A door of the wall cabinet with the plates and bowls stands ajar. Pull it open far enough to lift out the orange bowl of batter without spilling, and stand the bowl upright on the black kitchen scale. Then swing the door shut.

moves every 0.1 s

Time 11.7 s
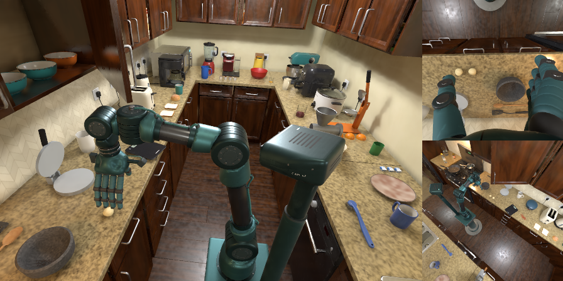C533 R429639385500600500491500400126t500424645i535574647m512574647r488574647l465574647

hold
R499501503500503503500
R499504507500507508500
R498507512500513513500
R498510516500517517500
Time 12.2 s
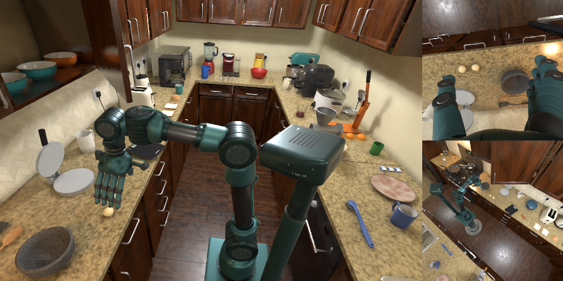C533 R428641388488599501479498402126t500424645i535574647m512574647r488574647l465574647

R497511520499520521500
R498511521498521522500
R498511521498521523500
R498512520497520523500
R499512521496520524500
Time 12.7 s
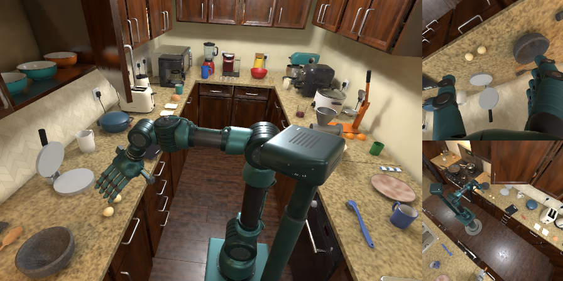C533 R426647399453588507450480416126t500424645i535574647m512574647r488574647l465574647

R498513522495519524500
R497511522495519524500
R495509522495518524500
R492506524494517525500
R488502526494516526500
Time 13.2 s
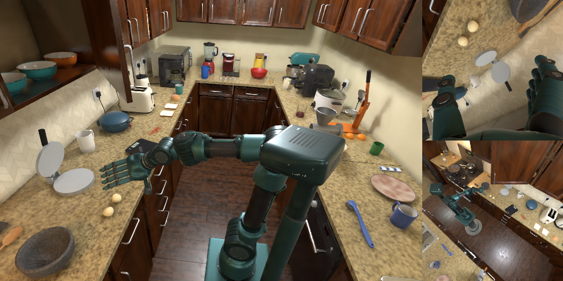C533 R422651410425563518441448438126t500424645i535574647m512574647r488574647l465574647

R482496528493515526500
R476490530493514527500
R469485533493512527500
R465480535493511528500
R462476539493510528500
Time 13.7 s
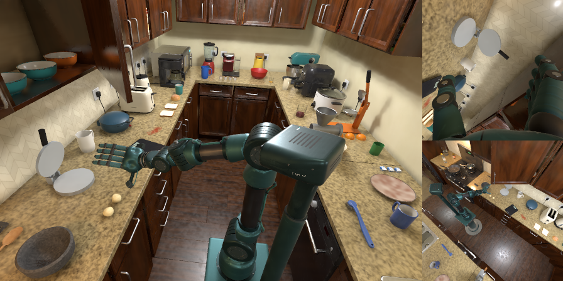C533 R407643427409527530461417459126t500424645i535574647m512574647r488574647l465574647

R462475540493509529500
R462475542494507529500
R462475544494506530500
R462474547494505530500
R463474548495503531500
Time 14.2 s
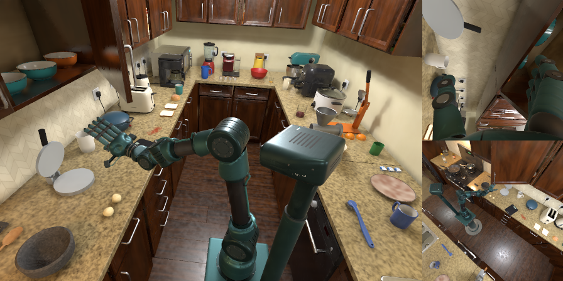C533 R390631446408490539498404472126t500424645i535574647m512574647r488574647l465574647

R464473550496501531500
R466473551497500530500
R475467542498500525500
R485461532500500519500
R497455520502501513500
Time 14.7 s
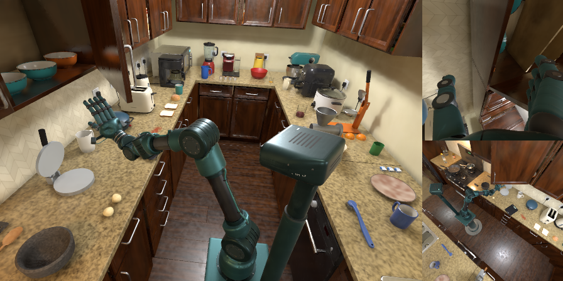C533 R376612469422452541542412477126t500424645i535574647m512574647r488574647l465574647

R504457515503502508500
R510466512502502504500
R515480512501503502500
R516493513501503501500
R517498513501504500500
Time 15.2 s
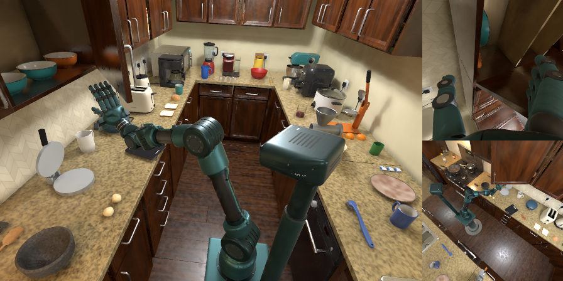C533 R381600475427447543546415473126t500424645i535574647m512574647r488574647l465574647

R518500515500504500500
R520500515500504500500
R522500518500504500500
R521500517500504500500
R522500518499504500500
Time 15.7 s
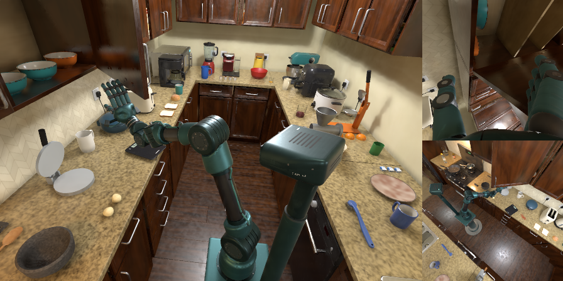C533 R392600484430447548543415469126t500424645i535574647m512574647r488574647l465574647

R522500518499504500500
R522500520500505500500
R521501520500505500500
R521500521500505500500
R520499522500505501500
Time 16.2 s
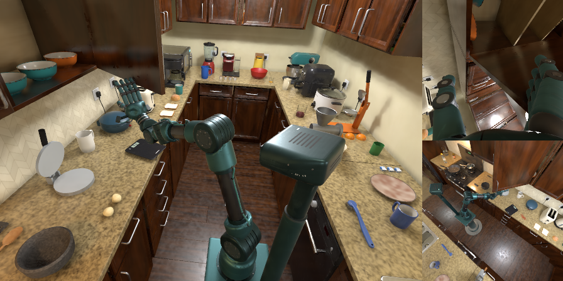C533 R403600494434447554541415466126t500424645i535574647m512574647r488574647l465574647

R520499524500505501500
R519500524500505500500
R518500523500505500500
R517500523500505500500
R515500523500505500500
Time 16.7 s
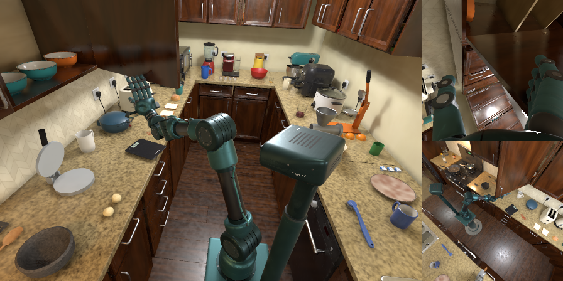C533 R412600506439447559538415463126t500424645i535574647m512574647r488574647l465574647

R514501524500505500500
R513501523500504500500
R513500521500504500500
R512499520500504500500
R509500519499503500500
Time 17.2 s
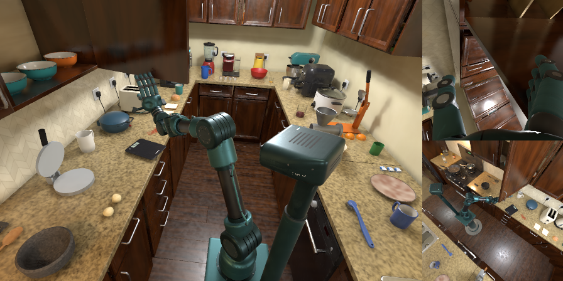C533 R418600517443447563535415460126t500424645i535574647m512574647r488574647l465574647

R508500518499503500500
R507500517500503500500
R507500515
R507500514500502500500
R505500512500502500500
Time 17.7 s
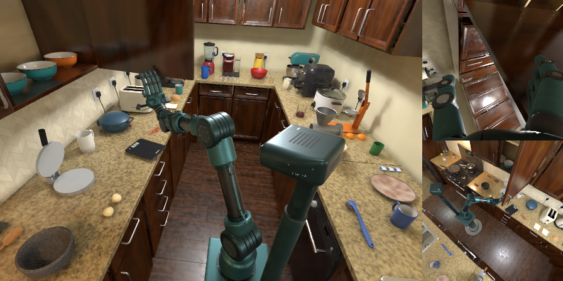C533 R422600525446447565533415459126t500424645i535574647m512574647r488574647l465574647

R503501511500502500500
R504500511
R504500510500501501500
R503500509500501500500
R502500508500501500500
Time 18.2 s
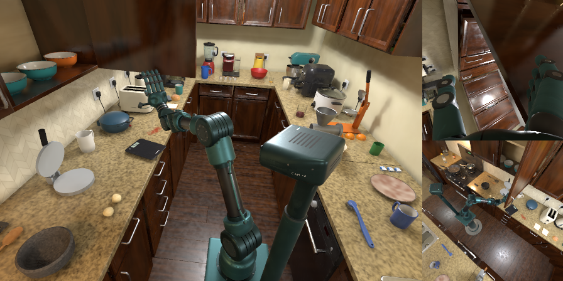C533 R423600530447447566533415458126t500424645i535574647m512574647r488574647l465574647

R502499507500501500500
hold
hold
hold
R491497492497497502500
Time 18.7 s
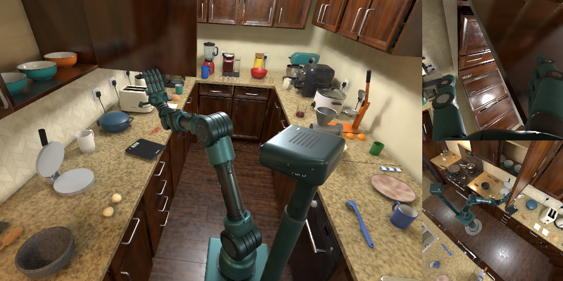C533 R423600532448447567533415458126t500424645i535574647m512574647r488574647l465574647

R481494483493493503500
R472490475490489504500
R470488472488487505500
R467487468487486505500
R467486467486486506500
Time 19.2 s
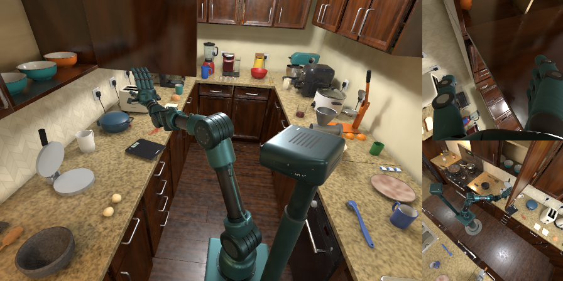C533 R409595518438455565546413483126t500424645i535574647m512574647r488574647l465574647

R469482470483485508500
R469477473480484510500
R472473480478485511500
R474471484477486512500
R477471488476487512500
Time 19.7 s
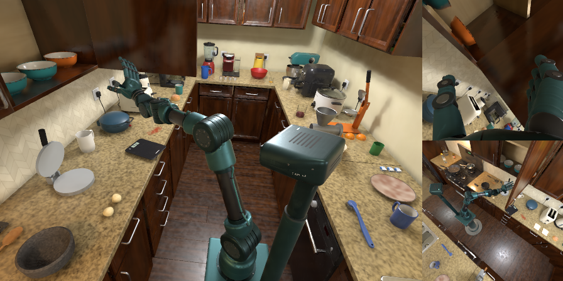C533 R394582507429466562560425527126t500424645i535574647m512574647r488574647l465574647

R477471487476487512500
R477471487475488512500
R476471487475489512500
R475470490475490512500
R473471494475491511500
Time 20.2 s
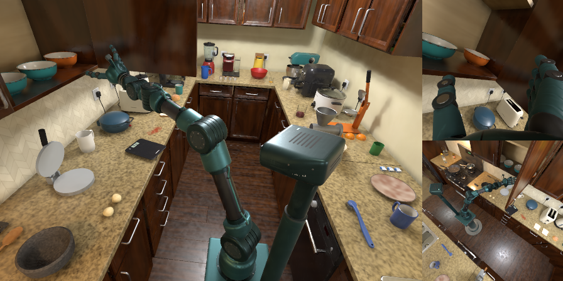C533 R382568501423478560563459566126t500424645i535574647m512574647r488574647l465574647

R474475500478493509500
R476479505481495507500
R478483508484496506500
R481485506487497505500
R485489505490498504500
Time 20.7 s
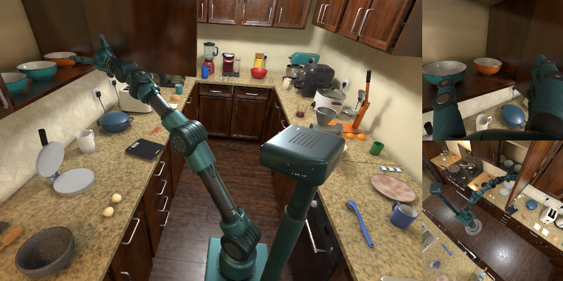C533 R371558503420489558560488579126t500424645i535574647m512574647r488574647l465574647

R491493503
R496498502498500501500
hold
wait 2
R501499500
R501500500t500501500i500499500m500499500r500499500l500499500
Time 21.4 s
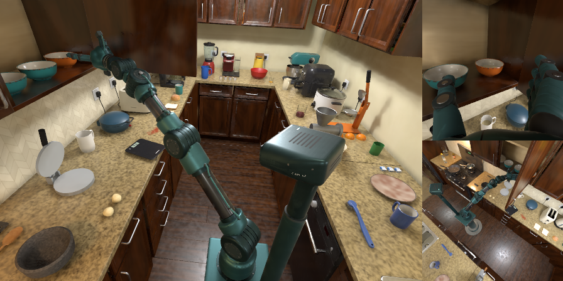C533 R369557503420489559559492580126t500424645i535574647m512574647r488574647l465574647

R508504498501501498500t500505500i500495500m500495500r500495500l500495500
R515510494501501495500t500508500i500492500m500492500r500492500l500492500
R525514490501501492500t500510500i500490500m500490500r500490500l500490500
R531522488500501490500t500510500i500490500m500490500r500490500l500490500
R538524484501501488500t500509500i500489500m500489500r500489500l500489500
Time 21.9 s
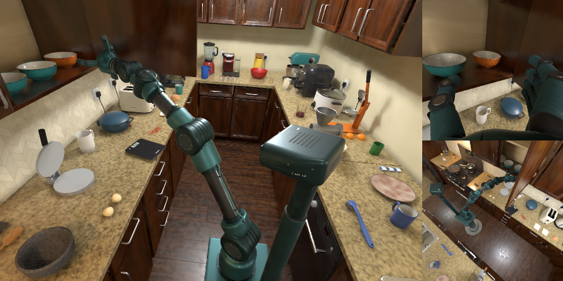C533 R378563500420496560560485579111t500434645i535563647m512563647r488563647l465563647

R545530480501501485500t500508499i500489499m500489499r500489499l500489499
R550535478501502483500t500506499i500489500m500489500r500489500l500489500
R555538475501501482500t500506499i500489500m500489500r500489500l500489500
R556540474500501481500t500507499i500489500m500489500r500489500l500489500
R556540476500500480500t500508500i500489500m500489500r500489500l500488500
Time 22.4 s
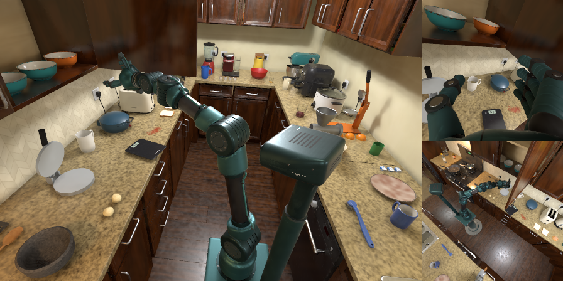C533 R404581489423515562554466577086t500443645i535547647m512547647r488547647l465547647

R556540479499500480500t500510500i500495500m500495500r500495500l500495500
R558542485498501479500t500511500i500495500m500495500r500495500l500495500
R559544490497502478500t500511500l500497500
R560546497495502476500t500511500i500497500m500497500r500497500
R560546503494503476500t500504500i500497500m500497500r500497500l500497500
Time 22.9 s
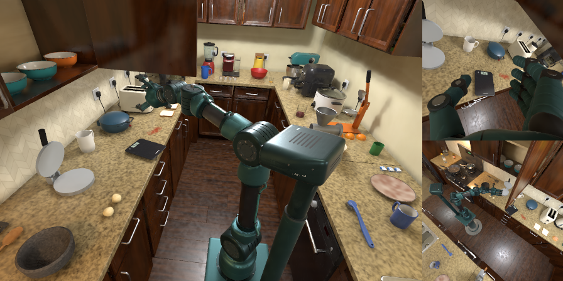C533 R430600482432539562542452577068t500453645i535539647m512539647r488539647l465539647

R561548508492503476500t500499500i500499500m500499500r500499500l500499500
R560548511490504477500t500501500
R560549511488503477500t500504500
R559549508487502478500t500509499i500497500m500497500r500497500l500497500
R560550505486502479500t500500499i500500499m500500499r500500499l500501500
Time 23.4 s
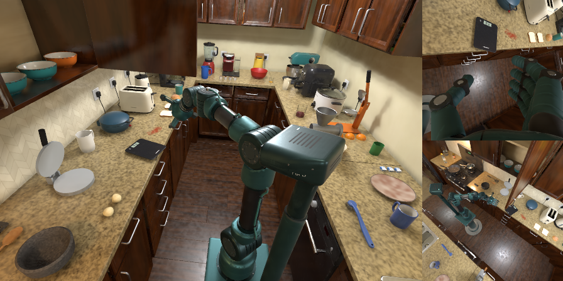C533 R464628487459573555524451584061t500458645i535538647m512538647r488538647l465537647

R559550502485502480500t500501500i500501500m500501500r500501500l500501500
R562550502483502481500t500500499i500501500m500501500r500501500l500501500
R564548504483503484500t500501500
R569541508484507488500
R574533512487511491500
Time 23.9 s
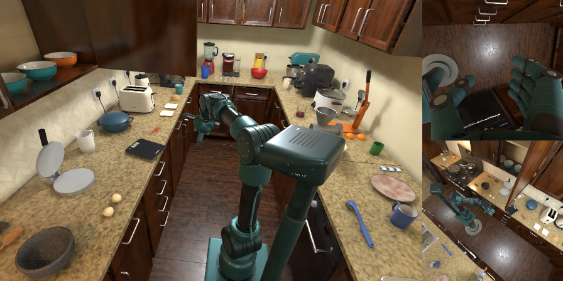C533 R493650488483592536515466593060t500460644i535538647m512538647r488538647l465538647

R579524516490515494500
R581516518493518496500
R584512516494521498500
R584510511495521499500
R585509504496521499500
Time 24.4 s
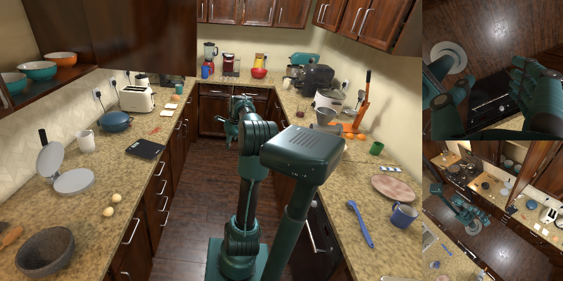C533 R533661495497597524540479589060t500460644i535538647m512538647r488538647l465538647

R586509499496521499500
R584509492496521499500
R583510486496521499500
R582509479496521500500
R582509473496521500500
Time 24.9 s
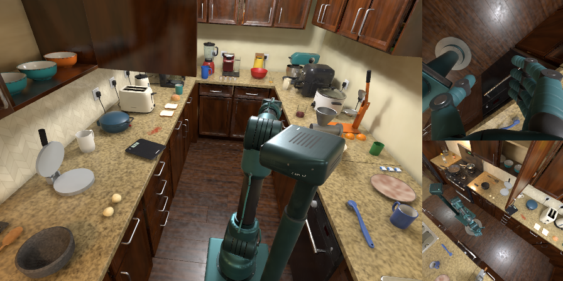C533 R579666490505599516571486569060t500460644i535538647m512538647r488538647l465538647

R580509467496520501500
R576509464497520501500
R574512463497519501500
R570513465497518501500
R567514468497517501500
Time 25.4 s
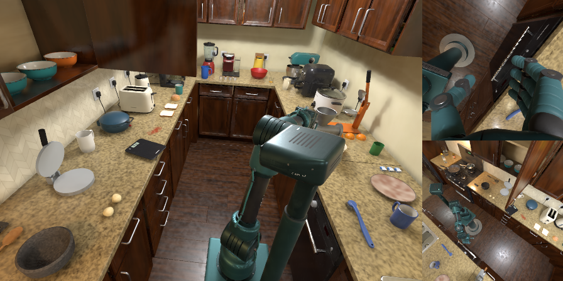C533 R613671474505599509589491546060t500460644i535538647m512538647r488538647l465538647

R564515471497516501500
R562516474498514500500
R559517476498513500500
R557517475498512501500
R555517475498511501500
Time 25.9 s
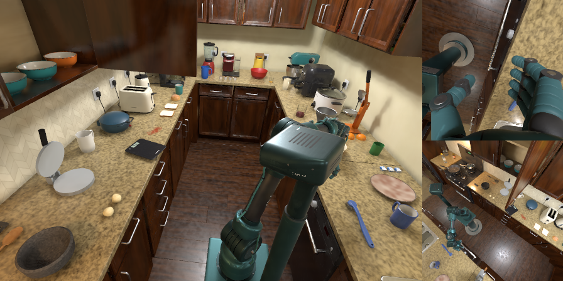C533 R647679459504600503598496520060t500460644i535538647m512538647r488538647l465538647

R552516473499511501500
R550515470499511501500
R550515467499511501500
R548515465499510501500
R544515465499509501500
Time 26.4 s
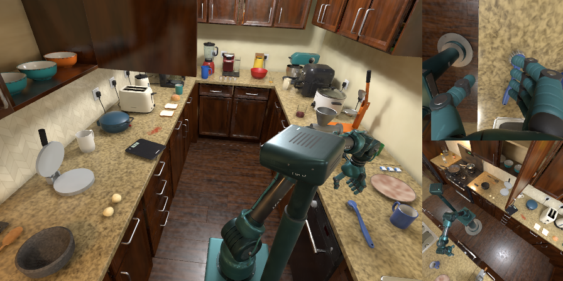C533 R673687444501600501600499502060t500460644i535538647m512538647r488538647l465538647

R539514466499509501500
R530511473499507500500
R520507481500505500500
R510503490
hold
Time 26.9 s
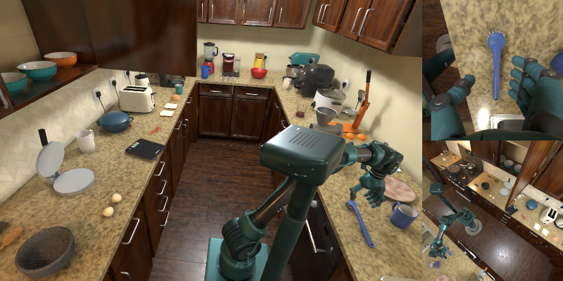C533 R687692431500600501600500491060t500460644i535538647m512538647r488538647l465538647

hold
hold
hold
R501509491t500501500i500499500m500499500r500499500l500499500
R502519481t500504500i500496500m500496500r500496500l500495500
R502529472t500505500i500495500m500495500r500495500
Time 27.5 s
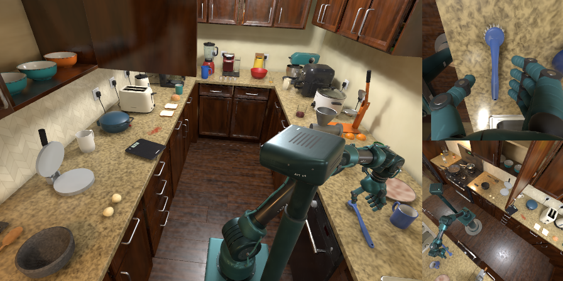C533 R687694429500600500600500491059t500460644i535537647m512537647r488537647l465537647

R501532470t500505500i500495500m500495500r500495500l500495500
R500534472t500505500i500495500m500495500r500495500l500495500
R500530479t500505500i500495500m500495500r500495500l500495500
R500525488t500505500
R500520493t500503500i500499500m500499500r500499500l500499500
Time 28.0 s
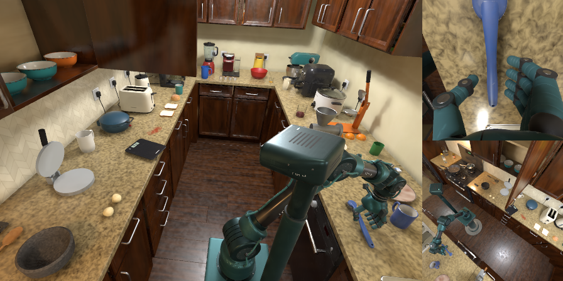C533 R687711416500600501600500491045t500466644i535530647m512530647r488530647l465529647

R500517497t500508498i500497499m500497499r500497499l500497499
R499514499t500502500i500499500m500499500r500499500l500499500
R499508500t500504500i500498500m500498500r500498500l500498500
R500503500t500499500i500500501m500500501r500500501l500501500
Rt500499500
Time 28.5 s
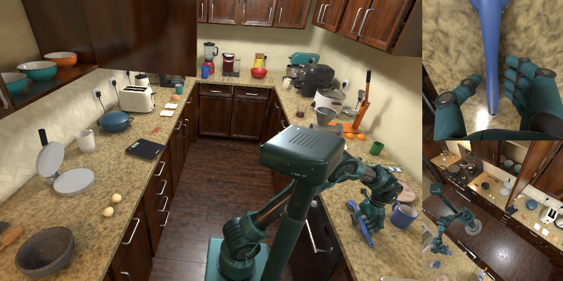C533 R687716415500600500600500491040t500470644i535528647m512528647r488528647l465528647

Rl500501500
hold
Rt500503500i500496499m500496499r500496499l500496500
Rt500504500i500494499m500494499r500494499l500495500
hold
Rt500504500i500495500m500495500r500495500l500495500
Rt500504500i500496500m500496500r500496500l500495500
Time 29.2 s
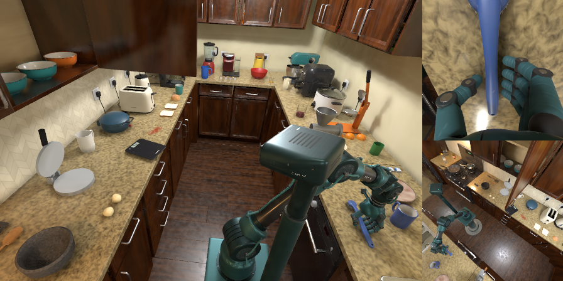C533 R687716415500600500600500491032t500473644i535523646m512523646r488523646l465524646

Rt500504500i500496500m500496500r500496500l500495500
Rt500504500i500496500m500496500r500496500l500495500
Rt500504500i500496500m500496500r500496500l500495500
Ri500496500m500496500r500496500l500495500
Rt500504500i500496500m500496500r500496500l500495500
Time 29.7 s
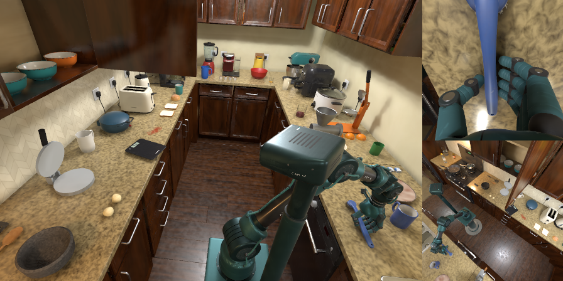C533 R687716415500600500600500491022t500477644i535517646m512517646r488517646l465517647

Ri500496500m500496500r500496500l500495500
Rt500504500i500496500m500496500r500496500l500495500
Rt500498500i500496500m500496500r500496500l500500499
Ri500496500m500496500r500496500
Ri500496500m500496500r500495500
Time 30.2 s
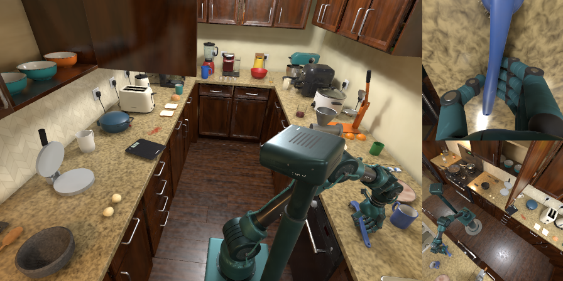C533 R687716415500600500600500491016t500478644i535512646m512512646r488512647l465514646

Ri500496500m500496500r500495500l500501500
Ri500496500m500496500r500495500l500501501
Ri500495500m500495500r500495500
Ri500495500m500495500r500500499
Rt500504499i500500499m500500499r500499499l500499499
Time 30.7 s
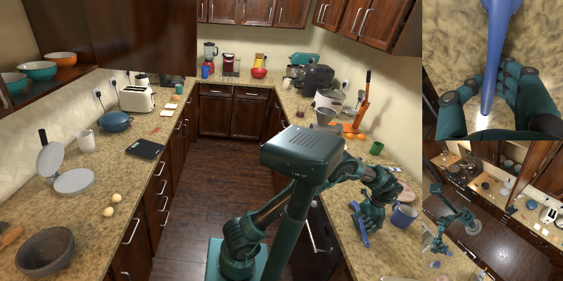C533 R687716415500600500600500491013t500476644i535507647m512507647r488508647l465515647

Rt500508498i500500499m500500499r500498499l500497499
Rt500506498i500502499m500501499l500498499
Rt500505499i500501500r500497499
Ri500499500r500496499l500499500
Ri500499500
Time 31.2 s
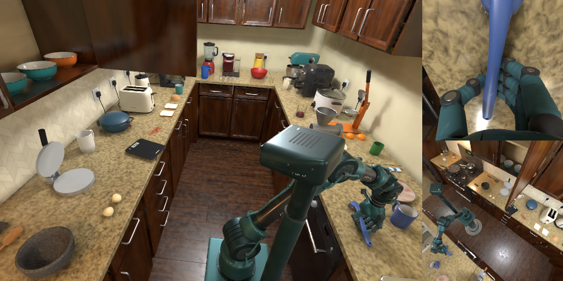C533 R687716415500600500600500491007t500481643i535506646m512506645r488507646l465513646

Rm500499500
Rl500499500
R500498500i500499500
R499491501l500499500
R499481502t500502500
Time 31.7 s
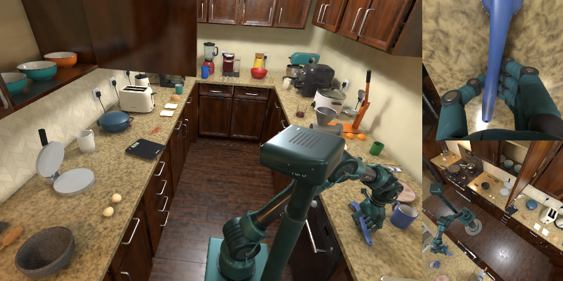C533 R687715415500600500600500491005t500482643i535505646m512505645r488505646l465512646

R497474506m500499500
R495473510l500499500
R494477512t500502500i500499500r500499500
R495482509t500503499i500498500m500499500r500498500l500498500
R497490505t500504499m500498500
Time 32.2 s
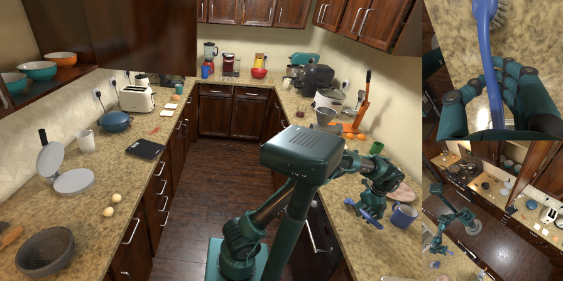C533 R685703420500600500600500491002t500484643i535505646m512505646r488504646l465511646

Rt500505498i500497499r500498499l500498499
Rt500505498m500498499r500498499l500498499
R500500500t500505498i500497499m500498499
Rt500505498m500498499r500498499
R500503500t500505499i500496499m500497500r500496499l500497500
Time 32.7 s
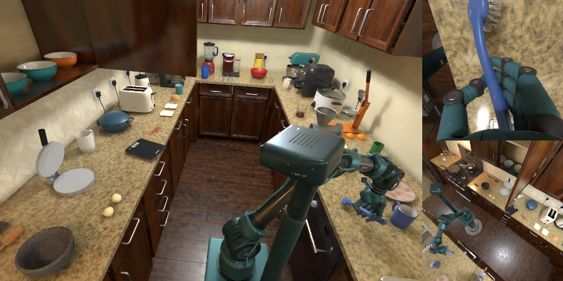C533 R685703420500600500600500491000t500487641i535503645m512503645r488502645l465509645

R501510499
R501516498t500504499m500497500
R501518498t500505498i500498499m500497499r500497499l500498499
R501517498i500498500m500497499r500496499l500498499
R501518498t500503499i500499500r500497499l500499500
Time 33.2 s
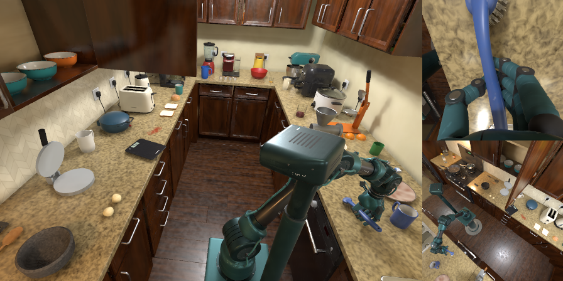C533 R685709419500600500600500491000t500490641i535499644m512501645r488500645l465506645

R501517498t500499501i500501501m500499500r500499500l500501501
R500515498t500498501
R500511498t500499501
R500506499
hold
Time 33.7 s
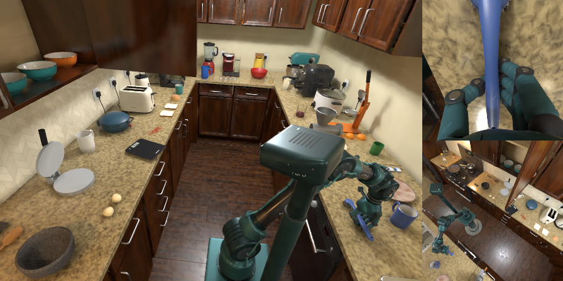C533 R685716418500600500600500491000t500489642i535499645m512500646r488500646l465506645

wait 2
Rt500498501i500503501m500502501r500502501l500502501
R500500500t500490502i500515503m500512502r500508501l500512502
Rt500480502i500523502m500526502r500530502l500522501
Rt500478501i500526500m500529500r500531500l500518500
Rt500482501l500514500
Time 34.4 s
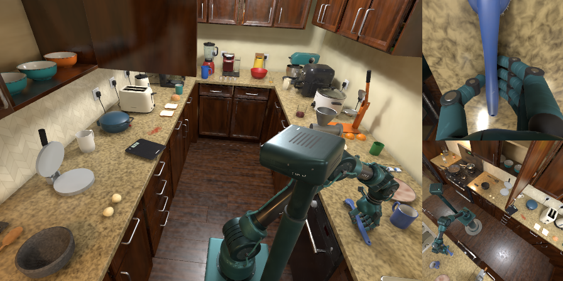C533 R686716418500600500600500491026t500476644i535518647m512520648r488521648l465522647

Ri500515499m500513499l500511500
Ri500509500
Rm500503500l500505500
hold
hold
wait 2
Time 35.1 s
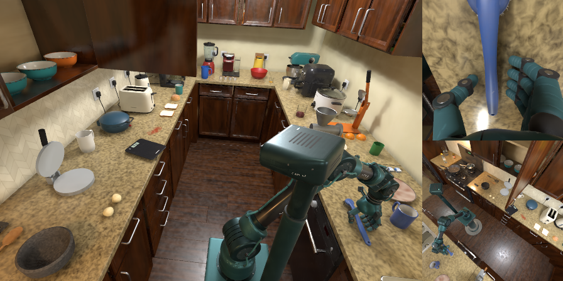C533 R686716418500600500600500491050t500465645i535533646m512533647r488533646l465533647

R500497504t500504500i500497500m500496500r500497500l500496500
R501493508t500505500i500495500m500495500r500495500l500495500
R501491510t500505500m500495500l500495500
R500493508t500505500i500495500m500495500r500495500l500495500
R500495505t500501500i500500501m500499500r500499500l500499500
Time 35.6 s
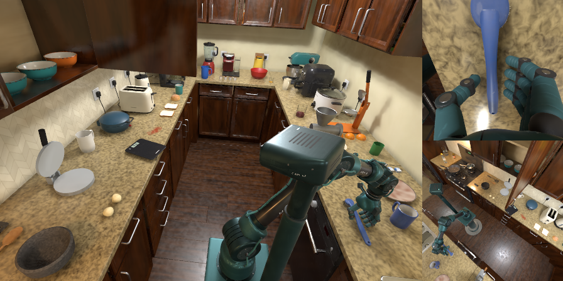C533 R686713422500600500600500491040t500470645i535528646m512527647r488528647l465527647

R500498502t500506499i500498500m500498500r500498500l500498500
Rt500502500
Rt500503499
Rt500507498i500496499m500497499r500497499l500496499
Rt500508501m500496501r500496501l500497499
Rt500514496m500490497r500490497
Rt500514497m500490497r500490497
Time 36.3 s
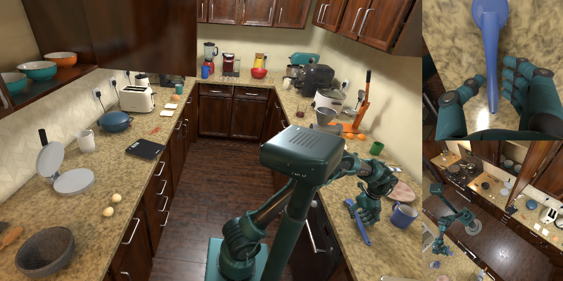C533 R686713422500600500600500491027t500478644i535524646m512522647r488523646l465524646

Rt500515496m500490497r500490497
Rt500513496m500491496r500491496
Rt500512496m500491496r500491496
Rt500512496
Rt500513496m500491497r500492497
Rr500493498
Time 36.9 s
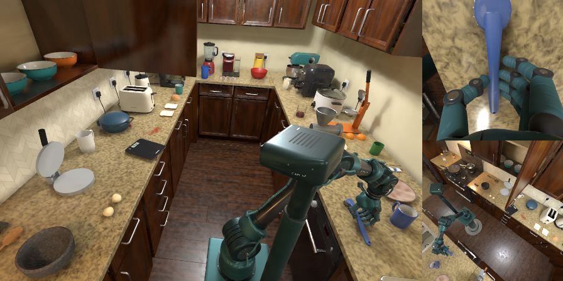C533 R686713422500600500600500491012t500486642i535524646m512517644r488516643l465524646

hold
Rm500490496
hold
hold
R500493501
R499485502
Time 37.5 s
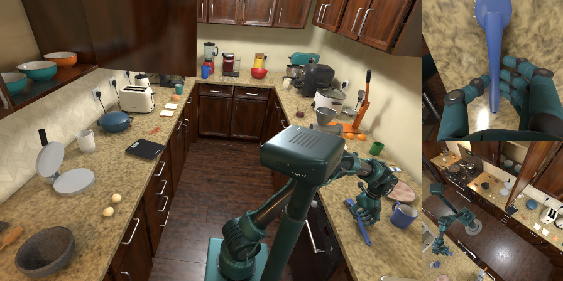C533 R686712422500600500600500491012t500487643i535524646m512517645r488517643l465524646

R498480502
R498483502
R499489501
hold
hold
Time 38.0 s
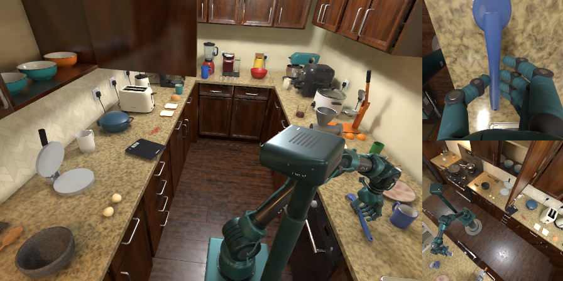C533 R685705423500600500600500491012t500487643i535524646m512517645r488516643l465524646

hold
R496493508500499500500
R490484516
R483475525500497500500
R479472530500496500500
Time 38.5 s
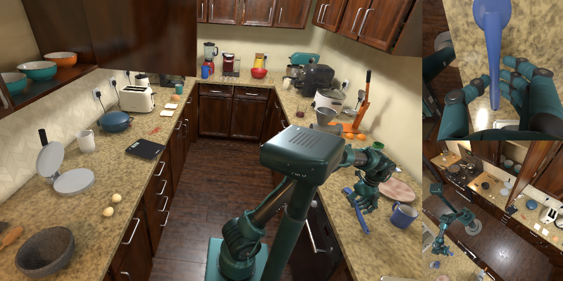C533 R680698430500600500600500494012t500487643i535524646m512517645r488516643l465524646

R472473538500496500500
R465476545500496500500
R456483551500494500500
R450490553500493500500
R445494552500494500500
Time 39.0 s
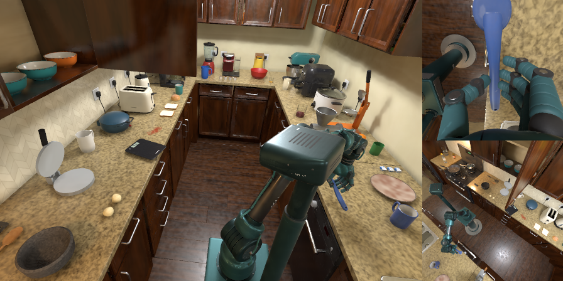C533 R659689454501600500600499503012t500487643i535524646m512517645r488516643l465524646

R441495550500494501500
R438494546501493501500
R436494543501493501500
R435494541500493500500
R433496542500493500500
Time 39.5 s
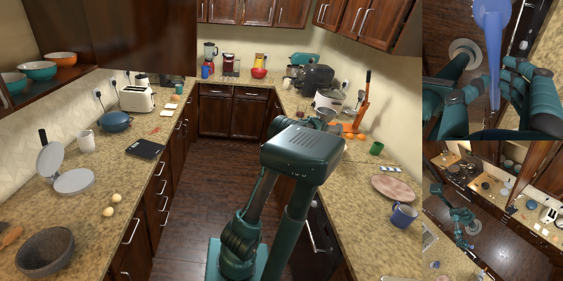C533 R630687474501600500599500514012t500487643i535524646m512517645r488516643l465524646

R433496543501493501500
R433498544501493501500
R432499543500492501500
R430500543500492501500
R429500539500492501500
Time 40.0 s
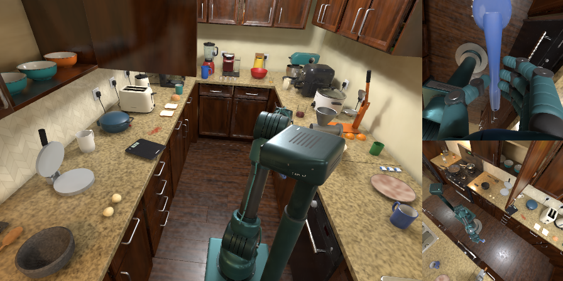C533 R592686497500600499596500528012t500487643i535524646m512517645r488516643l465524646

R427500534501493501500
R424500529501493501500
R422499524501493501500
R421499519500492500500
R419499514500492500500
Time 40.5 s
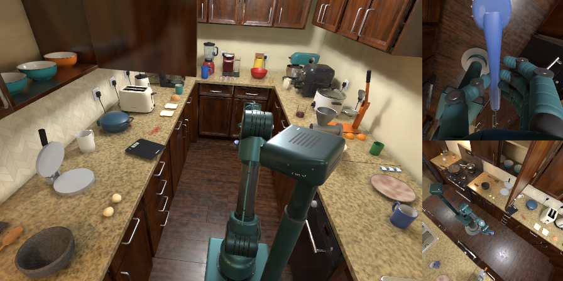C533 R552686509501600500592499540012t500487643i535524646m512517645r488516643l465524646

R418500509500493501500
R419500503501493501500
R419501498501493501500
R420500493500493501500
R419501491500493501500
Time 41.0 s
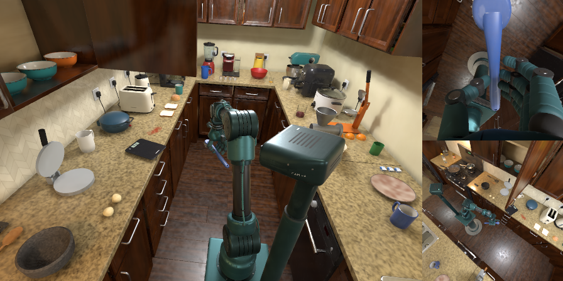C533 R511686508501600500586499551012t500487643i535524646m512517645r488516643l465524646

R422502490500493501500
R422505492500492501500
R427507495500493501500
R429510500500493501500
R432512502500494501500
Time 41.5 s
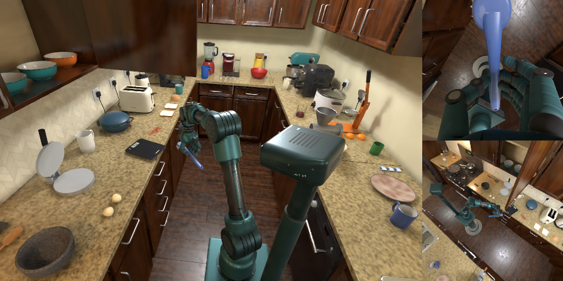C533 R477689504500600500580499561012t500487643i535524646m512517645r488516643l465524646

R433513503500494501500
R434513501500494501500
R434513499500494500500
R435513495500494500500
R434512492500494501500
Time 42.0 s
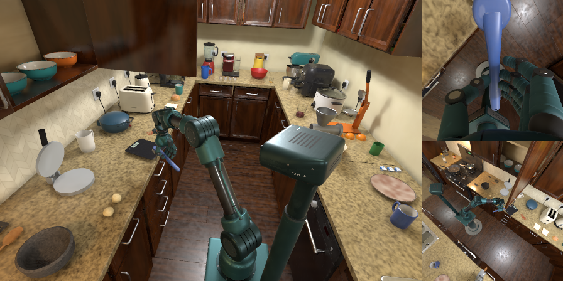C533 R439696503501600500572500569012t500487643i535524646m512517645r488516643l465524646

R436512489500494501500
R436512487501495501500
R441512485501495501500
R452515486500496501500
R468519490500497500500
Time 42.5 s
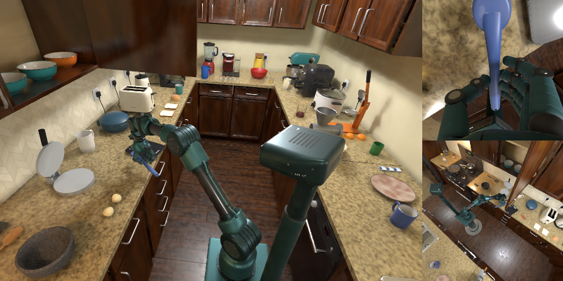C533 R411703496500600500566500575012t500487643i535524646m512517645r488516643l465524646

R483521495
R493521497
R499518500
R500515500
R500509501500500501500
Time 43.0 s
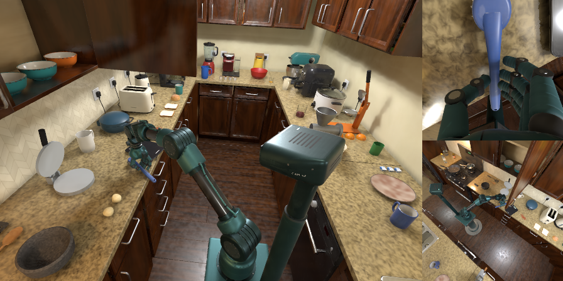C533 R408712495500600500565500576012t500487643i535524646m512517645r488516643l465524646

hold
hold
hold
R500502500
R500504500
hold
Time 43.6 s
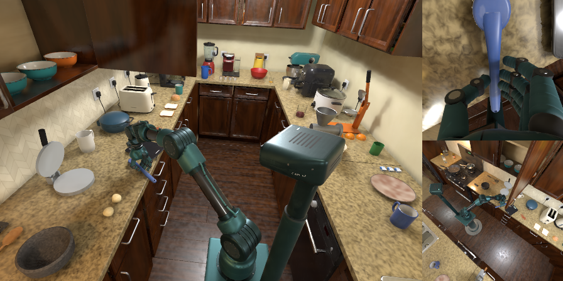C533 R408713495500600500565500576012t500487643i535524646m512517645r488516643l465524646

hold
Rt500509497m500492497r500495499
Rt500503499m500497499r500498500
Rt500499500m500501500r500501500
Ri500501500l500501500
Rt500499500i500502500m500501500r500501500l500502500
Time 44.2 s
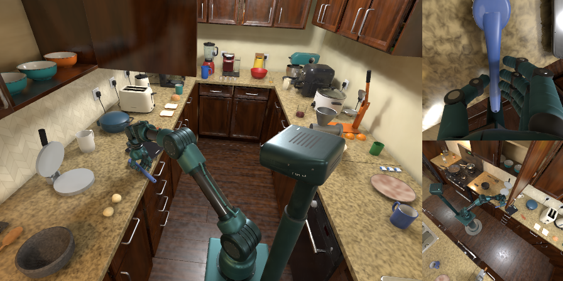C533 R408713495500600500565500576015t500485643i535524646m512519645r488517643l465524646

Rm500501500r500501500
Rt500497500i500504500m500503500r500503501l500504500
Rt500490500i500507500m500507500r500510501l500507500
Rt500480500i500511501m500512501r500517503l500511501
Rt500482500i500508500r500516502l500508500
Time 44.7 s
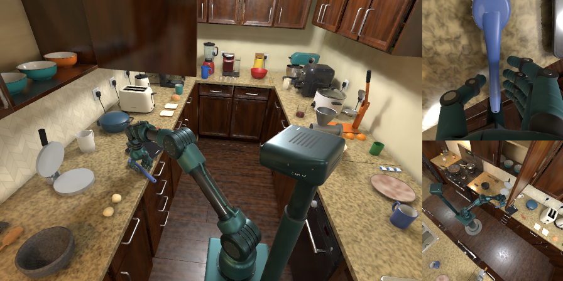C533 R408713495500600500565500576034t500476644i535533646m512527645r488529645l465532646

Rt500488501m500506502r500508502
Ri500501500m500501501r500501501l500501500
Ri500498500r500497500l500499500
Rt500499500m500499500r500497500l500497500
Ri500497500r500497500
Ri500497500l500497500
Ri500497500l500497500
hold
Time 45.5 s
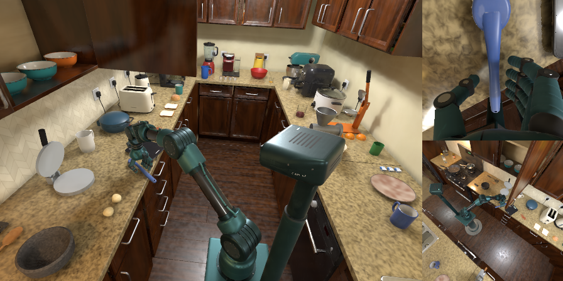C533 R408713495500600500565500576045t500467644i535531646m512530647r488530646l465531646

R501494499500499500500t500496500i500503500m500504500r500504500l500503500
R502482498501497501500
R506472495503492503500
R511471491506486505500
R515478488508480507500
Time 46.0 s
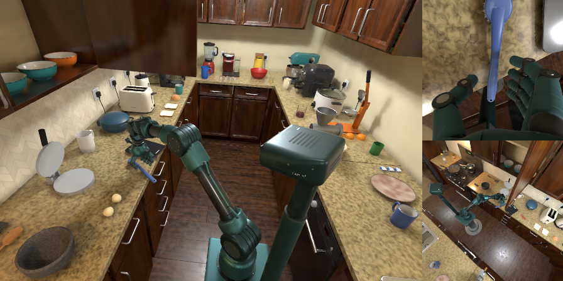C533 R411703493494600505554498584051t500464644i535534646m512534647r488534646l465534646

R517490486509477507500
R518498486510476506500
R518500486511476505500
R519499485513476505500
R519500485513476505500
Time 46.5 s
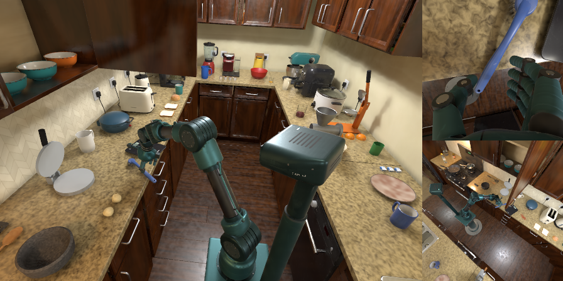C533 R419702487480597517519486597052t500464644i535534646m512534647r488534646l465535646

R518500485513477504500
R518501486514477503500
R517500485515478502500
R518500485516478501500
R517502486516479501500
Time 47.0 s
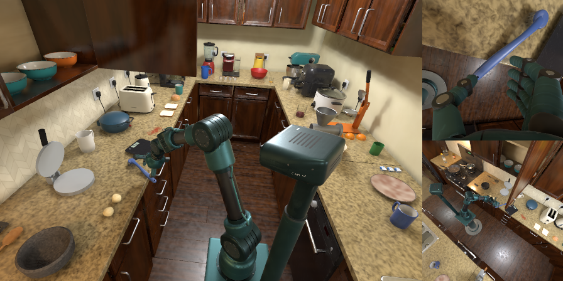C533 R428702479466589530482462591052t500464644i535534646m512534647r488534646l465535646

R517505487517480501500
R514512488519482503500
R511519490521484505500
R509526493521486506500
R508529494522487506500
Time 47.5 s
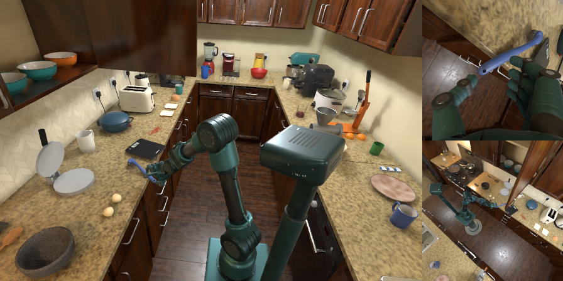C533 R435710474447571547460431560052t500464644i535534646m512534647r488534646l465535646

R506529495523489507500
R503526496523491508500
R501521499522494510500
R497513503520497514500
R493507506518499518500
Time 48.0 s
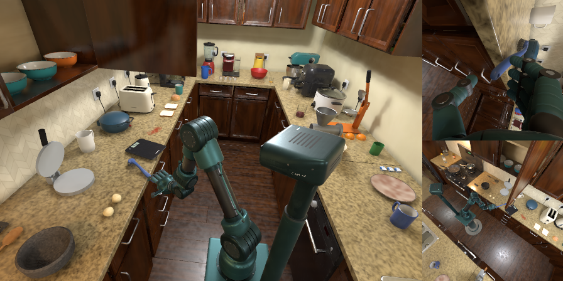C533 R435720474431540561470408526052t500464644i535535646m512534647r488534646l465535646

R491503508518500521500
R490503509518500521500
R491503508518500521500
R491503508517500519500
R493503507513500515500
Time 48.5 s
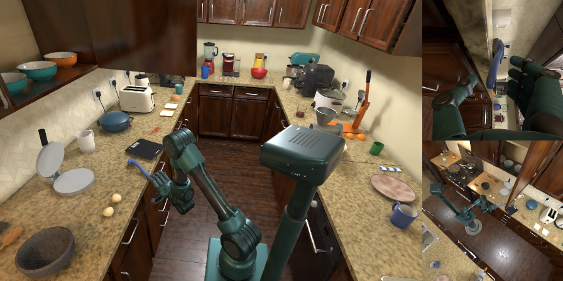C533 R431720477425500566499400500052t500464644i535535646m512534647r488534646l465535646

R495501504509500510500
R497500502505500506500
hold
hold
hold
Rt500511500m500493500r500494500
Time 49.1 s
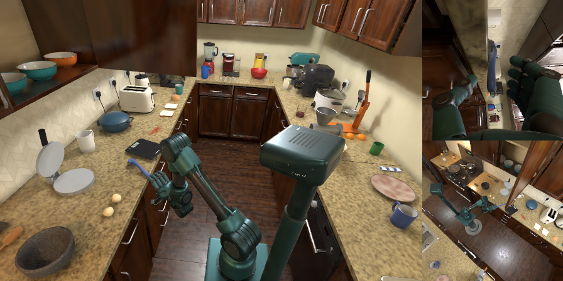C533 R430720478425488566509401492052t500464644i535535646m512534647r488534646l465535646

Rt500510501r500494501
Rt500518495m500490498r500490498
Rt500518495m500490498r500490498
Rt500518494m500490497r500490497
Rt500515495m500490497r500490497
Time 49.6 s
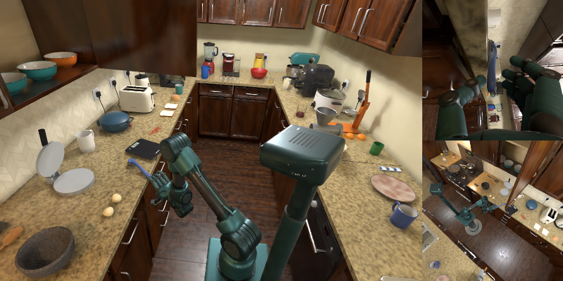C533 R430720478425488566509401492026t500480642i535535646m512523645r488524645l465535646

Rt500513496m500490497r500490497
Rt500512496m500491497r500491497
Rt500511496m500491496r500491496
Rt500511496r500491496
hold
Rm500491496
Rt500510496
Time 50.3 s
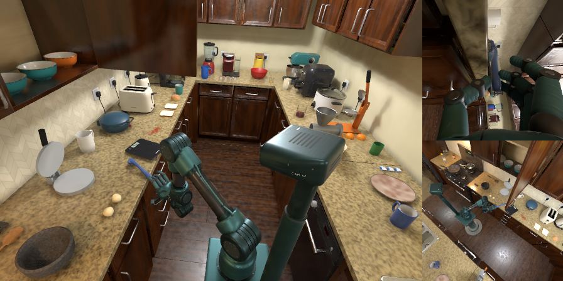C533 R430720478425488566509401492007t500491639i535535646m512517643r488515642l465535646

R500496500m500490496
R500489500501500501500
R500482500
R500480500501500502500r501492497
R500480500r501492497
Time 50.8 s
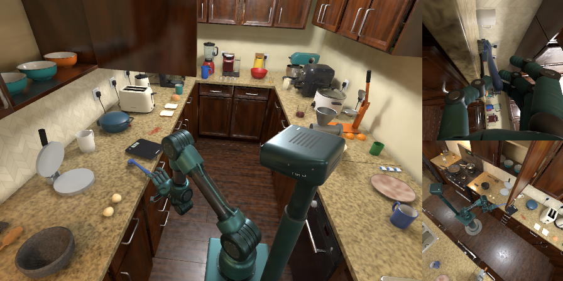C533 R430713478426486565511401491007t500491639i535535646m512517643r488515642l465535646

R500483500501500501500r501492497
R500488500501500501500
R500495500
hold
hold
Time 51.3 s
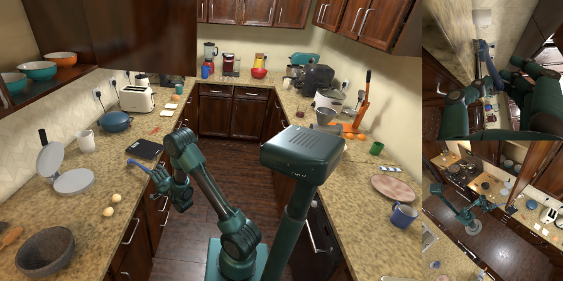C533 R430709478426485565512401490007t500492639i535535646m512518643r488515643l465535646

hold
Rt500513497m500490498r500490497
Rt500514495m500489496r500488494
Rm500488496r500487494
Rm500486495
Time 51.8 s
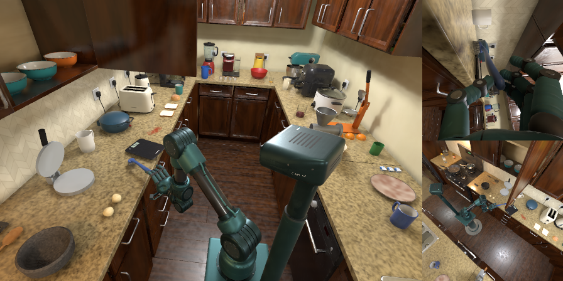C533 R430709478426485565512401490006t500494640i535535646m512519645r488516643l465535646

Rt500512495
hold
Rm500486494
hold
hold
R497493503502500502500
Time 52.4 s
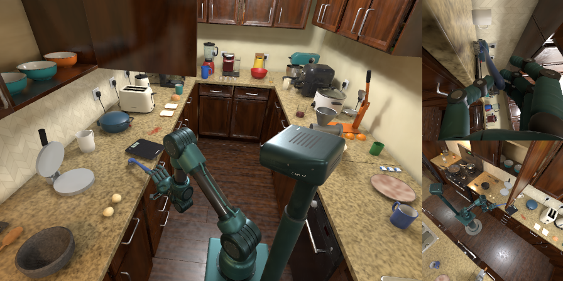C533 R430709478426485565512401490006t500494640i535535646m512519645r488516643l465535646

R493488506504500504500
R491484508505500505500
R491485508505500505500
R492486508504500505500
R493489506503500504500
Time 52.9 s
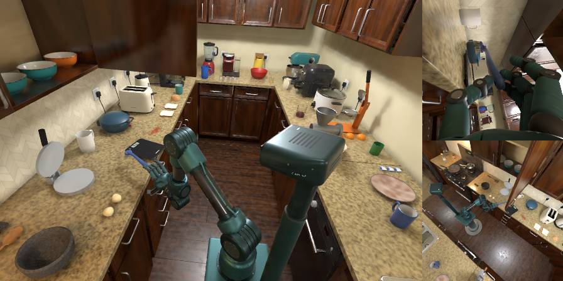C533 R426702482427475564519403483006t500494640i535535646m512519645r488516643l465535646

R496493503
R499497501501500501500
hold
hold
hold
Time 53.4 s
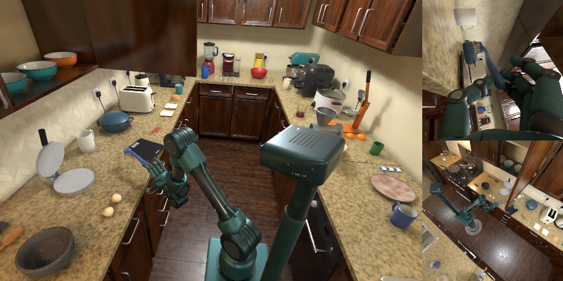C533 R425700483428473564521404482006t500494640i535535646m512519645r488516643l465535646

R498489500
R497476501501500501500
R495461502
R494453502501499501500
R493442502
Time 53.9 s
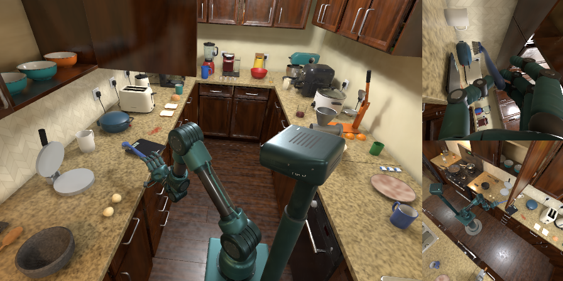C533 R423690483428471563521404481006t500494640i535535646m512519645r488516643l465535646

R493437502501499501500
R493433502
R492433503501500501500
R493433503501500501500
R493433503501499501500
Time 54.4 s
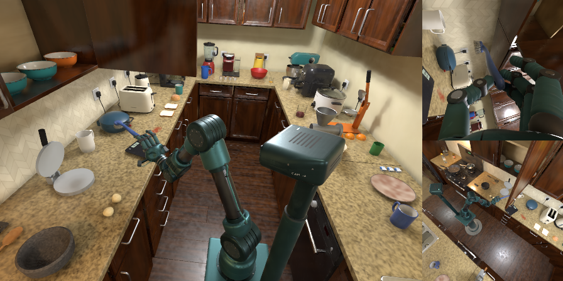C533 R419654485428469562523405480006t500494640i535535646m512519645r488516643l465535646

R492432501501499501500
R491433502501499501500
R491433502501499501500
R491434503501497501500
R489437503500493501500
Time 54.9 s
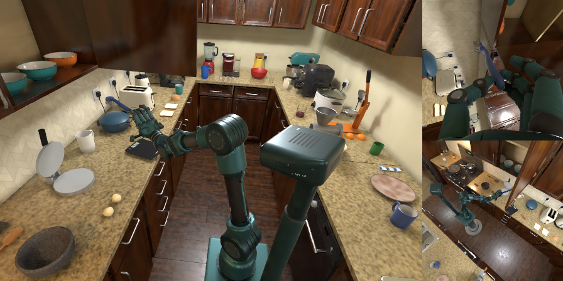C533 R415624486427467560525406479006t500494640i535535646m512519645r488516643l465535646

R487439504500489501500
R485442505500485501500
R483444506501482501500
R480449509501479501500
R478455512501477501500
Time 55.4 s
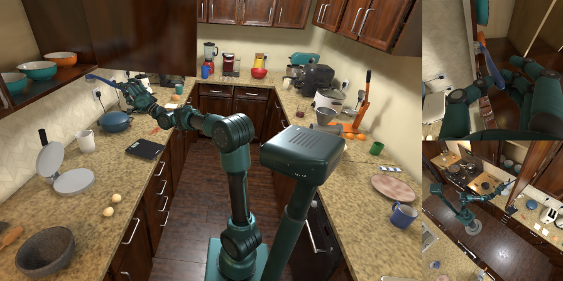C533 R406591488414466539531406486006t500494640i535535646m512519645r488516643l465535646

R478463515501477501500
R480470515501478501500
R483480513500482501500
R488487510500487501500
R494494505500493501500
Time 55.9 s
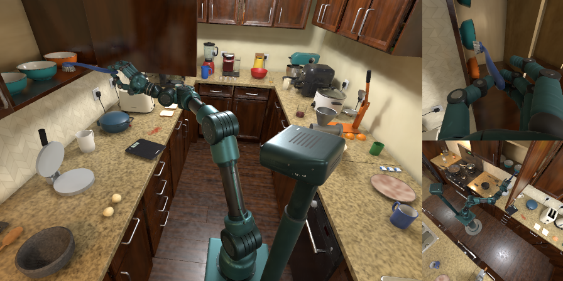C533 R397577492406466510534406496006t500494640i535535646m512519645r488516643l465535646

R498498503
hold
hold
hold
R493500500
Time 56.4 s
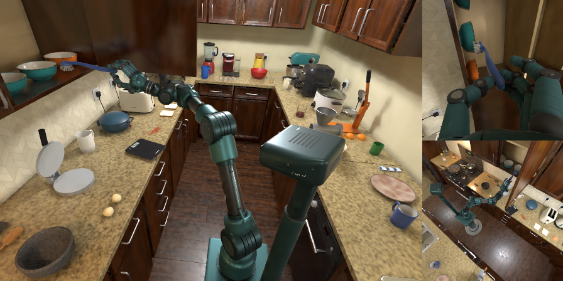C533 R397576493406466508534406497006t500494640i535535646m512519645r488516643l465535646

R486499500
R483499500
R485499500
R487499499
R488499499
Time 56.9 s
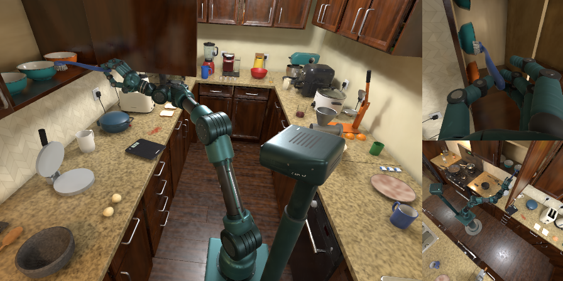C533 R390576493406466507534406497006t500494640i535535646m512519645r488516643l465535646

R489500500
R488500500
R489500500
R489500499
R489500499
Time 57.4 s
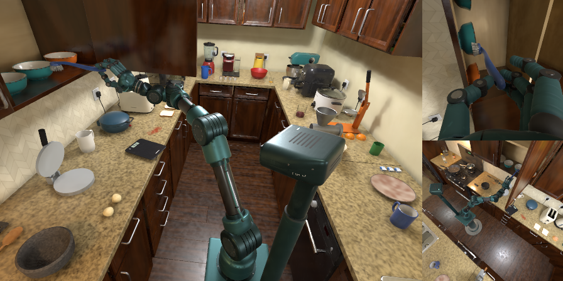C533 R384576493406466508534406497006t500494640i535535646m512519645r488516643l465535646

R489500499
R493500500
hold
hold
hold
R508493495500502501500
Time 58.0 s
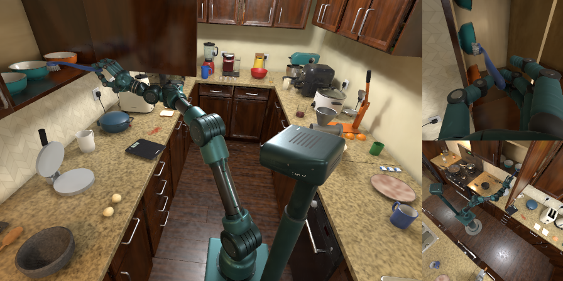C533 R381576492406466508534406497006t500494640i535535646m512519645r488516643l465535646

R513487491500506502500
R505485492498513503500
R489490499496519503500
R480492502495522503500
R478493504495523503500
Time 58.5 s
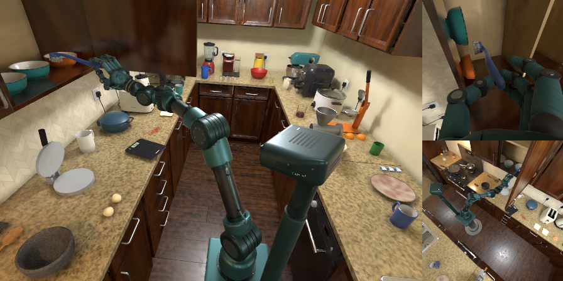C533 R380570491412463530537407493006t500494640i535535646m512519645r488516643l465535646

R473496506495523503500
R469497507496522503500
R466501508496521503500
R466503508497519503500
R467505507497517504500
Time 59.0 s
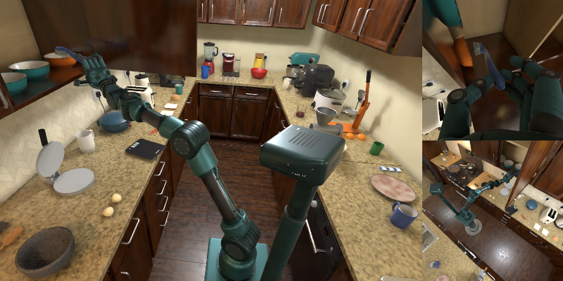C533 R365569495430463561537408486006t500494640i535535646m512519645r488516643l465535646

R468505507498515504500
R472504505498513503500
R478504505499511502500
R486503502499507502500
hold
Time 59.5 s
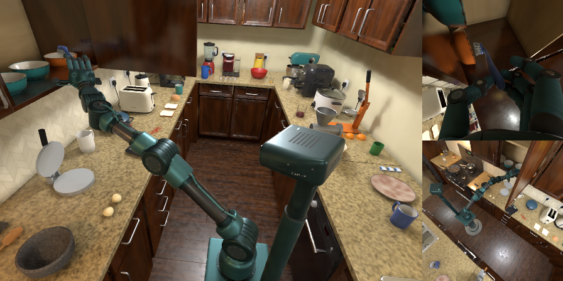C533 R353572498444463574537409482006t500494640i535535646m512519645r488516643l465535646

hold
hold
hold
R499506500
R499512499
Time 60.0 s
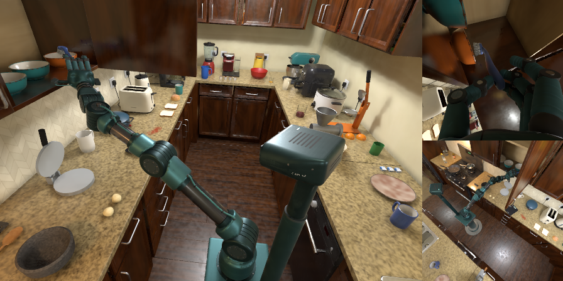C533 R353572498445463575537409482006t500493640i535535646m512519645r488516643l465535646

R499515497
R500514496
R502510493
R506504491
R508500489
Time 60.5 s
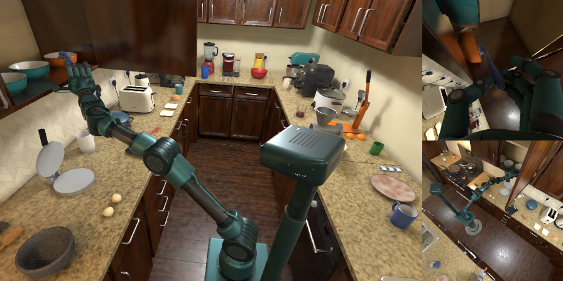C533 R354578495445462575537409482006t500493640i535535646m512519645r488516643l465535646

R509500489
R508500488
R508500488
R508500489500501500500
R509499489
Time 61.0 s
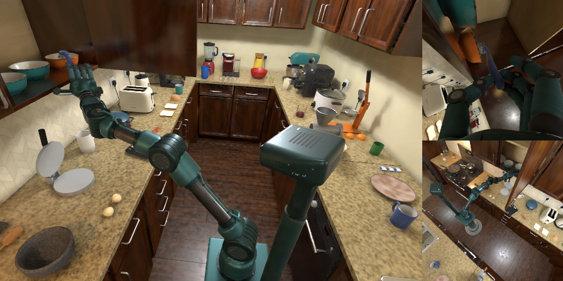C533 R358578490445462575537409482006t500493641i535535646m512519645r488516643l465535646

R509499489
R509499489
R508501489
R509500489
R508500490500501500500
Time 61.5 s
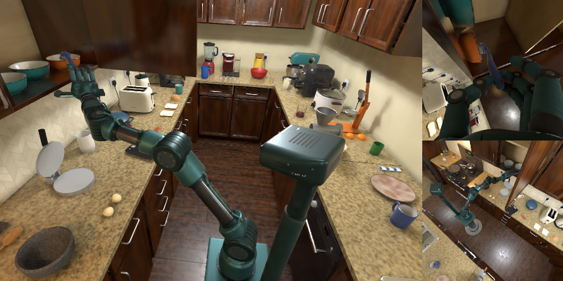C533 R362578484446462575537409482006t500493641i535535646m512519645r488516643l465535646

R508499491
R504500494
hold
hold
hold
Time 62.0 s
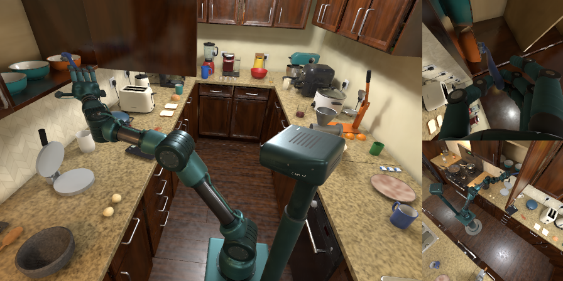C533 R365578482446463576537409481006t500493641i535535646m512519645r488516643l465535646

R501503496502501498500
R502506493503501496500
R503506490504502495500
R503504491
R502503489502502498500
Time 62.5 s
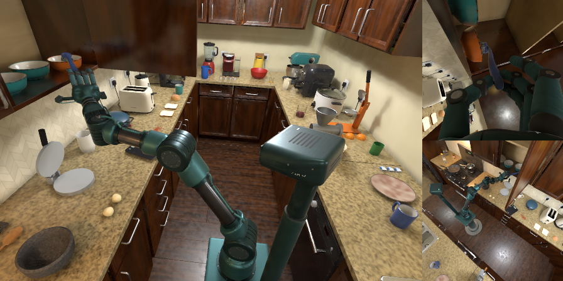C533 R365580479446462575532408477006t500493641i535535646m512519645r488516643l465535646

R502500488501502499500
R502500487501502498500
R502500488
R503500489501502499500
R502500488501502499500
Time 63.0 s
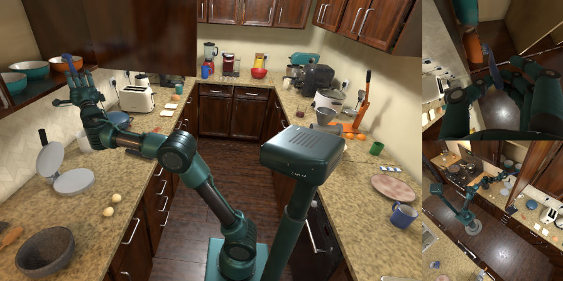C533 R367580474447463576529408475006t500493641i535535646m512519645r488515643l465535646

R503500488501502499500
R503500488501502499500
R502500488501502499500
R502500489501502499500
R503500489501502499500
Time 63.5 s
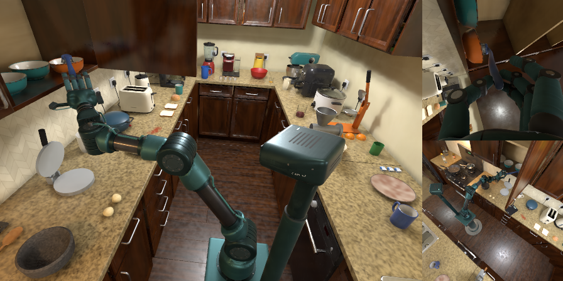C533 R368580467449462577526408472006t500493641i535535646m512519645r488515643l465535646

R503500488501501498500
R503499489501501499500
R503499490500502499500
R501500493
hold
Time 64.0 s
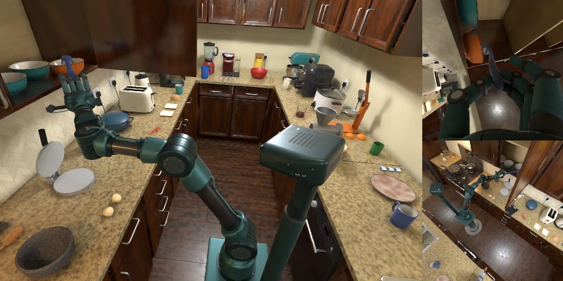C533 R369580462450463578523407471006t500493641i535535646m512519645r488515643l465535646

R501500500
hold
hold
hold
hold
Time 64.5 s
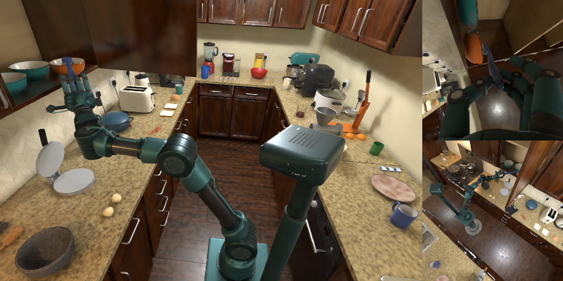C533 R370580462450463578523407471006t500493641i535535646m512519645r488515643l465535646

hold
R499500497501501500500
R499500493501502500500
R498500491500502500500
R499499491500502500500
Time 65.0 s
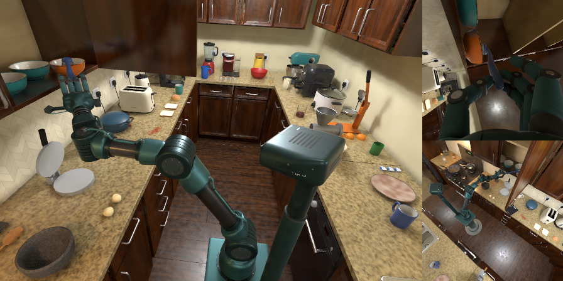C533 R369580460451463579522407470006t500493641i535535646m512519645r488515643l465535646

R498500491500502500500
R498501491501503500500
R498500491500503500500
R498500491500503500500
R499499491500502501500
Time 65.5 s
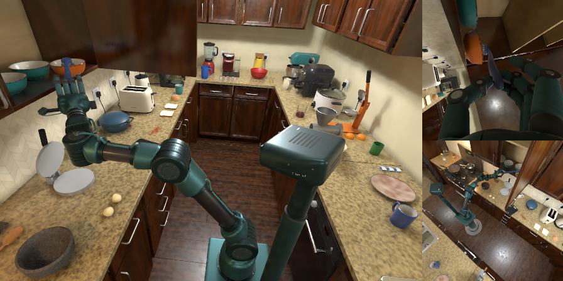C533 R368580456455463581521407469006t500493641i535535646m512519645r488515643l465535646

R499501492501502501500
R499500494
R500500497500501500500
hold
hold
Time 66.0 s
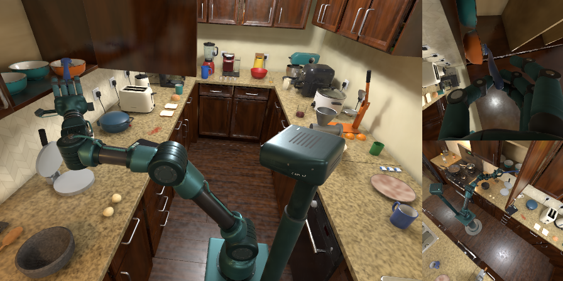C533 R368580454457463582521407469006t500493641i535535646m512519645r488515643l465535646

R500500500
R499497501
R498491503
R498485505
R499480505501499500500
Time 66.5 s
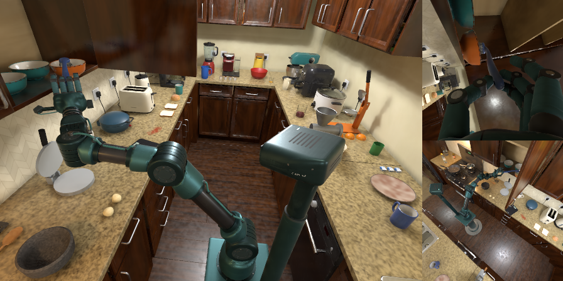C533 R368578454457463582521407469006t500493641i535535646m512519645r488515643l465535646

R503477504501498499500
R509474503501496499500
R521477505501494499500
R536488507501493499500
R548496508500491499500
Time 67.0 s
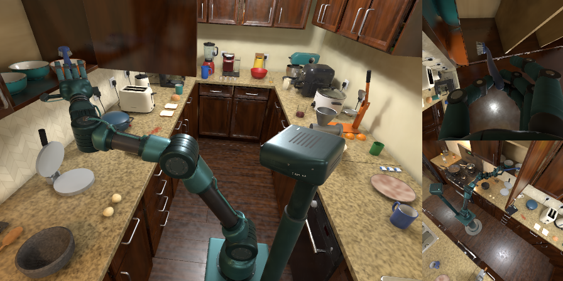C533 R373567457452462579521407469006t500493641i535535646m512519645r488515643l465535646

R553501508500490499500
R554501507499490499500
R553502505499490499500
R553508507500491499500
R549521511500491498500
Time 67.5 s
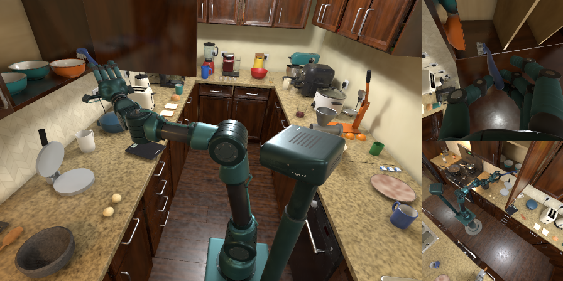C533 R402568461438463569525407473006t500493641i535535646m512519645r488515643l465535646

R539536515499491498500
R531548519498492499500
R523558522498494499500
R520559522499495499500
R519560521499495498500
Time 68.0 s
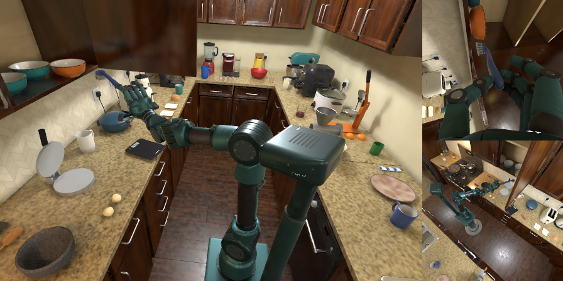C533 R416589469429466562526406478006t500493641i535535646m512519645r488515643l465535646

R516562518499496498500
R512564512
R508567508499500499500
R506566505
R504567504499501498500
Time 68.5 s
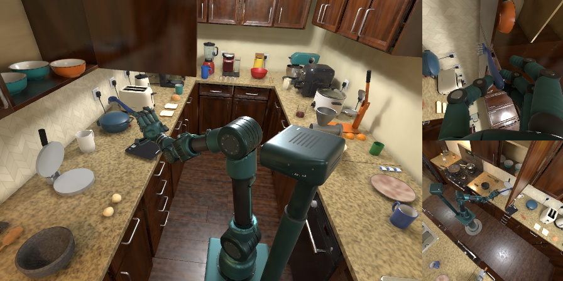C533 R423625476426469560524405480006t500493641i535535646m512519645r488515643l465535646

R504566504499501498500
R503567503499501499500
R504566504499501499500
R504567504499501499500
R504567503499501499500
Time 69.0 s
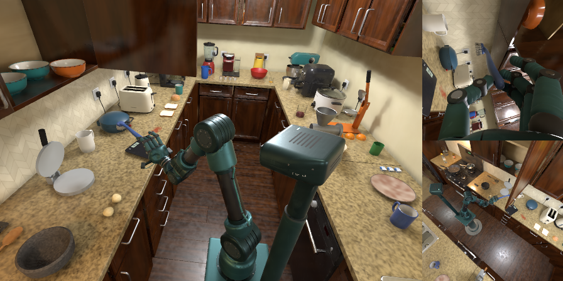C533 R425659478426472562521404482006t500493641i535535646m512519645r488515643l465535646

R504567504499501499500
R505565504499501499500
R505566504499501499500
R504560503499501499500
R503554503499501498500
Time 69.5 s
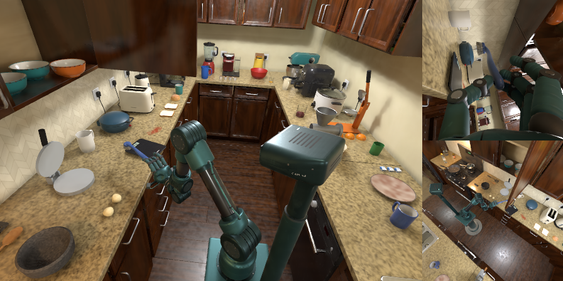C533 R428692479427475563519403484006t500493641i535535646m512519645r488515643l465535646

R502542501499501498500
R502531500498500498500
R501524499498500498500
R501520499498500498500
R500519499498500498500
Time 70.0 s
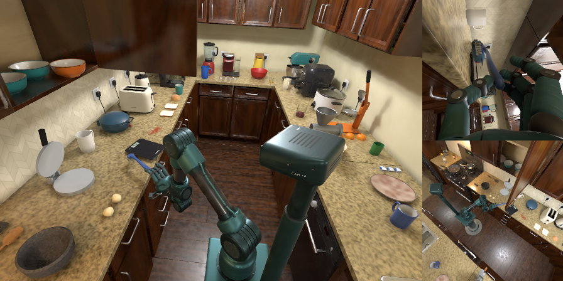C533 R429708479426480565515402487006t500493641i535535646m512519645r488515643l465535646

R501519500498500498500
R501519499498500497500
R501519499498500497500
R501518499498500498500
R501516500498500498500
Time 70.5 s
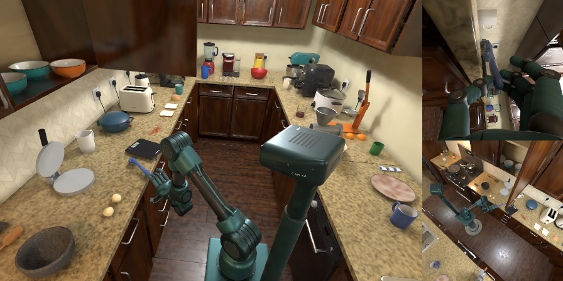C533 R429718479426486565511401490006t500493641i535535646m512518644r488515642l465535646

R500512500
R500506500499500499500
hold
hold
hold
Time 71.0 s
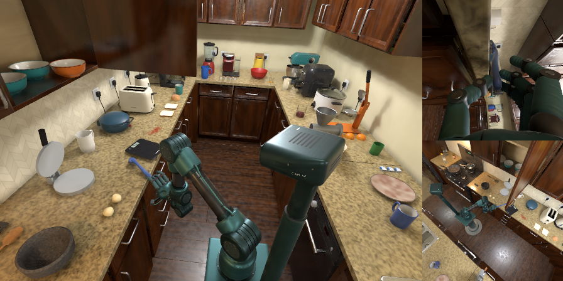C533 R429721479425488565509401492006t500492642i535535646m512518644r488514642l465535646

Rt500508497i500504501m500492498r500493498l500504501
Rt500482507i500521501m500512503r500514505l500521501
Rt500444505i500540498m500551503r500549506l500540498
Rt500419492i500552489m500577489r500576493l500552489
Rt500420481i500544485r500566487l500544485
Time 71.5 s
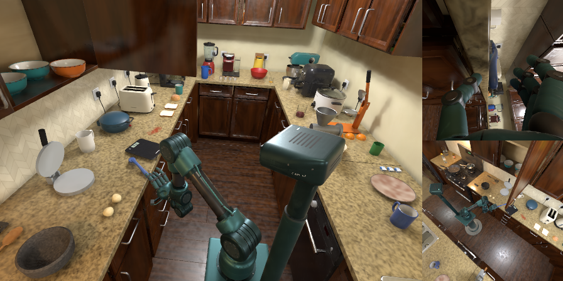C533 R429721479425488565509401492079t500459650i535569646m512558650r488554650l465570646

Rt500440477i500528486m500542481
Rt500463478i500518488m500519486r500523485l500518488
Rt500479485m500510492r500514490
Rt500489491
Rr500504497
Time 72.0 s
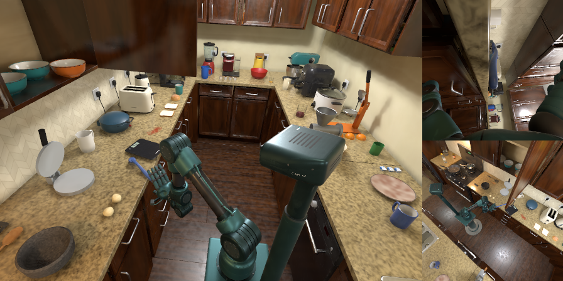C533 R429721479425488565509401492126t500402628i535602629m512602629r488600630l465601629

hold
R500499499498500498500t500500501i500497502m500496502r500496502l500497502
R502498498494500494500t500505504i500493504m500492505r500492504l500493504
R504496496490500489500t500509508i500490506m500489507r500489507l500489507
R507495494486500484500t500511509i500489507m500494503r500494503l500489507
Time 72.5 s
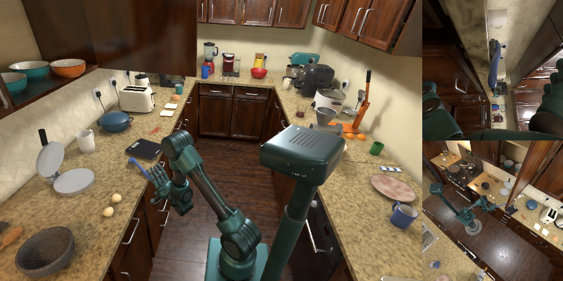C533 R430720478425498566501400499126t500401628i535596633m512595633r488593634l465596633

R508489493483500483500t500505504i500495503m500495503r500495504l500495503
R507476493482501488500t500505504i500496503m500496503l500496502
R506463493482502494500t500501501i500498501m500499500r500500501l500498501
R505451494483503499500t500505503i500496502m500499500r500499500l500497502
R503444494484504503500t500501501i500498501m500498501r500499500l500499501
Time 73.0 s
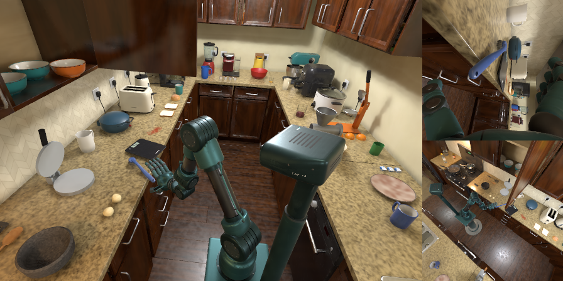C533 R433707475428529563486405527126t500407633i535589637m512590636r488589637l465589637

R500439495484505506500t500502501m500501500r500498501l500501500
R498437496485505508500t500505503i500498501m500498501r500497502l500499500
R492435499487504512500t500499499i500501499m500501499r500501499l500500501
R485433501489504515500m500501500r500501499l500499500
R480433504491504518500t500502501i500500501m500499500r500499500l500498501
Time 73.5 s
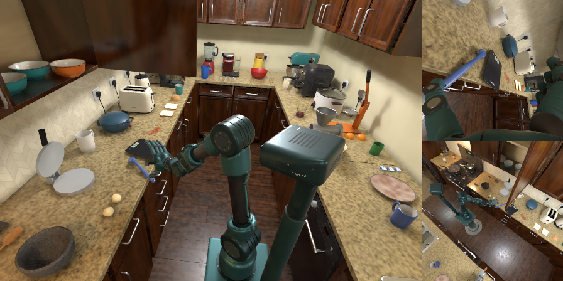C533 R430675474427532561504414550126t500410635i535588637m512590636r488588638l465588638

R477431504492503519500t500507505i500497502m500497502r500497502l500496502
R476430504492503521500t500512507i500495503m500494503r500495503l500495503
R475430504492502521500
R475432504491501521500t500497499i500502499m500501500r500503499l500503499
R475430504491500521500t500493496i500504498
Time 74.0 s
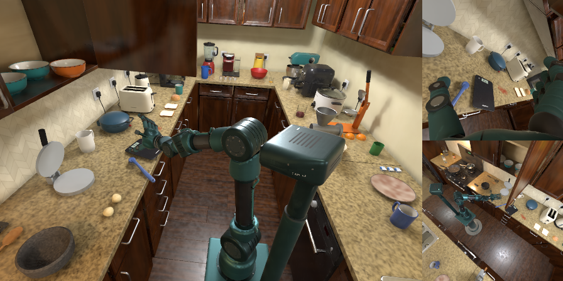C533 R418640475422515560535430562126t500417640i535584640m512585639r488584640l465584640

R475431503491500521500
R474433504492499520500t500496497
R470436506492498519500l500501499
R467443509493498517500
R463449512494498515500
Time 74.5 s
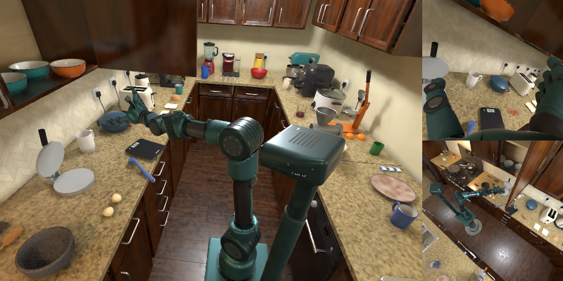C533 R405609477418500558551453572126t500411636i535588638m512588638r488588638l465588638

R460455515496497513500
R459461517497497511500
R457464518498498511500
R457466517498498510500
R458467517498497509500
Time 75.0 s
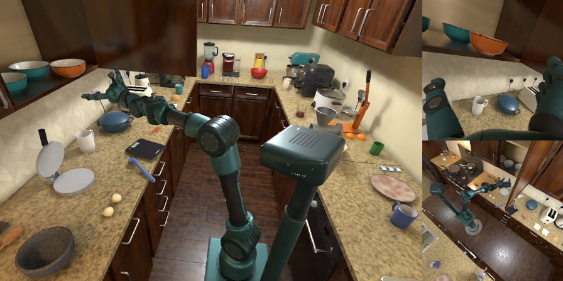C533 R383586486418486555556471577126t500411636i535588638m512588638r488588638l465588638

R460468516498497509500
R465473514498498508500
R474481510499499506500
R485488506500499504500
R493494502
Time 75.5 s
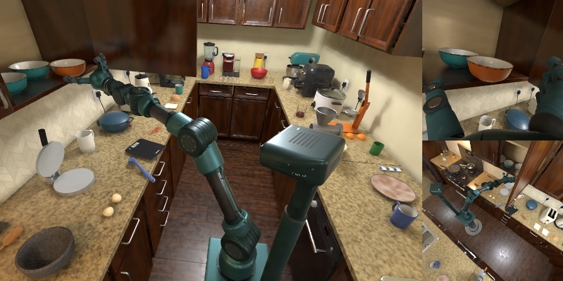C533 R367574492418479553556480580126t500411636i535588638m512588638r488588638l465588638

hold
hold
R491501506
R482501512500500501500
R474503517500500501500
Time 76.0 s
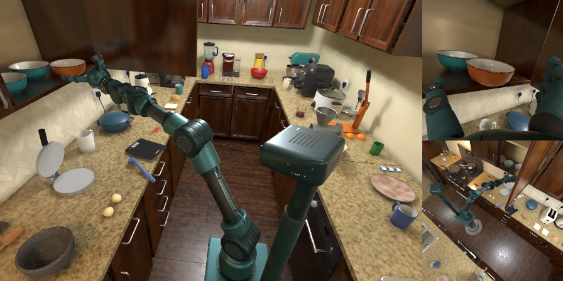C533 R364573493418478552556480580126t500411636i535588638m512588638r488588638l465588638

R475501517501500502500
R474502517
R475501516501500501500
R480501513501500501500
R484502511
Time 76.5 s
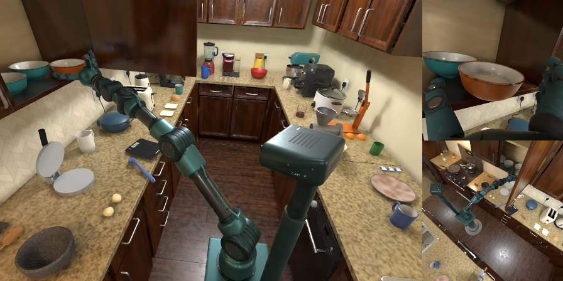C533 R352574501418477552556480580126t500411636i535588638m512588638r488588638l465588638

R487500509
R489501507501500501500
hold
R498500501
hold
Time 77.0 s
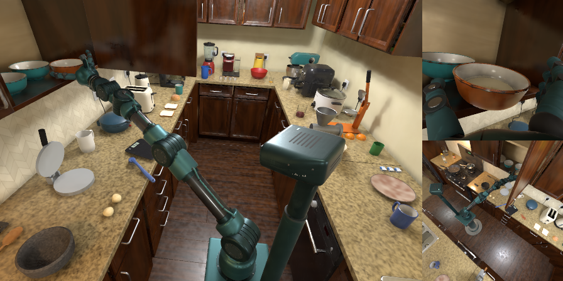C533 R347574504418475552557480580126t500411636i535588638m512588638r488588638l465588638

hold
hold
Rt500501501i500496502m500497502r500495503l500496503
Rt500505504i500493505m500494505r500492505l500492505
Rt500508506i500490507m500490507r500489507l500489507
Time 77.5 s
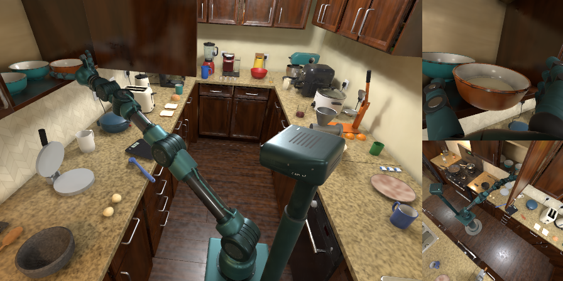C533 R346574504418475552557480580126t500411636i535585639m512586639r488585640l465585640

Rt500511507i500489507m500489507r500488506l500488507
Rt500513507i500489505m500488505r500488504l500488505
Rt500514505i500488503m500488503r500488502l500488502
Rt500512503i500488501m500488501r500497501l500489501
Rt500507501i500494500m500494500l500495500
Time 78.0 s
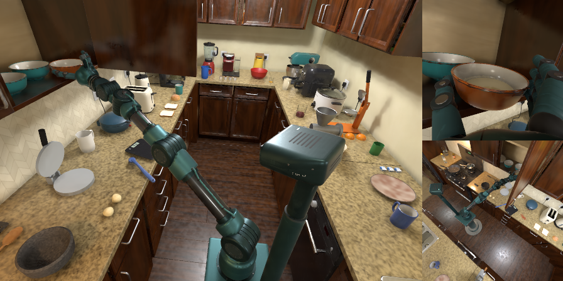C533 R347574504418475552557480580126t500425644i535570647m512570646r488571645l465569647

Rt500496499i500496500m500495500l500497500
Ri500500501m500499501r500491503l500499501
Rt500504503i500497502m500496502r500489503l500496502
Rt500514505i500494502m500494502r500487503l500493502
hold
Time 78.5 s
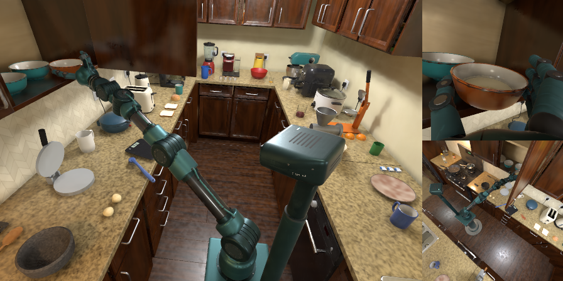C533 R347574504418475552557480580123t500426645i535563648m512563648r488570647l465562648

Rt500517506i500491500m500491500r500484502l500491500
Rt500516505r500482502l500492500
Rt500517505i500494499
Ri500497500m500497500r500481503l500492500
Rt500518506i500497500m500497500r500481503l500491500
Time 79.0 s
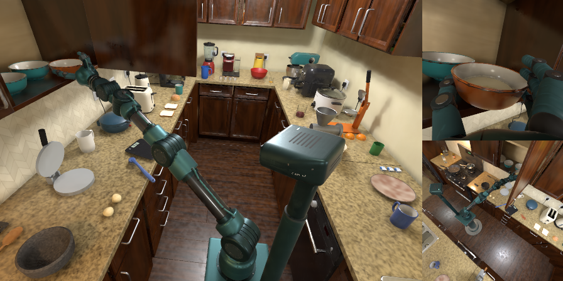C533 R346574504418475552556480580116t500427646i535553648m512554648r488570645l465559648

Rr500480503
hold
hold
R501496499500500501500t500516505r500481503l500492501
R502493499500500502500t500515505i500501500
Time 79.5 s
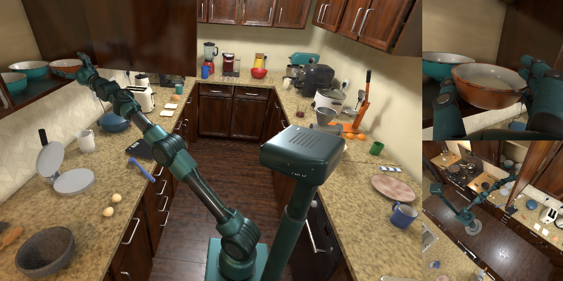C533 R346574504418475552556480580115t500427646i535552648m512552648r488569645l465559647

R503491498501500503500t500515504m500501500
R503492498t500514504
R503493498501500502500r500483503
hold
Rt500512503m500499500r500489502l500491501
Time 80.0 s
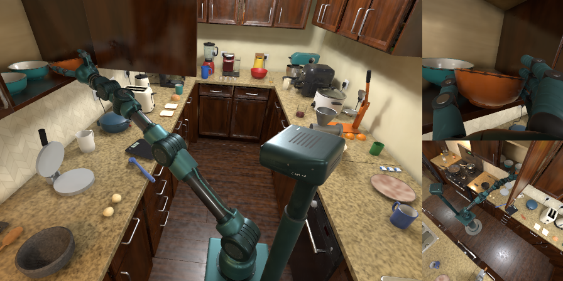C533 R348571504419472551557481580112t500429646i535552648m512553648r488564646l465558647

Rt500511503
Rl500492501
Rt500510503
hold
Rt500509503i500501499r500490502
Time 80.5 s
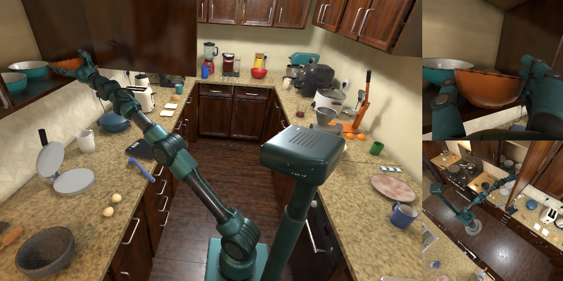C533 R348571504419472551557481580112t500428646i535552648m512553648r488564646l465558647

hold
Rt500508503l500493501
hold
hold
Rt500508503m500501500r500492502
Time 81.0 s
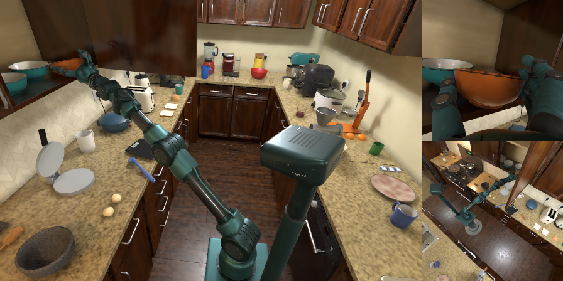C533 R348571504419472551557481580112t500427646i535553647m512552648r488563646l465558647

Rl500494501
hold
Rm500499499r500491501
Rt500509503m500498500l500493501
hold
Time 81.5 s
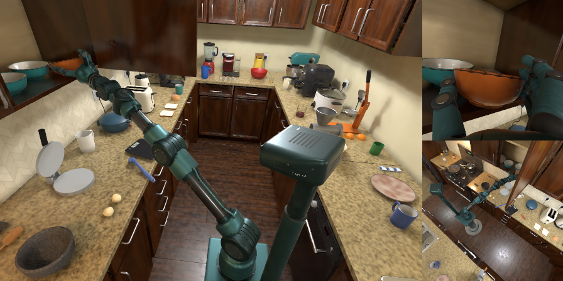C533 R348571504419472551557481580113t500427646i535553647m512553647r488563646l465557647

hold
R499500500500500500500m500499500
Rm500500499
Rt500508502
hold
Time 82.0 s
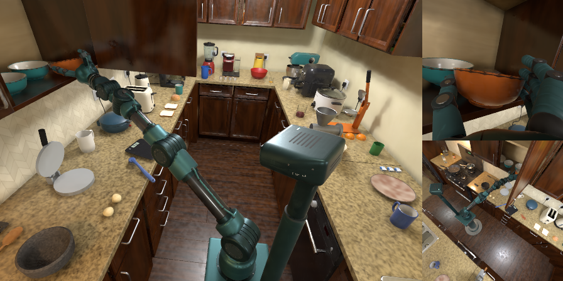C533 R348571504419472551557481580112t500427646i535553647m512553647r488563646l465557647

Ri500501500
Rt500507502
Rt500506502r500493501l500494500
Ri500501500m500501500l500495500
Rt500506502
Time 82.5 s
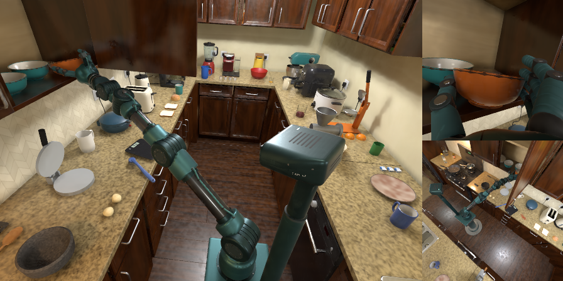C533 R348571504419472552557481580113t500427645i535554647m512553647r488563646l465557647

Rt500505502i500502500m500501501l500496501
hold
R500500499m500502500
R501502499t500506503m500501500l500495501
R502503498499500499500t500508503i500499500r500492502l500494501
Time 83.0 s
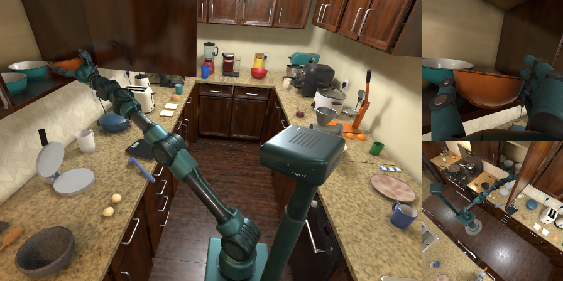C533 R348571504419472552557481580114t500426645i535555647m512554647r488563646l465557647

R503504498499500498500t500509503m500499500
R503505498499500498500t500510503i500498500r500492502
R503505498t500510503r500491502
R502504499499500499500m500499500l500494500
R501503499r500490502
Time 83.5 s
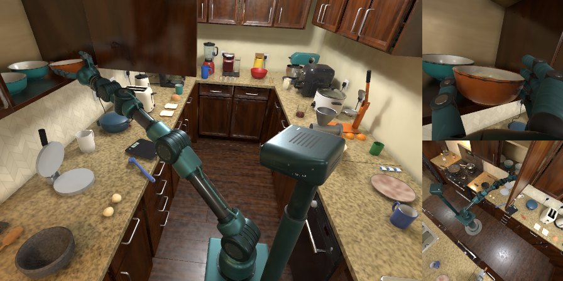C533 R349573502419474552557481580113t500428646i535554647m512554647r488563646l465557648

Rt500508502
hold
Rt500506502
Rt500502501i500502500m500502500r500494501l500498500
Rt500504500i500500499m500500499r500494500l500497500
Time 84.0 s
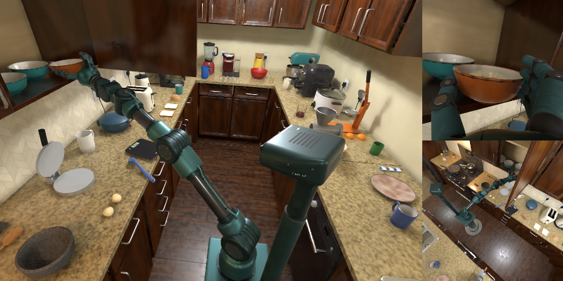C533 R349574502418475552557481580110t500429646i535554647m512554647r488561647l465554647

Rt500504500
Rt500503500r500495500l500498500
Rt500502500i500501500m500501500r500496500l500499500
R501500500t500501500i500502500
R502501499m500502500l500500499
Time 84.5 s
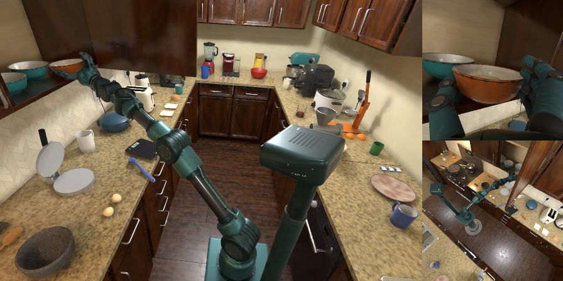C533 R349574502418475552557481580111t500428644i535555647m512554647r488560646l465554647

R503502498r500497501
R502503498r500497501l500501500
R502503499t500501500
Ri500501500
hold
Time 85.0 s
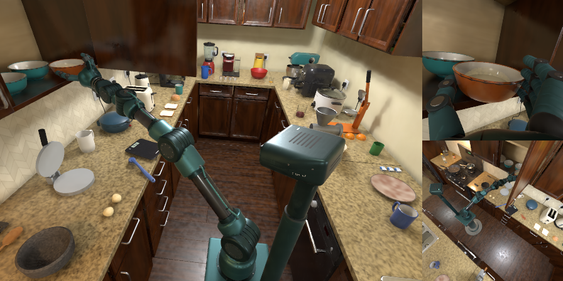C533 R351575502419475552557481580111t500428644i535555647m512555646r488560646l465555647

hold
hold
Rr500499500
Rr500500501
Rt500499500r500501500l500501500
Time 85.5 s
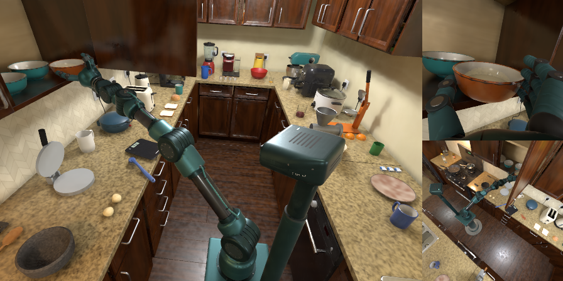C533 R351575502419475552557481580111t500428644i535556647m512555646r488560646l465555647

Ri500501500m500501500r500501500
Rt500498500i500502500m500502500r500501500l500502500
Rt500498500i500503500m500503500l500502500
Rt500495499i500506500m500506500r500505500l500506500
Rt500497500i500509500m500509500r500509500l500510500
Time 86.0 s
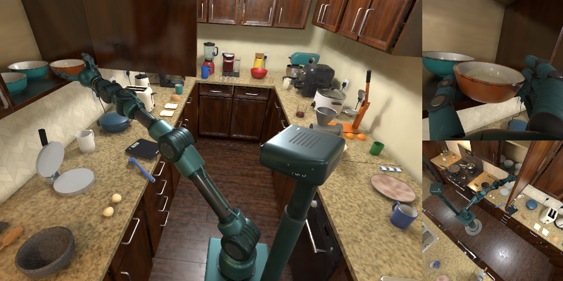C533 R351575502418475552557481580117t500425644i535559647m512558647r488563646l465558647

Rt500496499i500514500m500515500r500508501l500516500
Rt500493497i500512499m500516498r500508499l500516498
Rt500490494i500514496m500515496r500510496l500514496
Rt500487492i500513494m500512494r500512494l500512494
Rt500489493i500512494m500510495r500511494l500510494
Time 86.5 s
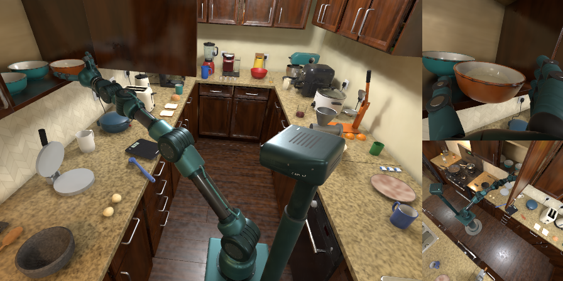C533 R351575502418475552557481580126t500419641i535576645m512577644r488576645l465577645

Rt500493495m500506496
Rt500497498
Rt500499500i500501499
Rt500501501
hold
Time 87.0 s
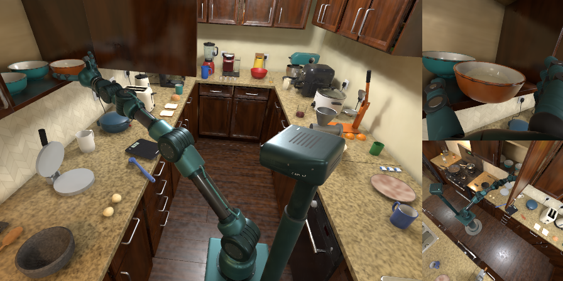C533 R351575502418475552557481580126t500410636i535585640m512585640r488585640l465585640

hold
R499500500
hold
R497500501
R496499502499499501500
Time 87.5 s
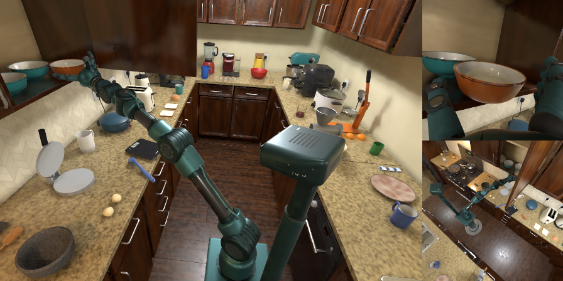C533 R350575502418475552557481580126t500412637i535585640m512585640r488585640l465585640

R493500503
R492500504499499502500
R491501504499499502500
R492500503499500502500
R493500503500500502500
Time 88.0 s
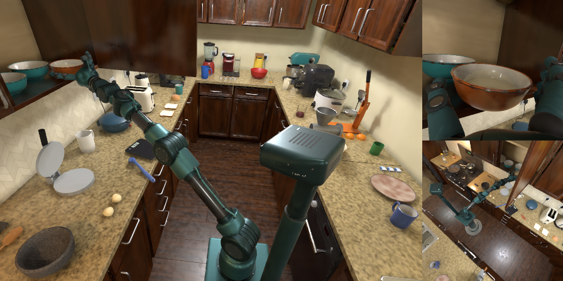C533 R346575504418474551556484581126t500412637i535585640m512585640r488585640l465585640

hold
R498500502500500501500
hold
hold
hold
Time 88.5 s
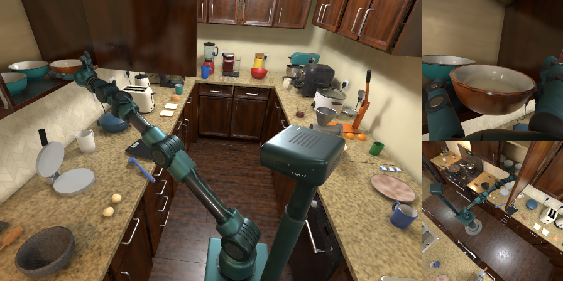C533 R345575504419473551556485581126t500412637i535585640m512585640r488585640l465585640

Rt500501501i500499501r500499501l500499501
Rt500504503i500495503m500496503r500496503l500495503
Rt500508505i500492505m500493505r500492505l500492505
Rt500511507i500489506m500490507r500490506l500489506
Rt500513506i500489505m500488505r500488505l500489505
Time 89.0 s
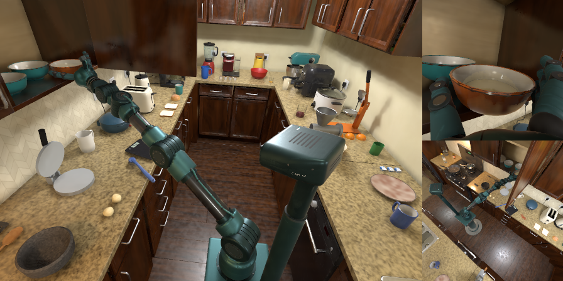C533 R345575504419473551556485581126t500416640i535580643m512581643r488580643l465580643

Rt500513504i500489503m500487503r500489503l500489503
Rt500513502i500490501m500487501r500493501l500490501
Rt500503500i500490500m500490500r500503499l500490500
Rt500490496i500490500m500490500l500490500
Rt500487495i500490500m500502500l500490500
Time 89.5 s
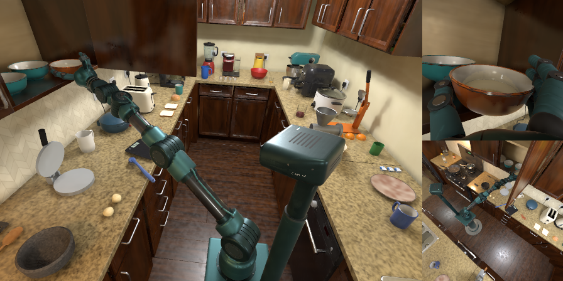C533 R345575504419473551557485581126t500425643i535562647m512563646r488576645l465564646

Rt500507503i500502500m500501500r500493502l500500501
Rt500517506i500502501m500499501r500490503l500499501
Rt500525508i500500501m500493501r500488504l500497502
Rt500522506i500496501m500493501r500490503l500494501
Rr500488503l500493501
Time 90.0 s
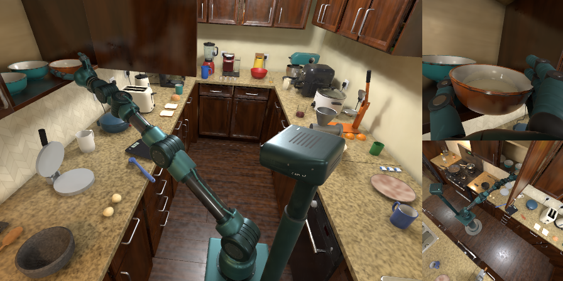C533 R345575504419473551556485581123t500426644i535560648m512562647r488573646l465563647

Rr500486503l500491501
Rt500518504
Rr500486504
hold
hold
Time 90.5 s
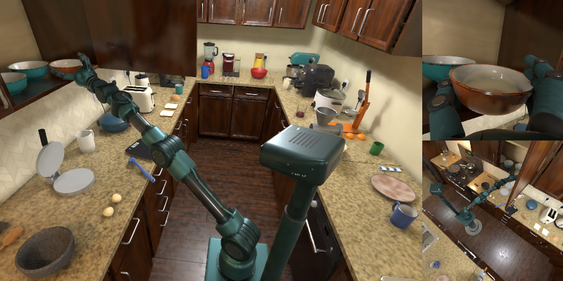C533 R345575504419473551556485581121t500427644i535558648m512560647r488573645l465563647

R502499498
R504498496
R505497493500499500500
R506497490
R507497488500499500500
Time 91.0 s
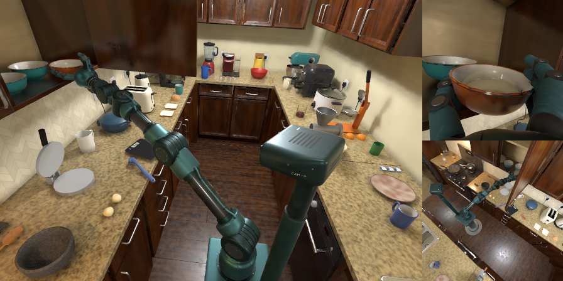C533 R347574502418473551556485582121t500427644i535558648m512560647r488573645l465563647

R507498485500499500500
R505499484500498500500
R503499482
R502499481500498500500
R500498479500498500500
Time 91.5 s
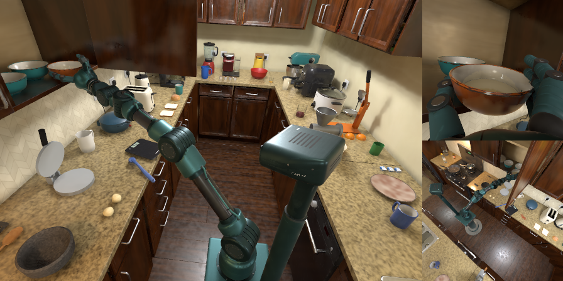C533 R349574494417473549554485583121t500427644i535558648m512560647r488573645l465563647

R499499480500497500500
R497499480t500517504r500485504l500491502
R497499482500498500500
R496499481500497500500
R496499484500497500500
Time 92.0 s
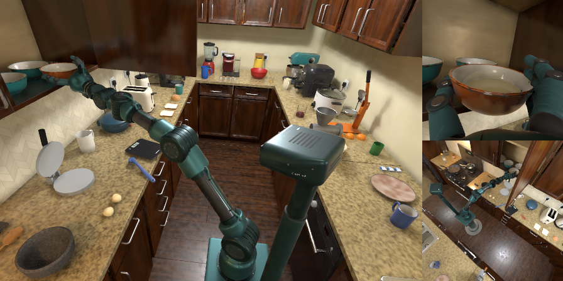C533 R348574484415473545550485585122t500427644i535558648m512560647r488573646l465563647

R495500484
R494499485500498500500
R494499487500498500500
R494500489500498500500
R494500490
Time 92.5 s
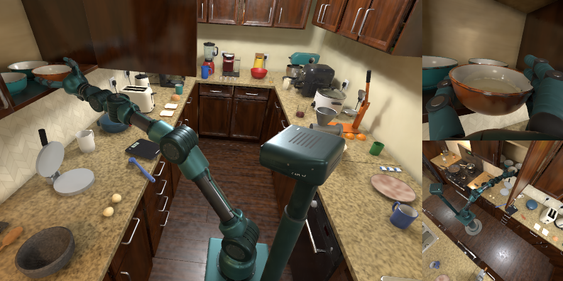C533 R345574476413473542547485587122t500427644i535558648m512560647r488573646l465563647

R494500492500498501500
R494500493
R496501495
R497501495
hold
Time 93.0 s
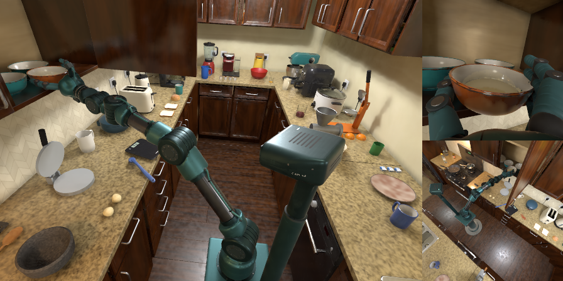C533 R343575473413472541546485588122t500427644i535558648m512560647r488573646l465563647

hold
hold
R500500500t500508503m500498501r500492503l500496501
Rt500501500m500500501r500500501l500500501
Rt500499500i500501500m500501500r500501500l500501500
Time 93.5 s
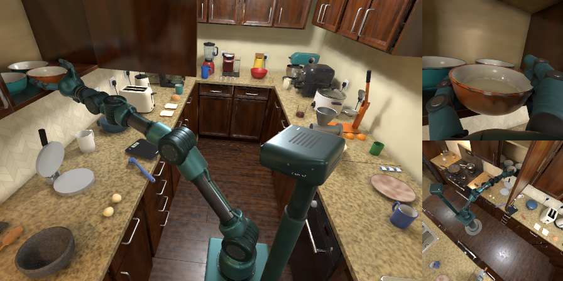C533 R343575473413472541546485588123t500426644i535558648m512561647r488573646l465563647

hold
Rt500499500i500502500m500501500r500501500l500501500
Ri500502500r500501500l500501500
Rt500497500i500506500m500506500r500505499l500506500
Rt500495499i500511499m500512499r500506497l500510499
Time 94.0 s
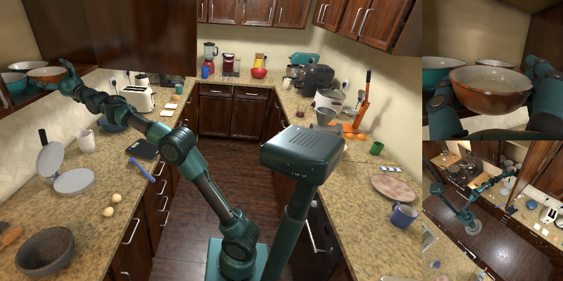C533 R343575473413472541546485588126t500423643i535560648m512564647r488576645l465566647

Rt500492497i500514497m500515497r500508495l500512497
Rt500494497i500516495m500513496r500506496l500511496
Rt500497498m500507497r500504498l500507497
Rt500499499r500501500
Rr500498501
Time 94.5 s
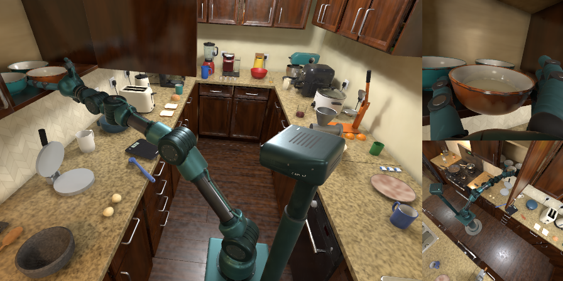C533 R343575473413472541546485588126t500417641i535578644m512580644r488584641l465580644

Rr500497502
hold
Ri500501500r500498501
hold
Rt500501500
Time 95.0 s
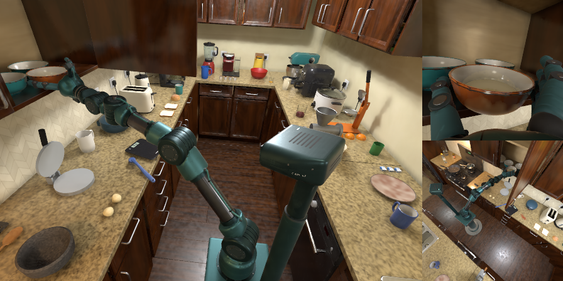C533 R343575473413472541546485588126t500417640i535580643m512580643r488580643l465580643

hold
hold
R499500501499500498500
R499499501498500496500
R499498501497500494500
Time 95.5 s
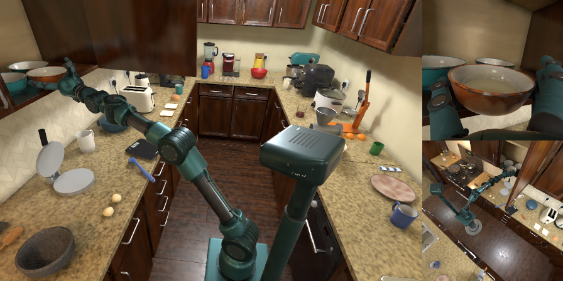C533 R342575473412474541545485588126t500418640i535581643m512580643r488580643l465580643

R498497501496499492500
R496496502495499491500
R496496502495500491500
R497496501495500492500
R497498501496500493500
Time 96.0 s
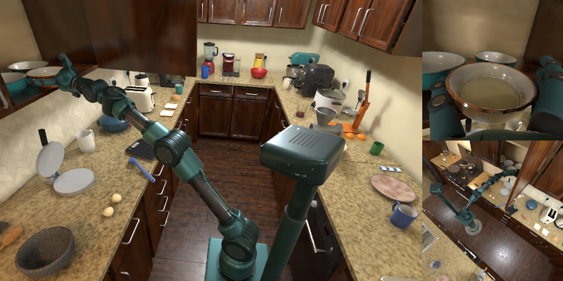C533 R341573474409491542542486589126t500418640i535580643m512580643r488580643l465580643

R499498501497500495500
hold
R500499500
hold
hold
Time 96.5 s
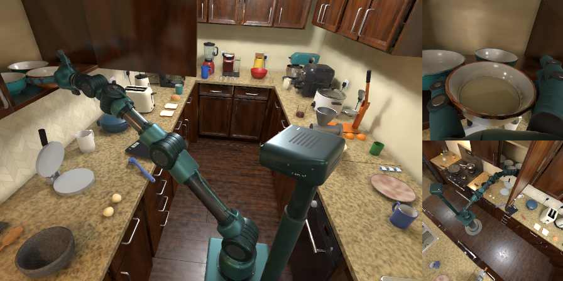C533 R340573474409496542542486590126t500417640i535580643m512580643r488580643l465580643

Rt500500501
Rt500496499i500496502m500498502r500499501l500497502
Rt500497498i500493503m500494503r500495503l500494503
Ri500490503m500491503r500492503l500490503
Ri500489502m500489502r500489503l500489502
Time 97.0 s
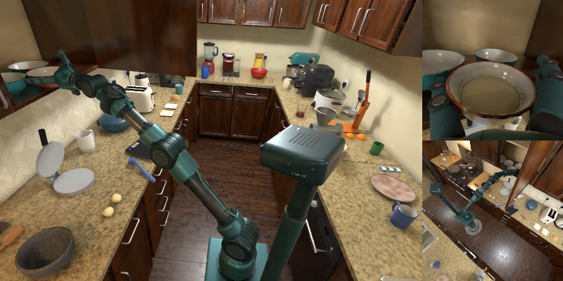C533 R341573474409496542542486590126t500415639i535575646m512576646r488578644l465575646

Ri500490501m500489501r500501500l500489501
Ri500490500m500490500l500490500
Rt500498499i500490500m500490500l500490500
Ri500490500m500490500l500490500
Rt500504503i500501501m500500501r500496502l500499501
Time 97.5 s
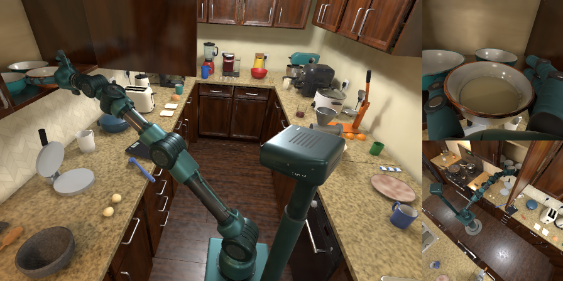C533 R340573474409496542542486590126t500413638i535559647m512559647r488579644l465561646

Rt500511505i500501501m500500501r500493502l500499501
Rt500517508i500500501m500499501r500492503l500497502
Rr500494502l500493502
Rt500518508i500489500m500490500r500488503l500484501
Rr500486503l500482500
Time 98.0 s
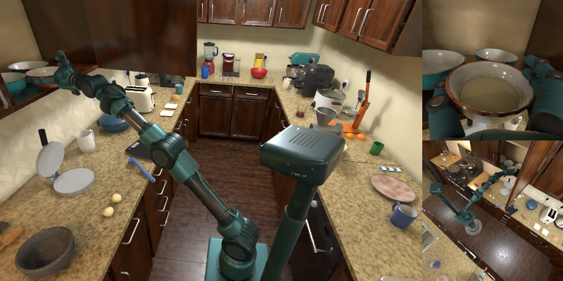C533 R340573474409496542542486590125t500422642i535557648m512556648r488574646l465562647

Rr500485503
Rm500497500
hold
Rt500514506
R501498500
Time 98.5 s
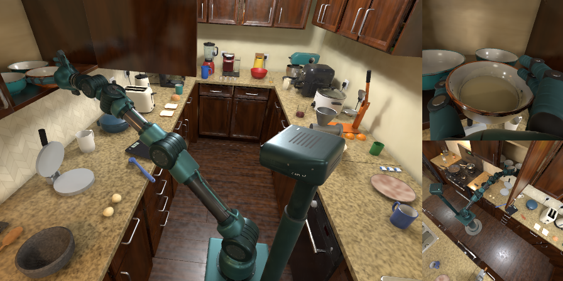C533 R340573474409496542542486590122t500421642i535549648m512550648r488573645l465562646

R503496499
R504494498
R505493497501500501500
R504494498t500513506l500481502
hold
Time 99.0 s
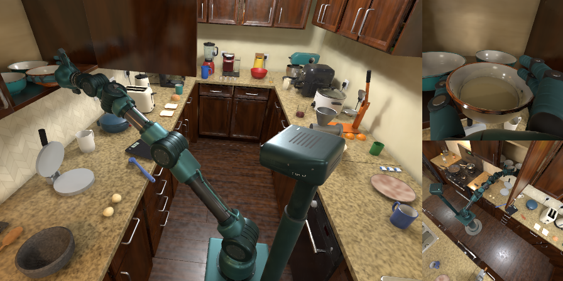C533 R342571473409495542542486590122t500421643i535549648m512550648r488573645l465562646

hold
hold
Rt500513505r500486504
R501499499
R505498497500500501500
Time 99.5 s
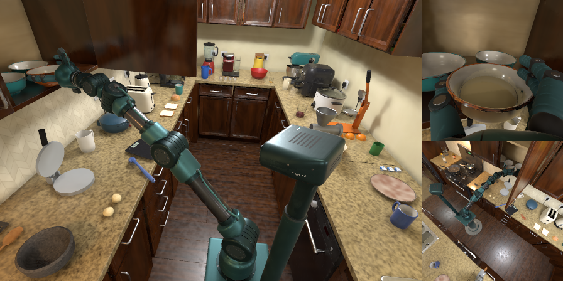C533 R342571473409495542542486590122t500421642i535549648m512550648r488572646l465562646

R511496495
R517494492
R520494490
R523494489500500501500
R526495489
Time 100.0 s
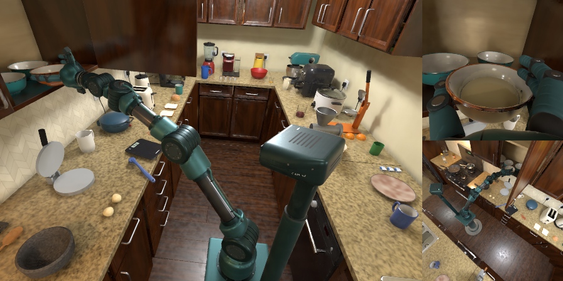C533 R350569469409494542542486590122t500420642i535549648m512550648r488572646l465562646

R530497489
R532498488501501500500
R534501489
R535505489500501500500
R534514492
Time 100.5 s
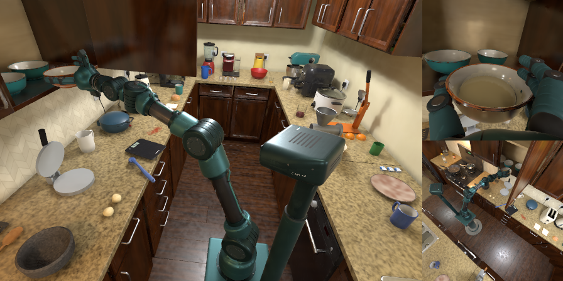C533 R367569464410492543543486589123t500420642i535549648m512550648r488572646l465562646

R530523495500502499500r500486504l500480502
R523533501500502499500
R517541505500502500500
R511546508499502500500
R509546508
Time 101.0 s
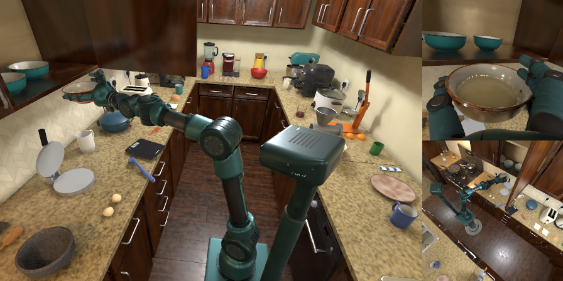C533 R378586465411493545546486588123t500420642i535549648m512550648r488571646l465561646

R508545509500502500500
R508547510500502499500
R508547510500502499500
R508546512500502500500
R508545515500503500500
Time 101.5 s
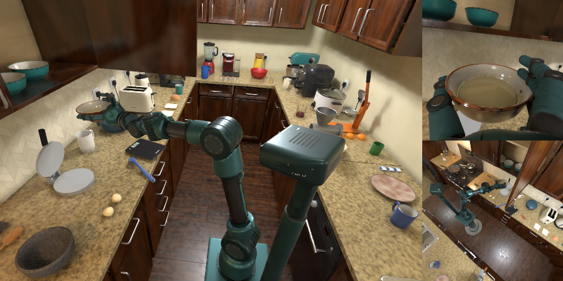C533 R382610470413493548549486586123t500420642i535549648m512550648r488571646l465561646

R508544518500504500500
R508542522500504500500
R507541524500504500500
R508538527500504500500
R508537530500505500500
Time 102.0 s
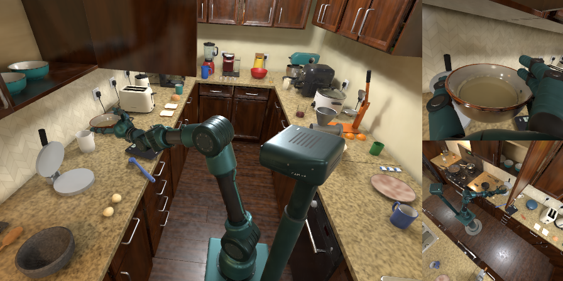C533 R386631481416493554554486583123t500419642i535549648m512550648r488571646l465561646

R509535533500505500500
R509532534500505500500
R510531535500506500500
R510532535500506500500
R511531534500505500500
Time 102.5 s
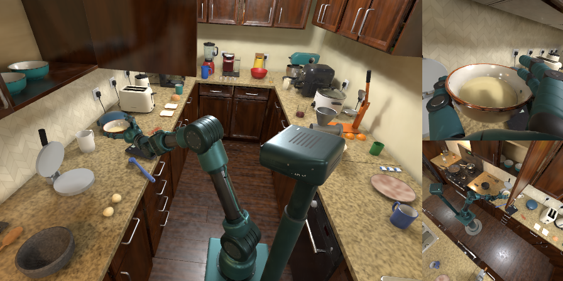C533 R391648498421493561562486577123t500419642i535549648m512550648r488571646l465561646

R512531535500505500500
R513530535500506500500
R513530534500506500500
R515530535500505500500
R515530534500505501500
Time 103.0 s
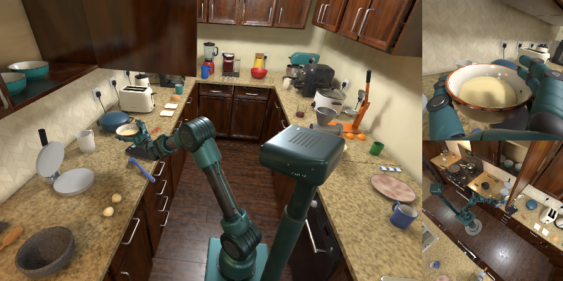C533 R397664516427493568568486572123t500419642i535549648m512550648r488571646l465561646

R516530533500505500500
R515529530500505500500r500485504l500481502
R514524527500505500500
R512521524500504500500
R509514517500503500500
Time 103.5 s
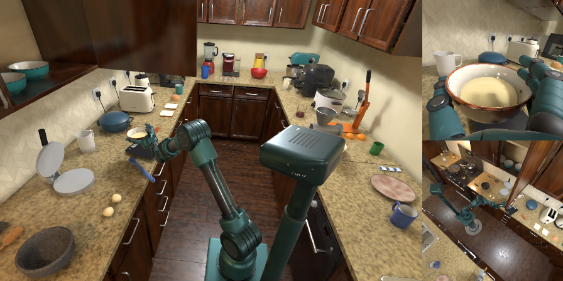C533 R403676530433493574574486566123t500419642i535549648m512550648r488571646l465561646

R507510512
R503504505
R502502502
R500500500
hold
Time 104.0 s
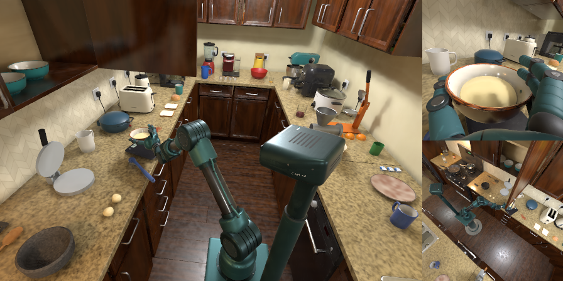C533 R406680534434493575575486565123t500419642i535549648m512550648r488571646l465561647

hold
R501503503
R502509507500501500500
R503516513500502500500
R503520517500502501500
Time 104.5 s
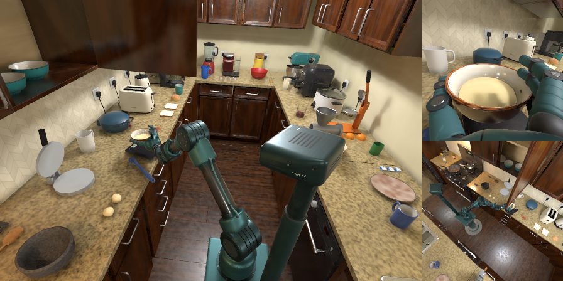C533 R406684537435494576576486564123t500419641i535549648m512550648r488571646l465561647

R505523519500502501500
R504523518500502500500
R503523514
R502522509501501500500
R501519505
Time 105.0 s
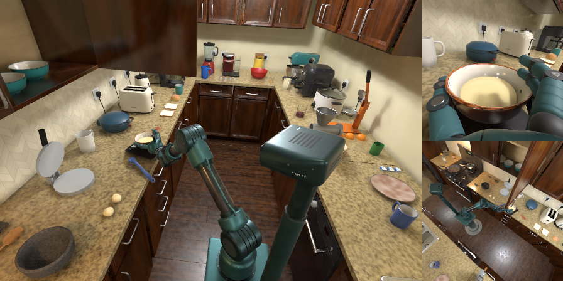C533 R408695545437493577577486562123t500419642i535549648m512550648r488571646l465561647

R499517502
R500512501
R500510500499500500500
R500506500
R500505500
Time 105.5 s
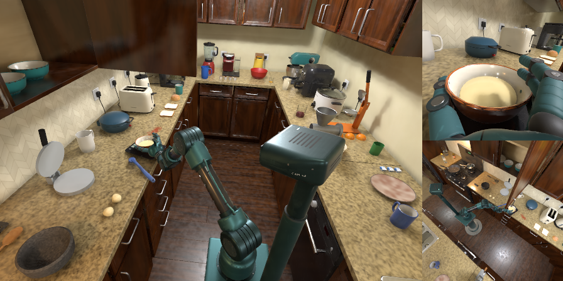C533 R408702545437493577577486562123t500419641i535549648m512550648r488571646l465561647

hold
hold
R500501500
hold
hold
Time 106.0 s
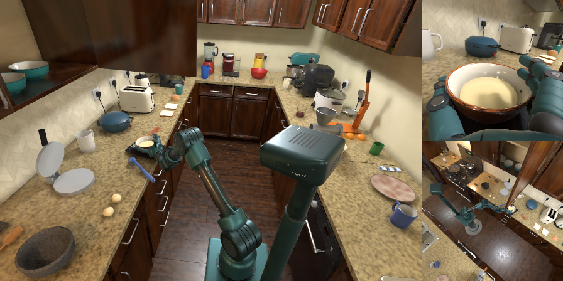C533 R408703545437493577577486562123t500419642i535549648m512550648r488571646l465560647

Rt500507503r500493502l500491501
R500501500t500499500r500499500l500501500
Ri500501500m500501500r500501500
hold
Rt500500501i500502500m500502500r500500501l500501500
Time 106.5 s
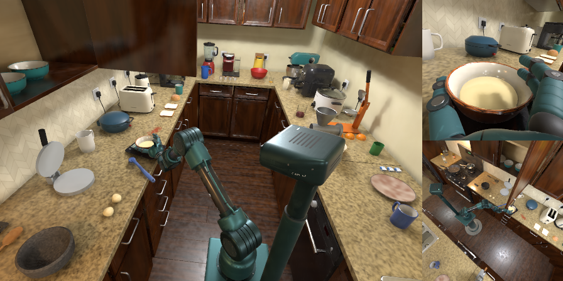C533 R408703545437493577577486562126t500417640i535550648m512550648r488573646l465563646

Rt500499500i500502500m500502500r500500501
Rt500497498i500506500m500506500r500504499l500505500
Rt500497497i500513500m500513500r500507497l500512500
Rt500493494i500520499m500516500r500511494l500517497
Rt500491492i500520497m500524496r500512492l500515495
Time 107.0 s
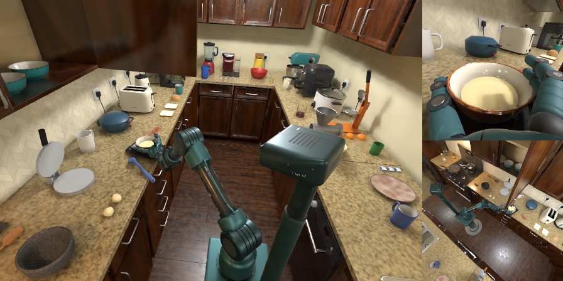C533 R408703545437493577577486562126t500414639i535558648m512559648r488578644l465572646

Rt500490492i500523492m500523492r500511492l500511493
Rt500491493i500519491m500520491r500510493l500510493
Rt500494495i500515492m500513492r500506496
Rt500497498i500508495r500502498
Rt500499500r500499501
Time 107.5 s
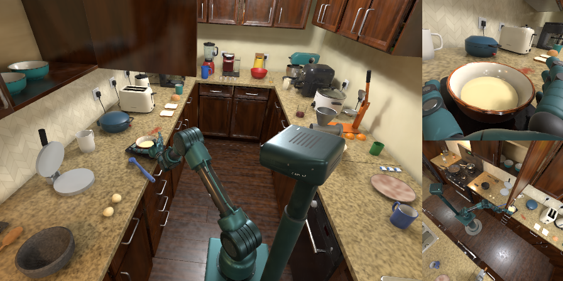C533 R408703545437493577577486562126t500404631i535588638m512587638r488592635l465588638

Rt500502501r500497501
Rt500503503r500497502
Rt500504503
Rt500503503
Rt500504503
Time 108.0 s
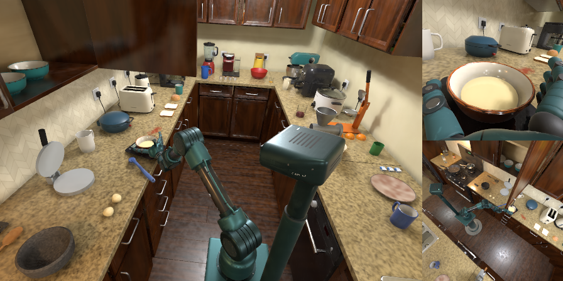C533 R408703545437493577577486562126t500406633i535589637m512589637r488589637l465589637

hold
R501501499
hold
hold
R502499498
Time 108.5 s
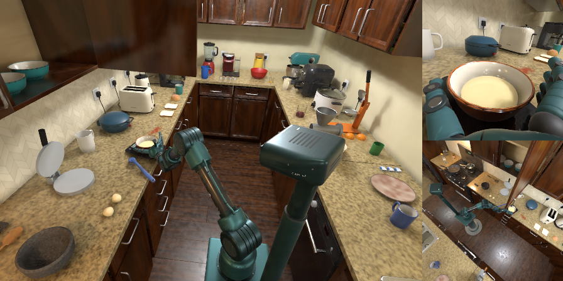C533 R408703545437493577577486562126t500409635i535589637m512589637r488589637l465589637

R505498494
R509495488
R514493481
R518492477
R519492475
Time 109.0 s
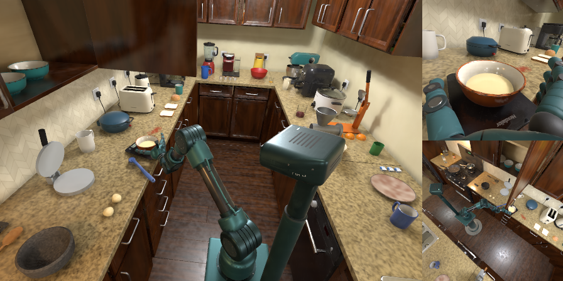C533 R414701538437493578578486562126t500409635i535589637m512589637r488589637l465589637

R521489475501501499500
R523486474502501498500
R527477477506502495500
R530464484513503491500
R531452490519505487500
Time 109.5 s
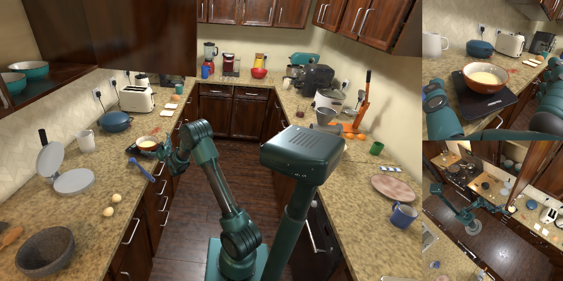C533 R426691527439491578578476558126t500409635i535589637m512589637r488589637l465589637

R532447496522507485500
R529446499522508484500
R528447502522509484500
R522448508522509484500
R515451517522510484500
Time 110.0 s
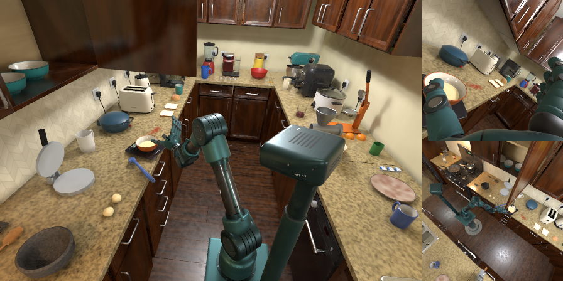C533 R440666526445477580573441534126t500409635i535589637m512589637r488589637l465589637

R508453529522511484500
R499457538521512484500
R496458547521512484500
R494460549520512484500
R496460551519513485500
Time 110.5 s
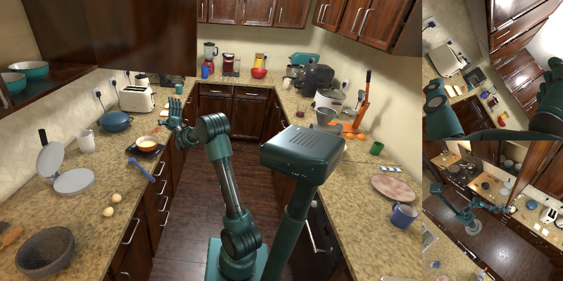C533 R441643544452461579555417493126t500409635i535589637m512589637r488589637l465589637

R494460550519514485500
R496460547517514486500
R497459543515513488500
R498456531511509491500
R499455517506505495500
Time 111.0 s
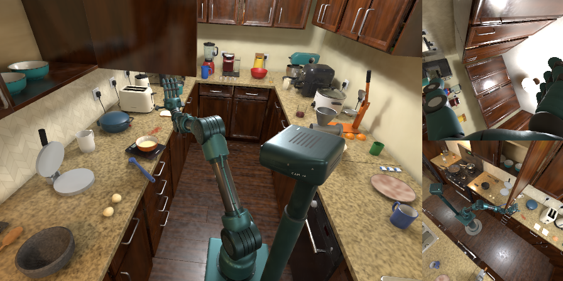C533 R439620568459448575527414456126t500409635i535589637m512589637r488589637l465589637

R500453505
R499456501
R500461500500500500500
R500472500
R500484500
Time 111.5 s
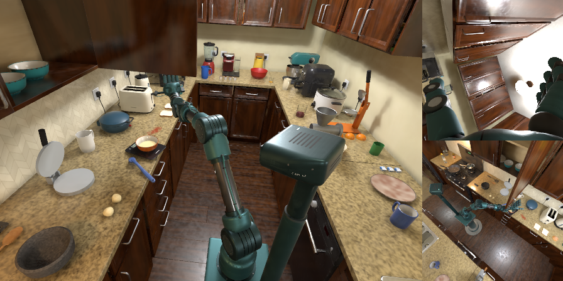C533 R439600570460447575525415453126t500409635i535589637m512589637r488589637l465589637

hold
hold
hold
hold
R498500493
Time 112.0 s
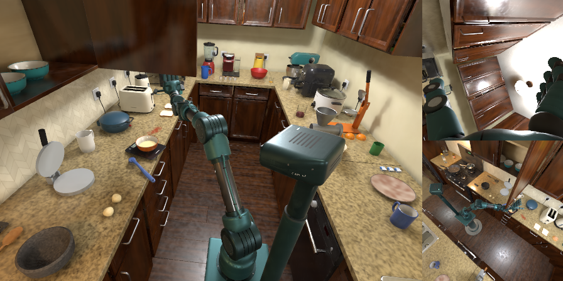C533 R439598570460447575525415453126t500409635i535589637m512589637r488589637l465589637

R496500485500499500500
R494499480500498500500
R494501481500498500500
R495500481500498500500
R495500481500498500500
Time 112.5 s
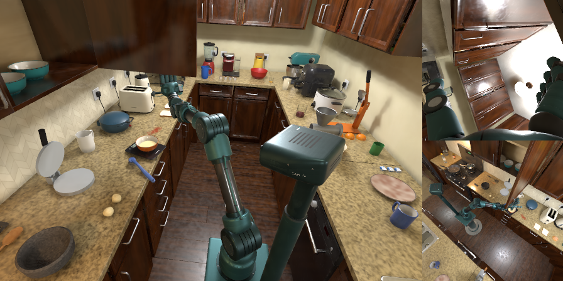C533 R436598561458447574526415454126t500409635i535587638m512589637r488589637l465589637

R495499480500498500500
R495500480500498500500
R495500479500498500500
R494500478500497500500
R492500477500497500500
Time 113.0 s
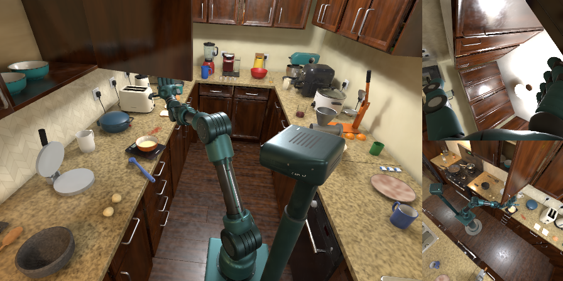C533 R434598551455447572528415455126t500409635i535588638m512589637r488589637l465589637

R490500475500497500500
R488500473500496500500
R487499472500496500500
R486499471500496500500
R484500471500496500500
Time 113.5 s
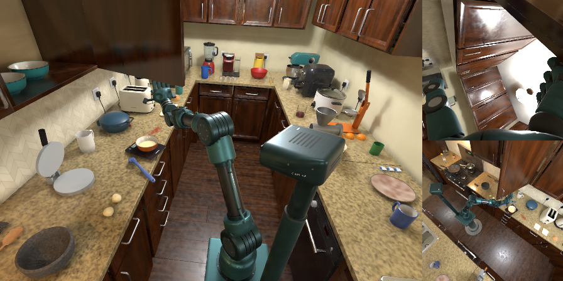C533 R428598537450447569531415457126t500409635i535588638m512589637r488589637l465589637

R483500472500495500500
R480500472500495500500
R479500473500495500500
R476500472500494500500
R475500472500494500500
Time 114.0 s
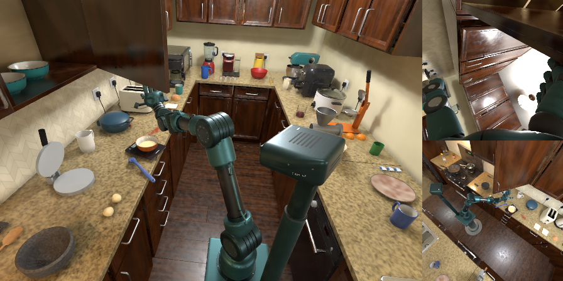C533 R418598522445447564535415460126t500409635i535589637m512589637r488589637l465589637

R476500472500494500500
R475500473500494500500
R474500475500494500500
R472500477501495500500
R471500478501494499500
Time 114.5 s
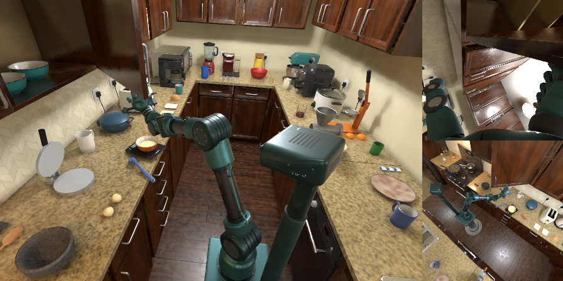C533 R405598509439447559539415464126t500409635i535589637m512589637r488589637l465589637

R470500480500494499500
R470500481500494500500
R468501481500495500500
R469501481500495500500
R470499482500495500500
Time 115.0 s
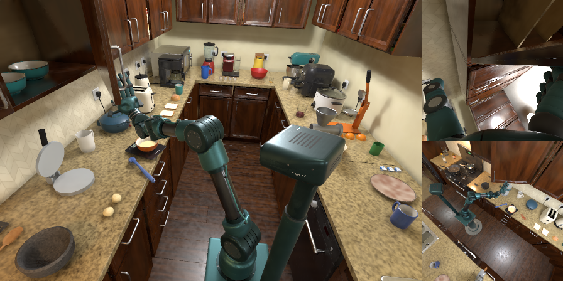C533 R390598499433447552542415467126t500409635i535589637m512589637r488589637l465589637

R469500485500495500500
R469500488500496500500
R469500489500496500500
R470501490500496500500
R470500490500496500500
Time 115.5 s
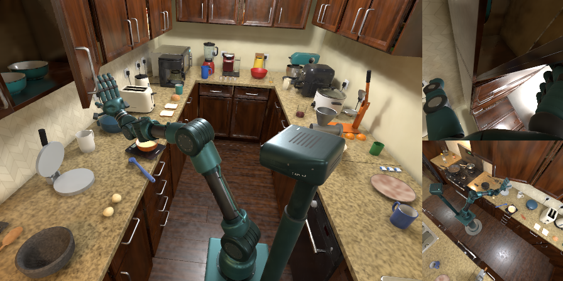C533 R375597492430447547544415471126t500409635i535589637m512589637r488589637l465589637

R471501491500496500500
R473500492501497500500
R474501494501497500500
R476500495
R478500497500498500500
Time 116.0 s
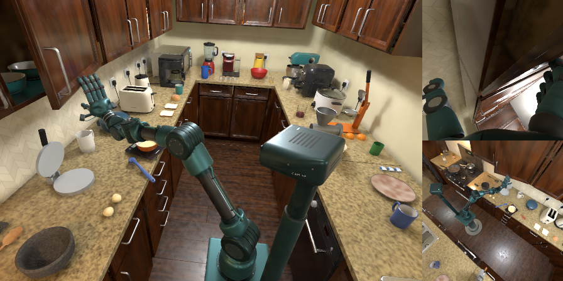C533 R361598488427447543546415473126t500409635i535589637m512589637r488589637l465589637

R479500497500498500500
R480501498500498499500
R481500498500498500500
R483499499
R484500499500499500500
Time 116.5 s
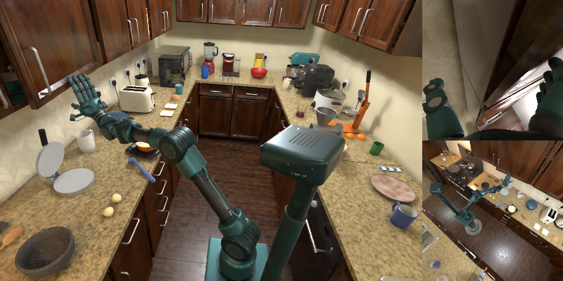C533 R351598487426447541546415474126t500409635i535589637m512589637r488589637l465589637

R486500499500499500500
R488501500
R489501500500499500500
R490499500
R490501501
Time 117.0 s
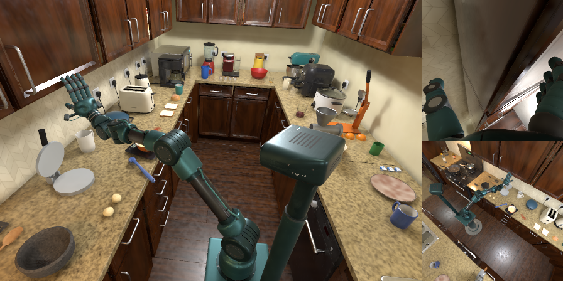C533 R345598487425447540547415475126t500409635i535589637m512589637r488589637l465589637

R491501501500499500500
R495500500
R498500500
hold
hold
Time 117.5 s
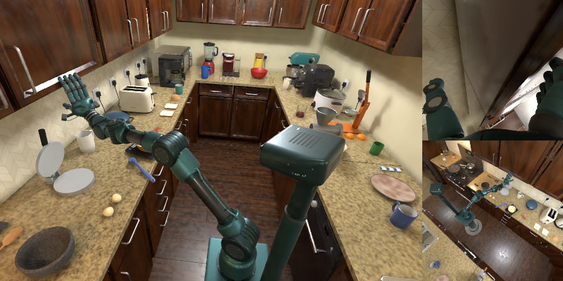C533 R342598487425447539547415475126t500409635i535590637m512589637r488589637l465589637

R510505496498500498500t500505504m500496503r500497503l500495504
R521511492495499497500t500509506m500493505r500493505l500491506
R533514487493499496500t500512508m500490507r500490507l500488508
R536519486492498495500t500513507m500488507r500488507l500487506
R539519484492498495500t500514505m500488505r500488505l500488504
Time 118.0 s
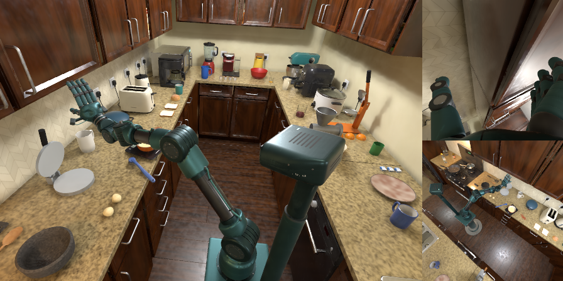C533 R353604482422454542543411483126t500417641i535589637m512580643r488580643l465578644

R539521485490498494500t500514503m500487503r500488503l500488502
R540525486486498493500t500508502m500489502r500489502l500490501
R542530490480498491500t500500501m500490500r500490500l500490500
R535534498475499488500t500495500m500491500r500490500l500490500
R529534504471499487500t500498500m500490500r500490500l500490500
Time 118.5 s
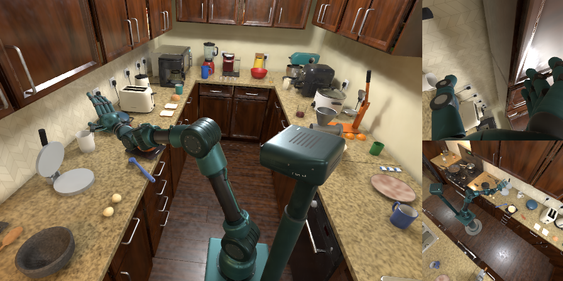C533 R373618477415478549530405511119t500426644i535589637m512563647r488563646l465561647

R523535508468501487500t500503500m500490500r500490500l500489500
R522534509468503488500t500508500m500489500r500489500l500489500
R521534509468505488500t500511500m500488500r500488500l500488500
R521534509469507488500t500511500m500488500r500488500l500488500
R521533508469509488500t500510500m500488500r500488500l500488500
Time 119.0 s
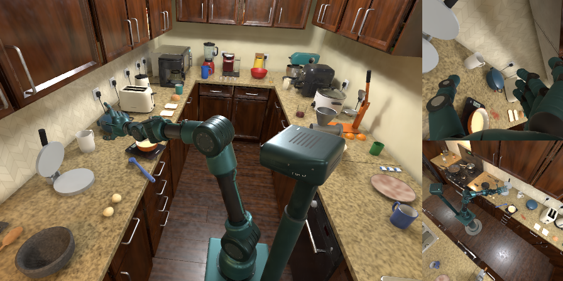C533 R383635482417520553515417555098t500433645i535589637m512548647r488549646l465547647

R521533508470510488500t500509499m500488500r500488500l500488500
R520533508470512488500t500509499m500488500r500488500l500488500
R519534507471513488500t500509499m500488500r500488500l500488500
R519535507472515487500t500510500m500494500r500490500l500495500
R519536509473516487500t500510500m500495500r500495500l500495500
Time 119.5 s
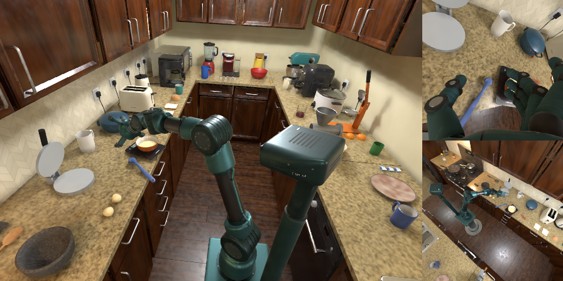C533 R394653485436562546515452586069t500444644i535589637m512532647r488532647l465530647

R516539510474517487500t500510500m500496500r500496500
R514543511475518486500t500511500r500498500
R512546512476518486500t500511500
R511549513477519485500t500510500
R510550514480519485500t500510500
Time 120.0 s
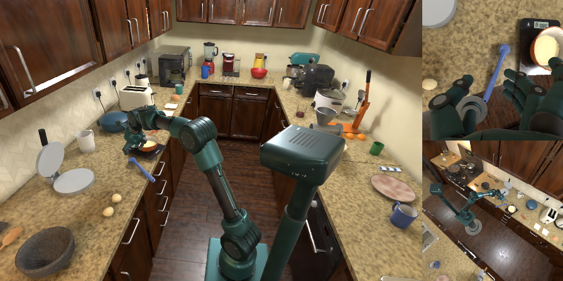C533 R403676491469592525539489591051t500458645i535589637m512527647r488527647l465527647

R508550515481518485500t500511500
R507546514483517486500t500508500i500499501
R507543513485516486500t500505499i500495503m500497500r500498500l500498500
R505532509490513489500t500501500i500498501m500499500r500500501l500501500
R504523507493509492500t500503500i500495503m500501500r500501500l500501500
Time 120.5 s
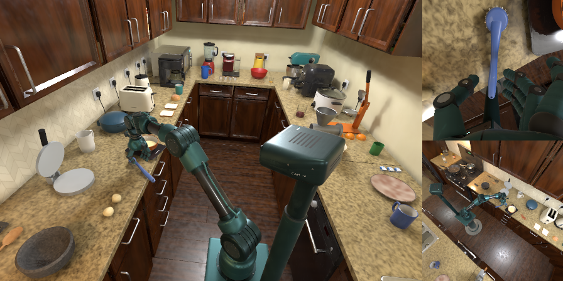C533 R407699497497600503563500578041t500467644i535586639m512525647r488526647l465526647

R501511503t500504500i500494504m500501500r500501500l500501500
Ri500490506m500501500
R500500499500500500500i500489507
Ri500489505
R500500500i500490503
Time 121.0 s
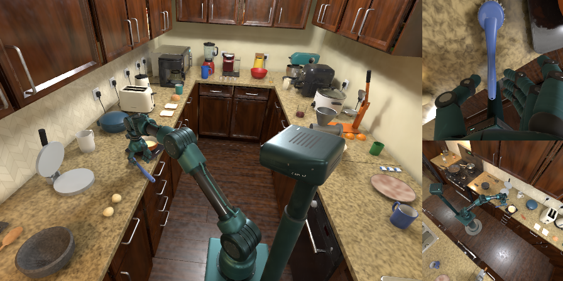C533 R408702498500600500566500575038t500470644i535575646m512526647r488527647l465527647

Ri500489501
Rt500501500i500489500
Ri500489500
Ri500489500
Ri500489500
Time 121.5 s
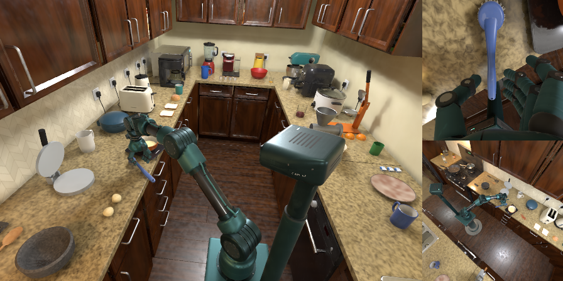C533 R407702498500600500566500575038t500471644i535558647m512526647r488527647l465527647

Ri500489500
Ri500489500
Ri500489500
Ri500489500
R500501500t500503500i500489500m500498500r500497500l500497500
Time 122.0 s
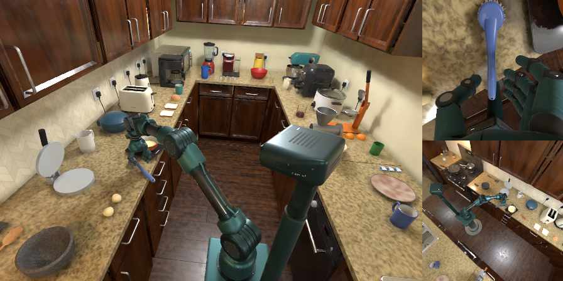C533 R407702498500600500566500575038t500471644i535542647m512526647r488527647l465527647

R500507500i500488500
R500512500i500488500
R500516500i500488500
R499515500t500505499i500500499m500498500r500498500l500498500
R499516501t500501500i500501500m500499500r500499500l500499500
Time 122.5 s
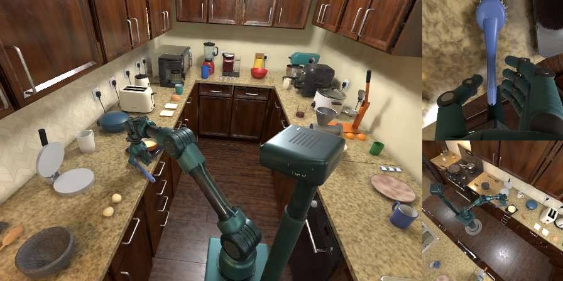C533 R407707498500600500566500575032t500474644i535527647m512524647r488524647l465524647

R500515500i500497500r500501500l500501500
R500513500r500501500l500501500
R500509500
R500505500
hold
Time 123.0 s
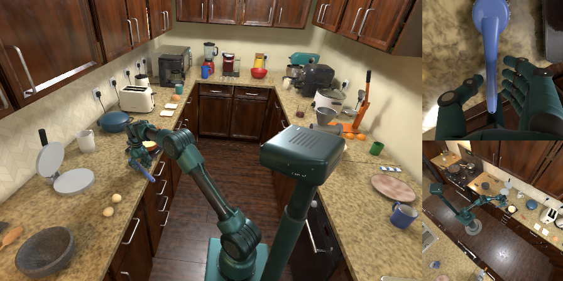C533 R407713498500600500566500575031t500474644i535525647m512524647r488524647l465524647

hold
Rt500502500m500498500r500497500
Rt500511500m500492499r500492499
Rt500515496m500490497r500490497
Rt500515496m500490497r500490497
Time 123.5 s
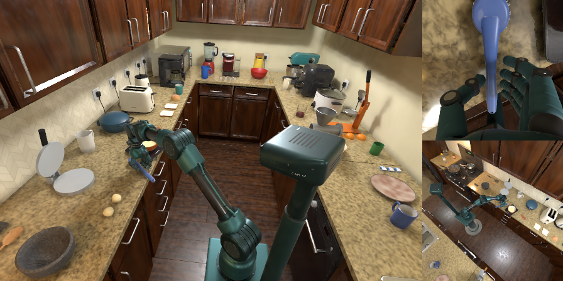C533 R407713498500600500566500575020t500480644i535524647m512518646r488518646l465524647

Rt500515495m500490497r500490497
Rt500515494m500491496r500491496
Rt500515494
Rm500490496r500491496
hold
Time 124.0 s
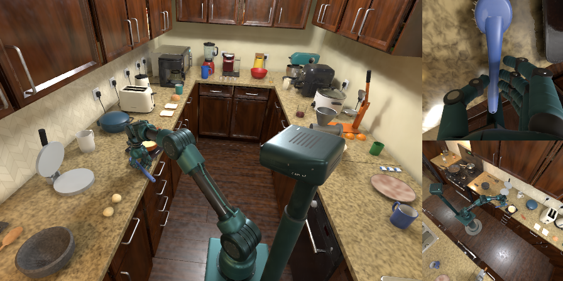C533 R407713498500600500566500575012t500486643i535524647m512516645r488516645l465524647

hold
R501493500
R502485499
R506476497
R509472494
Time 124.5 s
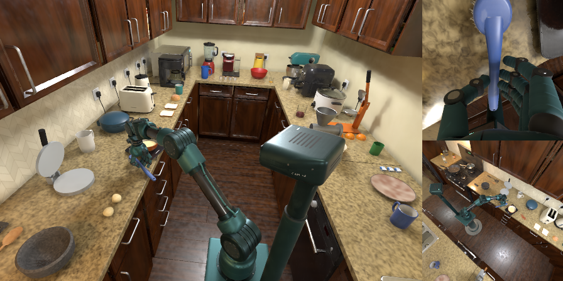C533 R408708498500600500566500575012t500487643i535524647m512517645r488516644l465524647

R509473494
R507479495
R504488498
R502495499
hold
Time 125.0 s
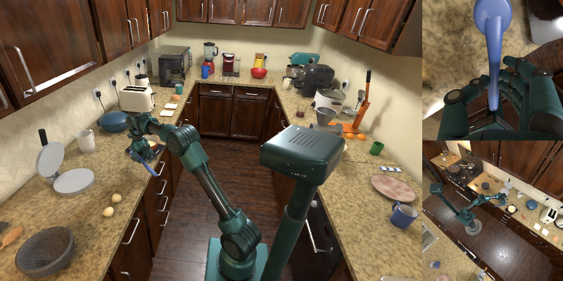C533 R411699496500600500566500575012t500487643i535524647m512517645r488516644l465524647

hold
hold
R509494499500501500500
R519487497
R530478495500502500500
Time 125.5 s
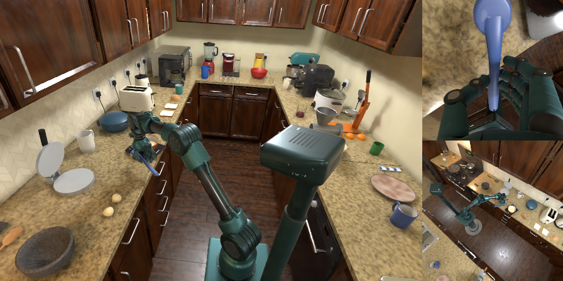C533 R415697495500600500567500575012t500487643i535524647m512517645r488516644l465524647

R536476495500502500500
R547475499500503500500
R556478504500504500500
R567484513499506500500
R574490519499507500500
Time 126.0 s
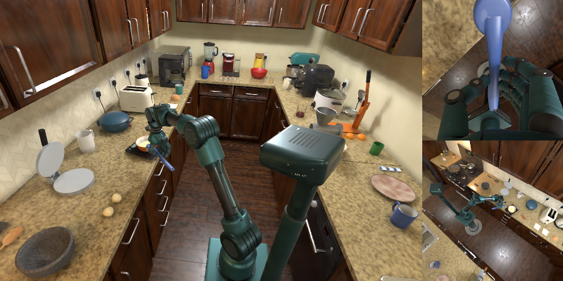C533 R440686496500600500571500570012t500487643i535524647m512517645r488516644l465524647

R579495521500508499500
R581496518500508499500
R582497513500508499500
R582497510500508499500
R586497508500509499500
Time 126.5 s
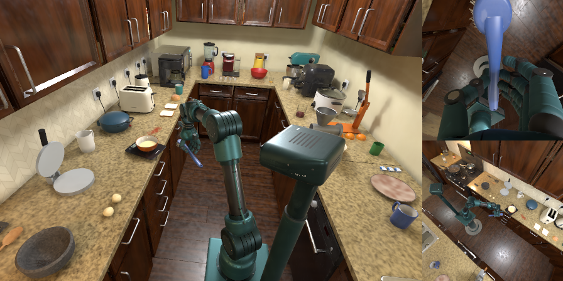C533 R481684505500600500580500560012t500487642i535524647m512517645r488516644l465524647

R586497509500509500500
R590498510500509500500
R592499511500508499500
R594499508500508499500
R594499505500508499500
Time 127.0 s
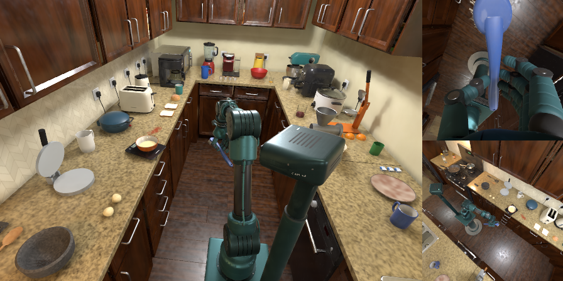C533 R521683510499600500588501548012t500487642i535524647m512517645r488516644l465524647

R595499498500509499500
R595500492500509499500
R594500484500508499500
R593500478500508499500
R590500470500508499500
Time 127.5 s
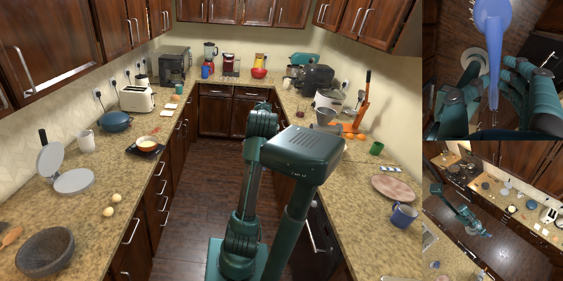C533 R573683506499600500594501533011t500487642i535524647m512517645r488516644l465524647

R588500464500508499500
R584500457500508499500
R581500453500508499500
R578501451500508499500
R577502451500508499500
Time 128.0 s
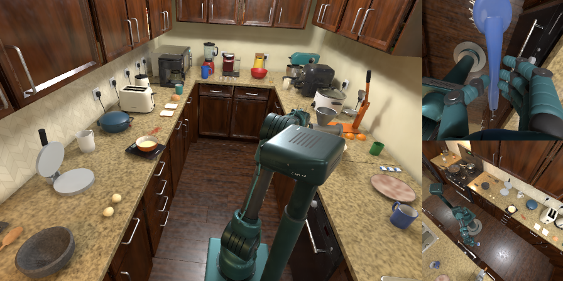C533 R616683485499600500598501520011t500487642i535524647m512517645r488516644l465524647

R572504453500508499500
R572505453499508499500
R569505452499508499500
R565506450499507499500
R562506446500507499500
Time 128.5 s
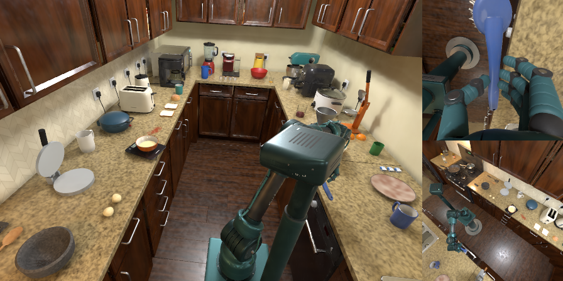C533 R652686461500600500600500506011t500487642i535524647m512517645r488516644l465524647

R559507444500507499500
R553509443500507499500
R546513446499506500500
R538519452499505500500
R530522460500503499500
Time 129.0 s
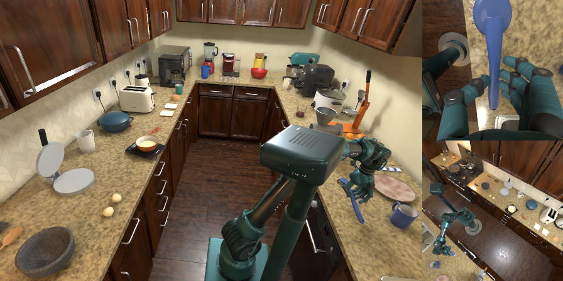C533 R678691434499600500600501495011t500487642i535524647m512517645r488516644l465524647

R524523467500503499500
R519521473
R515516479500502500500
R510511485
hold
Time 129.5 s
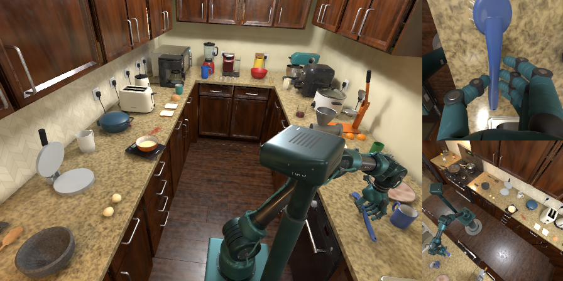C533 R687701421500600501600500491011t500487642i535524647m512517645r488516644l465524647

R501502498499500499500
hold
hold
hold
R499503501499500495500
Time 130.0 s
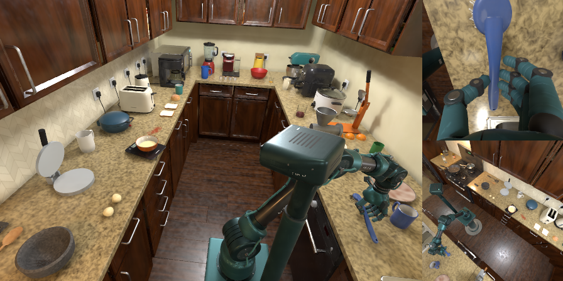C533 R688701420500600500600500491011t500487642i535524647m512517645r488516644l465524647

R498507501497500491500
R497511501496500486500
R498514500495500484500
R498514500495499484500
R498514501495499485500
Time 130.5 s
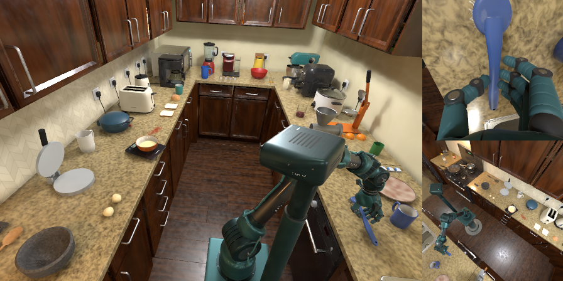C533 R687707420522597494597477492011t500487642i535524647m512517645r488516644l465524647

R499512500496499489500
R499510501498500493500
R499508500499500496500
R499507500
R500505500
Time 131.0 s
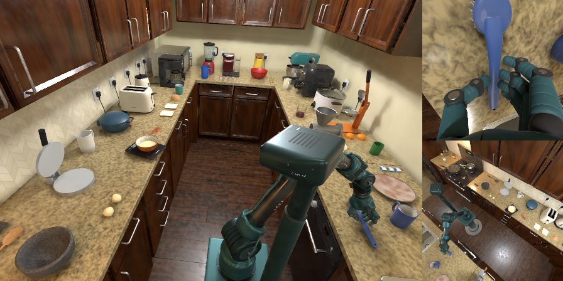C533 R687712420534594490594465494011t500487642i535524647m512517645r488516644l465524647

R501504500
hold
hold
hold
R500501500t500506497m500494498r500496498
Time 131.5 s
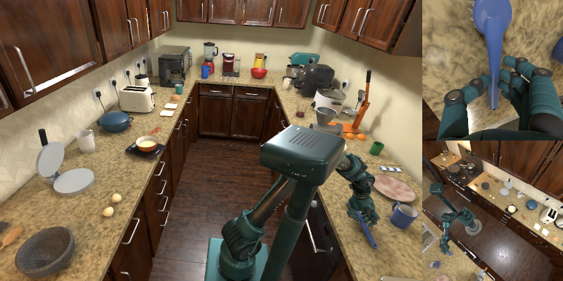C533 R687713420534594490594465494011t500487642i535524647m512517645r488516644l465524647

R500502500t500501500m500499500r500499500
Rt500499500i500501500m500501500r500501500l500501500
R499502500
Rt500498500i500502500m500500499r500501500l500502500
Rt500498500i500502500m500500499l500502500
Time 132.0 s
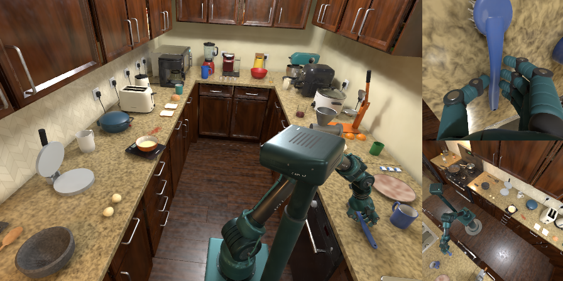C533 R687713420534593490594465494015t500486643i535525647m512519646r488518645l465525647

Rt500493500i500505500m500504500r500504500l500505500
R500500500t500484501i500508500m500510501r500511501l500508500
R499496500t500484501m500511501r500515501
R497490501i500504500m500507501r500509502l500504500
R493481502t500493501i500500499r500503501l500501500
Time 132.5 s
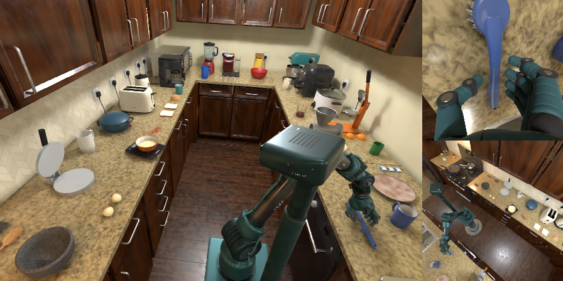C533 R686712420534594491594465494039t500473643i535533647m512529646r488531646l465533647

R491474503t500496501i500498500l500499500
R488464504i500497500r500498500l500498500
R485458505l500497500
R483453505
R484456505
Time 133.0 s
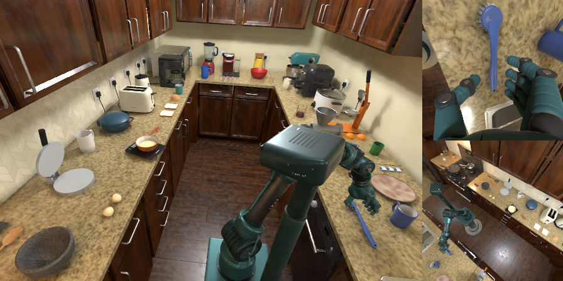C533 R680694422534593491594465494042t500469644i535530647m512529646r488530646l465530647

R486461505500500501500
R489468503
R492478502
R495484501
R497493501
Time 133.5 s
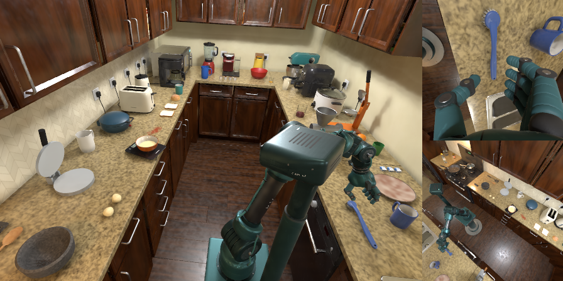C533 R675679424534594491594466494042t500469644i535530647m512529646r488529646l465530647

hold
hold
hold
hold
hold
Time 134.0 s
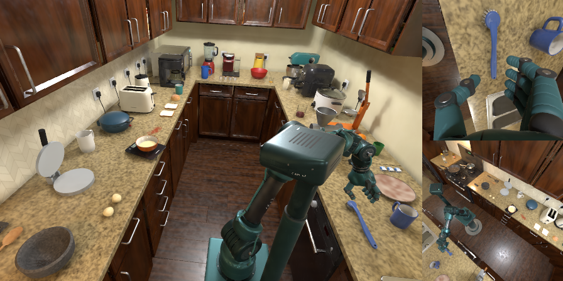C533 R674678424533594491594466494042t500469644i535530647m512529646r488529646l465530647

hold
hold
hold
hold
hold
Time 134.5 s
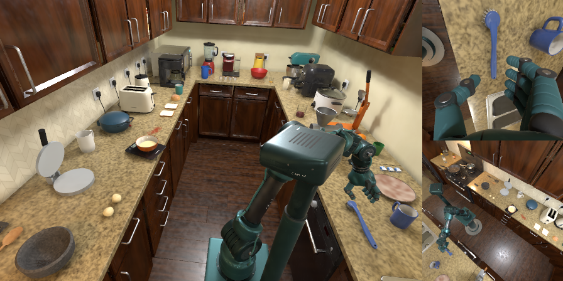C533 R674678424533594491594466494042t500469644i535530647m512529646r488529646l465530647

hold
hold
hold
hold
hold
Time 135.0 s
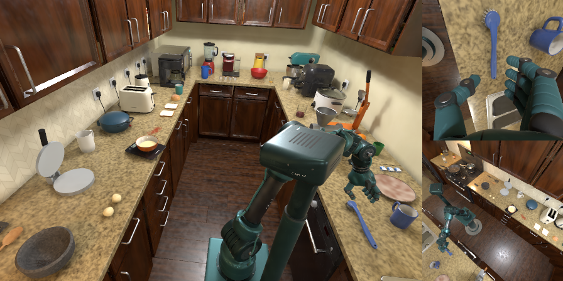C533 R674678424533594491594466494042t500469644i535530647m512529646r488529646l465530647

done
